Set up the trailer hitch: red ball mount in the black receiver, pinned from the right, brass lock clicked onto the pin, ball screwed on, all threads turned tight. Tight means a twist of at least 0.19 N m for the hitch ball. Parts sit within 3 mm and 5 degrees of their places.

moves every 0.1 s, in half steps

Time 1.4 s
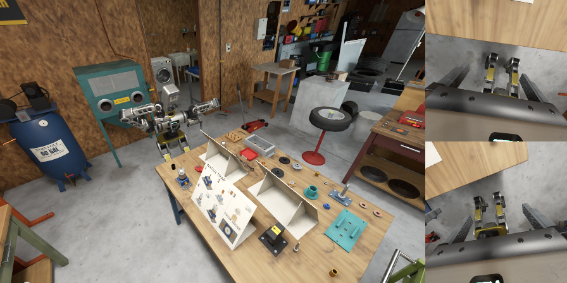C536 R394696560500600500415500448110e324659558 L454722594500600500415500448110e502678647

hold
R500496500 L500496500
R500486500e500486500 L500486500e500486500
R500474500e500472500 L500474500e500472500
R500462500e500462500 L500462500e500462500
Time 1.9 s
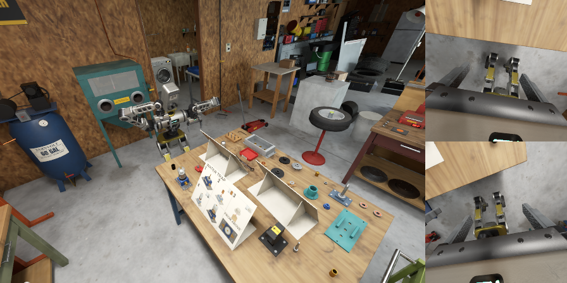C536 R394692560500600500415500448110e324656558 L454717594500600500415500448110e502675647

R500452500e502458500 L500452500e498458500
R500448500e502456502 L500448500e498454500
R500454500e500458500 L500454500e500456500
R500458500e500458500 L500456500e500458500
R500462500e500460500 L500462500e500460500
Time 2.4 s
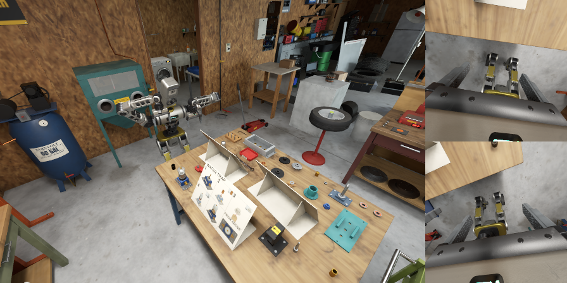C536 R394679560500600500415500448110e325645559 L454704594500600500415500448110e502663647

R500460500e500460500 L500462500e500460500
R500460500e500460500 L500460500e500460500
R500460500e500460500 L500458500e500460500
R500462500e500460500 L500462500e500460500
R500460500e500460500 L500462500e500460500
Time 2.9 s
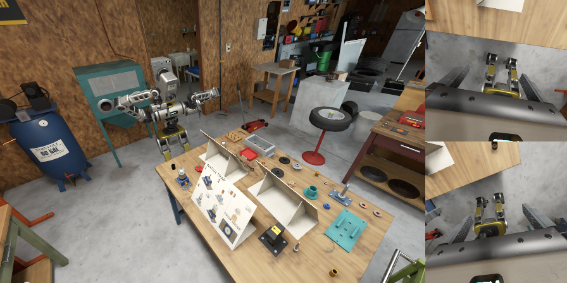C536 R394668560500600500415500448110e325634559 L454694594500600500415500448110e502652647

R500462500e500460500 L500462500e500460500
R500460500e500460500 L500460500e500460500
R500462500e498460500 L500462500e500462500
R500470500e498462498 L500470500e502464500
R500484500e496474498 L500482500e502474500
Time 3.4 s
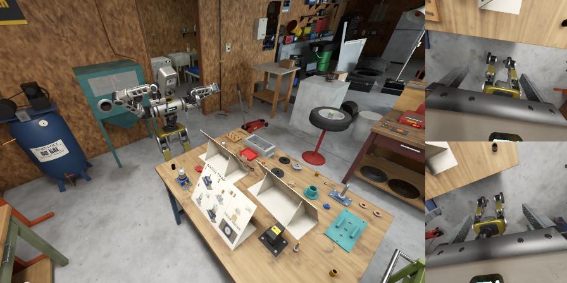C536 R394659560500600500415500448110e325623559 L454684594500600500415500448110e502642647

hold
hold
R500498500
hold
hold
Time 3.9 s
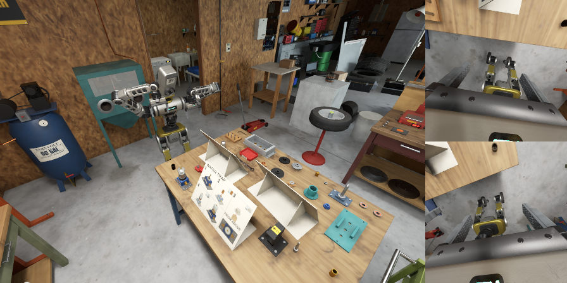C536 R394659560500600500415500448110e324622558 L454684594500600500415500448110e502640647

B501500504
B506500516
B513500533
B520501549
L504502498 B524501559
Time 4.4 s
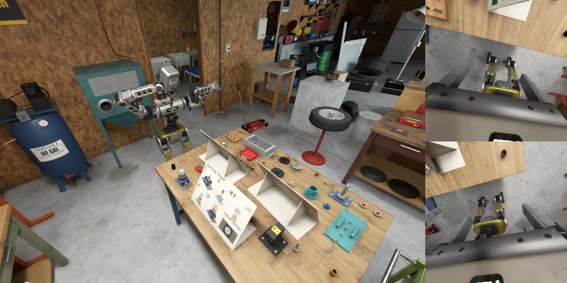C536 R407658557500600500421500439110e335622549 L462684597500600500421500439110e504640653

R504500500 B525501562
B522501557
B518501546
B512501530
hold
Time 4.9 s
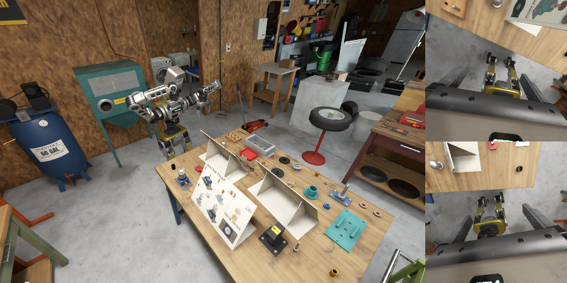C536 R428659554500600500433500426110e361621533 L476684603500600500433500426110e507640667

R496500500
hold
hold
hold
hold
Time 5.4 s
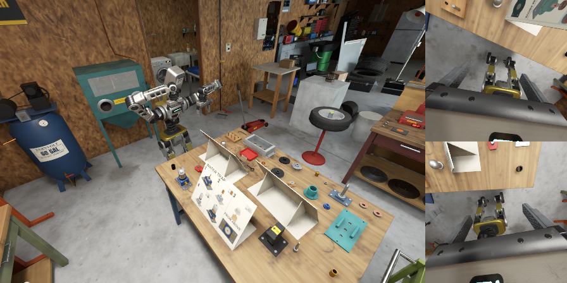C536 R427659554500600500432500426110e360622533 L475684603500600500432500426110e507640667

hold
R507508493500500500463 L507508495500496500473
R516520482 L517520490500490500500
R528536467500502500500 L532538483500482500500
R539548454 L545552475500474500500
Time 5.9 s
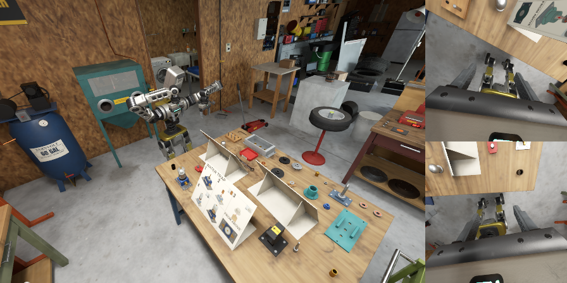C536 R431664549500600500432500427073e363623531 L480690600500600500440500420083e508642666

R548562443500502500500e532520479 L554564467500468500500
R555574437500504500500e536522480 L562574464500464500500
R555578435e540528478 L566578463500462500500
R555580437498502500500e542532478 L566578463498462500500
R553584437498502500500e544534480 L564578462498462498500
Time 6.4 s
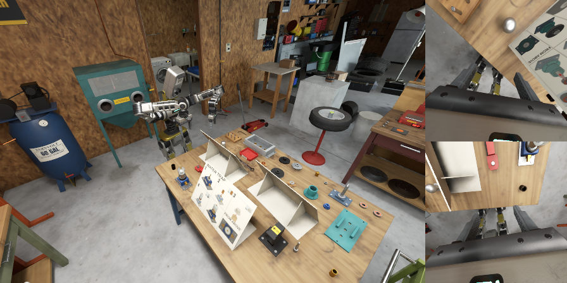C536 R446684532499600500430500429073e373630525 L497710590499600500470500405083e512651661

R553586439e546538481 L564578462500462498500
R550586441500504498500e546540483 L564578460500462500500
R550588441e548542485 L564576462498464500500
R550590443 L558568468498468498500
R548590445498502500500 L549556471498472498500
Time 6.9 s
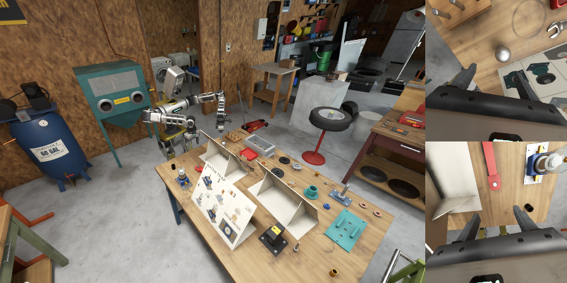C536 R459708516499600500429500430073e386642520 L513730581500600501503501400083e513660652

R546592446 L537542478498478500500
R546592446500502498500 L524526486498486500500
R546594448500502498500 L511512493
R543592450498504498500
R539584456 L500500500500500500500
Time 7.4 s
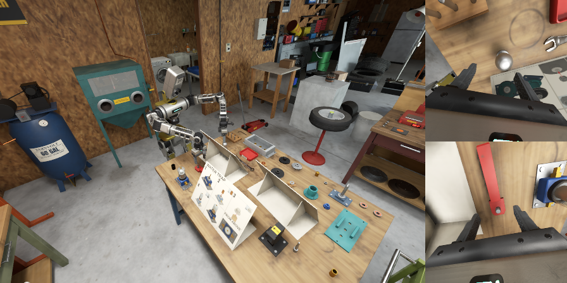C536 R470733502500600500427500432073e401660520 L517735578500600500511500401083e513664649

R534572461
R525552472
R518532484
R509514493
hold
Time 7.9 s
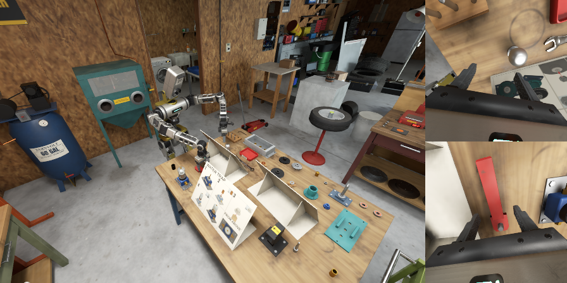C536 R475744497500600500427500432073e410671523 L517735578500600500512500401083e513664649

hold
hold
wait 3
R500506500 L505500492
R502514500500502500500 L512500485
R502528500 L521500474
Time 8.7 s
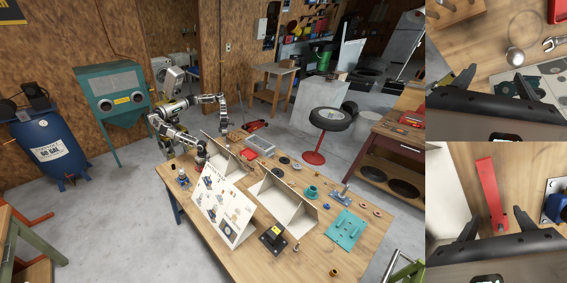C536 R475745497500600500426500433073e410672523 L518735577500600500512500401083e513665647

R502538500 L530502467e490502463
R502544502 L530510463
R500546502500502500500 L530518463
R500540502 L523534472
R500530500 L514546483
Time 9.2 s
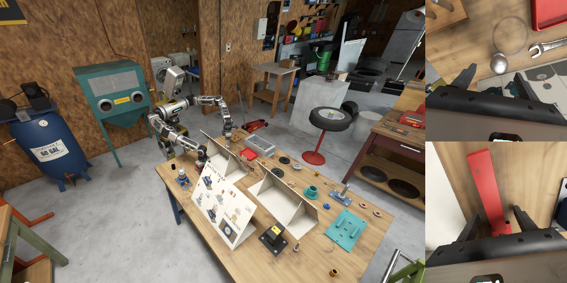C536 R475756497500600500425500433073e412679525 L526739568500600500512500401083e510669637

R500518502 L507554493
R500510500 L504554498500500498500
L500548498
L500538500
L500524500
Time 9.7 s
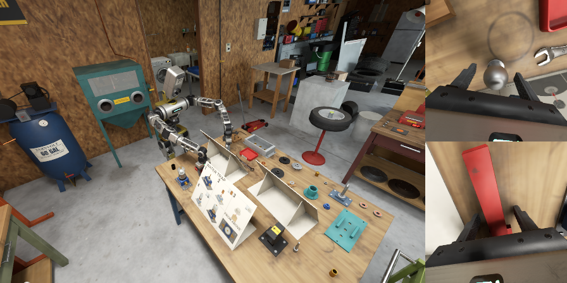C536 R475759497500600500425500433073e413681525 L526752567500600500512500401083e509677634

L500512500
hold
R500500500 L500502500
hold
hold
R500500500500500502460 L500500500500500500460
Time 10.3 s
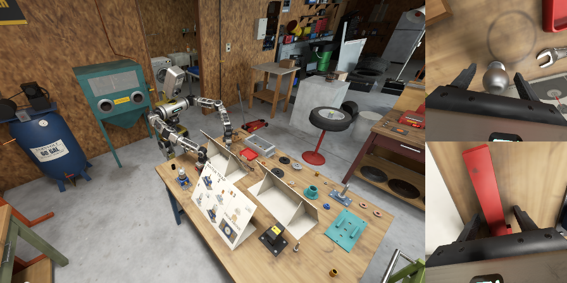C536 R475759497500600500425500433072e413681525 L526754567500600500512500401083e509678633

R500500500500500502460 L500500500500500500460
R500502500502500500460 L500500500500500500460
R500500500500500500467 L500500500500500500460
R500500500500500500500 L500500500500500500490
L500500500500500500490
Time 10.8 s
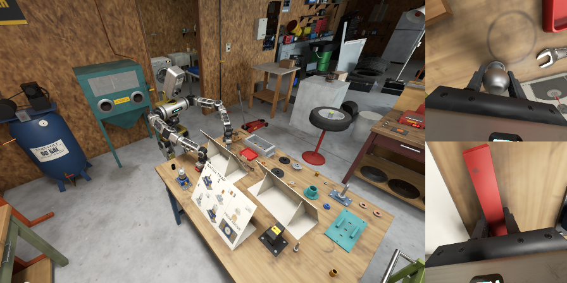C536 R475759497500600500426500433032e413681526 L526754567500600500512500401046e509678633

L500500500500500500490
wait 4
R500494500 L500492500
R500484500e500480500 L500482500
R500466500e498470498 L498464504
R500448504 L493450509500502500500
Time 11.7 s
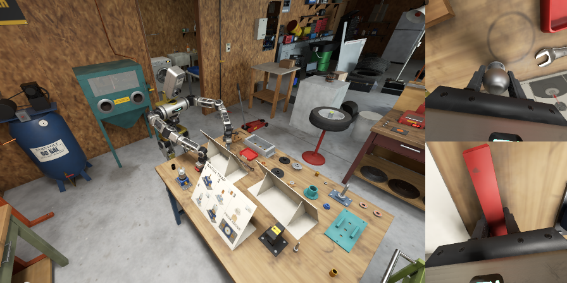C536 R475757497499600501426500433032e413679525 L526751567500600500512500401046e510676634

R492436515 L482434520500508500500e509454529
R483430530 L470426533498514500500e514446542
R469440551e443442468 L457424550500522500500
R458452570e439454467 L447428563500526500500
R449464585e440456474 L441426568500528500500
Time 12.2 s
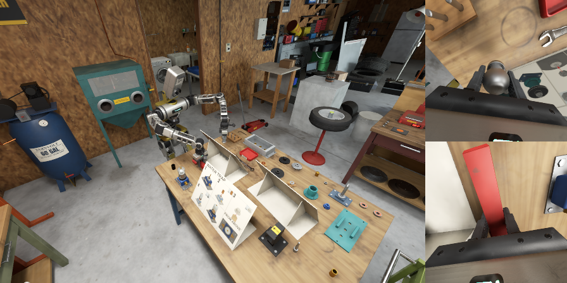C536 R469745508499600500426500433032e402666519 L518734577501600500496500400046e513663648

R444464591e448452482 L440426570500530502500
R442466596e455450491 L438426570500532502500
R440470596e462456496 L438428572502530500500
R442470596e470458501 L438426572502530500500
R442470596e477460506 L438426570500530502500
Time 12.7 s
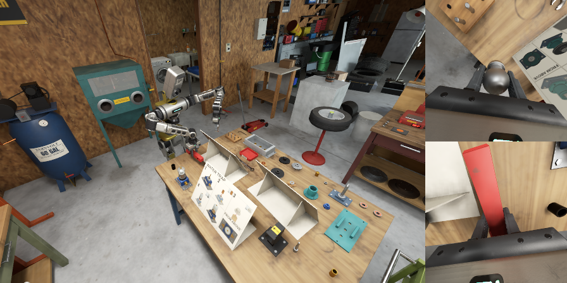C536 R454739533499600500426500433032e390654516 L502715596500600500469500405046e513654667

R442470596e483464508 L440426572500530500500
R442470594e489466511 L440426572500530500500
R449472585e495470512 L438426570502532500500
R456476574e501476512 L441430568502530500500
R470482553e505482511 L447436561502526500500
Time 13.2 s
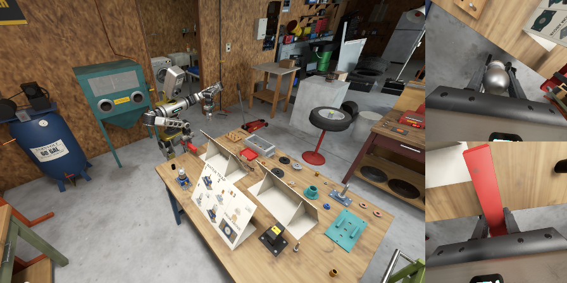C536 R440733556499600500425500433032e387646519 L486696615501600500443500418046e509649683

R480486534e505488511 L454444554500524502500
R492488515e501494506 L466458539500518502500
R497490506e500496504 L477474524502510502500
Re500498502 L489486511502504500500
L496492504500502500500
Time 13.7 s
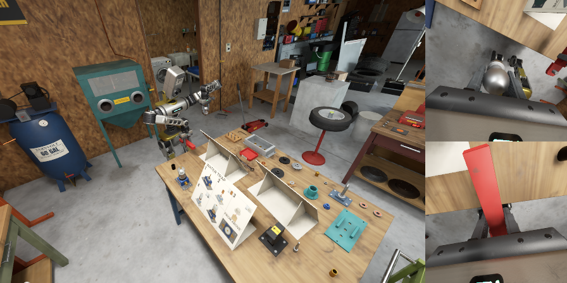C536 R437732560499600500426500433032e388644520 L479687624500600500433500426046e506647689

hold
L500496500
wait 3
R500492502
hold
hold
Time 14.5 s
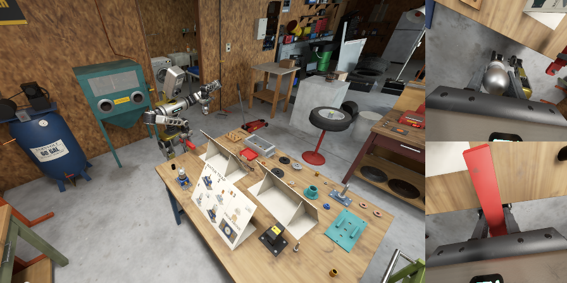C536 R437733561499600501426500433032e388644520 L479687624500600500433500426046e507648689

hold
B500500498
B500500494
B500500489
B500500483
B500500477
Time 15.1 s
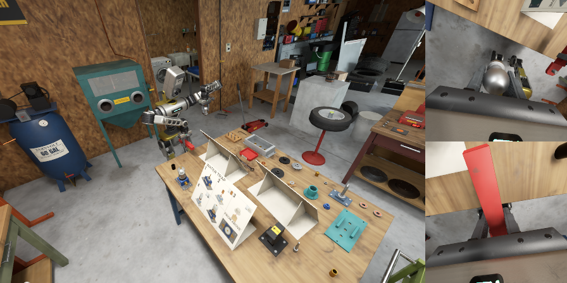C536 R435733559499600501424500436032e385644520 L478687621500600500430500428046e508648685

R498490500 B500500471
B500500465
B500500459
R498492502 B500500454
L498496500 B500500449
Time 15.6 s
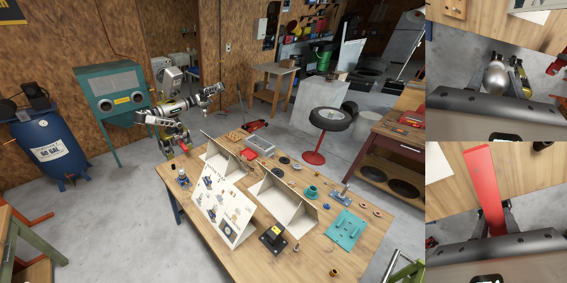C536 R424732555499600501415500447032e369644522 L476687610500600500421500439046e514648669

B500500445
B500500440
B500500436
B500500432
B500500428
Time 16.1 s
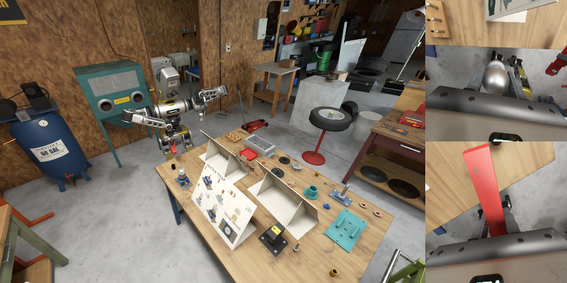C536 R405733550499600501405500468032e344644531 L468687592500600500409500458046e519647640

B500500425
B500500422
R498490500498502500500 B500500420
B500500418
B500500417
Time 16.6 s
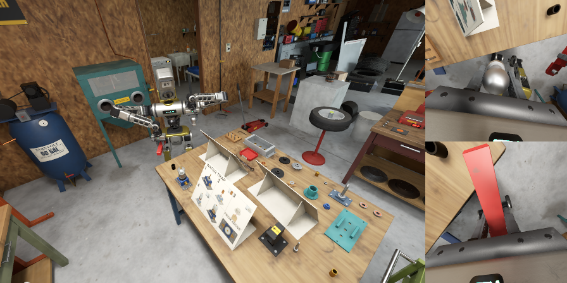C536 R380732550500600500400500498032e316644551 L453687572500600500401500487046e516647604

B500500415
B500500414
B500500414
B500500414
R502492502 L500496502 B500500415
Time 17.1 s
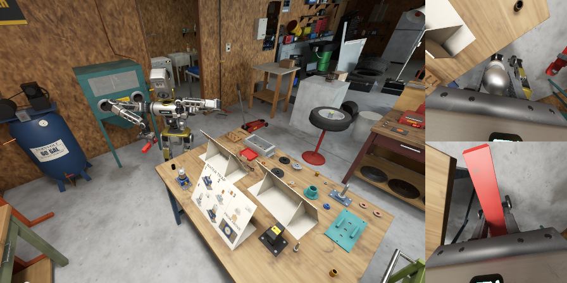C536 R355732559500600501404500530032e294644580 L431687557500600500402500519046e500647567

B500500416
B500500417
B500500419
B500500421
B500500424
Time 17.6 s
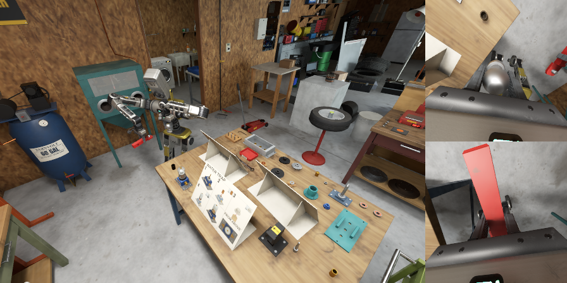C536 R334733575500600501418500557032e283644613 L405687549500600500412500548046e475647537

B500500427
B500500430
B500500433
B500500438
B500500442
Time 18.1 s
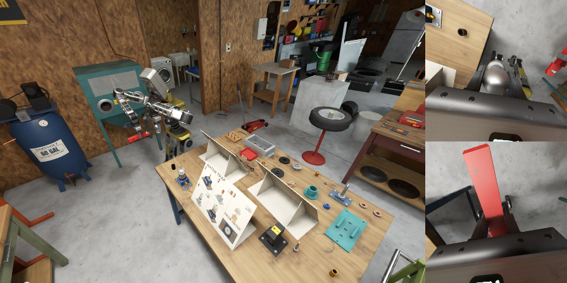C536 R322733593500600501436500577032e282644643 L383687550500600500428500569046e448647520

B500500447
B500500452
B500500457
L504496500 B500500462
B500500468
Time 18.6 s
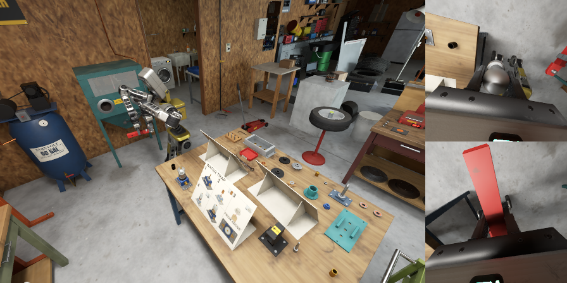C536 R316733606500600500450500587032e285644663 L369687553500600500441500581046e427647512

R502490498 B500500474
B500500479
B500500485
R500492500500498500500 L502496500 B500500491
B501500497
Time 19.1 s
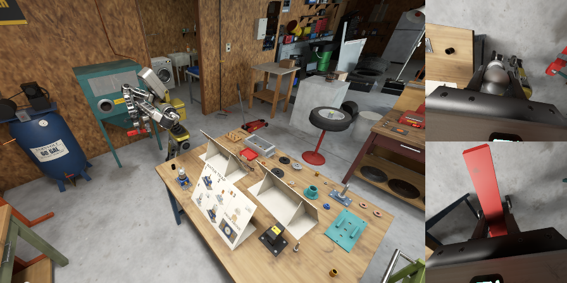C536 R314732612500600501456500590032e288644670 L364687555500600500447500585046e419648510

B508500500
B518500501
B530500500
B541500500
B550500500
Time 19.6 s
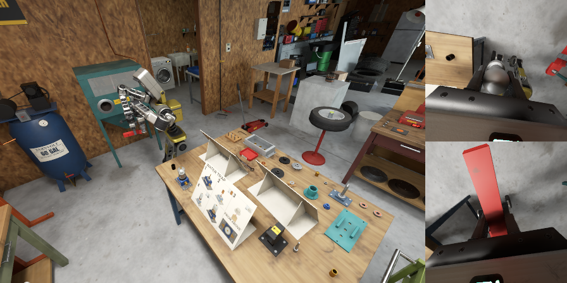C536 R304732606500600501456500590032e278644664 L354687549500600500447500585046e409648504

B557500501
B562500501
B565500500
B566500500
B566500501
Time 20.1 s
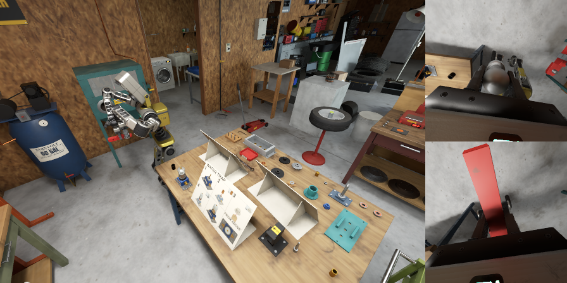C536 R275732588501600501455500590032e249644646 L325687531500600500447500585046e381648486

B562500501
B557500500
B550500500
B541500500
B530500500
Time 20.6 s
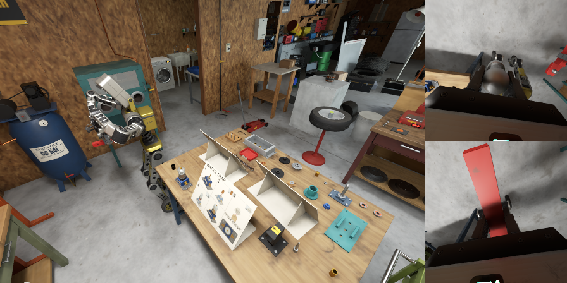C536 R250733572501600501455500589032e224644630 L300687515500600500447500585046e356648471

R504490502498500502500 B519500500
B509500501
B504500503
B504500508
B509500515
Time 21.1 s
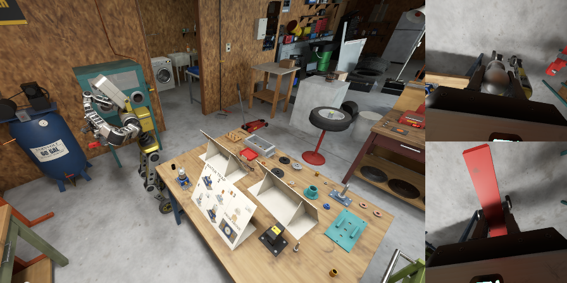C536 R246732568500600500454500589032e218644626 L297687512500600500446500584046e352648468

B514500522
R500492496 B519500528
B523501534
L502496500 B527501540
B530501545
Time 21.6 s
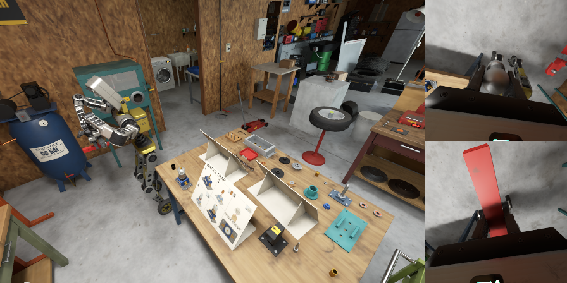C536 R241732553500600500445500583032e207644607 L297687503500600500437500577046e357648466

B533501551
L502496500 B536502556
B539502561
B542503565
B545503569
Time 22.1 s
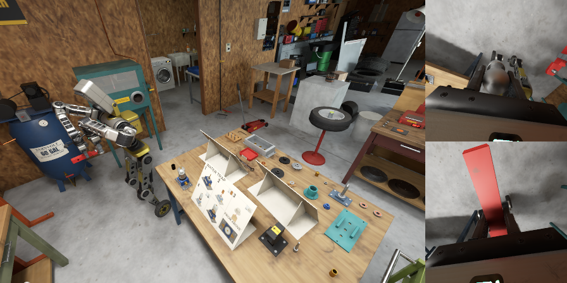C536 R235733522500600500428500569032e190644568 L301687486500600500421500562046e368648463

B548503573
B550503576
B551504579
B552504581
B553504583
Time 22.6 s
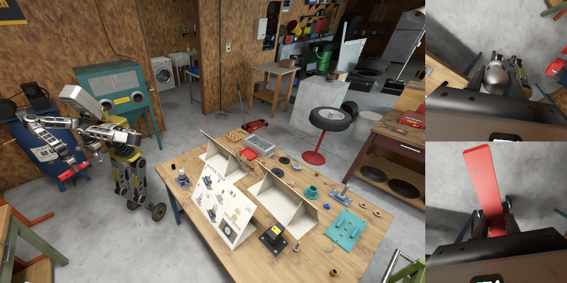C536 R238733481500600500411500546032e182644513 L311687465500600500407500537046e382648462

R502490500 B554504584
L502496502 B555505585
B555505586
B555504585
B554504584
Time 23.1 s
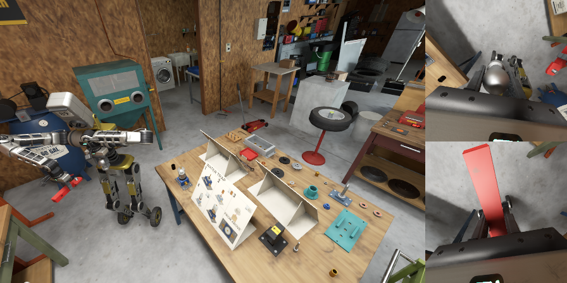C536 R255732439500600500401500515032e192644451 L330687447500600500400500505046e398648467

B554504583
B553504582
B551504579
B549504576
B547503573
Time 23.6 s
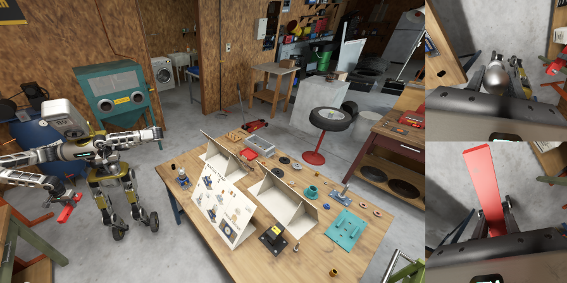C536 R282732406500600500401500485032e219644398 L352687436500600500403500475046e411648475

B545503570
B543502566
B540502562
B536502557
B533502551
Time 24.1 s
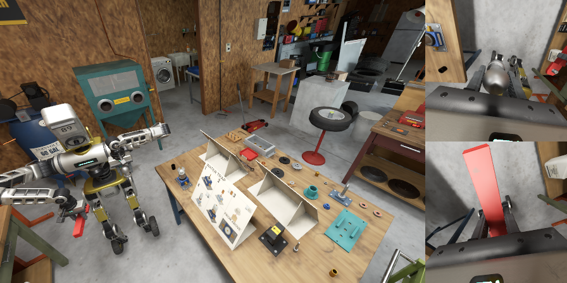C536 R311733386500600501408500461032e251644363 L371687432500600500412500453046e418648485

B530501546
L498496500 B526501541
B522501535
R498490502 B518500528
B515500522
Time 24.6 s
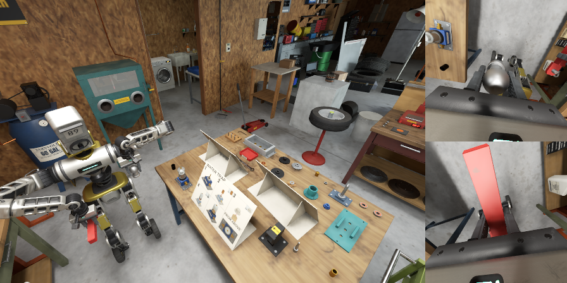C536 R330732378500600500414500448032e274644347 L382687432500600500420500440046e422648491

B511500516
R498492500 B506500509
B503500503
B506500500
B514500500
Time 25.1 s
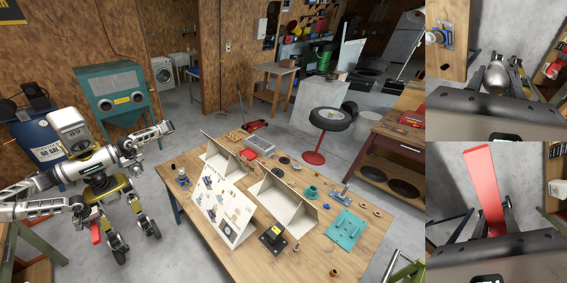C536 R334732376500600500416500446032e279645343 L385687432500600500422500438046e423648491

B525500500
R502492498 B535500500
B543500500
B550500500
B556500500
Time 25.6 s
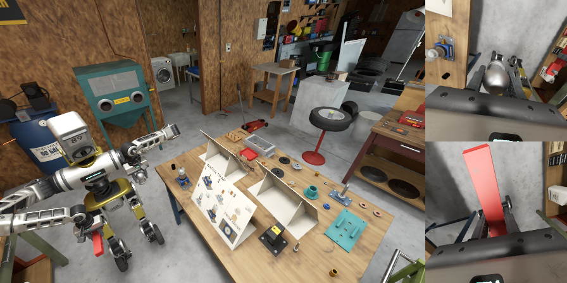C536 R346732361500600500416500446032e291644328 L397687417500600500422500438046e435648476

B561500500
B565500500
B568500500
B570500500
B569500500
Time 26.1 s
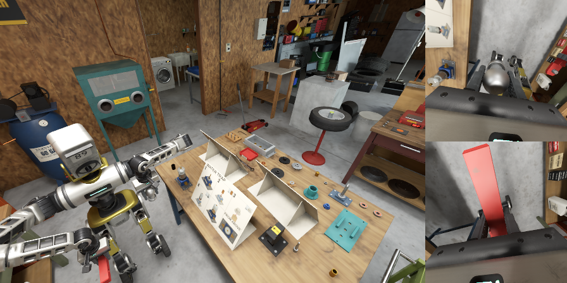C536 R368732333500600500416500446032e313644300 L419687388500600500422500438046e457648448

B567500500
L498496502 B565500500
B561500500
B556500500
B549500500
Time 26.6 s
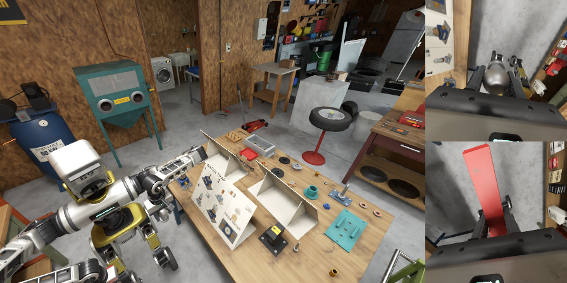C536 R390733305500600501416500446032e334644273 L441687361500600500422500438046e479648421

B542500500
B534500500
B525500500
B515500500
hold
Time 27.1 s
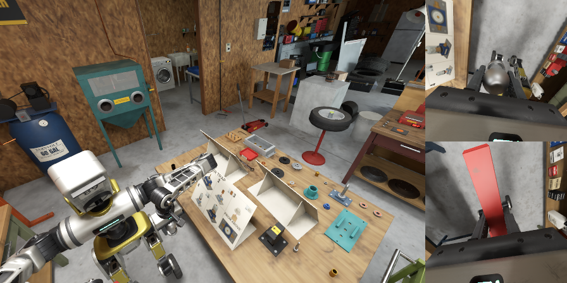C536 R400733292500600501416500446032e345644260 L451687348500600500422500438046e489648408

hold
hold
hold
hold
hold
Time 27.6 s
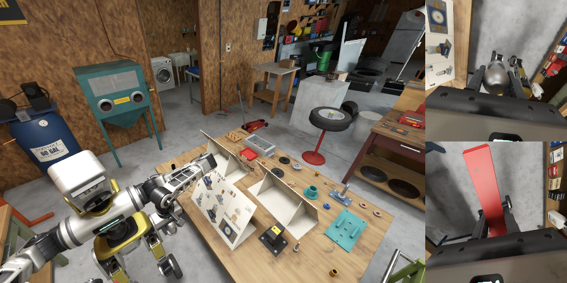C536 R400733293500600500416500446032e345644260 L451687348500600500422500438046e489648408

hold
hold
B505500499
B513500498
B522500497
B531500496
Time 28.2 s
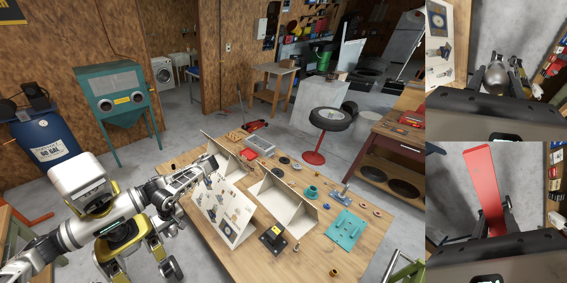C536 R403732289500600500416500446032e347644256 L454687344500600500421500438046e492648404

B540500495
B548500494
B554500493
B559499493
B564499492
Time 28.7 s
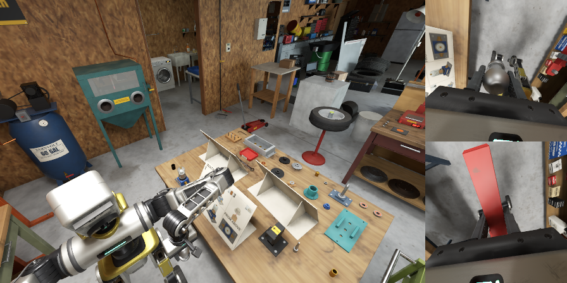C536 R417732267500600500414500448032e361644236 L470687321500600500420500440046e509648380

B567499491
B569500491
B569500491
B569499491
B567499491
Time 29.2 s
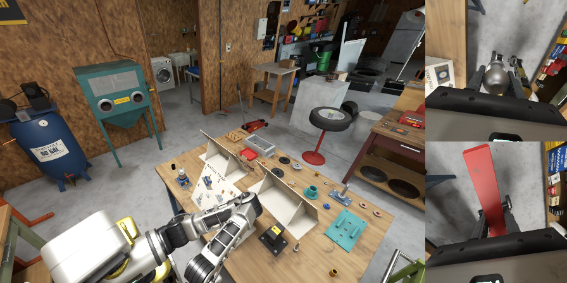C536 R436732236500600500413500451032e379644206 L490687288500600500418500443046e532648345

B564500492
B559500492
B554500493
B548499494
B540499495
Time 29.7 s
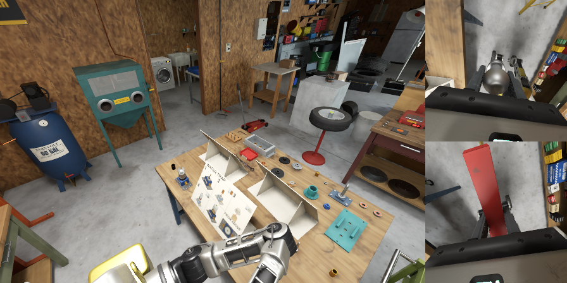C536 R451733209500600500411500454032e393644181 L507687260500600500416500445046e550648316

B532500496
B523500497
B514500498
hold
B501500503
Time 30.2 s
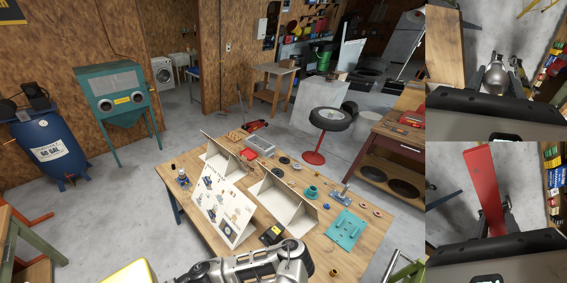C536 R456733199500600501411500455032e398644172 L513687250500600500416500446046e556648306

B501500509
B504500516
B506500522
B507500528
B507501534
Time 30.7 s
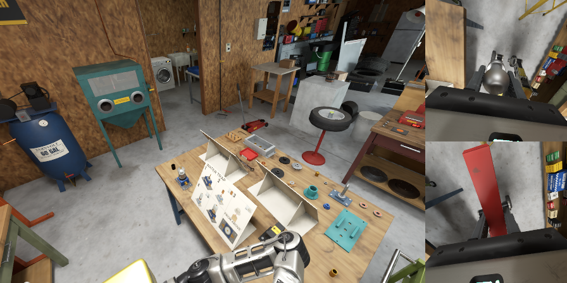C536 R463733200500600500414500449032e406644169 L515687254500600500420500441046e555648312

L500496504 B508501540
B510500545
B511500550
R500492500 B512501555
B513501560
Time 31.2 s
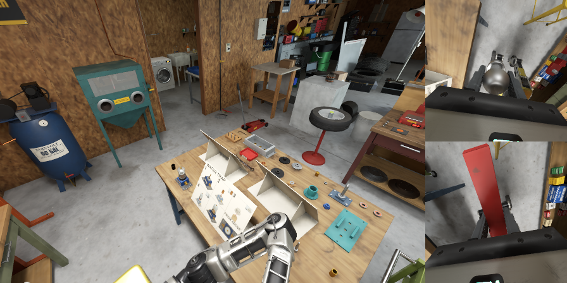C536 R480733202500600500424500434032e430644161 L522687264500600500431500427046e551648329

B514501564
R500490502 B514501568
B515501571
R500490502 B516501575
B517501578
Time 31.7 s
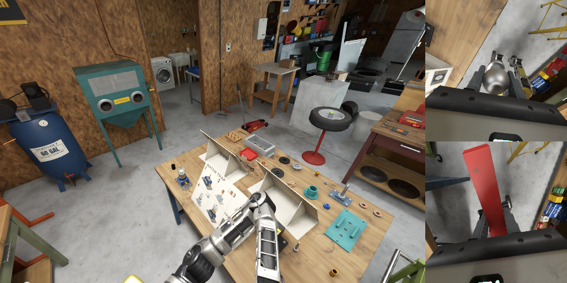C536 R504732210500600500444500417032e466644158 L529687282500600500452500412046e540648351

B517501580
L498496502 B517501582
B518501584
B518501585
B518502585
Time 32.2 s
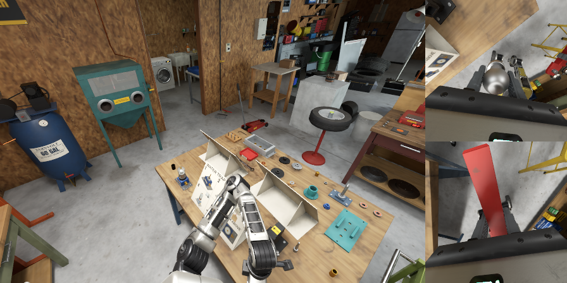C536 R528732228500600500472500404032e508644167 L530687303500600500482500402046e519648373

B518502585
B519501585
B518501585
B518501584
B517502582
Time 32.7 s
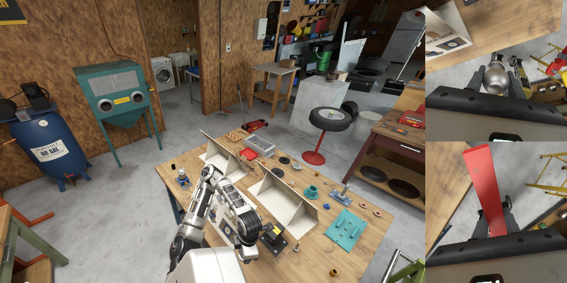C536 R547733253500600500504500400032e547644189 L524687325500600500514500401046e492648388

B517502579
B517501577
B516501574
B515501571
B514501567
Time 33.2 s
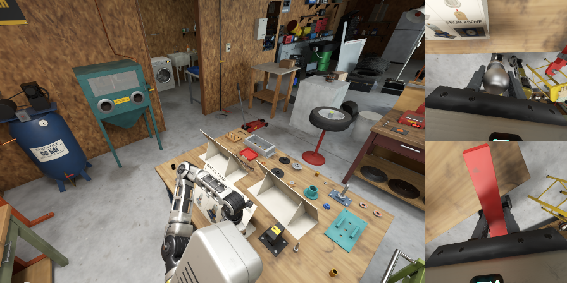C536 R556733280500600500532500405032e574644218 L514687342500600500541500409046e465648394

B513500563
B512500558
B512501553
B511501548
B509500543
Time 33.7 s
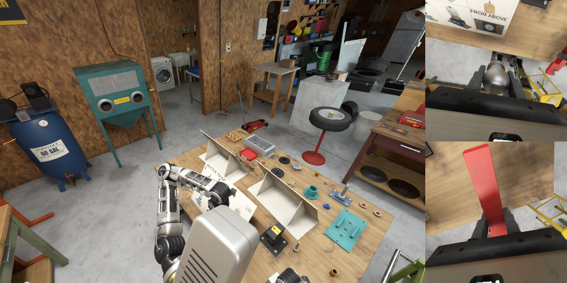C536 R557732300500600500552500414032e588644244 L503687353500600500560500420046e444648392

B508500538
B507500532
B506500526
L500496500 B504500520
L500496498 B503500514
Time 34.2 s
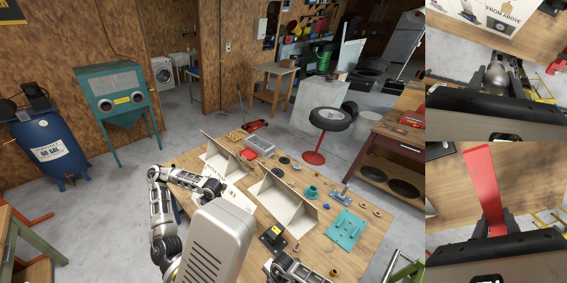C536 R556732311500600500561500421032e593644259 L496687357500600500569500427046e433648390

R500492496 B501500508
L500496498
hold
R498490500
hold
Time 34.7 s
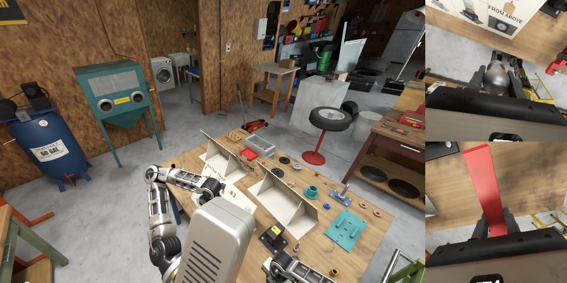C536 R556733312500600500562500422032e594645260 L495687357500600500569500428046e432648389

hold
hold
R493492507
R486492517
R476494534
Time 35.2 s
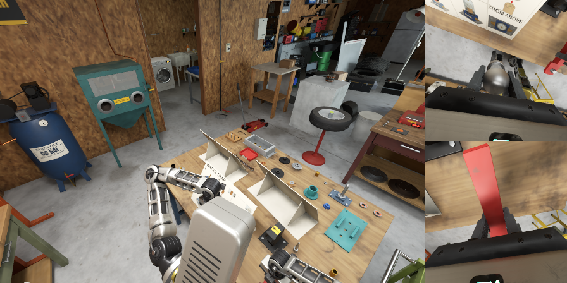C536 R554733315500600500562500422032e593645263 L495687358500600500570500428046e432648389

R469494547
R462496558502502500500
R457496566
R457496568500502498500e460506572
R461496566e459506564
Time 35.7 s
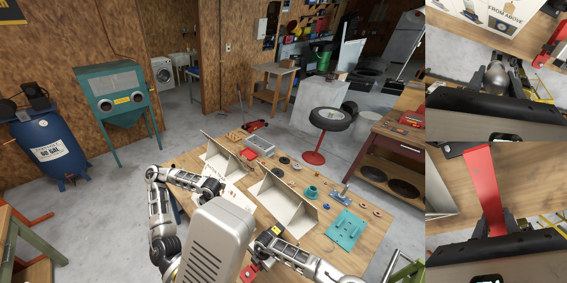C536 R544734332500600499561499421032e586647281 L495687358500600500570500428046e432647389

R470496553e467508549
R482494540e479508532
R493494525e488504517
R501494514e493502507
Re496496502
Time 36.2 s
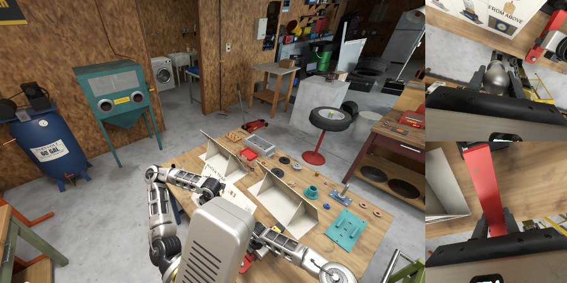C536 R541735340500600499561499421032e581650289 L495687358500600500570500428046e432648389

R500490500
hold
hold
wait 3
R504490502502502500500
R508490505
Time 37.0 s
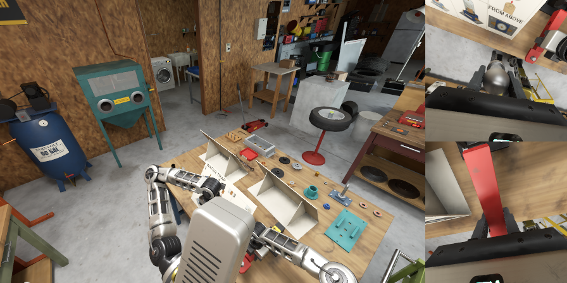C536 R541735341500600500560500420032e581649289 L495687358500600500570500428046e432648389

R511492507
R513492509
R513490509
R511490509
R507490507
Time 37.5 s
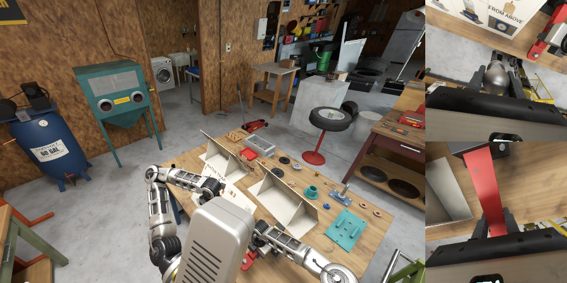C536 R544735343500600500560500420032e582651289 L495687358500600500570500428046e432648389

R506490505
hold
hold
hold
R504492502
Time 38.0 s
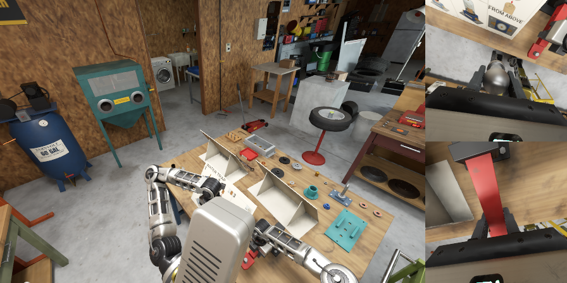C536 R545735344500600500560500420032e582651289 L495687358500600500570500428046e432648389

R509492507
R519490514
R524490519
R530490525
R533492528
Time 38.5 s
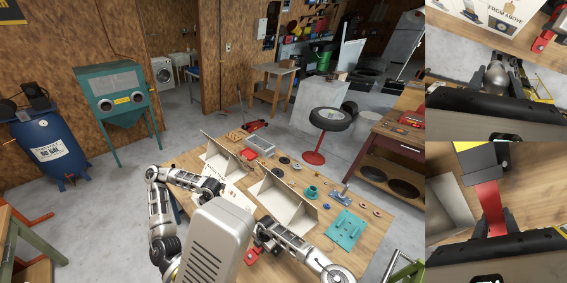C536 R552735349500600500560500420032e583653289 L495687358500600500569500428046e432648389

R535490528
R533490528
R530490525
R526490521e495502508
R518490516502500498500e495500506
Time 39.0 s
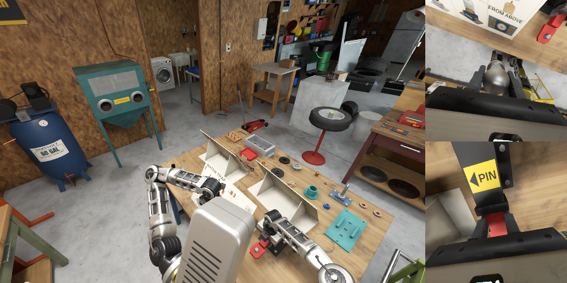C536 R560735355500600500560500420032e583656290 L495687358500600500570500428046e432648389

R513490511e495498506
R505490507e498498502
R504490504e498498504
Re498498502
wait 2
R500490500
hold
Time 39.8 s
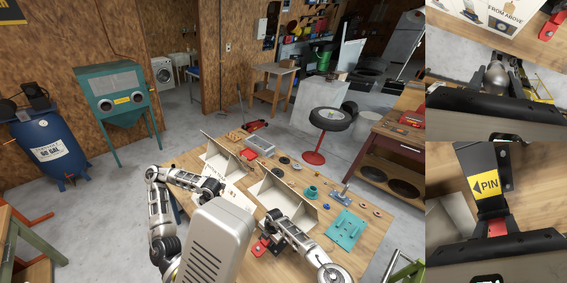C536 R561735356500600500560500420032e583657291 L495687358500600500570500428046e432648389

hold
hold
R498490498
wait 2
R500490500
hold
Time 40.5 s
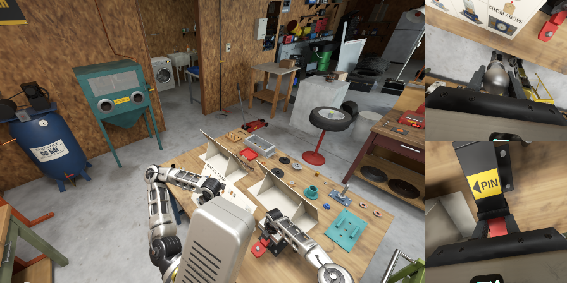C536 R561735356500600500560500420032e583657291 L495687358500600500570500428046e432648389

R500498500500500500523
hold
R498500498
hold
hold
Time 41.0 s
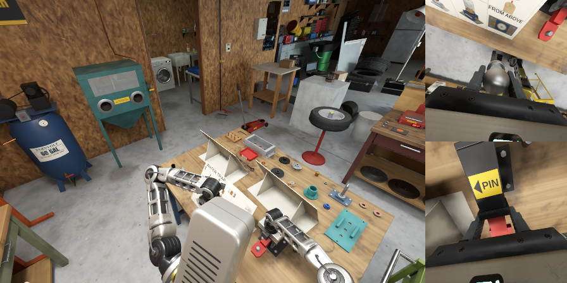C536 R561735356500600500560500420055e583657291 L495687358500600500570500428046e432648389

hold
hold
hold
R502492500
R502480502
R500466502502502500500
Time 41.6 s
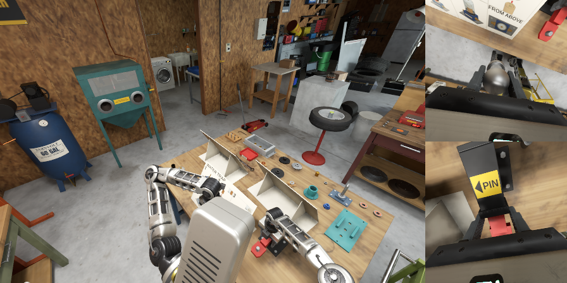C536 R561732356500600500560500420055e583656291 L495687358500600500570500428046e432648389

R498456500504506500500 L502498498
R492452497508516503500 L509504493500502500500
R488456497513528507503 L518514486500504500500
R488466495521544514500 L533528473500506500500
R491474493526556519500 L548540463500508500500
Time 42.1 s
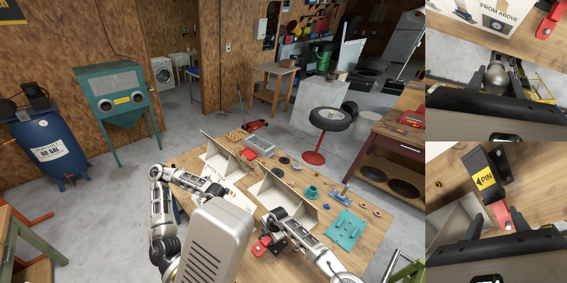C536 R559722356496599511541512410058e586650284 L499691354500600500568500426046e437646390

R501480490530564523500e529474435 L559552454500510500500
R515480488529568529500 L568560449500512500500
R532478481529568535500 L570562445500514498500
R551480473528566539500 L572562445500514498500e610496487
R566488465526562543500 L572564445500512500500e613504480
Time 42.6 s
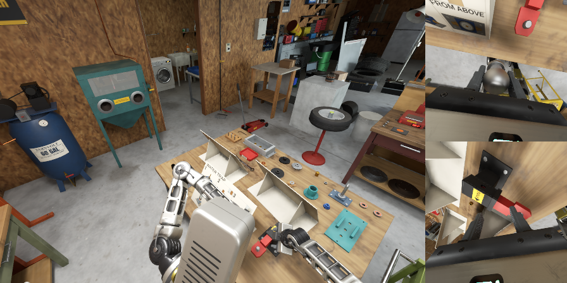C536 R567716350485587547469541414058e595647262 L518710339500600500558500418046e464644390

R576500462523560545500 L572564445500512500500e611514473
R582520464521554546500 L572564445500512498500e606522469
R582538470519548548500 L572564445500512498500e600528464
R580556482517542546500 L572564445498514498500e595534458
R575568492516538544500 L572564447498514500500e587536453
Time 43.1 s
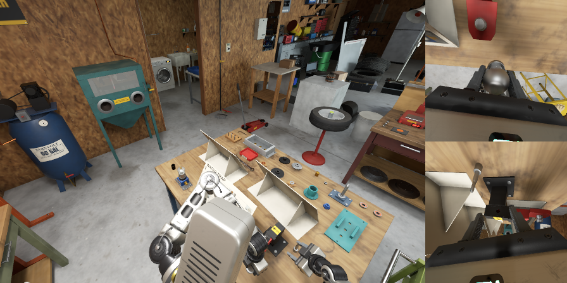C536 R589725343478568570420528447058e602663237 L537728324500600500548500412046e493651380

R568578503516534544500 L572564447500512500500
R561584508514528540500 L572562447500512498500
R553580512511522533500 L565562453500512498500
R541568514509518529500 L555560459500510498500
R527550513506512521500 L539554472500508498500
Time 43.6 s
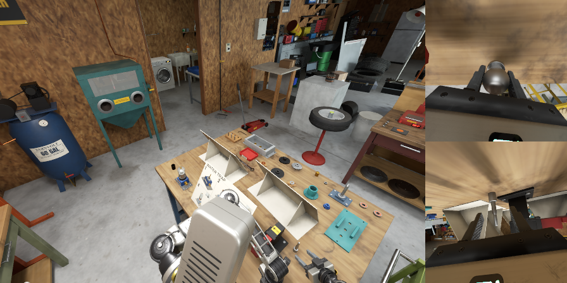C536 R603746345475552582405503469058e602689234 L554746311500600500538500408046e512664366

R515532508503508512500 L526544481
R508512505 L513532491
R500504502 L504522498
L500512502
L500504500
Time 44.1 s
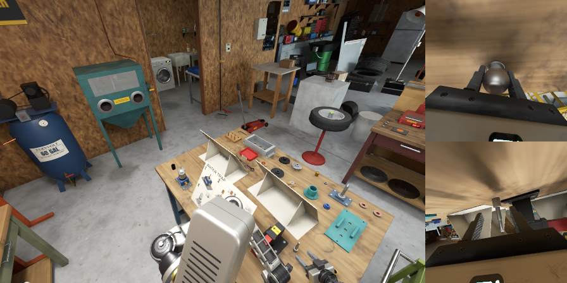C536 R605749346475550583404500472058e601694236 L556754310501600500537500407046e515671362

R500498500502500500500
R500498500 L500498500
hold
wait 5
R500500502
hold
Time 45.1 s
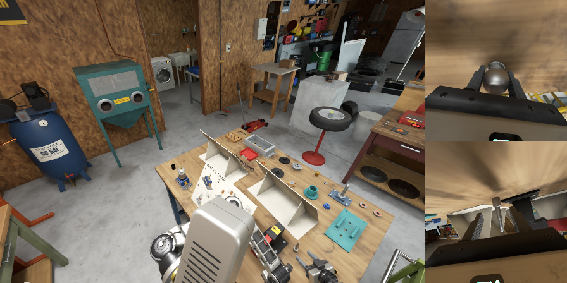C536 R605749346475550583404500472058e601694236 L556754310500600500537500407046e515671362

hold
hold
R498504504 L500500500500500500536
R495508510
R492516519
R491520525
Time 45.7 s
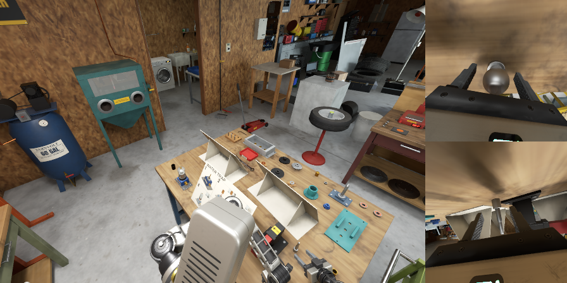C536 R604750348475550583404500472058e600696238 L556754310501600500537500407082e515671362

R489524531498500500500
R489526531
R489522527
R492518519
R497510514
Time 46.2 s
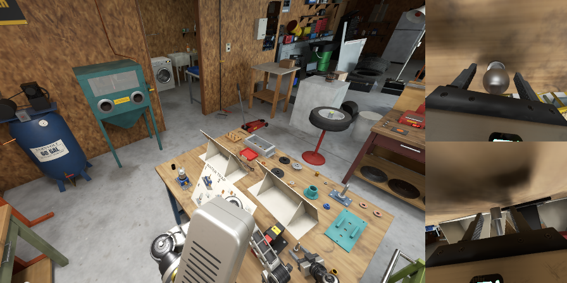C536 R601756356475550583404500471058e599700246 L556754310500600500537500407082e515671362

R499506508
hold
hold
hold
R498504502500500500460
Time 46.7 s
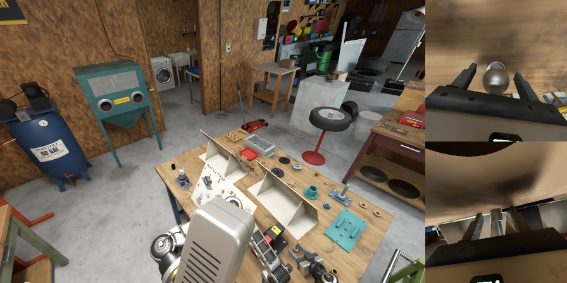C536 R601757357475550583404500472058e599700247 L556754310501600500537500407082e515671362

R498504502500500500460
R498504502500500500460
R500502500500500500479
hold
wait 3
R500496500 L500492500
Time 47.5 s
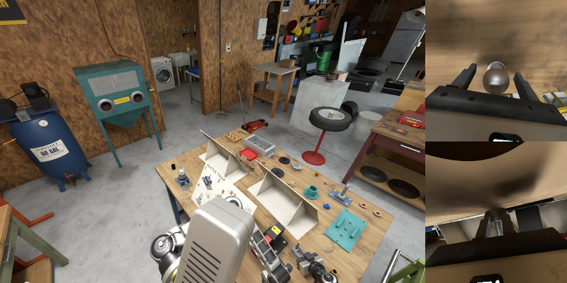C536 R601757357475550583404500472021e599701247 L556754310500600500537500407082e515671362

R500486500 L500484500e498482500
R500468500498500498500 L500470500
R500452500492500495500 L500456500500502500500
R496438500481498488500 L500442502500504496500
R494430499470496481500 L500434504499508492500
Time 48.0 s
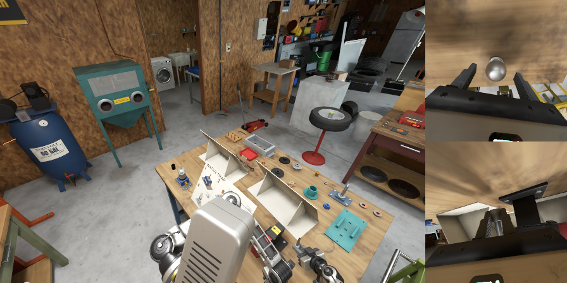C536 R600746357478559577404503471021e602688247 L557743310503600500535499406082e514665363

R492428495459494474500e502360542 L499432508496516483500
R493432489447492468500e484364557 L499434512495524475500
R495438485437492465500e468378577 L500438518496532463500
R496442483432490463500e450392591 L502442522497540451500
R494452481428486462500e441424600 L501456524498546445500
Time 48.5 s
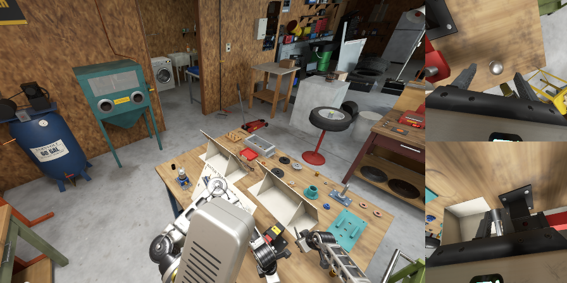C536 R599729353497594534410513458021e597655264 L557726314534594491505489401082e501655375

R490460479425486466500e441464602 L499470524502546442500
R488470477425486470500 L500486522506540446500
R486478476426484474500 L498496518507532452500
R480492476432486481500e438532594 L499502514506524464500
R472508475441488486500e448544575 L499504510504516476500
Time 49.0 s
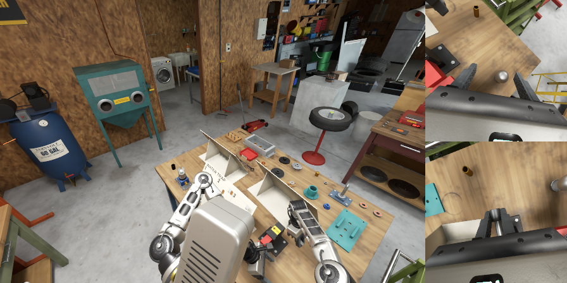C536 R596723347519595475418502443021e581652291 L556723319564574479472497404082e485661388

R472526479459492490500 L500504504503508488500
R473538485475496493500
R481540494488498499500
R488536501
R494526503
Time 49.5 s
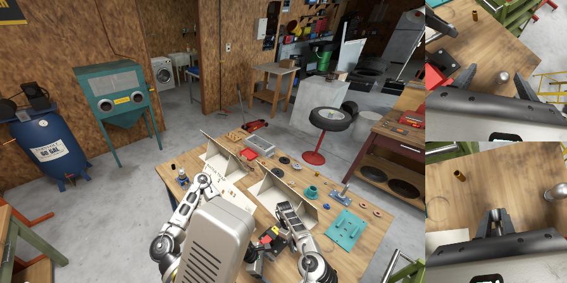C536 R591733344525586456420493440021e574661300 L556724319567571478468500405082e483663390

R498516502
R500506502
hold
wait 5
R498498500
R494498501
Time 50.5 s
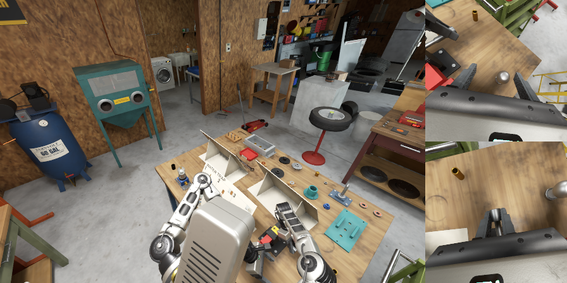C536 R590734344525586456420493440021e574662301 L556724319567571478468500405082e483663390

R492498503500498500500
R491500507
R491500511
R491500511
R491500509
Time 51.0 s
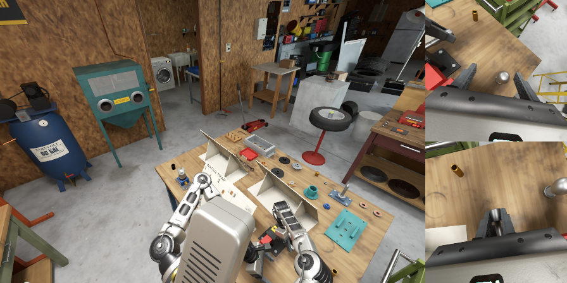C536 R588734347525586457421493440021e572663302 L556724320567571478468500405082e483663390

R495500506
hold
hold
R496498504
R493498509
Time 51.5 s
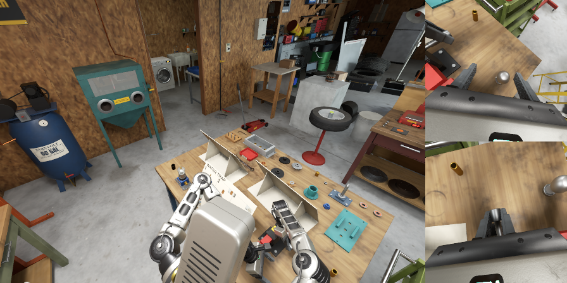C536 R587734348525586457421493440021e571663303 L556724319567571478468500405082e483663390

R488500515
R486500517
R486498519e484518514
R486500517e487520513
R486502517500500498500e482518514
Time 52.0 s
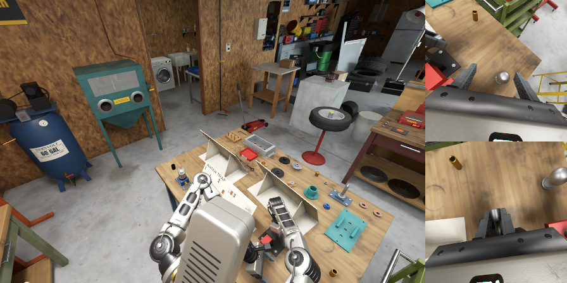C536 R584734352525586456421493440021e567667306 L556724319567571478468500405082e483663390

R488500519
R488498515500500500500
R491498511
R495500506
R498500502
hold
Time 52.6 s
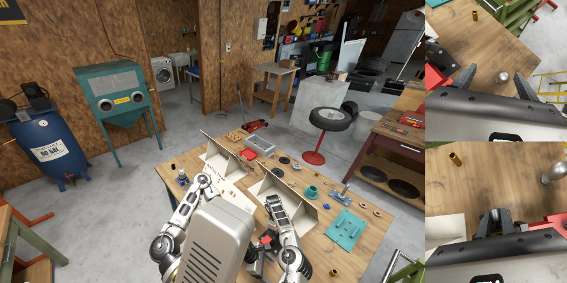C536 R582734355526586456420493440021e563670309 L556724319567571478468500405082e483663390

hold
R498500502500500500519
hold
hold
hold
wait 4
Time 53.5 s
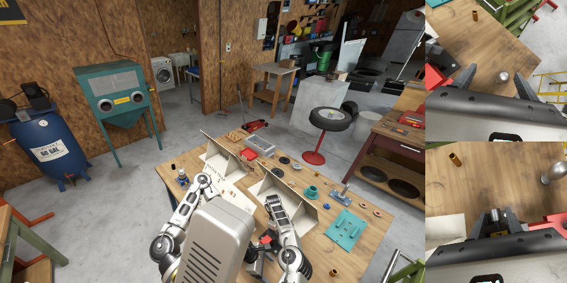C536 R582734355526586456420494440040e563670309 L556724319567571478468500405082e483663390

R498496504 L491494509497496506500
R497486506 L480488518497490514500
R495472508 L464478532496480524500
R498462504 L449470543494472534500e458434498
R503450494 L436460556494464542500e444430494
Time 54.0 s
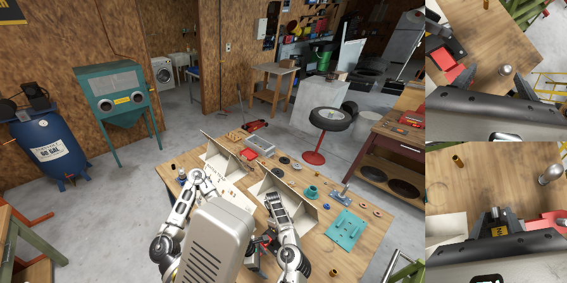C536 R581728356526586456420493440040e562668309 L549719326557581484482493402082e476653390

R510442483 L425454563495458548500e440440494
R518438464500500502500 L421452564497454550500e442450494
R524438446500496504500 L421452564499454548500e449458491
R521442430499488508500 L428456557502458542500
R514448423501478514500 L437460548504464537500
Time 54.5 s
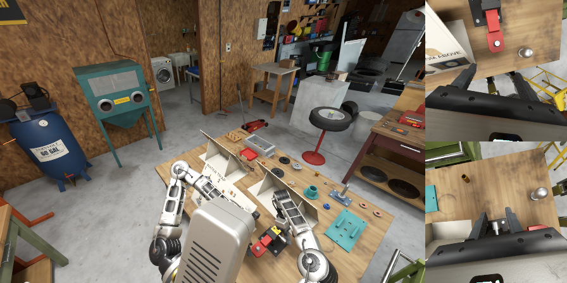C536 R585712345525587458423491436040e573651297 L529707343523597498526492404082e461641388

R508456420502462522500 L454470535505472527500
R502462422503450530500 L471482523504482517500
R495466429504440535500 L487492513503490510500
R492466439506434535500
R493464449507430533500
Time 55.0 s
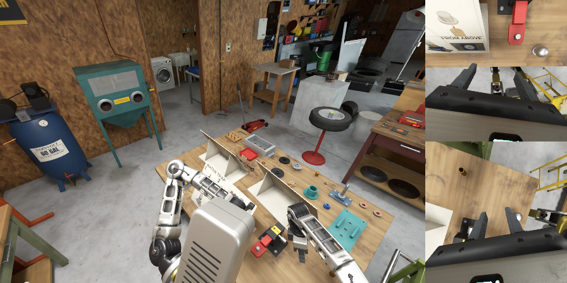C536 R585702325519594473465480408040e589641270 L522702348508600503541500409082e459638387

R491462455509430531500e529496417
R484462456511430527500
R477462453512428521500
R467466446512428515500
R460470442515432512500
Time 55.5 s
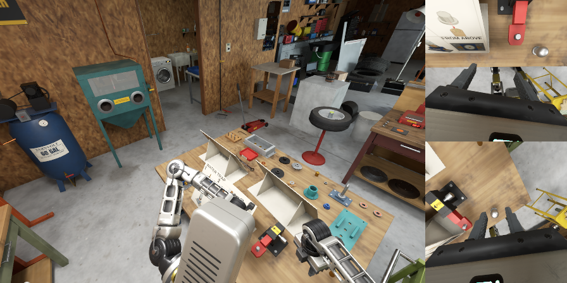C536 R580692312509599493534490406040e595642247 L522702348508600503541500409082e459638387

R456476441513440507500
R455482447512450505500e501508436
R464490462508466503500
R476494475504478500500
R489498489
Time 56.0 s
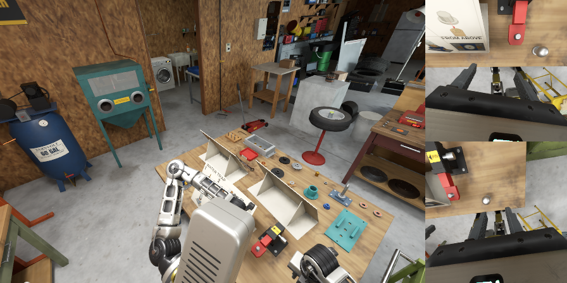C536 R570687300506600506569500427040e596645232 L522702348508600503541500409082e459638387

hold
R500502500500500502500
hold
R500500500
hold
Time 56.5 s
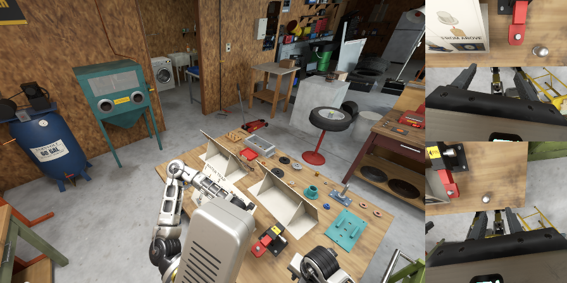C536 R569687300505600506570501428040e596645232 L522702348508600503541500409082e459638387

B500500503
B500500509
B500500515
B500500521
L498500500 B500500527
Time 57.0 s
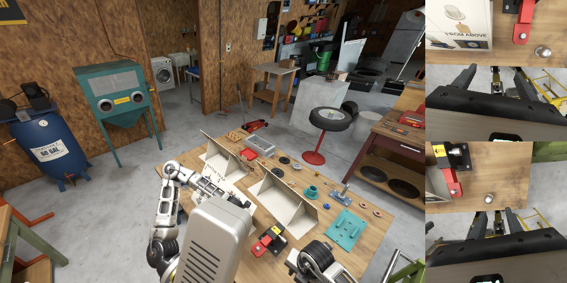C536 R568687305505600506573501432040e597645237 L518702350508600504545500411082e454638386

B500500533
B500500538
B500500544
L500500502 B500500550
R500500502 B500500555
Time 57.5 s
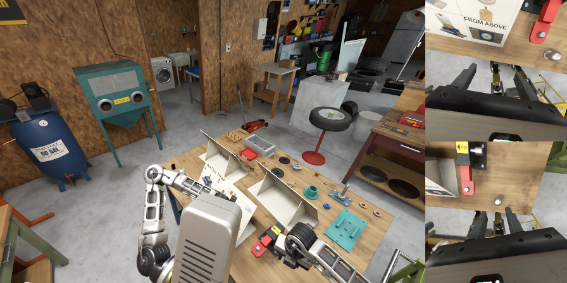C536 R562687318504600507583501445040e602645255 L505702355507600505559500419082e437638381

B500500559
B500500563
B500500567
B500500571
R498500500 L498500500 B500500574
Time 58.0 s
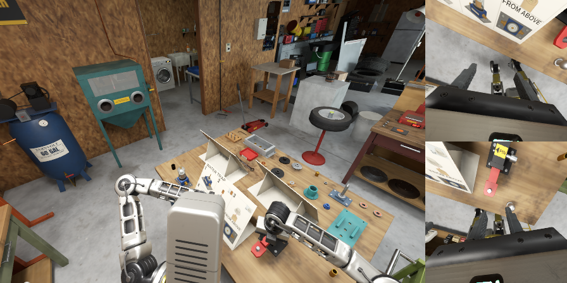C536 R548687337502600508595500467040e603645285 L484702359506600507577500437082e413638367

B500500577
B500500580
B500500582
B500500583
B500500585
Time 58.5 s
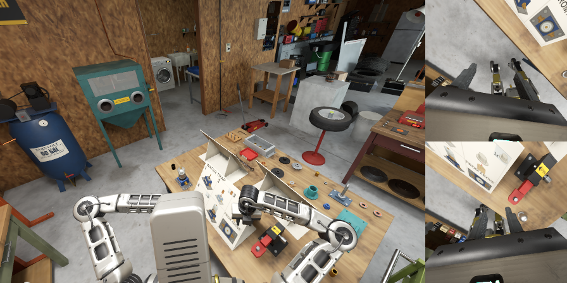C536 R526687354500600508600500497040e594645321 L459702356503600508593500463082e388638342

B500500586
B500500586
B500500585
B500500585
B500500584
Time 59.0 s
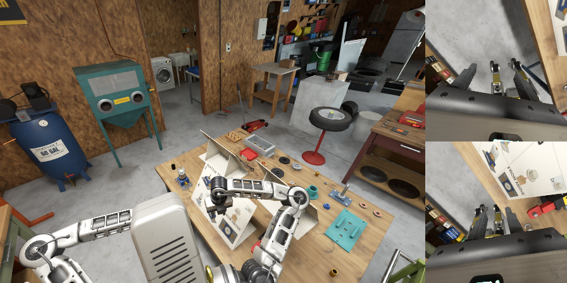C536 R498687365497600508596500529040e573645354 L434702344501600509600500495082e371638309

B500500583
B500500580
B500500578
B500500575
B500500572
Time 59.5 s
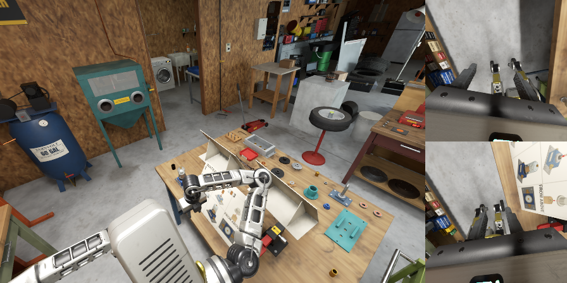C536 R474687366495600507584500554040e546645378 L417702329498600509598500522082e366638275

B500500569
B500500565
B500500560
B500500556
B500500551
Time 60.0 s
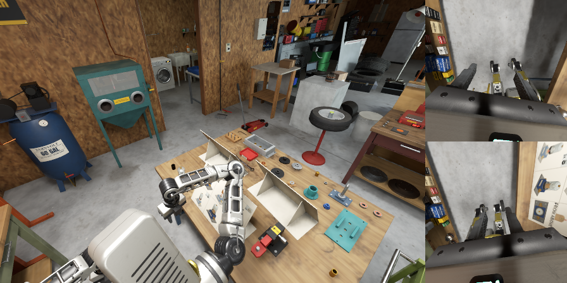C536 R450687361494600505568500574040e519645391 L405702311496600508589500546082e369638248

B500500546
R502500500 L502500502 B500500540
B500500535
B500500529
B500500523
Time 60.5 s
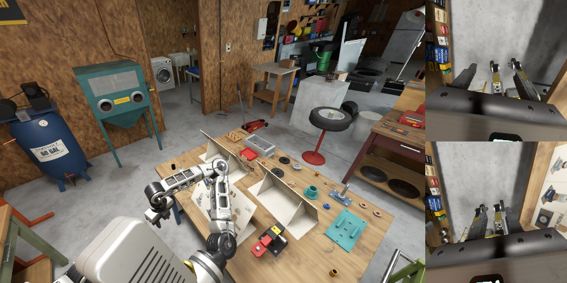C536 R439687356493600504557500582040e502645395 L401702301495600507582500557082e374638232

B500500516
R502500502 B500500510
B500500505
B503500500
B509500497
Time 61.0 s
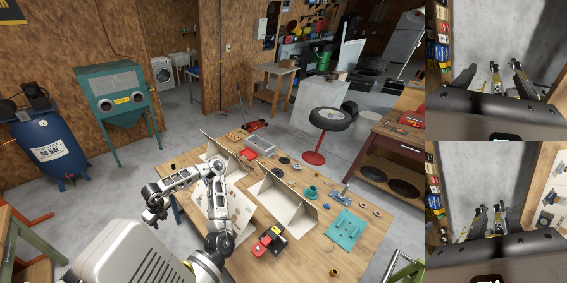C536 R437687355493600504555500583040e498645396 L400702299495600507580500559082e376638229

B517500495
B525500493
B532500490
B538499488
B543499486
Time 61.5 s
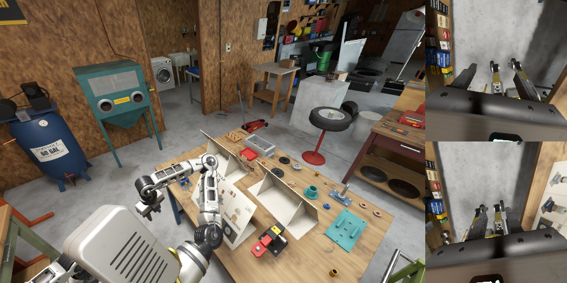C536 R427687366493600504558500582040e490645403 L387702311495600507582500557082e363638240

B549499485
B554500483
B559499482
B563499481
L500500502 B567499479
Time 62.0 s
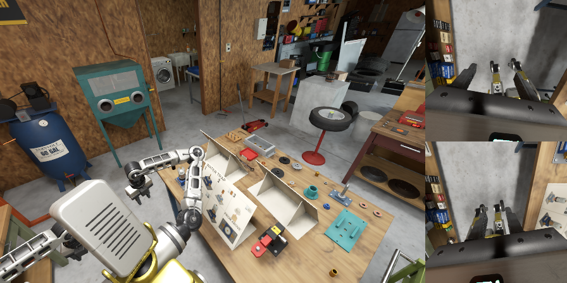C536 R407687388493600505563501577040e474645420 L365702335496600508586500551082e336638265

L500500502 B569499478
B571498478
B572498478
B572498478
B571499478
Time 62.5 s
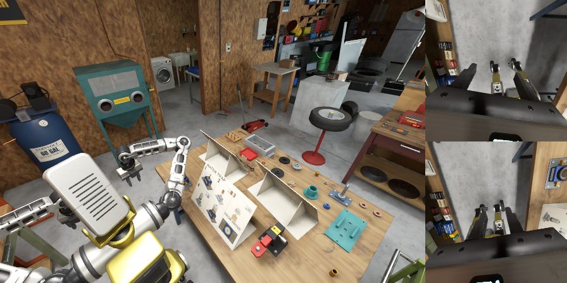C536 R386687417494600505570501572040e455645443 L339702368496600508590500543082e305638300

B570499478
B569499478
B567498479
B563499480
B559499482
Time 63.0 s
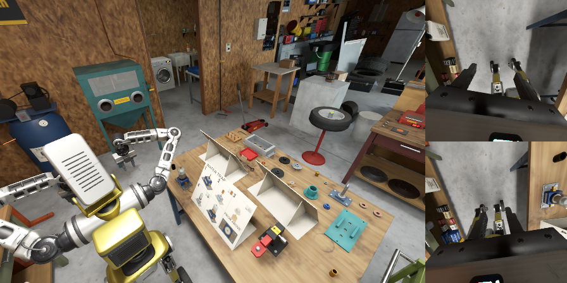C536 R368687445494600506575501566040e439645466 L317702400497600508593500536082e278638336

B554499483
B549499485
B543500486
B537500488
B531500490
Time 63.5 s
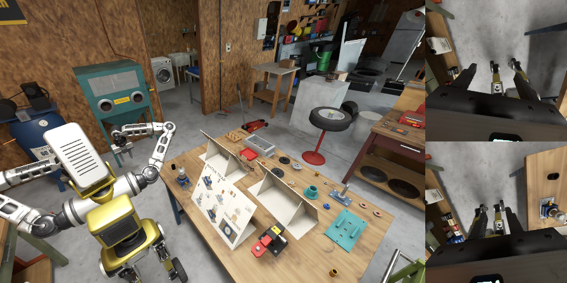C536 R357687464495600506578501562040e428645483 L304702422498600508595500531082e260638362

B524500493
B517500495
B510500497
B505500499
B507500500
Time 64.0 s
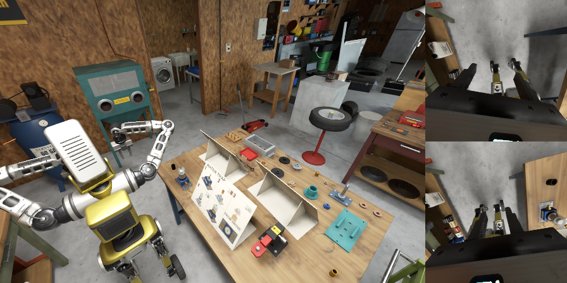C536 R354687470495600506579501561040e425645488 L301702429498600508595500530082e255638370

B516500500
B526500500
B536500500
B544500500
B552500499
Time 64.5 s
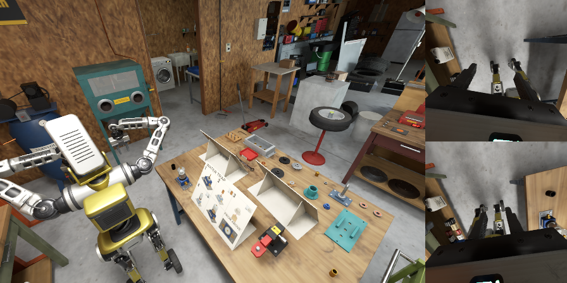C536 R344687484494600506579501561040e416645500 L290702443497600509595500530082e246638382

B558500499
B562500500
B565500500
B568500499
B569500499
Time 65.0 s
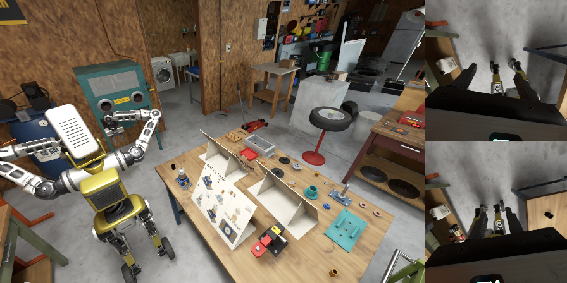C536 R323687512495600506579501561040e396645527 L269702471497600508595500530082e225638410

B569500500
B566500500
B563500500
B558500499
B553499499
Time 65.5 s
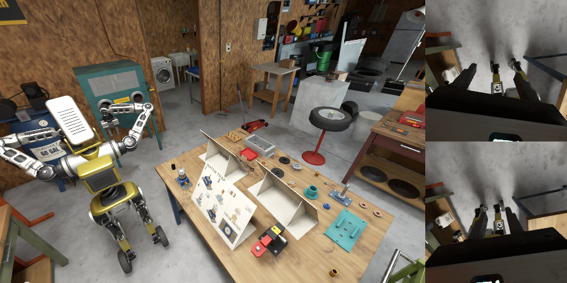C536 R302687539495600506580501561040e375645555 L248702498498600508596500530082e204638438

B545500500
B537500500
B529500500
B520500500
B510500500
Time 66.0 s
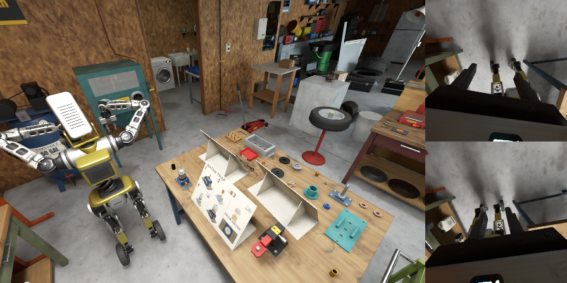C536 R292687553495600506580501561040e363645570 L238702512498600508596500530082e193638453

B504500498
B504500493
B509500486
B515500479
B520499472
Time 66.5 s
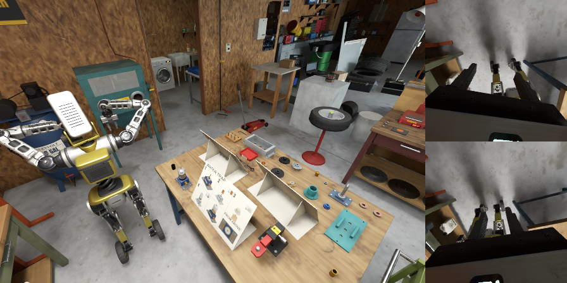C536 R294687557495600507582500557040e365645571 L238702519498600509597500525082e190638461

B524499465
B528499458
B532499452
B536498447
L502500502 B540498442
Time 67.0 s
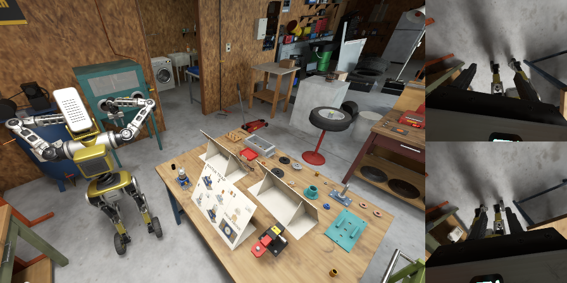C536 R302687572496600507591500541040e374645574 L240702544499600509600500508082e183638493

B543498437
R502500500 B546497432
R502500500 B548496427
B550496424
B552496421
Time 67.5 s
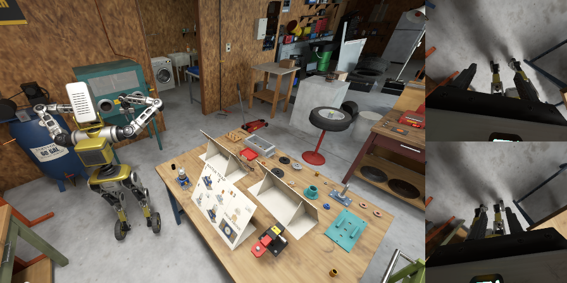C536 R319687592498600508599501516040e388645575 L252702581502600508598500481082e183638546

B554496419
B556496417
R502500500500502500500 B557496416
B557496416
B557496416
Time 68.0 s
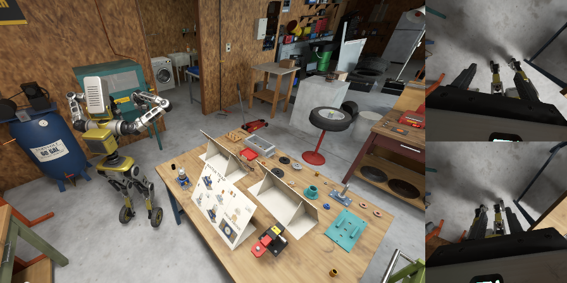C536 R344687609501600508599501483040e405645571 L278702620504600507587500451082e201638607

B556496416
B555495417
B554495419
B553496421
B551497424
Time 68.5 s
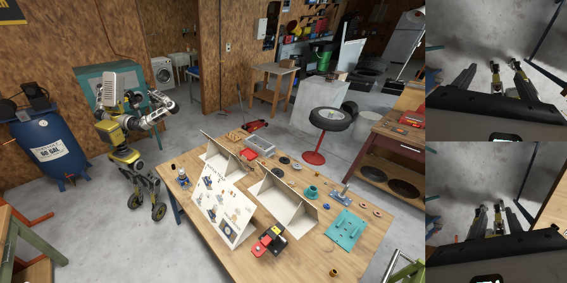C536 R373687617503600508589501454040e419645562 L313702647506600506568500427082e237638659

L500500500 B548497428
B545497432
B543497436
R500500500 B540498441
B536499447
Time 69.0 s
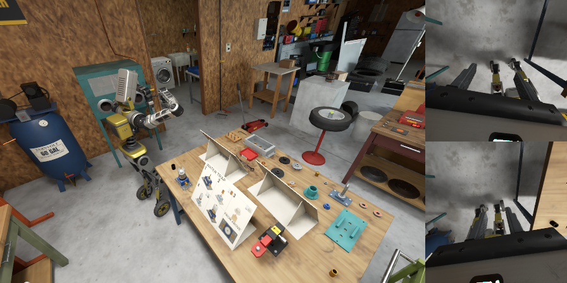C536 R397687617505600507575501434040e429645552 L346702661507600504549500413082e276638692

L498500500 B531499453
B527499459
B523499465
B519499471
B515500478
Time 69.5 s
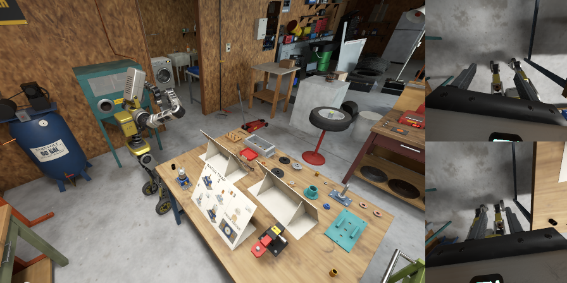C536 R409687614506600506566501425040e433645545 L364702664508600503537500407082e302638706

R498500500500498500500 B510500486
R498500502 L498500500 B505500493
B503500498
B506500500
B512500500
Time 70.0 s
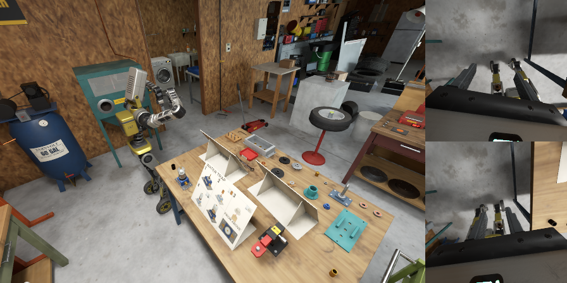C536 R412687614506600506565501424040e434645544 L369702665508600503535500406082e308638708

B520500500
L502500502 B527500500
B532500500
B537500500
B543500499
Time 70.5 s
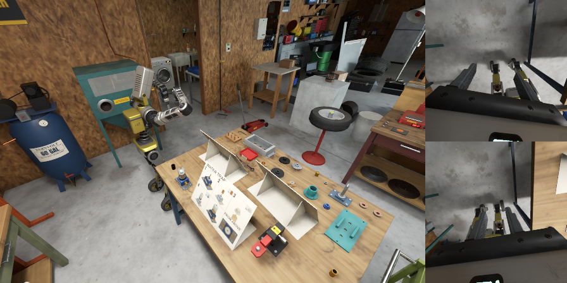C536 R425687625506600506565501424040e445645554 L381702676508600503535500406082e319638718

B548500499
B553500500
B557500500
B561500500
B564500499
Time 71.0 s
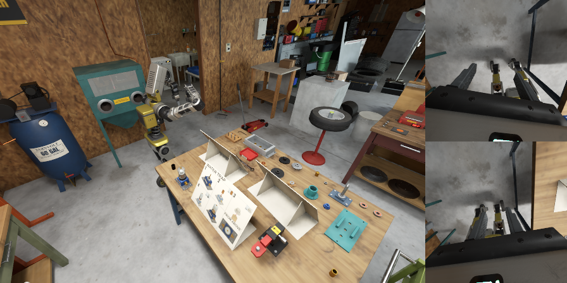C536 R449687644506600506565501424040e468645573 L405702696508600503534500406082e342638737

B567500499
B570500500
B572500500
B573500500
B573500499
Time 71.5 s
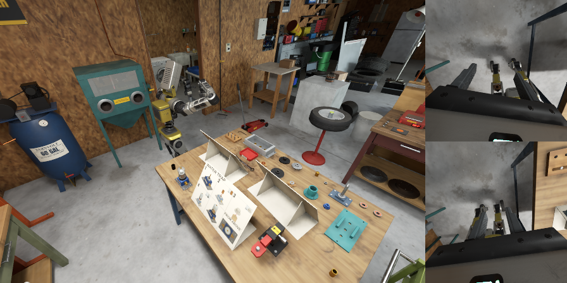C536 R478687669506600506565501424040e497645597 L435702721508600503534500406082e371638761

B573500499
B573500500
B572500500
B571500500
B568500499
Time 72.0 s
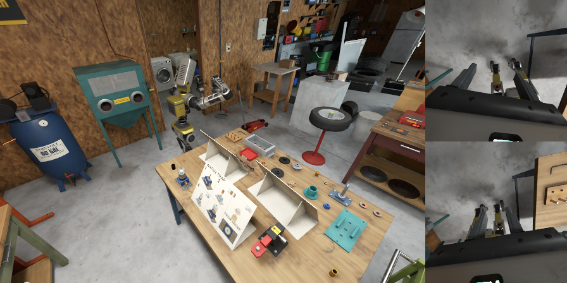C536 R506687692506600506564501424040e527645622 L462702743508600503534500406082e402638787

B565500499
B562500500
B559500500
B555500500
B550500499
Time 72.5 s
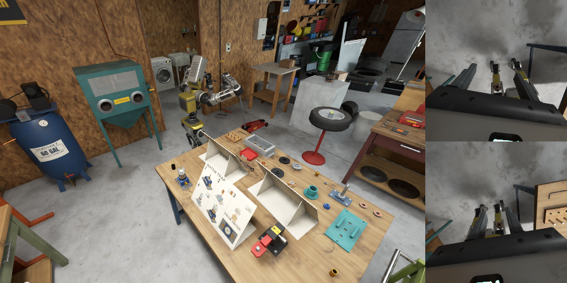C536 R533687715506600506564501423040e553645643 L490702766508600503534500406082e427638808

B545500500
B539500500
B534500500
B528500500
B522500500
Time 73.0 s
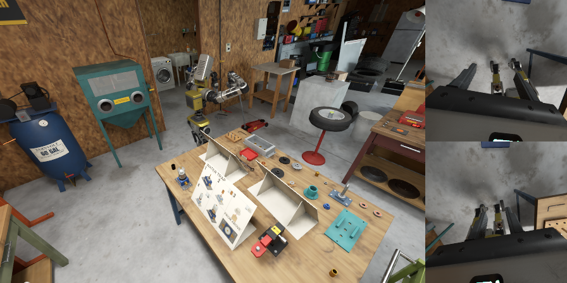C536 R548687727506600506564501423040e568645656 L505702778508600503534500406082e443638821

B515500500
B509500500
hold
hold
hold
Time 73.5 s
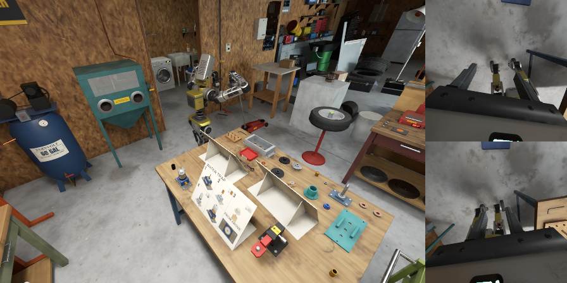C536 R550687728506600506564501423040e572645659 L507702780508600503534500406082e447638824

B506500500
B519500500
B534500500
B547500499
B554500499
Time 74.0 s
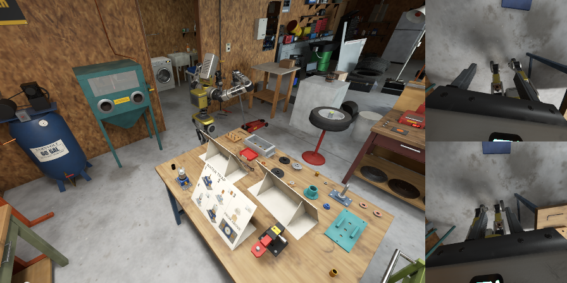C536 R562687738506600506564501423040e581645667 L519702790508600503534500406082e457638832

B556500499
B553500500
B544500500
B531500499
B515500499
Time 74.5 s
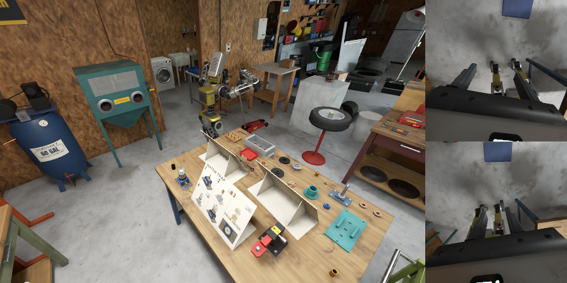C536 R581688754506600505564501423040e601645683 L538702805508600503534500406082e477638848

B504500498
B503500493
B508500486
B514500479
B518499473
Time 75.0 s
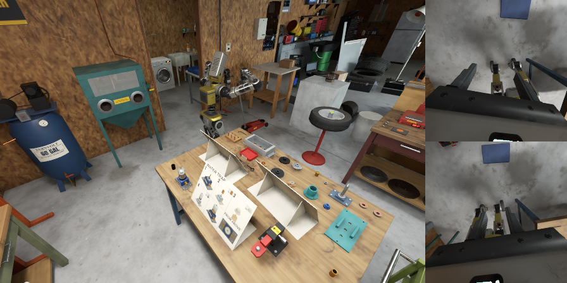C536 R585687752506600505560501420040e602645681 L544702805508600502529500404082e484638851

B523499466
R500500498 B527499460
B531499454
B534499448
L502500498 B537498443
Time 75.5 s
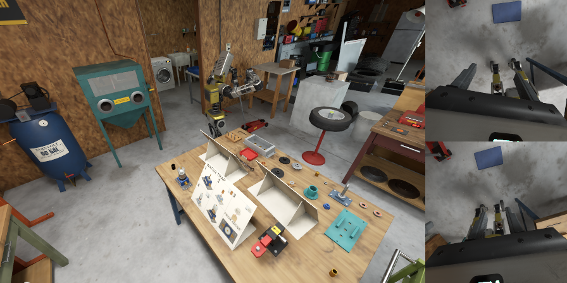C536 R599687744507600504546501411040e605645673 L568702804509600501512500401082e515638859

B540497438
B543497434
R502500498 B546497430
B548497426
B550497423
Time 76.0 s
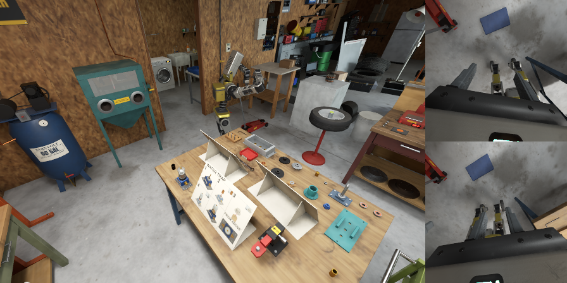C536 R619687729508600502521501402040e605645658 L605702795509600499486500401082e566638862

B552496420
B554496418
R500502498 B555496417
L500500498 B555496416
B555495415
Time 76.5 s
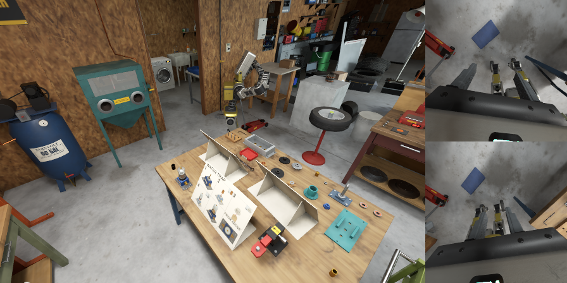C536 R636687704508600500490501401040e602646642 L643702771508600496456500410082e627638847

B555495414
B555496415
B554496417
B553496419
B552496420
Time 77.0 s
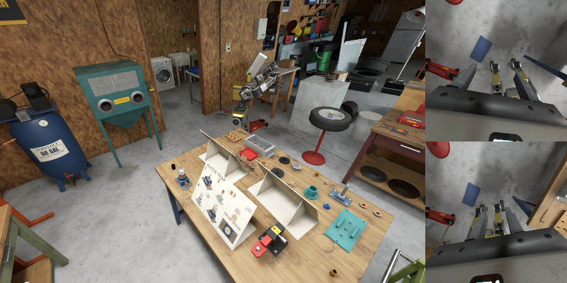C536 R645687675508600497460501409040e593646627 L672702737506600494431500428082e680638814

B550497423
B548497426
B546497430
B543497434
B540498439
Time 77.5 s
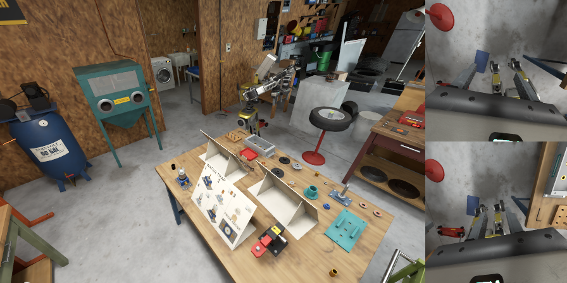C536 R645687650507600495437501423040e581646616 L688702702504600493414500449082e717638773

B537498444
R500498502 L500500502 B533499449
B529499454
B526499460
R500500502 B522499467
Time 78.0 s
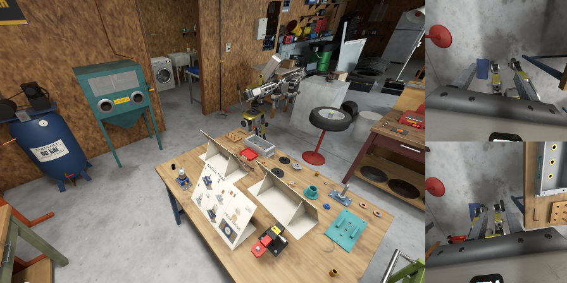C536 R641687633506600494424501435040e572646611 L693702677503600492406500465082e734638740

B518500474
B513500480
B509500486
L500498502 B504500493
R500500500 B505500498
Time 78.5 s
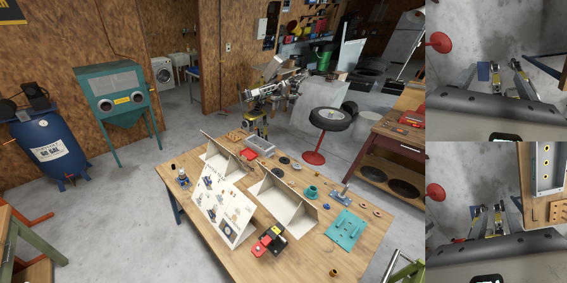C536 R640687628505600494421501439040e569645610 L693702669502600492405500470082e739638727

B514500500
L502502500 B529500500
R505502494 B543500500
B553500500
B559500500
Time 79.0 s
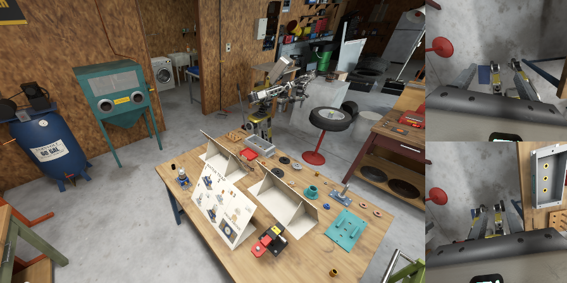C536 R652687612505600494421501439040e579645596 L706702653503600492405500470082e750638714

B560500499
B558500499
B552500500
B543500500
L498498502 B531500500
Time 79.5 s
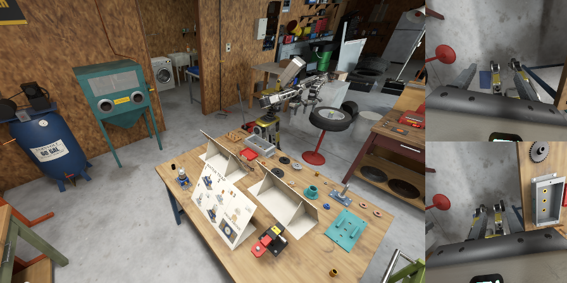C536 R669687590505600494421501439040e597645573 L723702631502600492405500470082e768638691

B516500500
B504500498
B500500490
B501500480
B503500469
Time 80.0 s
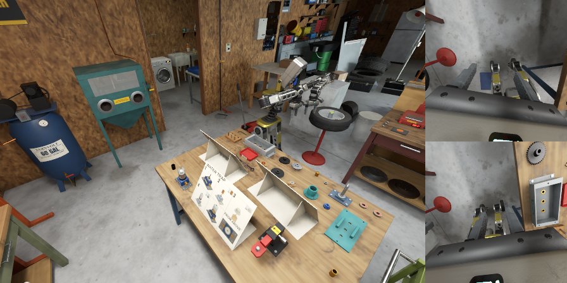C536 R667687587505600494418500442040e597645571 L722702626502600492403500474082e770638684

B504500459
R498500500 B505500450
L498500500 B506499442
B507499435
B508500429
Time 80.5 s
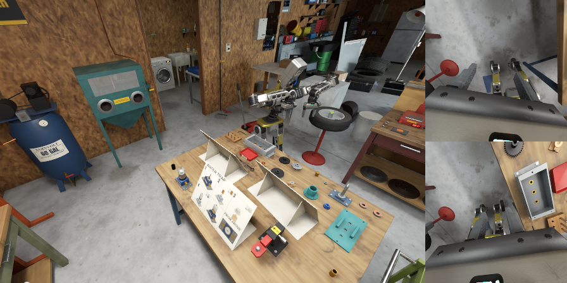C536 R649687584504600493408501461040e578646582 L711702610500600491400500495082e770638659

R498500500 B508500425
L500500500 B508500422
B507499420
B507499420
B508499422
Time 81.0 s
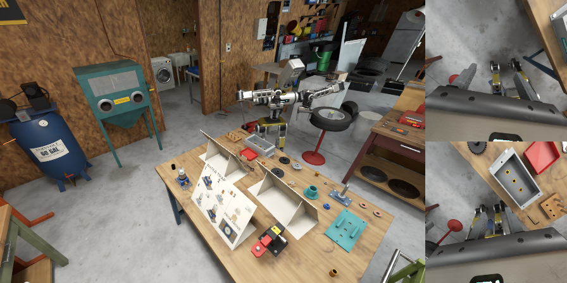C536 R623687587502600492401501490040e555646606 L690702594498600492403500525082e762638622

B508500425
B507500429
B506500434
B506499441
B505499449
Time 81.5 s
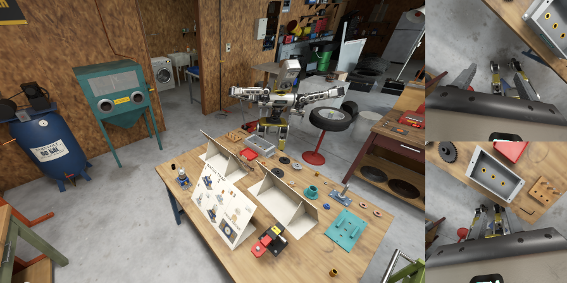C536 R603687594499600492401501515040e542646631 L670702584496600492412500548082e745638594

B504500459
R502500500 L502500500 B503500468
B502500478
L502500500 B501500489
hold
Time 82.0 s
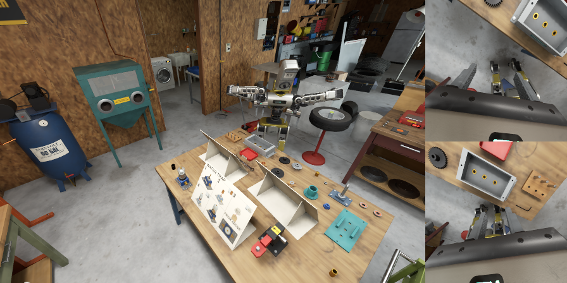C536 R597687598499600492403501523040e538646642 L662702582495600493417500555082e737638583

hold
L503506490496510500477 B500500500
L506512479492520499500
L512522461486536501500
L518528446478550500500
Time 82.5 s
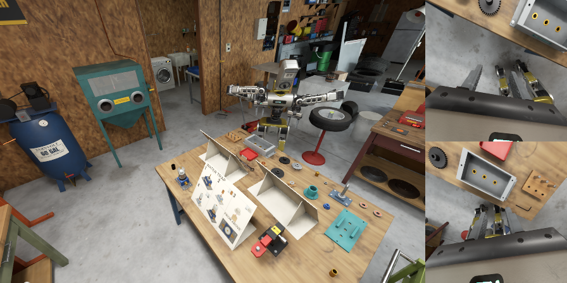C536 R597687598499600492403501523040e538646642 L664706576493599486430505571059e739641583

L523536430472564497500
L526542420466572494500e542538506
L529544417465574490500e541534510
L529542417463574486500
L527542416460572482500
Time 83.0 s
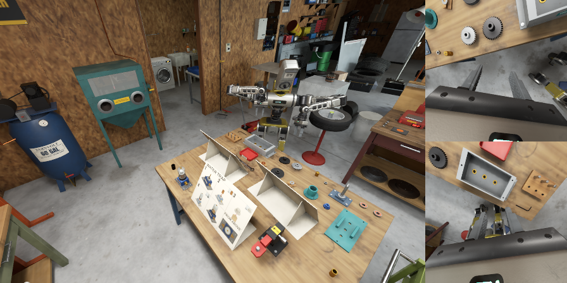C536 R597687598499600492403501523040e538646642 L671717555484592464489535593059e750652584

L527542416458572480500
L527542416456570475500
L529540417457566473500e523526510
L527540416455564469500e517530506
L527540416453562465500e518540504
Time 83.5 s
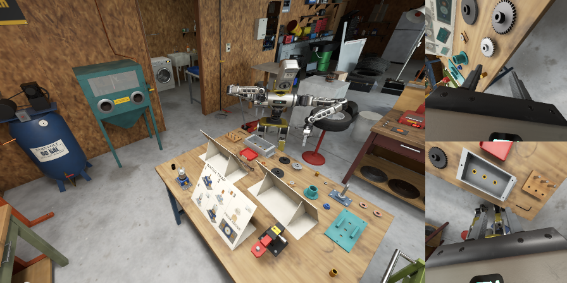C536 R597687598499600492403501523040e538645642 L678728532475578442553561559059e756661586

L529542417452560463500e516546504
L529540417450556461500e510546501
L529538417450552457500e499540494
L529538417450550455500e495534491
L529538419449546452500e489538487
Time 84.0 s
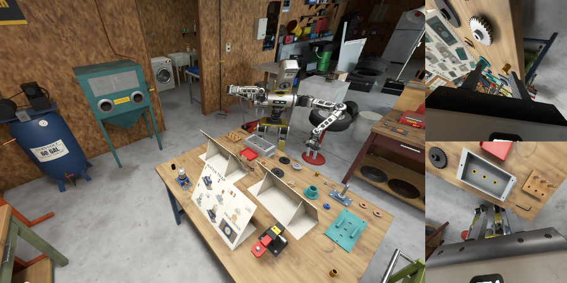C536 R597687598499600492403501523040e538646642 L686739510468558425590544496059e758672585

Re500498500 L526538420447542452500e485546486
L524534428452536455500
L520530440460530462500
L513518457469520473500
L509514473480512482500
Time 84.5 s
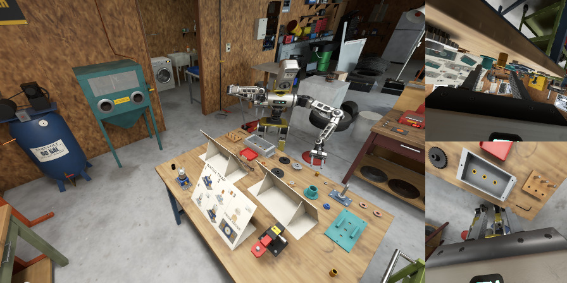C536 R597687598499600492403501523040e538646642 L691747494463540416592503461059e754684582

L503504486491506491500
L501500494
hold
hold
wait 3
L502506498
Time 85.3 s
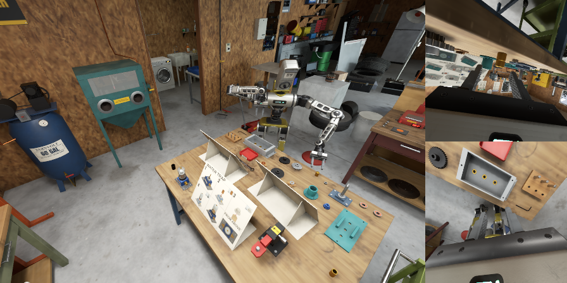C536 R597687598499600492403501523040e538646642 L691748493463539416591500459059e753685582

L503514494
L503520488
L500522480
L497524474
L493520471
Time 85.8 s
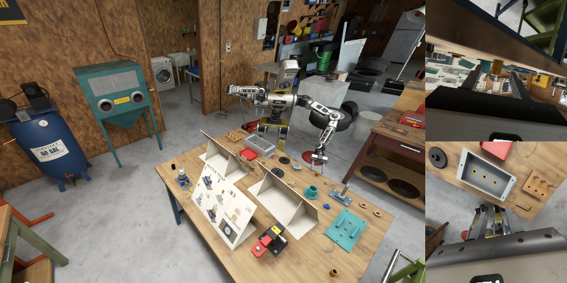C536 R597687598499600492403501523040e538646642 L691753488463539416591500459059e750690581

L491514471
L491508475
L494504483
L497502492
L498500496
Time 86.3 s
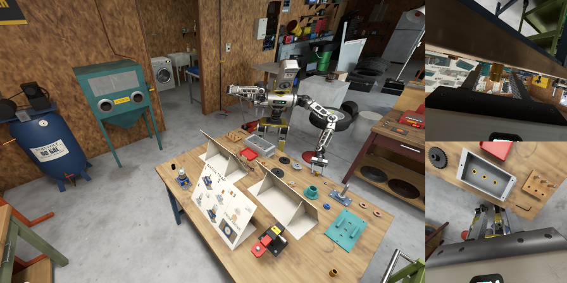C536 R597687598499600492403501523040e538646642 L689755483463539416591500459059e745693578

hold
hold
L500500500498500500460
L500500500498500500460
L502500500500498500460
L500500500500500500477
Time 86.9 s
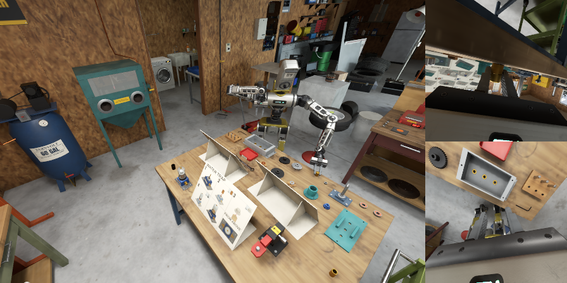C536 R597687598499600492403501523040e538646642 L690755483463539416592500460023e745694578

L500498500500500500500
hold
hold
L500500500
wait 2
L498492500
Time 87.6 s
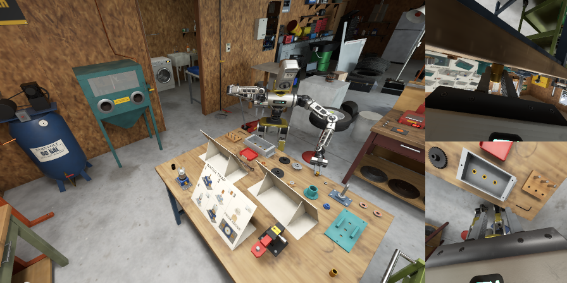C536 R597687598499600492403501523040e538646642 L690755483463539416592500460023e745694578

L498484500
L500470502502500502500
L497460508506500505500
L492450519513496513500
L483446532522494522500
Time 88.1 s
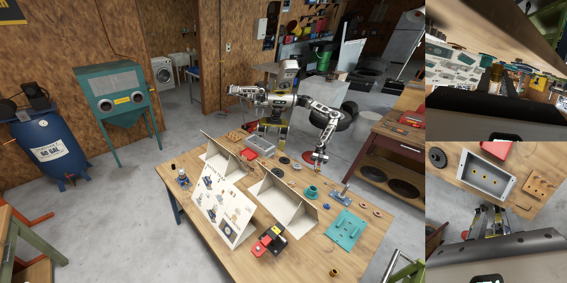C536 R597687598499600492403501523040e538646642 L688745486462542418592510462023e748685578

L475444548535490534500
L469446561546486543500
L466446571554480546500
L464448575556478544500
L467456563548480537500
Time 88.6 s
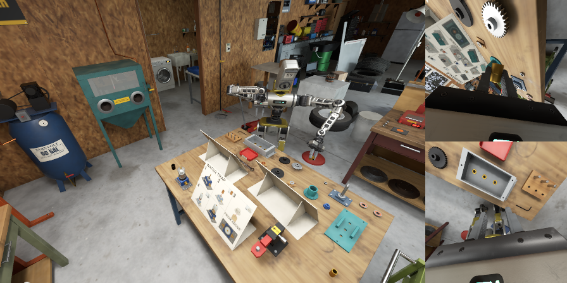C536 R597687598499600492403501523040e538646642 L680730503454559434583555491023e750661581

L477466548539482528500e487434513
L480470540534484522500e495454514
L480470542534484522500e503468514
L477466548538482522500e508474517
L474464552540480524500e518492518
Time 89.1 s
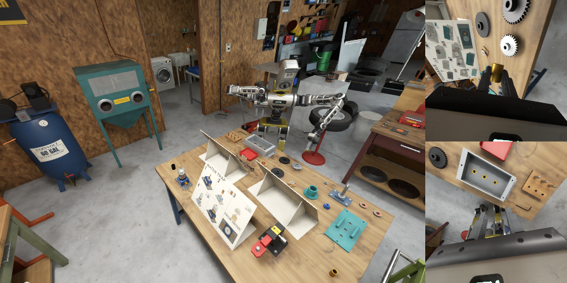C536 R597687598499600492403501523040e538645642 L675722515451569448569568525023e750649585

L472462557546476525500e528512517
L469454567554470526500e533528513
L466446575562464525500e525528509
L466444579564462523500e510508505
L464444579564460519500
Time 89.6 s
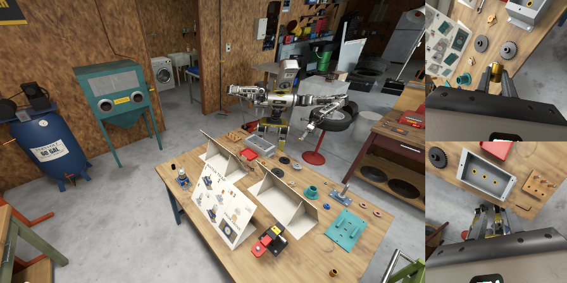C536 R597687598499600492403501523040e538645642 L666708535447580472539553576023e756653588

L464442579565458515500
L464442579565456511500
L466442577566456507500e476462501
L466442577566456503500e472458501
L466440579565454497500e470458501
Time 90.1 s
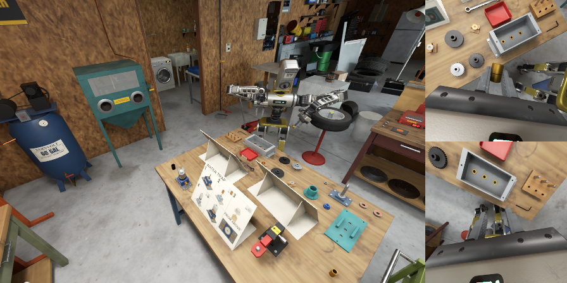C536 R597687598499600492403501523040e538646642 L657693556448585501500499600023e751644589

L468442575561456494500e470462501
L471450565555462494500e474480495
L476458552545468493500e481490494
L484472537531478493500e485494494
L490482523519488496500e492500495
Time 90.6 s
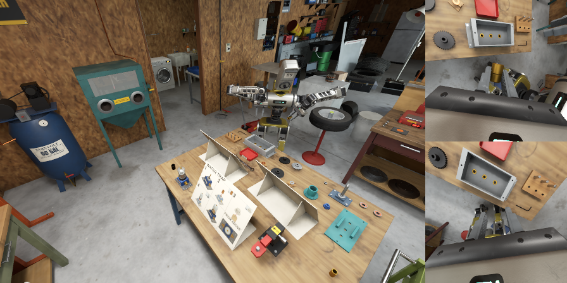C536 R597687598499600492403501523040e538646642 L651681571451585521471461587023e745638588

L495492510508494499500
hold
hold
hold
B500500499
B500500496
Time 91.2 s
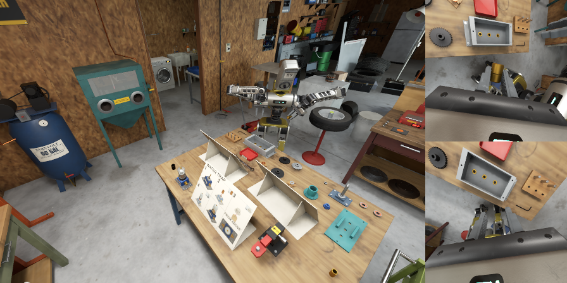C536 R597687598499600492403501524040e538646642 L651681571451584522469460586023e744638588

B500500492
B500500487
B500500481
B500500476
B500500472
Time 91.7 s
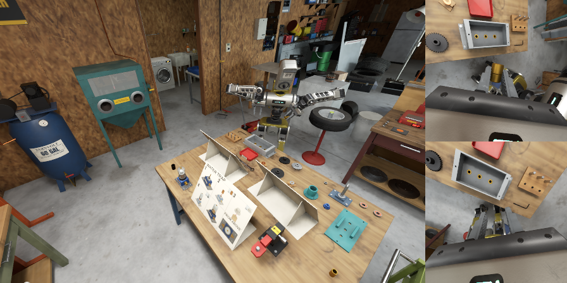C536 R592687603498600492405501530040e537646649 L644681572452584525475460588023e739638583

B500500467
B500500462
R498500502 B500500458
B500500454
L498500502 B500500449
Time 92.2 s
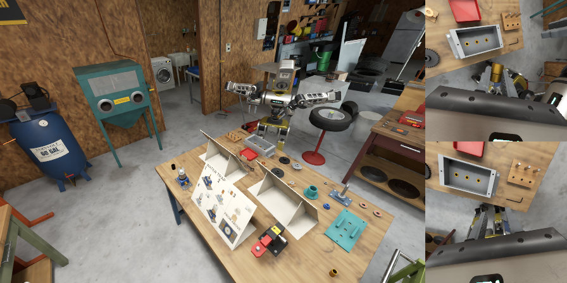C536 R583687614497600492410501544040e535646667 L630681575457584532489460591023e726638572

B500500445
B500500441
L500498500 B500500438
B500500435
B500500431
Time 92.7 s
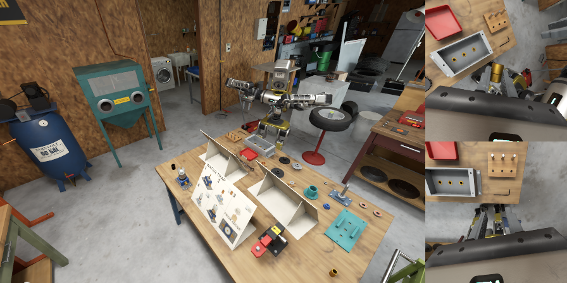C536 R573687632495600493423501564040e539646694 L609681584466584541510460591023e703638559

B500500428
B500500425
B500500423
B500500421
B500500419
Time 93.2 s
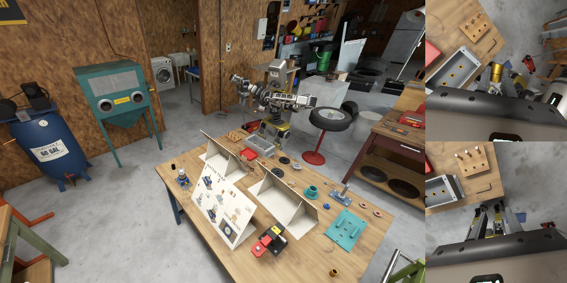C536 R567687655494600495442501581040e551646727 L590681600477584549533460585023e671638551

B500500417
B500500416
B500500415
B500500414
B500500413
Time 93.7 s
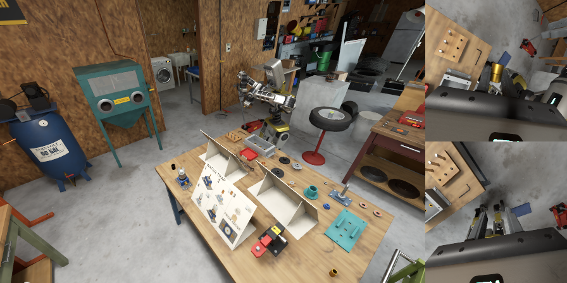C536 R569687688492600497474501596040e576646757 L571681627496584553561460569023e634638552

B500500413
B500500413
B500500413
B500500414
B500500415
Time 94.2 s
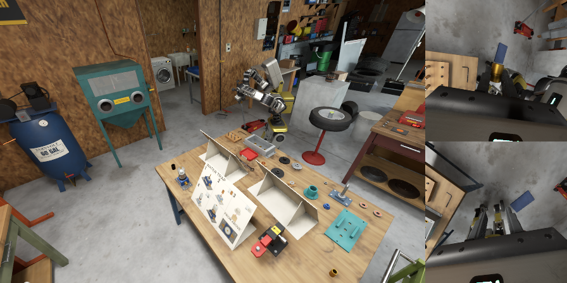C536 R580687715492600500506501600040e609646779 L563681658513584552579460545023e598638566

B500500416
B500500418
B500500420
B500500422
B500500424
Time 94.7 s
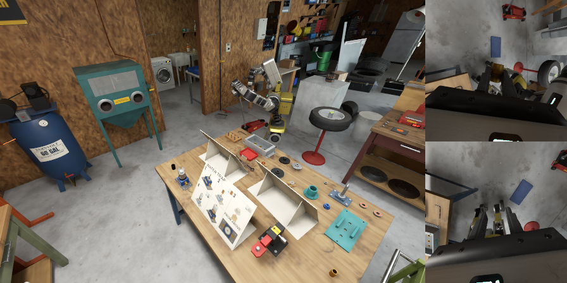C536 R598687736492600502536501593040e646646788 L564681687528584546589460519023e570638589

B500500426
B500500429
B500500432
B500500436
B500500439
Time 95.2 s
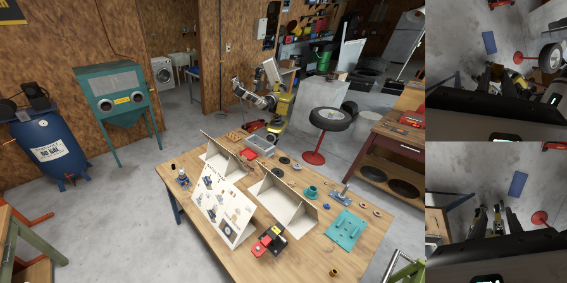C536 R618687749493600504559501581040e678646787 L573681710539584537591460496023e553638615

B500500443
B500500447
B500500451
B500500455
B500500460
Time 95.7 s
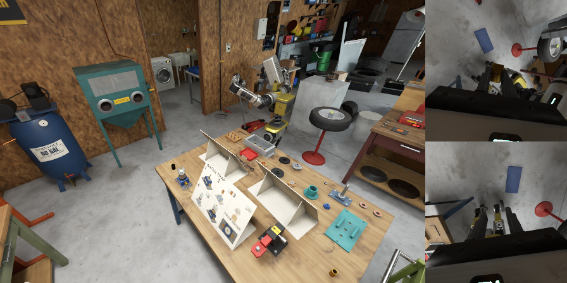C536 R635687755494600506573501569040e701646781 L582681725545584529589460479023e545638636

B500500464
B500500469
B500500473
L498500498 B500500478
R498500500 B500500483
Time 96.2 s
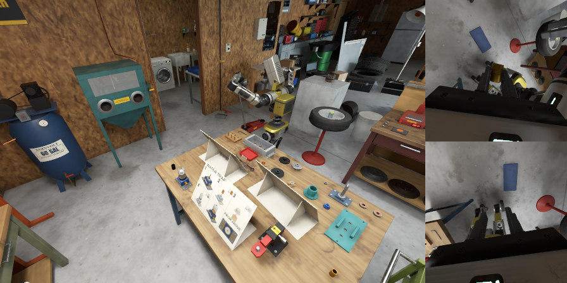C536 R644687757495600506580501561040e714646775 L589681732548584524586460470023e542638649

B500500489
B500500494
B502500498
B511500499
B524500500
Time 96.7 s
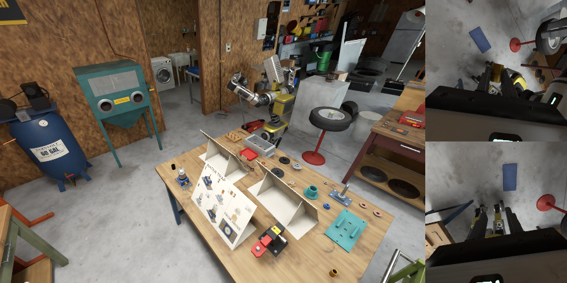C536 R644687759494600507581501559040e715646776 L588681735548584524586460468023e541638653

B538500499
B550500499
B557500499
B561500499
B560500499
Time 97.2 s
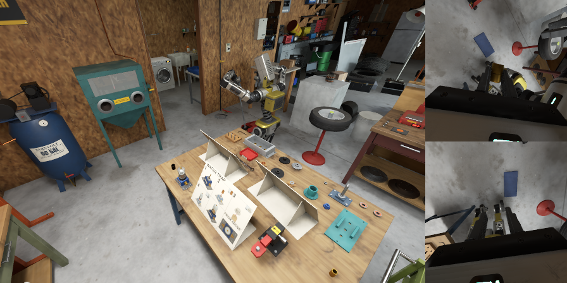C536 R629687780495600506581501559040e700646797 L573681757548584523586460468023e525638675

B556500499
B548500499
B538500499
B525500500
B511500500
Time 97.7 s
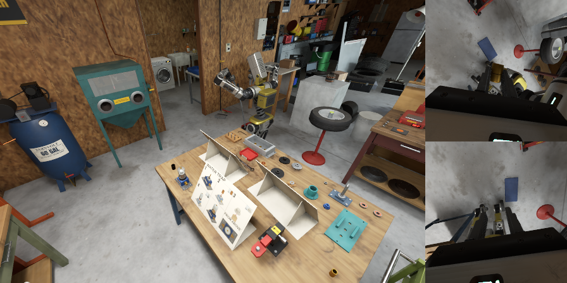C536 R614688801495600506581501559040e686646816 L559681777549584523586459468023e511638695

B503500503
B503500508
B508500515
B514500522
B519500528
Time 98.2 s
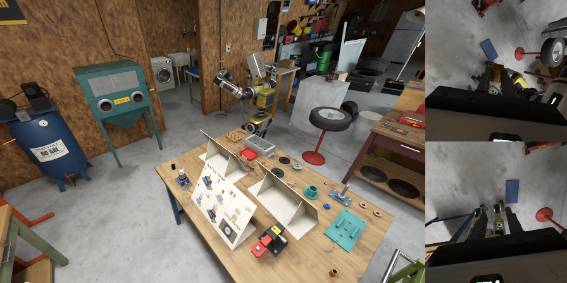C536 R608687803494600506578501563040e680646821 L553681776547584526587460472023e510638693

R498500500 L498500500 B522501534
B525501540
B529501546
R498500500 B533501551
L498500500 B536502556
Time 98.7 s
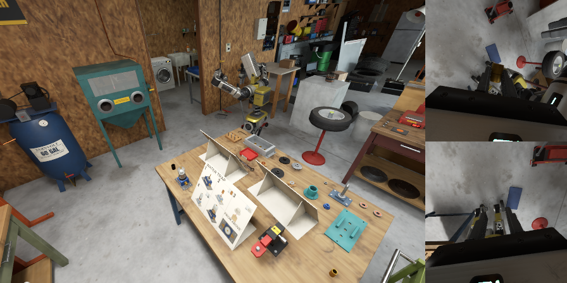C536 R582687810493600505566501575040e652646839 L533681775542584533591460487023e505638685

B538502561
B540503566
B543503570
B546503573
B548503576
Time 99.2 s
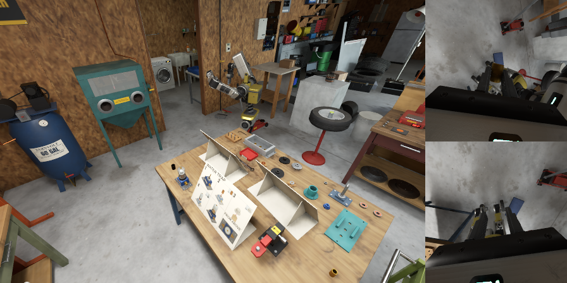C536 R542687812492600503545501590040e603645858 L503681765532584543591460511023e499638672

B549504579
B550504581
B551504583
B553504585
B553504585
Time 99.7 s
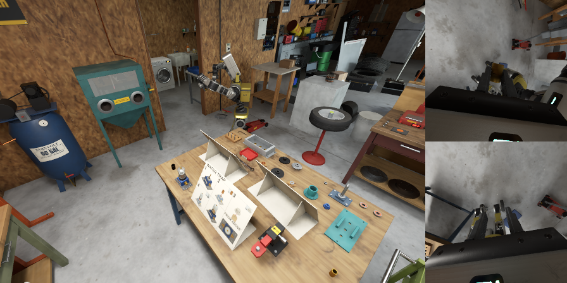C536 R495687800492600501515501599040e540645863 L473681744517584551583460538023e497638654

R498500498 B553504585
B553504585
L502498498 B552504584
B551504583
B551504581
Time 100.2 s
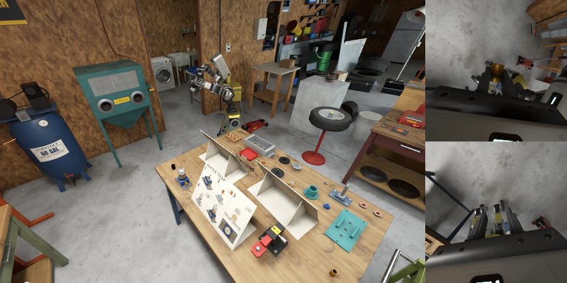C536 R453687774492600498483501599040e475645848 L450681714501584554567460563023e501638636

B549504579
B547503576
B545503573
B543503569
B541502565
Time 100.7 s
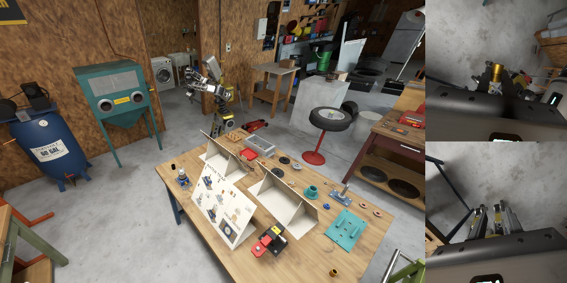C536 R425687742493600496457501590040e425645818 L438681683486584552547460578023e509638622

R502500500 L500500500 B538502561
B535502556
B531502551
B528501545
B525501540
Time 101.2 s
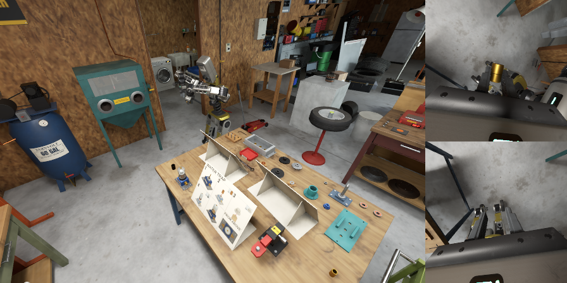C536 R411687715494600495440500580040e395645788 L435681660476584548531460586023e517638614

B521500534
R500500502 B517500527
L500498502 B513500521
B509500515
B505500508
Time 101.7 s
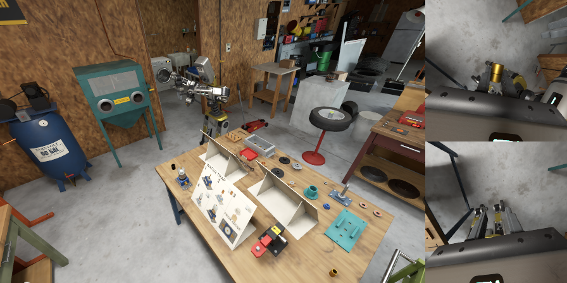C536 R406687703494600494433500575040e383646772 L435681650472584546524460588023e521638610

B503500502
B504500500
B509500500
B515500500
B522500500
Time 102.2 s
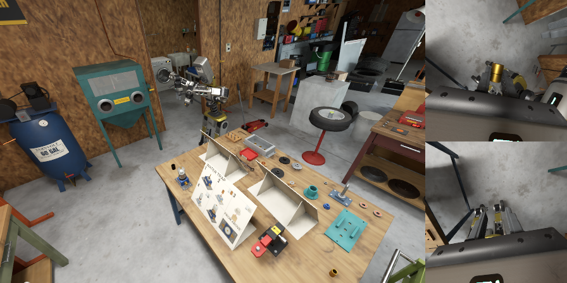C536 R403687700494600494433501575040e380646769 L432681647472584546524460589023e519638608

B527500500
B532500500
B536500499
B541500499
B546500500
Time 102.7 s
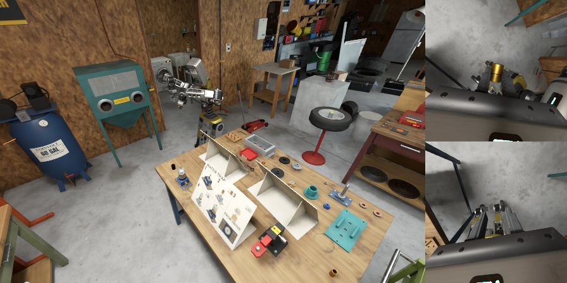C536 R388687687494600494434501575040e367646758 L417681634472584546524460588023e505638596

B550500500
B554500500
B557500499
B561500499
B564500499
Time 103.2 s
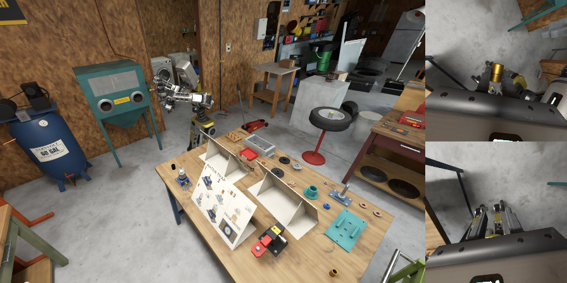C536 R365687667494600494434501575040e344646738 L394681614472584546524460588023e482638576

B567500500
B569500500
B571500499
B572500499
B573500499
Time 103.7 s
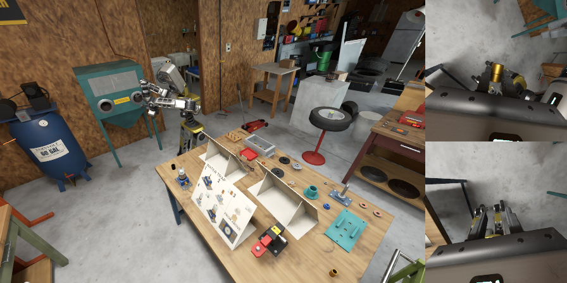C536 R336687642494600494434501575040e316646714 L365681589472584546524460588023e454638551

B574500500
B575500500
B575500499
B574500499
B573500499
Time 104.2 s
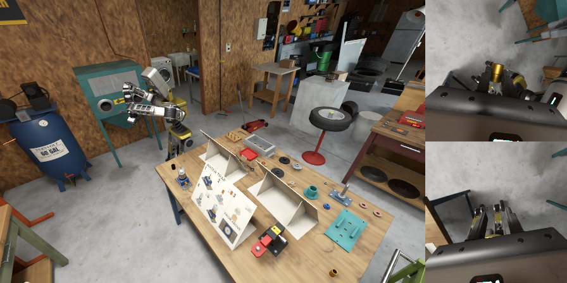C536 R306687615494600494434501575040e286646687 L334681562472584546524460588023e423638524

B571500500
B570500500
B568500499
B566500499
B562500499
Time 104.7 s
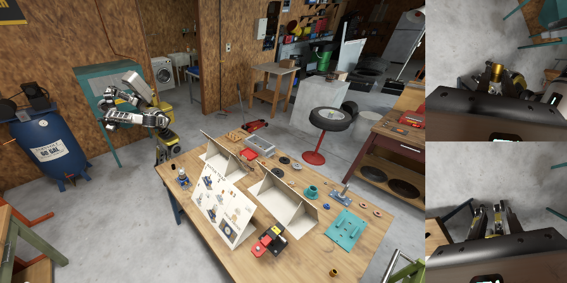C536 R277687591494600494434501575040e257646663 L306681538473584546524460588023e394638500

B559500500
B556500500
B552500500
B548500499
B543500499
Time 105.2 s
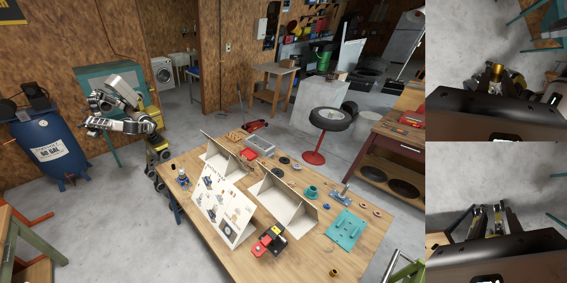C536 R256687573494600494434501575040e235646644 L284681519473584546525460588023e372638480

B538500500
B534500500
B529500500
B524500500
B518500500
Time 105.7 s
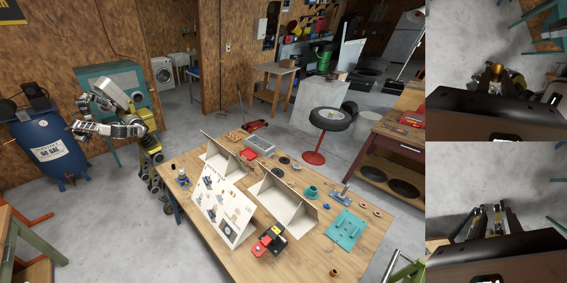C536 R244687562494600494434501575040e222646632 L272681509473584546525460588023e358638469

B512500500
B507500500
hold
B503500504
B507500511
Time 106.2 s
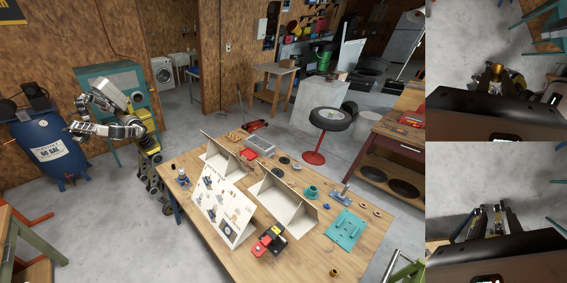C536 R242687560494600494434501575040e219646629 L270681507472584546524460588023e356638467

B513500519
B517500526
B521500532
B525501538
B529501544
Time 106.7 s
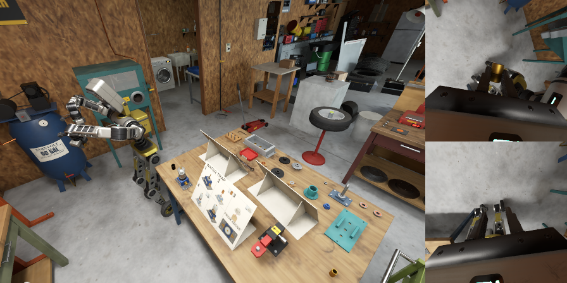C536 R237687542495600493425501567040e207646611 L272681493467584542513460591023e361638463

B533502549
R500500498 B536502555
L502500498 B539502560
B542502565
B545503569
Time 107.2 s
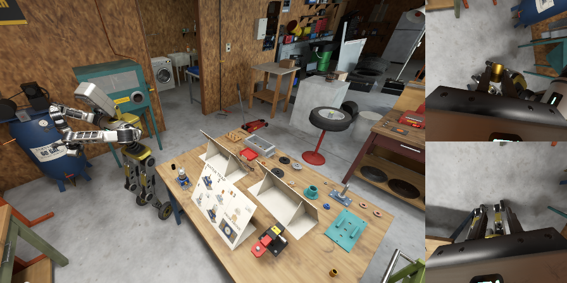C536 R233687507497600493413501549040e190646569 L279681466458584534493460591023e372638458

B548503573
B550503576
B551504579
B553504581
B554504583
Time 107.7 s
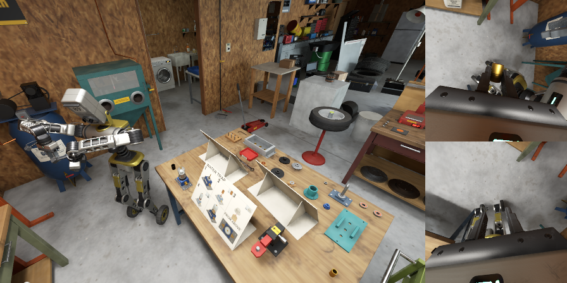C536 R241687460499600492402501521040e182646509 L296681435450584520467460585023e387638454

R502500498 B555504584
B555505585
B555505585
B555504584
B554504583
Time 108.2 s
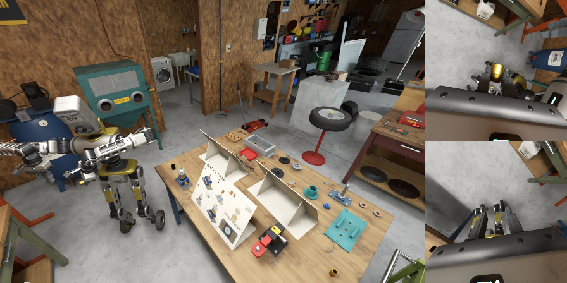C536 R262687419501600492400501492040e193645442 L322681410446584505444460572023e405638455

B553504582
B552504580
B551503577
B548503574
B546503571
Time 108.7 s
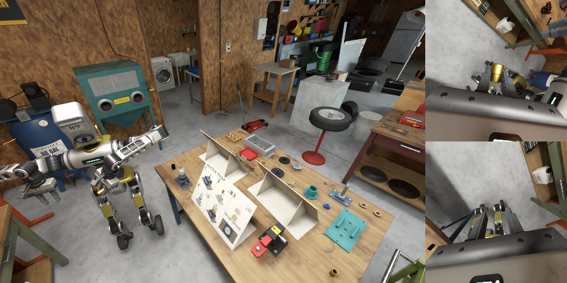C536 R298687382504600493408501461040e222645387 L357681393448584488424460551023e421638461

B543503567
B541503562
B537502557
B534501552
R498500502 B530501546
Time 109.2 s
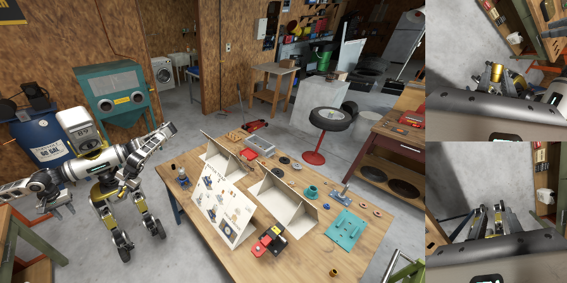C536 R328687365505600494419500442040e254645351 L384681388451584477415460533023e431638469

B526501540
B522501534
B518500528
R498498500 L498498500 B514500521
B510500515
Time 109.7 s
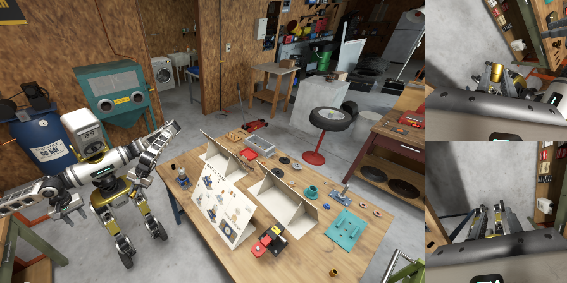C536 R344687359506600494426501433040e274646336 L397681388454584472411460523023e436638474

R496500500 L496498500 B505500508
L498500500 B504500502
R498500502 B511500499
B523500500
B536500500
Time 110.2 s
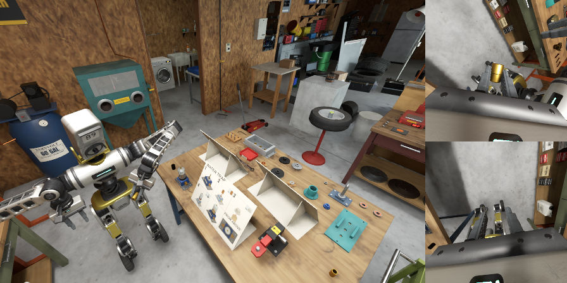C536 R349687354506600494426501432040e279646331 L402681383455584471411460523023e439638471

B546500500
B554500499
R500500498 B560500499
B564500500
B565500500
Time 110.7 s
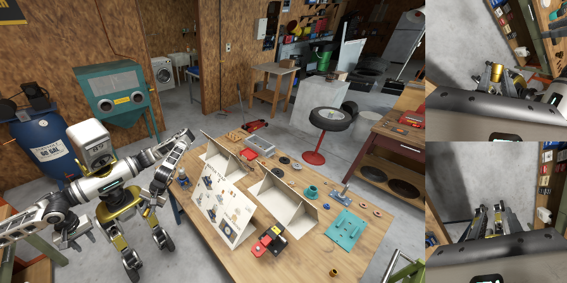C536 R370687330506600494426501433040e299646309 L423681360455584472411460523023e459638449

B563500499
B559500499
B553500500
B544500500
B534500500
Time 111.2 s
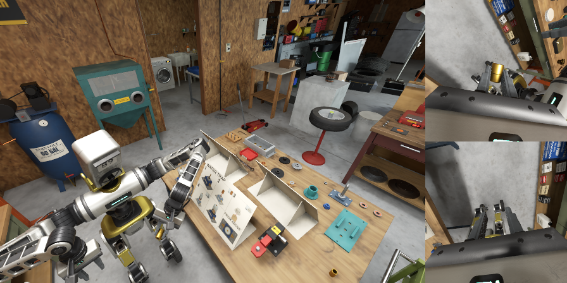C536 R390687308506600495426501433040e319646286 L442681338454584472411460523023e480638426

B522500499
B510500500
hold
hold
hold
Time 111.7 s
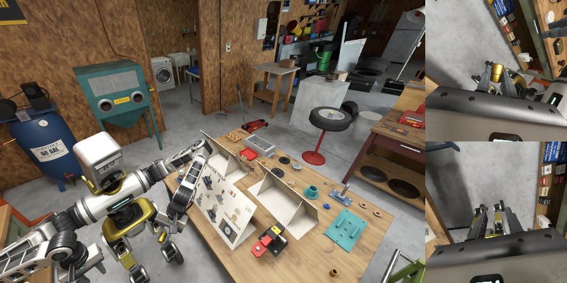C536 R392687306506600494426501433040e323646282 L444681336454584472411460523023e484638422

hold
hold
hold
hold
B505500500
B516500499
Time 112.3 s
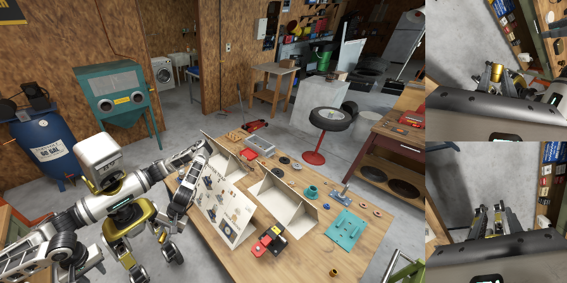C536 R392687306506600494426501433040e323646281 L445681335454584472411460523023e484638421

B529500499
B541500498
B551500498
B559500498
B563500498
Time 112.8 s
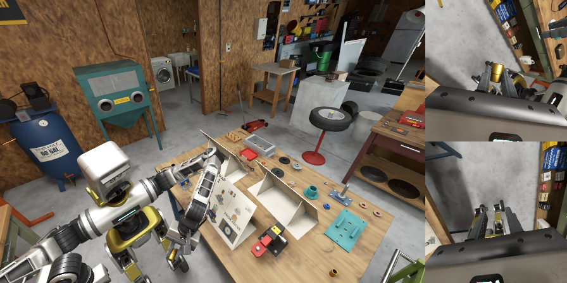C536 R407687288506600494426501433040e338646264 L460681317454584472411460523023e500638403

B563500497
B561500497
B557500498
B550500499
B539500499
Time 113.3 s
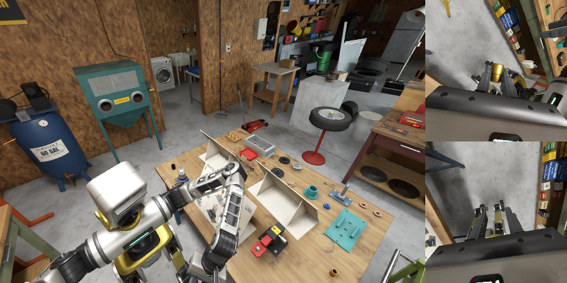C536 R428687264506600494425501434040e358646241 L481681292454584472412460524023e521638378

B527500499
B514500499
B505500502
B502500509
B503500520
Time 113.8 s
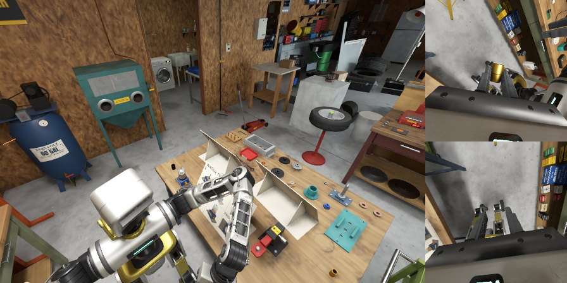C536 R433687258506600494426501433040e364646234 L486681287454584472411460523023e526638373

B507500531
B510500541
R502500500 L502500500 B512500549
R502500500 L502500502 B513500557
B514501565
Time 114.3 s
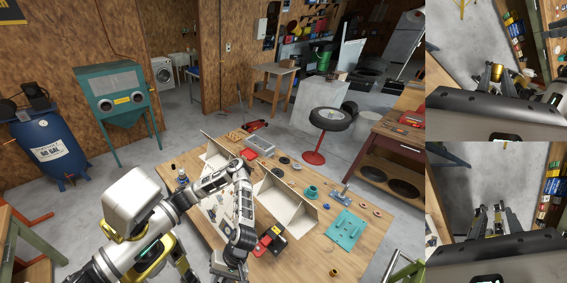C536 R451687259507600495437501422040e387646225 L499681296459584465409460509023e524638388

B516501571
R502500502 B517501575
B517501578
B517502579
B518502579
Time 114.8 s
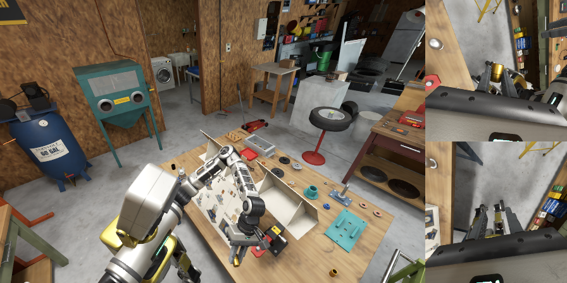C536 R481687268508600497462501408040e429646217 L516681317471584455410460483023e515638412

B518501578
B517501576
B515501572
B514501566
B513501559
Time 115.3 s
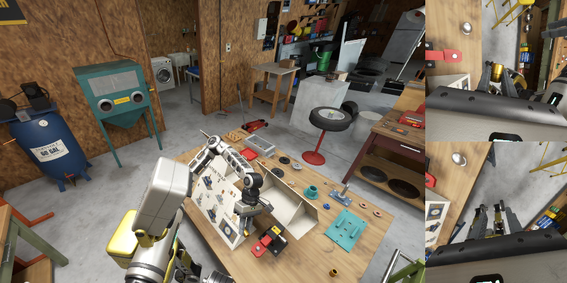C536 R507687285508600500489500401040e471646221 L527681342484584448418460459023e500638432

B511501551
B509500542
B507500533
R498500498 B505500523
L500500498 B503500512
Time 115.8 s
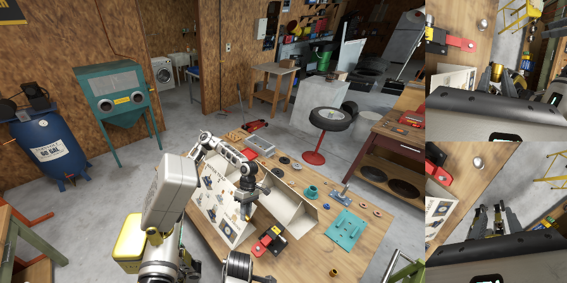C536 R519687296508600501503500400040e492646228 L530681355492584447425460447023e489638441

R498500498
hold
L500498498
hold
hold
hold
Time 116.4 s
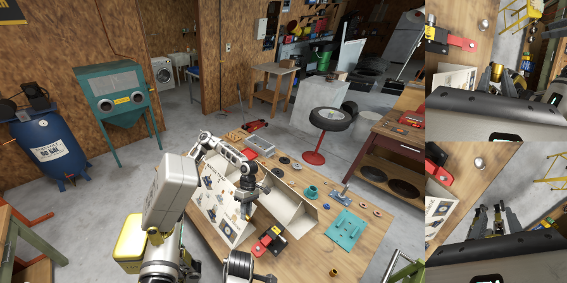C536 R519687296508600501504501400040e493646228 L530681356492584447426460447023e489638441

R509506507500498500460 L508500505
R523514514502494498500 L517500510
R539524528502490496500 L530500519
R556532538503486494500 L541500526500498500500
R571540550505482494500 L553500534
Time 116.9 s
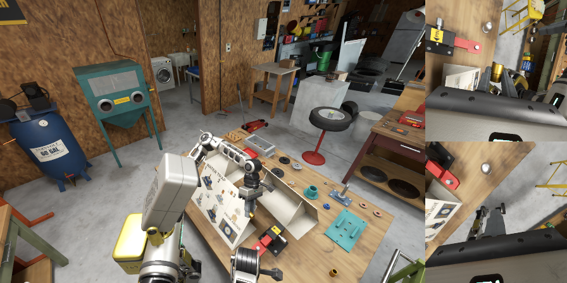C536 R527692302510599503511502401000e499647232 L536681359493584447426460446023e491640441

R581548557505480492500e548514545 L561500536500498500500e517508492
R584550559505480490500e547516549 L564500539e519506488
R584550559505478490500e547522551 L562500539500498500500
R585550557505478490500e545526553 L562502539e528524487
R585550557503480490500 L562502539500498500500e530528485
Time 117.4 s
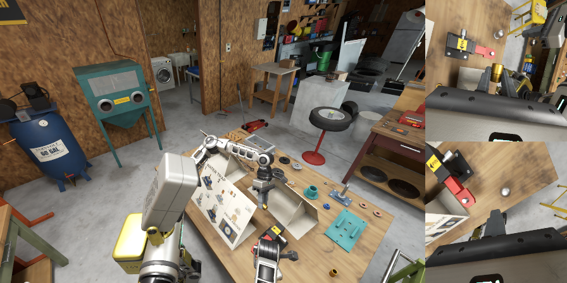C536 R547704315515598509528504404000e512652246 L552681368493584447427459446023e497644438

R586548559503480490500 L561504536e528520481
R586548561503478488500 L557506534500498498500
R584550559505478488500 L545516529
R584550559505480488500 L534526524500498500500
R584548559503480488500 L520536516
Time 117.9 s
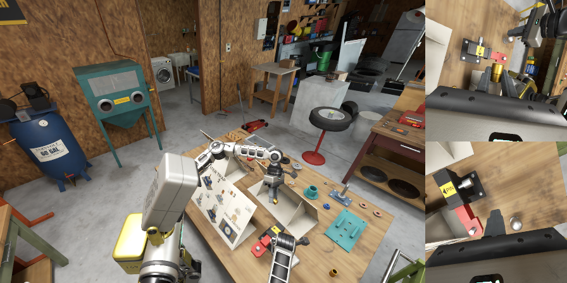C536 R572719332522596516548504412000e522662263 L567685378494584446427459445023e504649433

R580548559501480488500 L509546511
R566548557501482490500 L501550508
R547548555503486490500 L497550508e497516514
R523542549503492492500 L495550506e495512512
R504534541500496496500 L493546505
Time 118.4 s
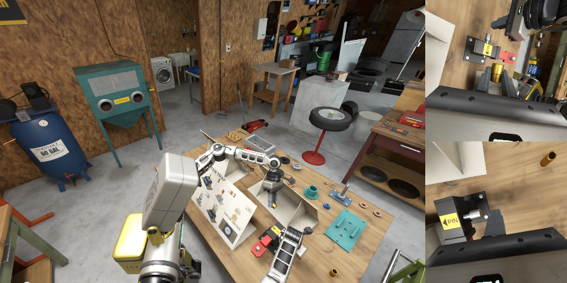C536 R587732347526594520560500420000e525673282 L568698380494584446428459444023e504654436

R491520533500498498500 L491540505
R483508526 L491532505
R484500520 L492522503
R486496517 L496514502
R491496513 L498508502
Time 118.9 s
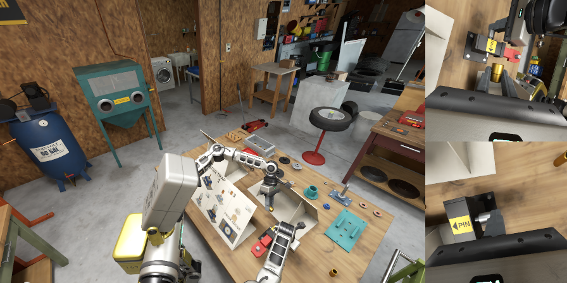C536 R584734354527594521561500421000e525674286 L566706381494584446428459444023e503657439

R493498511
R493498507
R495500506
hold
hold
hold
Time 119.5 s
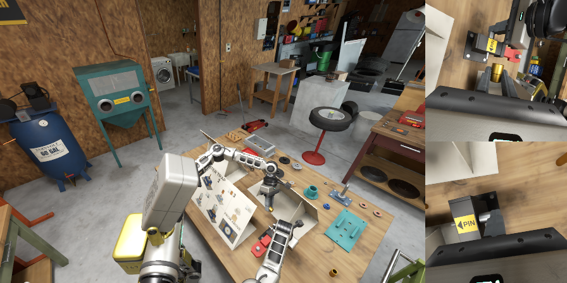C536 R583734355527594520561500420000e525674287 L566707381494584446428459444023e503657439

hold
hold
Le500490496
Le499476492
Le497466488
Le498464484
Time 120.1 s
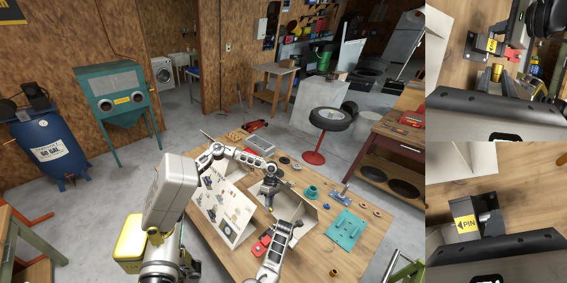C536 R583734355527594520561500420000e525673287 L566707381494584446428459444023e502653437

Le498464482
Le498466482
Le500468480
hold
hold
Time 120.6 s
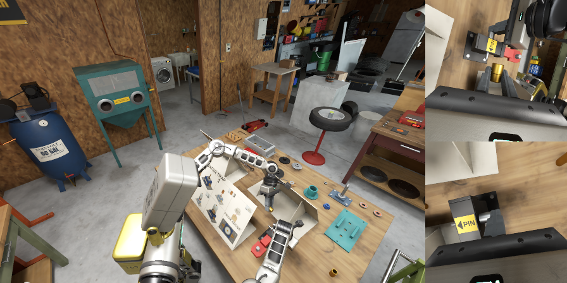C536 R583734355527594520561500420000e525673287 L566707381494584446428459444023e502645433

hold
L500506500
L500514502
L500524504e503520510
L499534506e502532516
L499544506e504538517
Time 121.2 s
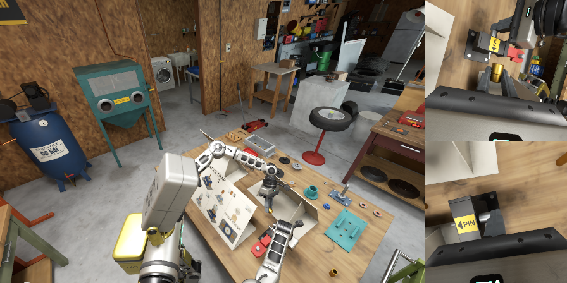C536 R583734355527594520561500420000e525673287 L566712382494584446428459444023e503649435

L499548508e504540517
L499550506e505540515
L498550504e503540514
L494548499e501536512
L492544497e499534512
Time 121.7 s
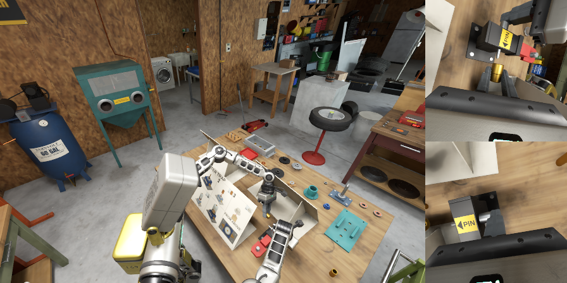C536 R583734355527594520561500420000e525674287 L565725383494584446428459444023e504660438

L488538495e497528512
L487532491e499528510
R496500504 L489524491e497526510
L491518493
L492512495
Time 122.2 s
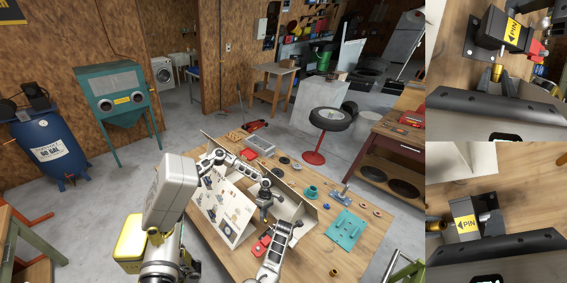C536 R583734355527594520561500420000e525673287 L562733381494584446428459444023e503667441

L494506497
L496502500
hold
L500500500
hold
hold
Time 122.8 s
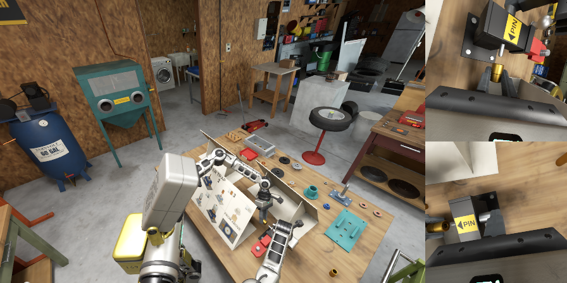C536 R583734355527594520560500420000e525673287 L562734380494584446428459444023e503667441

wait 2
L502500498
L505500494
L507498489
L509498487
L509500487
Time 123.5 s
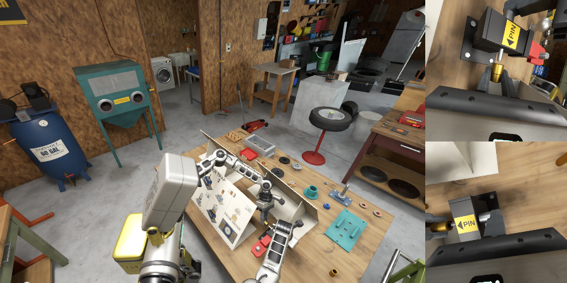C536 R583734355527594520560500420000e525673287 L563734378494584446428459444023e505667439

L509500489
L507498489
L507498491
L507500493
L505500494
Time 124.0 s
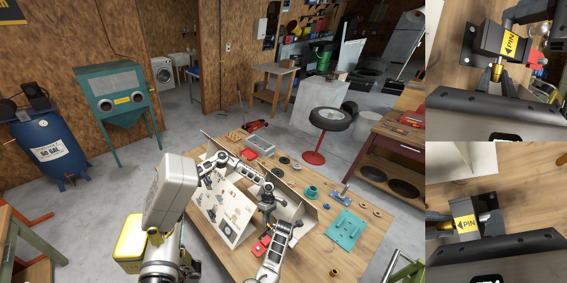C536 R583734355527594520560500420000e525673287 L566734375494584446428459444023e507668436

hold
hold
hold
R493500511 L502500496
R488500515 L505500492
R486500517 L507500491
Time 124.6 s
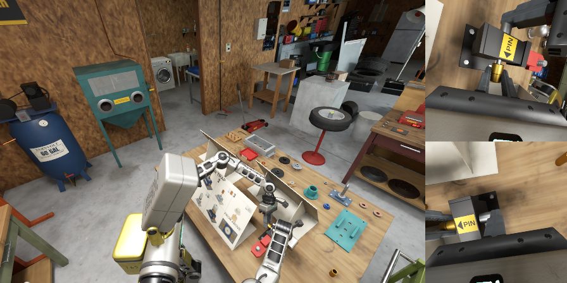C536 R583734355528594520560499420000e525673287 L566734374494584446428459444023e508668435

L507500493
L507498491
L509498487
R488500517504496502500 L512498485498498498500
L514498481
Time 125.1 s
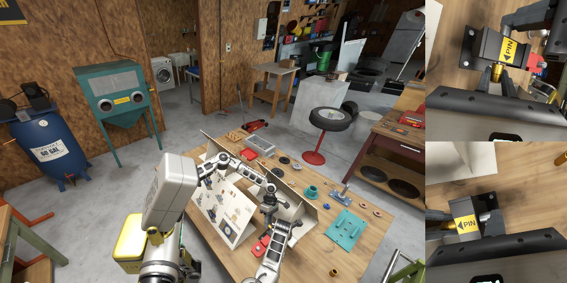C536 R583734355528594519560498420000e525673287 L567734373493584447428459445023e509669434

L514500483
hold
hold
R488500515 L505500492
R493500509 L500500498
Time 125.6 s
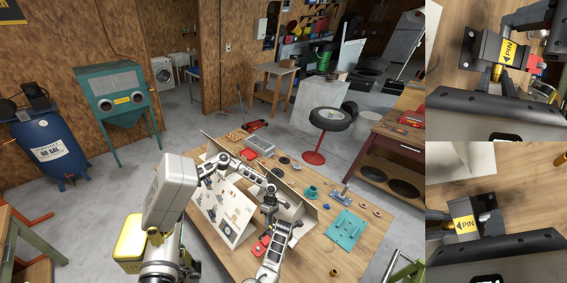C536 R583734355528594519560498420000e525673287 L567734373493584447428459445023e509669433

R498500504 L496500504
R502500498 L493500509
hold
R502500496 L495500508
hold
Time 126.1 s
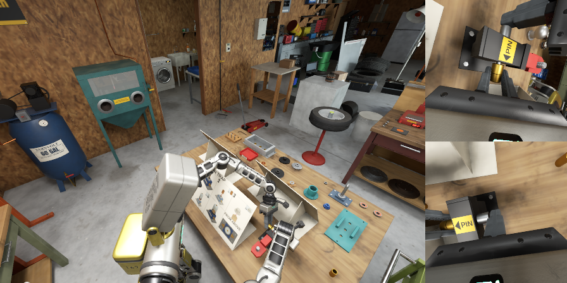C536 R584734355527594521561500421000e525674286 L567734373495584446428459444023e508669435

hold
L498500504
L500500502502500500517
hold
hold
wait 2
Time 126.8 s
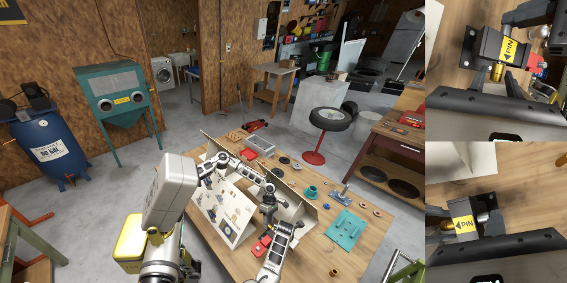C536 R584734355527594521561500421000e525674286 L567734374495584447428460444040e508669435

hold
R502494496 L502492502
R505486488 L501484506
R508476479500502500500 L505468511e496482502
R511468467500506502500 L509454513e496476500
R509466451501518506500 L511438509e498472496
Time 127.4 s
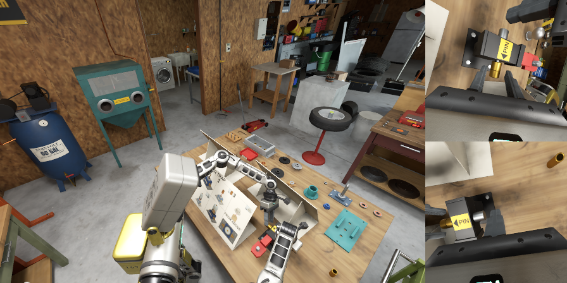C536 R585729350527594520559500420000e525671283 L568728376495584447428460444040e507665435

R503470434505532511540 L512428505e499472494
R492482419506548517540 L512416499e499468490
R481494412506562521540 L511410493500502500500e502464484
R471506413504570523540 L505410492500506500500e502466482
R461516415504574523539 L496414500500512500500e502468482
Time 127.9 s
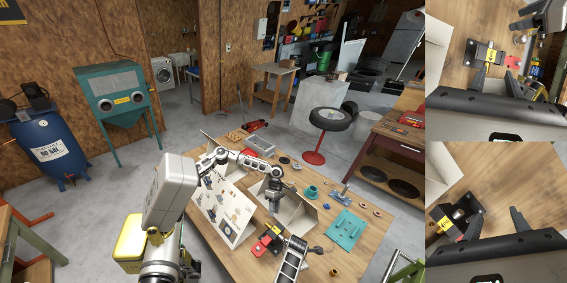C536 R582725329521597514515511402073e524667267 L571705375494584447427460445040e507657432

R452522425502576522500 L482420516500524500500e497472488
R445522434500576522500e485488450 L468428533500536500500e497476492
R437524447498576520500 L461440544500542500500
R432524457498576520500 L459452546500542500500
R435522467496568518500 L468466539500534502500
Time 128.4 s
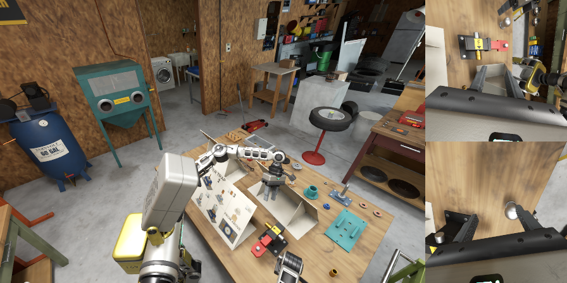C536 R566732313508600504446507416082e519665253 L563687384478584451413460470040e506651431

R446518476497558514500 L479478526500522502500
R461514486497542510500 L489492511500512500500
R475510491497528508500 L496498504500504500500
R486504497
R496502500500504502500
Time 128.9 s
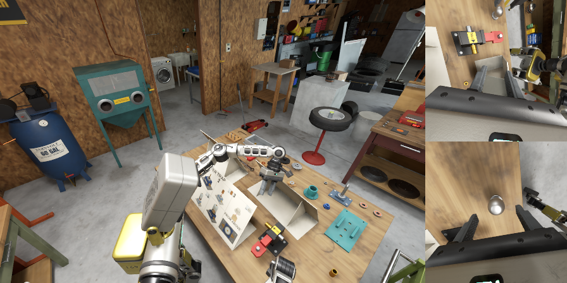C536 R557735309500600500420500440082e518665250 L560684388472584454411460480040e506650431

R500500500500500500500
hold
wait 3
R500508502
R500518502
R500534502
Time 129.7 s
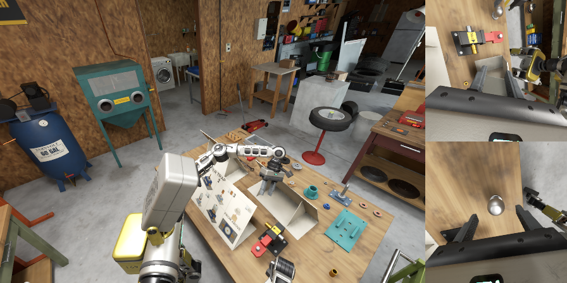C536 R556737309500600500420500440082e518666250 L560684387472584454411460480040e506650430

R500544502
R500554502
R500558502
R500550502e505520509
R500538502e505512511
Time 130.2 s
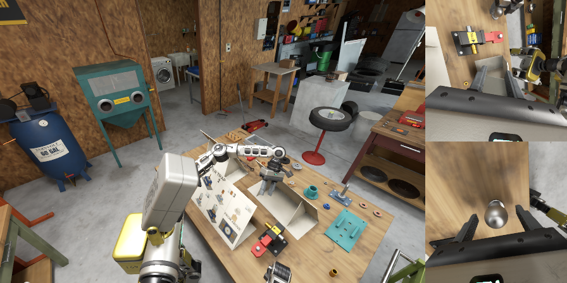C536 R556750310500600500420500440082e519673252 L560684387472584454411460480040e506650431

R500524500
R500514500
hold
hold
hold
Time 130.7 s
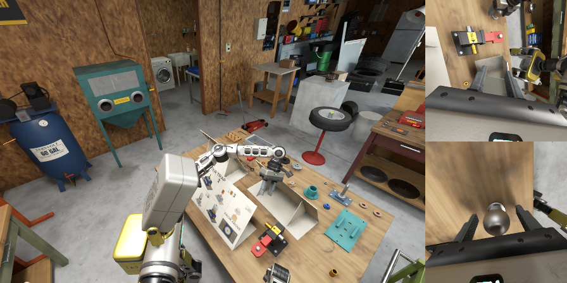C536 R557754310500600500420500440082e520674253 L560684387472584454411460480040e506651430

R500500500500500500460
R500500500500500500460
R500500500500500500460
R500500500500500500460
R500500500500500500490
R500500500500500500490
R500500500500500500490
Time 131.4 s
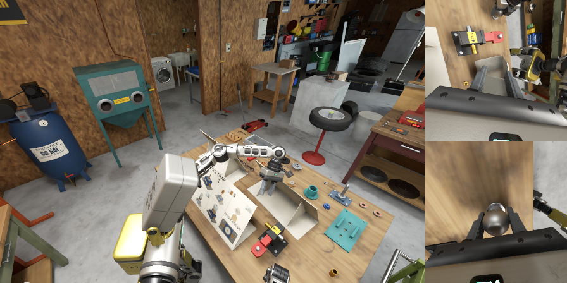C536 R556754310500600500420500440047e520674253 L560684387472584454411460480040e506651430

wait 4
R500494500
R500484500
R500466502500498500500
R499448506500494500500
R499428514500484500500
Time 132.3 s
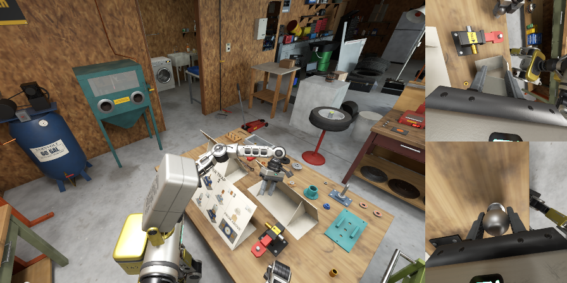C536 R556746310500600500422500437047e519671252 L560684387472584454411460480040e506651430

R494416523500472500500
R492410535500456500500
R489408545500442500500
R486412553500432500500
R484422559500426500500
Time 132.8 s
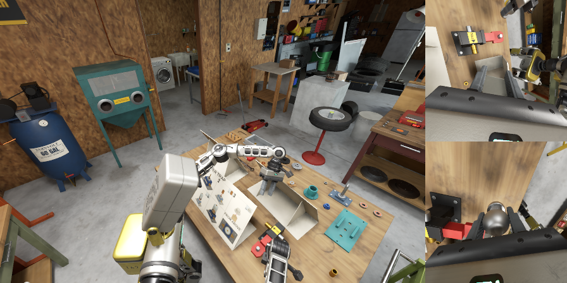C536 R554723322500600500462500408047e520662257 L560684387472584454411460480040e506651430

R484438561500424500500e509476545
R483454563500422500500e509480549
R485474563500420500500e509492549
R484492561500420500500e509504547
R484506555502428500500e510510543
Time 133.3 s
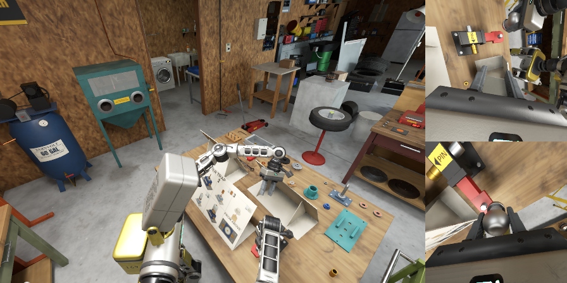C536 R549716338500600500534500406047e523659270 L560684388472584454411460480040e506651430

R487514547502440500500e508512539
R492514533500456500500e505512529
R494510521500472500500e502508516
R497504510500486500500e501504508
Re500500502
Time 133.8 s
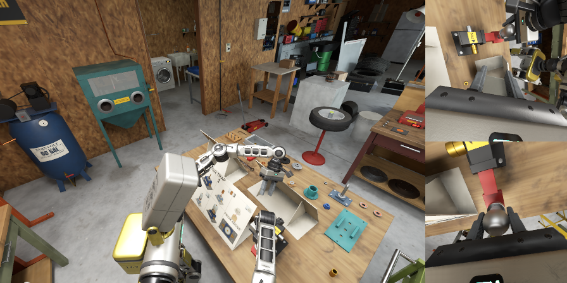C536 R548720345500600500560500420047e524662277 L560684387472584454411460480040e506650430

hold
hold
R498496500
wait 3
R500500502
R498502502
R498506504
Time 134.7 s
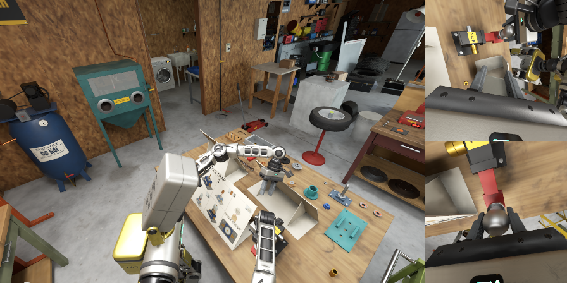C536 R548720345500600500560500420047e524662277 L560684387472584454411460480040e506650430

R498510504502500498500
R498512502
R498512500
R500510500
R500510500
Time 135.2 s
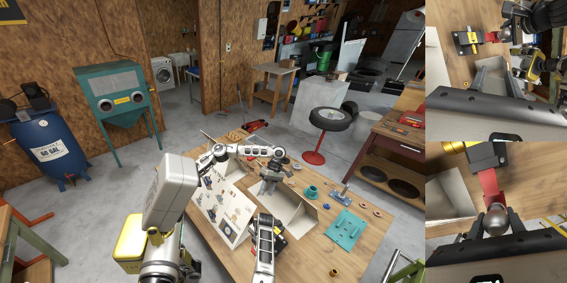C536 R547724346500600501560500420047e524664277 L560684387472584454411460480040e506650430

R500508500
R500504500
hold
hold
R500496500
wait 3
R500500500500546500504
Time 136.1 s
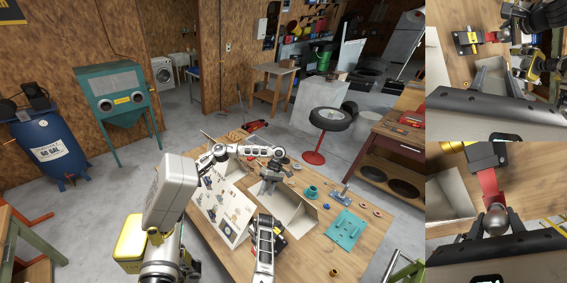C536 R547725345501600501560500420047e524664277 L560684387472584454411460480040e506651430

R500502502500592502500
R500502502500608502500
R500502502500608500500
R500502502500610500500
R500502502500610502500e497486506
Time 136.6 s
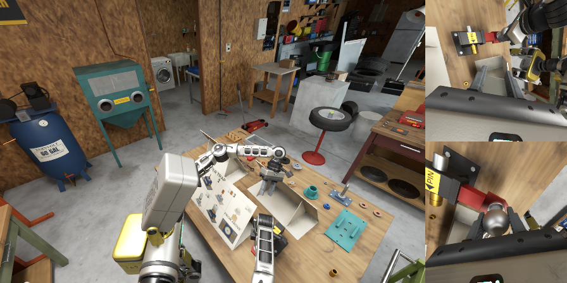C536 R547725345501600501470501405047e524663277 L560684387472584454411460480040e506650430

R500502502500608502500
R500502502500608502500
R500502502500610502500
R500502502500610502500
R500502502500610502500
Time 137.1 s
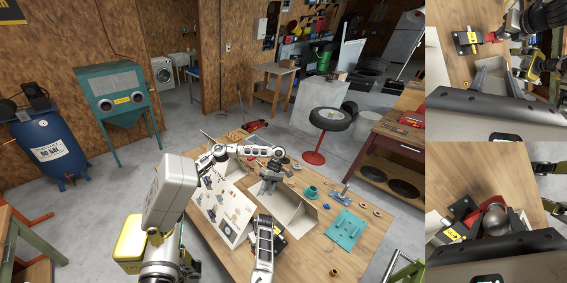C536 R547725345501600501403501475047e523659277 L560684387472584454411460480040e506651430

R500502502500610502500e497482510
R502502502500610502500
R502502502500610502500
R502502502500608502500
R502502502500608502500
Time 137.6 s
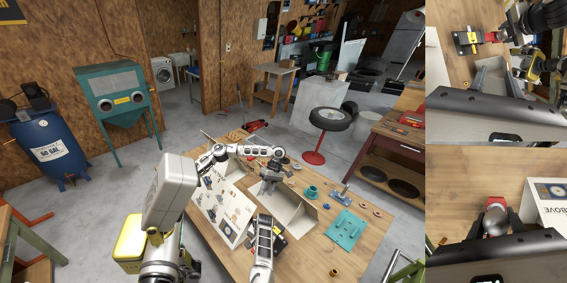C536 R547726345501600500428500569047e523655279 L560684387472584454411460480040e506650431

R502502502502610502500e493478509
R502502502500610500500
R502502502500610500500
R502502502500610500500
R502502500500610500500
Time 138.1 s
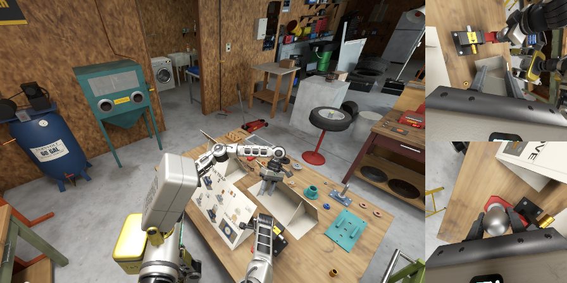C536 R547726345500600501522499598047e521650281 L560684387472584454411460480040e506651430

R502502500500610500500
R502502500500610502500
R502502500500610502500
R502502500500610502500
R502502500500602502500
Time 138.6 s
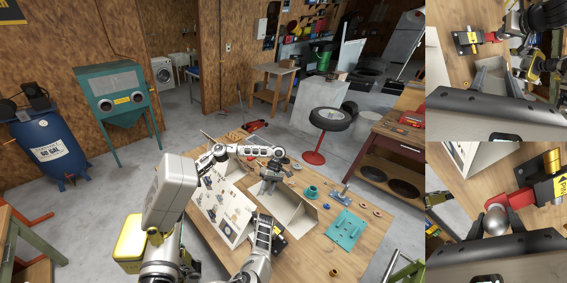C536 R547726346501600501595499532047e518645284 L560684387472584454411460480040e506650430

R502502500500564502500
hold
hold
hold
R500498500500500500500
hold
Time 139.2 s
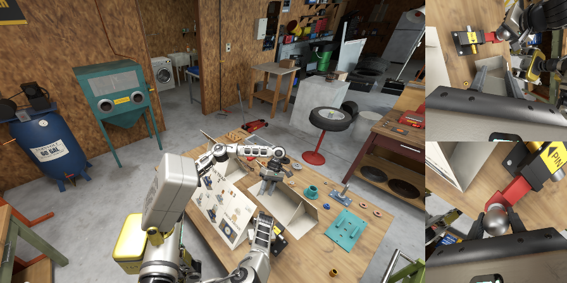C536 R547726346501600501600499504047e518643285 L560684387472584454411460480040e506651430

hold
hold
R500496500
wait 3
R500500500500500500512
hold
hold
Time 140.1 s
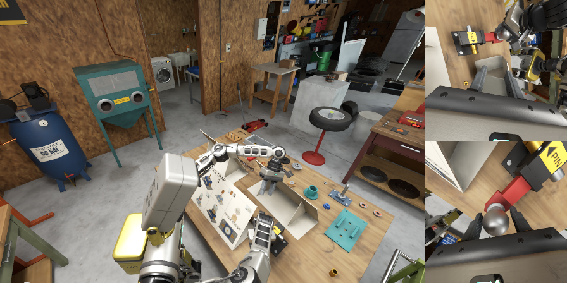C536 R547726346501600501600499504059e518643285 L560684387472584454411460480040e506650430

hold
R498502500500490500500
R500504500498452500500
R500504500498414500500
R502504498500398500500
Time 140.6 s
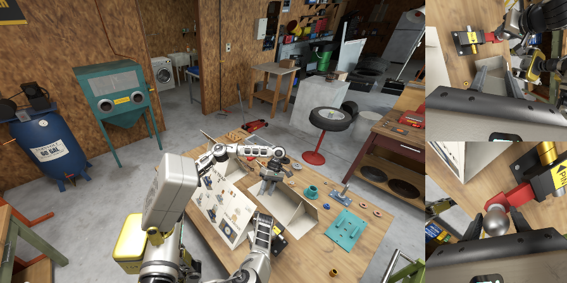C536 R547726346501600500593499537059e519645284 L560684387472584454411460480040e506651430

R500502498500394500500
R500500500500394500500
R500500500500394500500
R500500500500394500500
R500500500500394498500
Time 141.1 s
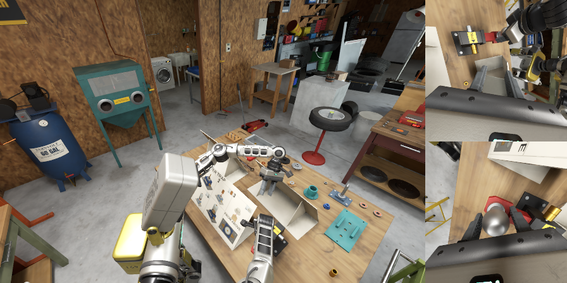C536 R547726345500600501520499598059e521652281 L560684387472584454411460480040e506651430

R500500500500394498500
R500500500500394500500
R500500500498394500500e504514498
R500502500500394498500
R500500502500394500500
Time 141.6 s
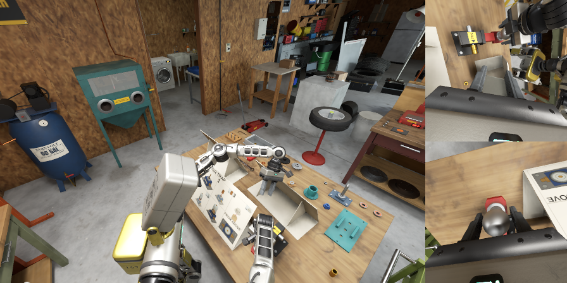C536 R547726346500600500429500570059e523656279 L560684388472584454411460480040e506651430

R500500500500394500500
R500500500500394500500
R500500500500394500500e502510498
R500500500500394500500
R500500500500394498500
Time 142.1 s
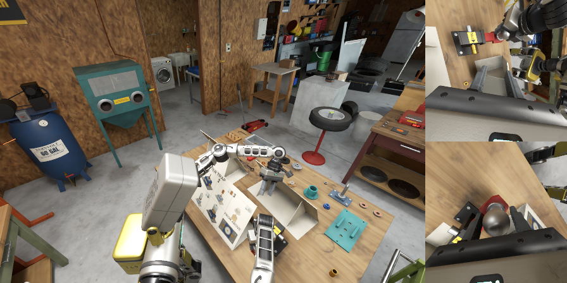C536 R547726346500600500402500479059e524660278 L560684387472584454411460480040e506651430

R500500500500394498500
R500500500500394500500
R500502500500394500500
R500500500500394500500
R500500500498394500500e500502500
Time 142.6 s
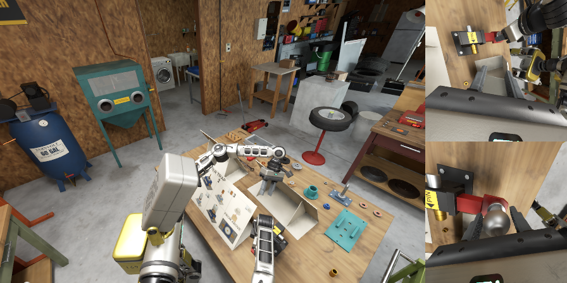C536 R547726346500600501464501407059e524664277 L560684387472584454411460480040e506651430

R500500500498394500500
R500500500500394500500
R500500500500394500500
R500500500500394500500
R500500500500404500483
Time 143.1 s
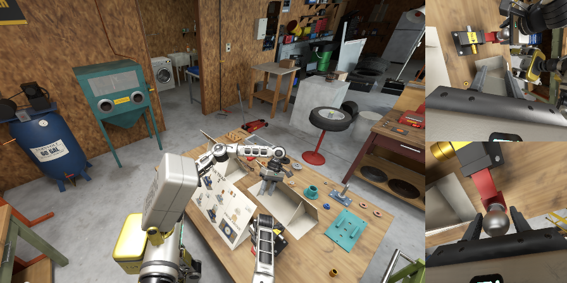C536 R547726345500600500558500419059e525666277 L560684387472584454411460480040e506650430

R500500500500442500500
hold
hold
R500500500500510500500
R500500500500550500494
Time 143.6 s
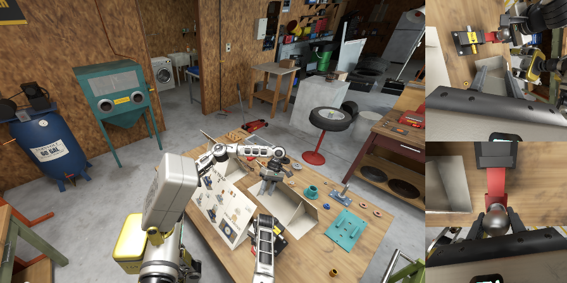C536 R547726345500600500575500434047e525667277 L560684387472584454411460480040e506650430

R500500500500590500500
R500500500500606500500e498486502
R500500500500608500500
R500500500500608500500 L500500500
R500500500498610500500
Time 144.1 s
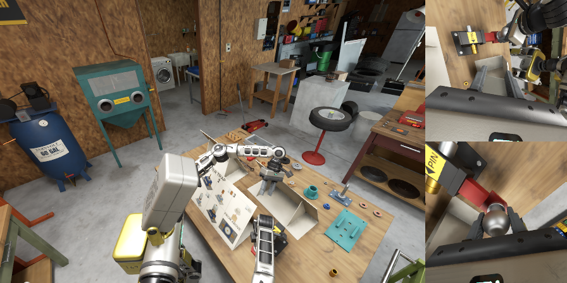C536 R547726345500600501502501400047e524664277 L560684387472584454411460480040e506651430

R500500500498610500500
R500500500498608500500
R500500500498608502500e497484508
R500502502500610502500
R500502502500610502500
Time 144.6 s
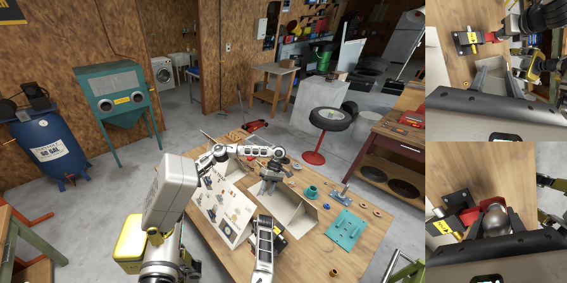C536 R547727345501600501411501454047e524661277 L560684387472584454411460480040e506651430

R500502502500608502500
R500502502500608502500
R500502502500610502500e497482510
R502502502500610504500
R502502502500610502500
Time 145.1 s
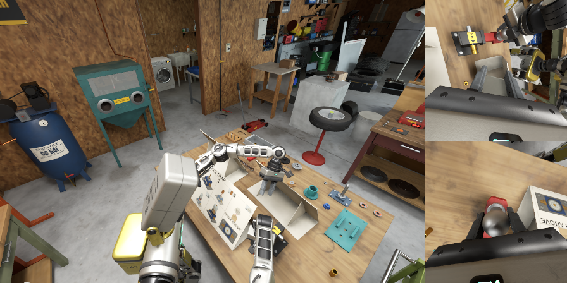C536 R547727345501600500414501551047e523657279 L560684387472584454411460480040e506650430

R502502502502608502500
R502502502502608502500
R502502502502610502500
R502502502502610502500e493480509
R502502502502610500500
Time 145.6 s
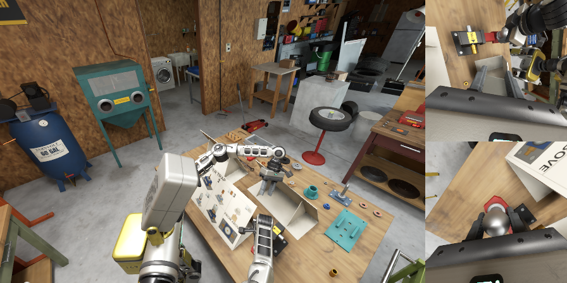C536 R547727345500600500498500600047e522653280 L560684387472584454411460480040e506651431

R502502500500610500500
R502502500500608500500
R502502500500608500500
R502502500500610500500
R502502500500610500500
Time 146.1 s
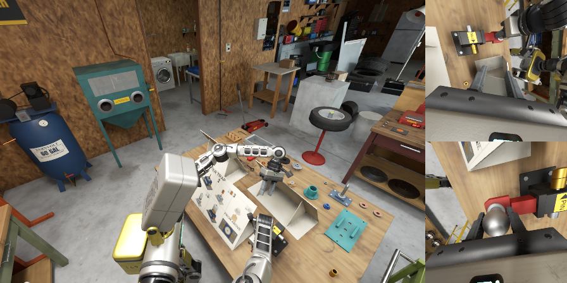C536 R547727346500600500584499554047e520648283 L560684387472584454411460480040e506651430

R502502500500608500500
R502502500500598500500
R502502500500560500500
hold
R502500500500502500500
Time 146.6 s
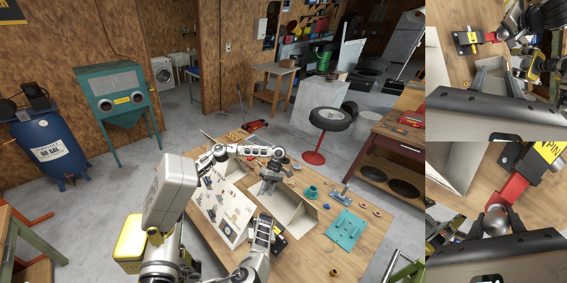C536 R547727346500600500599500490047e518644286 L560684387472584454411460480040e506651430

R502500500500500500500
R502500500500500500512
hold
hold
R498500500
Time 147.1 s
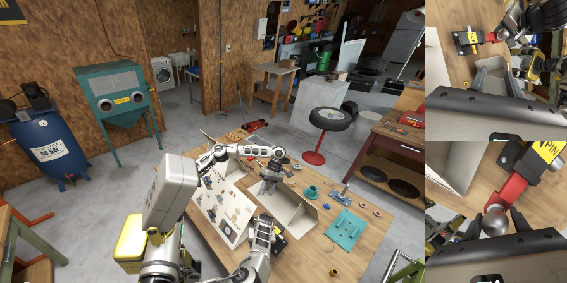C536 R548727346500600500599500489059e518644286 L560684387472584454411460480040e506651430

R498500500500488500500
R500500500500450500500
R500500500500412500500
R500502500500394500500
R500500500500392500500e507516489
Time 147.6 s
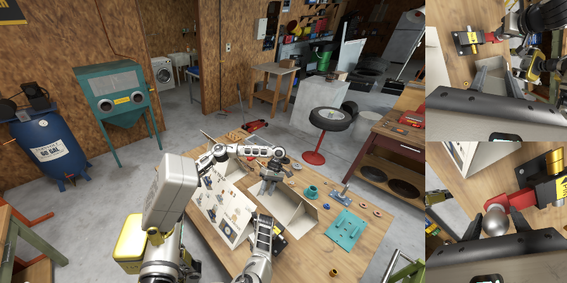C536 R547727346500600500585500552059e520648283 L560684387472584454411460480040e506651430

R500500500500392500500
R500500500500390498500
R500502500500390498500
R500500500500392500500
R500500500500392500500
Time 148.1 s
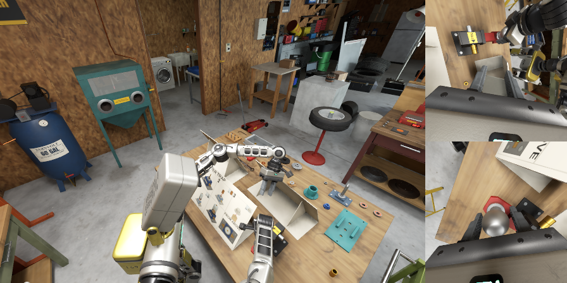C536 R547727346500600501501499600059e522653281 L560684387472584454411460480040e506651430

R500500500500390500500
R500500500500390498500
R500500500500392498500
R500500500500392500500
R500502500500390500500e502508498
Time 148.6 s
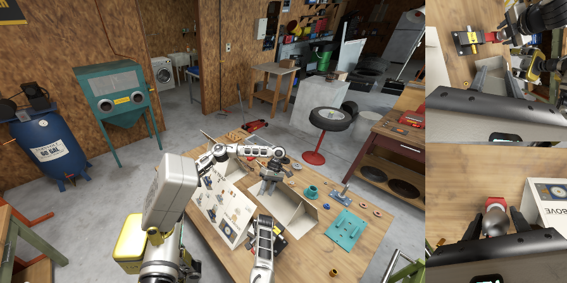C536 R547727346500600501415500553059e523658278 L560684387472584454411460480040e506651430

R502500500500390500500
R500500500498392498500
R500500500500392498500
R500500500500390500500
R500500498500392500500
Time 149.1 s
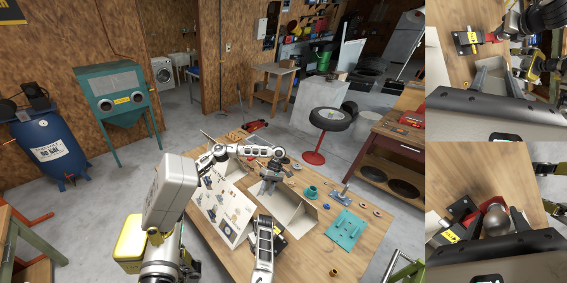C536 R547727346500600501410501455059e524661278 L560684387472584454411460480040e506651430

R500500500500392500500
R500500500498390500500
R500500500500390500500
R500502500500392500500
R500500500500392500500e500504498
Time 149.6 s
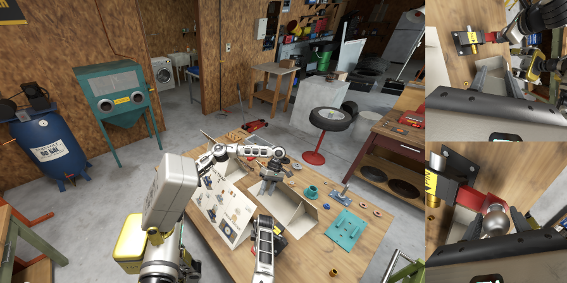C536 R547727345500600501490501400059e525665277 L560684387472584454411460480040e506651430

R500500502500390500500
R500500502500390498500
R500502500500392498500
R500500498500402500483
R500500500498440500500
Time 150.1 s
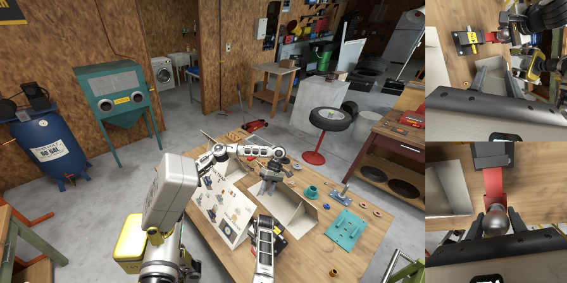C536 R547727345500600501575501434047e525667277 L560684387472584454411460480040e506650430

R500500500
hold
R500500500500510500500
R500500500500550500494
R500500500500590500500
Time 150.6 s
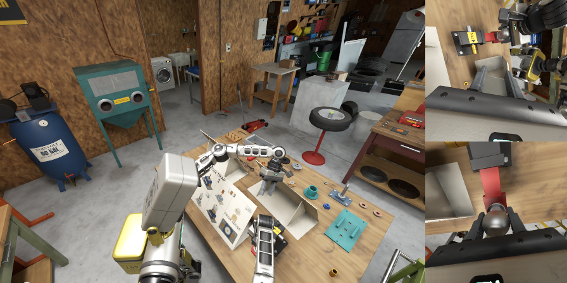C536 R547727345500600501559501419047e525667277 L560684387472584454411460480040e506650430

R500500500500606500500e498488500
R500500500500608500500
R500500500498608500500
R500500500498610500500
R500500500498610500500e497484506
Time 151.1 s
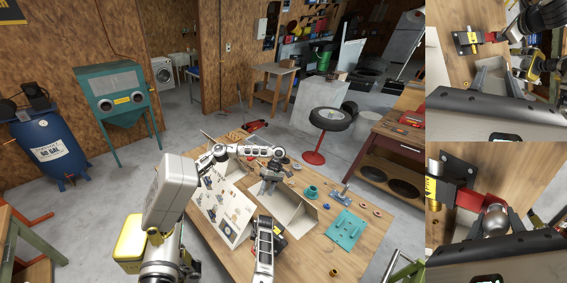C536 R547727345500600501463501407047e524665277 L560684387472584454411460480040e506651430

R500500500498610502500
R500500500498608502500
R500500500498608502500
R500502502500610502500
R500502502500610502500
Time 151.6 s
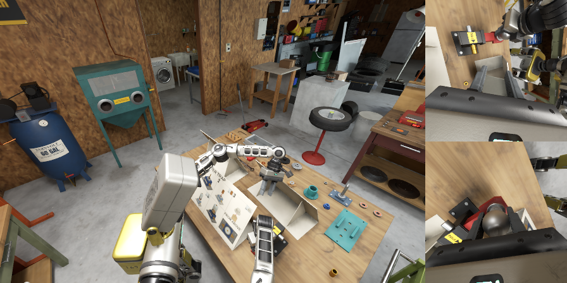C536 R547727345501600501402501483047e524661277 L560684387472584454411460480040e506651430

R500502502500610502500e497482510
R500500502500610502500
R500500502500608502500
R502500502500608502500
R502500502502610502500
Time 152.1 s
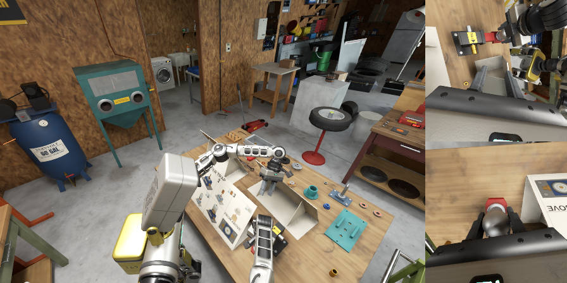C536 R547727345501600500433501574047e523657279 L560684387472584454411460480040e506650430

R502500502502610502500
R502500502502610502500
R502500502502610500500e495482510
R502500502502610500500
R502500502502608500500
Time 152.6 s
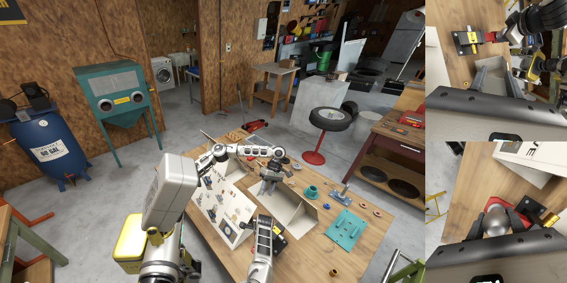C536 R547728345500600500529500596047e522653281 L560684387472584454411460480040e506651430

R502500500502608500500
R502500500502610500500e491474513
R502500500500610500500
R502500500500610500500
R502500500500608500500
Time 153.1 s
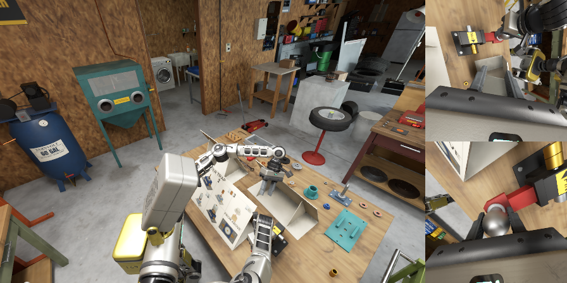C536 R547728346500600500597500526047e520647284 L560684387472584454411460480040e506651430

R502500500500598500500
R502500500500560500500
hold
hold
R502500500500500500512
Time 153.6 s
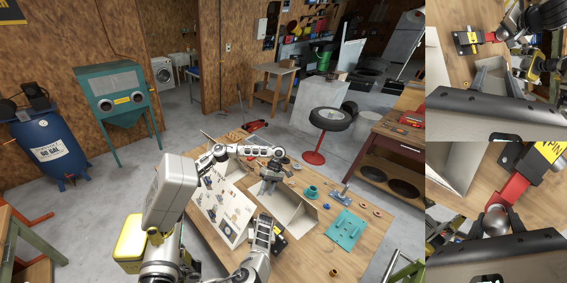C536 R547728346500600500599500490048e518644285 L560684387472584454411460480040e506651430

hold
hold
R498502500500470500500
R498500500500428500500
R500500500500400500500
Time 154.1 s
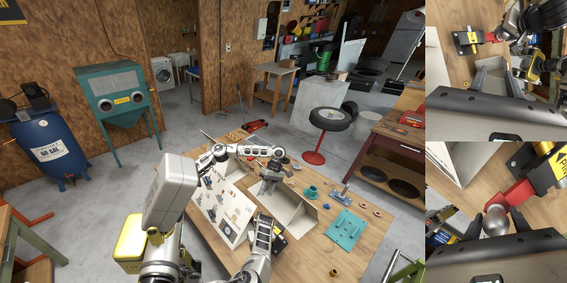C536 R547728346500600501597500524059e519646284 L560684387472584454411460480040e506651430

R500500500500392500500
R500502500500390498500
R500500500500390498500
R500500500500392500500
R500500500498392500500
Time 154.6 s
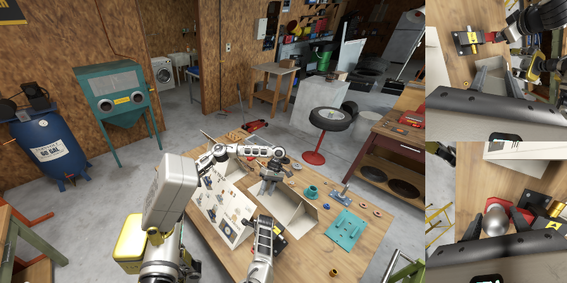C536 R547728346500600501531499595059e522652281 L560684387472584454411460480040e506651430

R500500500500390498500
R500500500500390500500
R500500498500392500500
R500500500500392500500e502510496
R500500500500390498500
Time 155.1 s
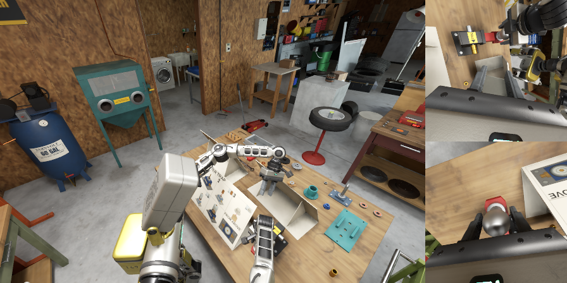C536 R547728345500600500443500582059e523657279 L560684387472584454411460480040e506651430

R500500500500392498483
R500502500500420500500
R500500500500462500500
hold
R500500500500500500494
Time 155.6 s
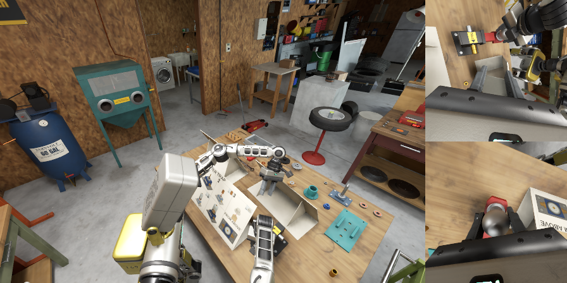C536 R547728346501600501407500538047e523659278 L560684387472584454411460480040e506651430

R500500500500530500500
R500500500500574502500
R500502500500602502500
R500502500500610500500
R500502500500610500500e495480508
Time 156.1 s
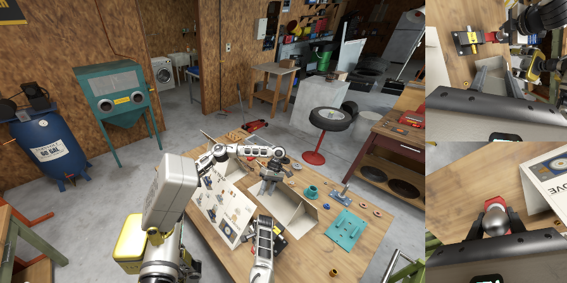C536 R547728345500600501460500592047e523657279 L560684387472584454411460480040e506651430

R500502500500610500500
R500502500500612500500
R500502500500612500500
R500502500500610502500
R500502502500610502500e490476515
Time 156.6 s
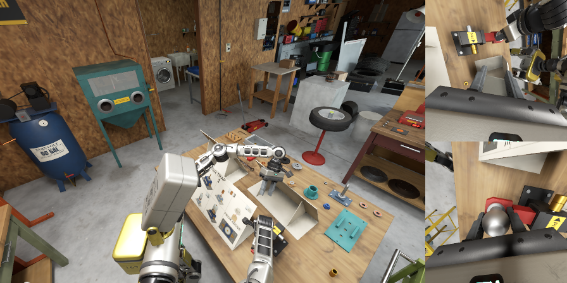C536 R547728345500600501558499582047e522652281 L560684387472584454411460480040e506651430

R500502502500596502500
R500500502498572502500
R500500500498558502500
R500500502500554502500
R500500502500554502500
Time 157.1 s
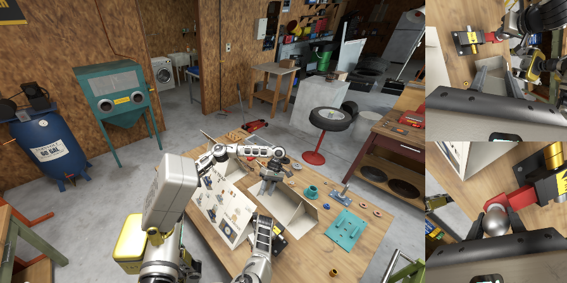C536 R547728345501600501595499532047e520647283 L560684387472584454411460480040e506651430

R500500502500554502500
R500500502500554502500
R502500500500556502500
R502500500500544500500
hold
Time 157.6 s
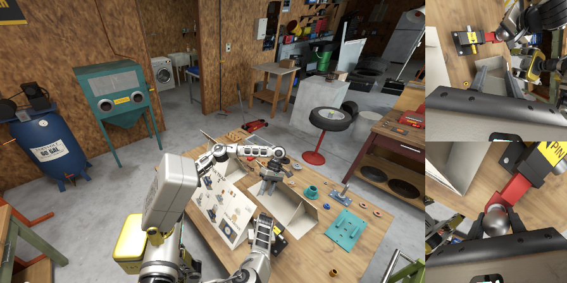C536 R547728346500600501600500492047e519645285 L560684387472584454411460480040e506651430

hold
hold
R502500500500504500521
hold
hold
hold
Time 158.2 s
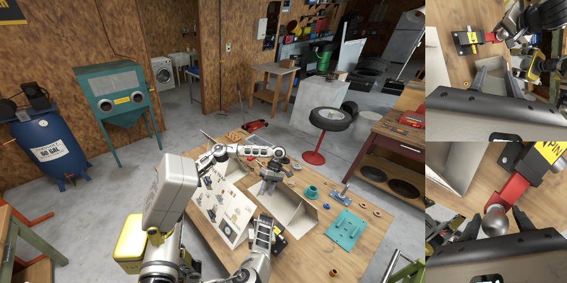C536 R547728346500600501600500490068e519645285 L560684387472584454411460480040e506651430

R498498500500502500500
R498490500
R500482500
R500468500
R502454498
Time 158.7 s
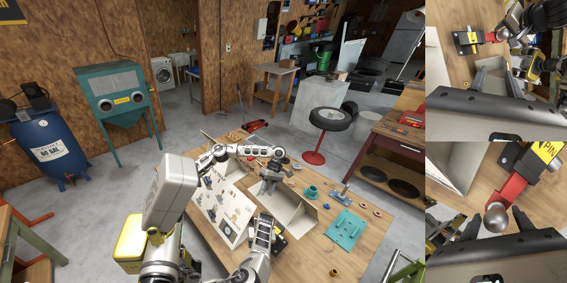C536 R547725346500600500599500490068e518643285 L560684387472584454411460480040e506651430

R505442494
R509438489
R517442476
R526446464
R535450453
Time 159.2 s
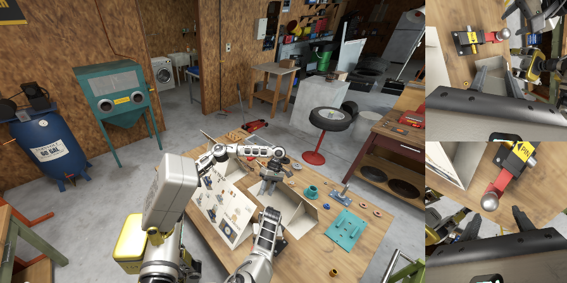C536 R551708341500600501599500490068e515638280 L560684387472584454411460480040e506651430

R540456448
R539462450
R533468457
R523478468
R514486479
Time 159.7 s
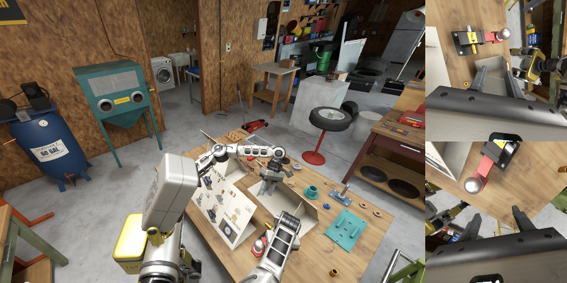C536 R560699329500600501599500490068e514637273 L560684387472584454411460480040e506651430

R507494491
hold
hold
hold
hold
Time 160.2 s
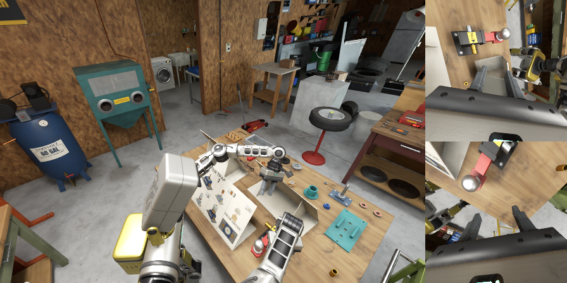C536 R561698327500600501599500490068e513637273 L560684387472584454411460480040e506651430

hold
hold
hold
hold
hold
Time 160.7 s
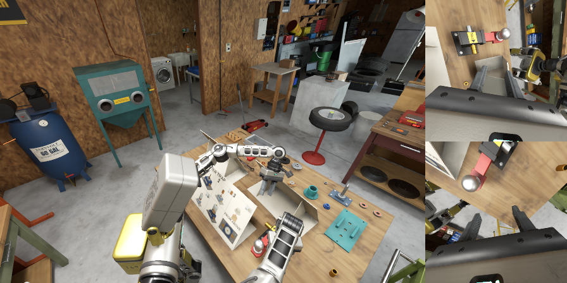C536 R561698327500600501599500490068e513637273 L560684387472584454411460480040e506651430

done
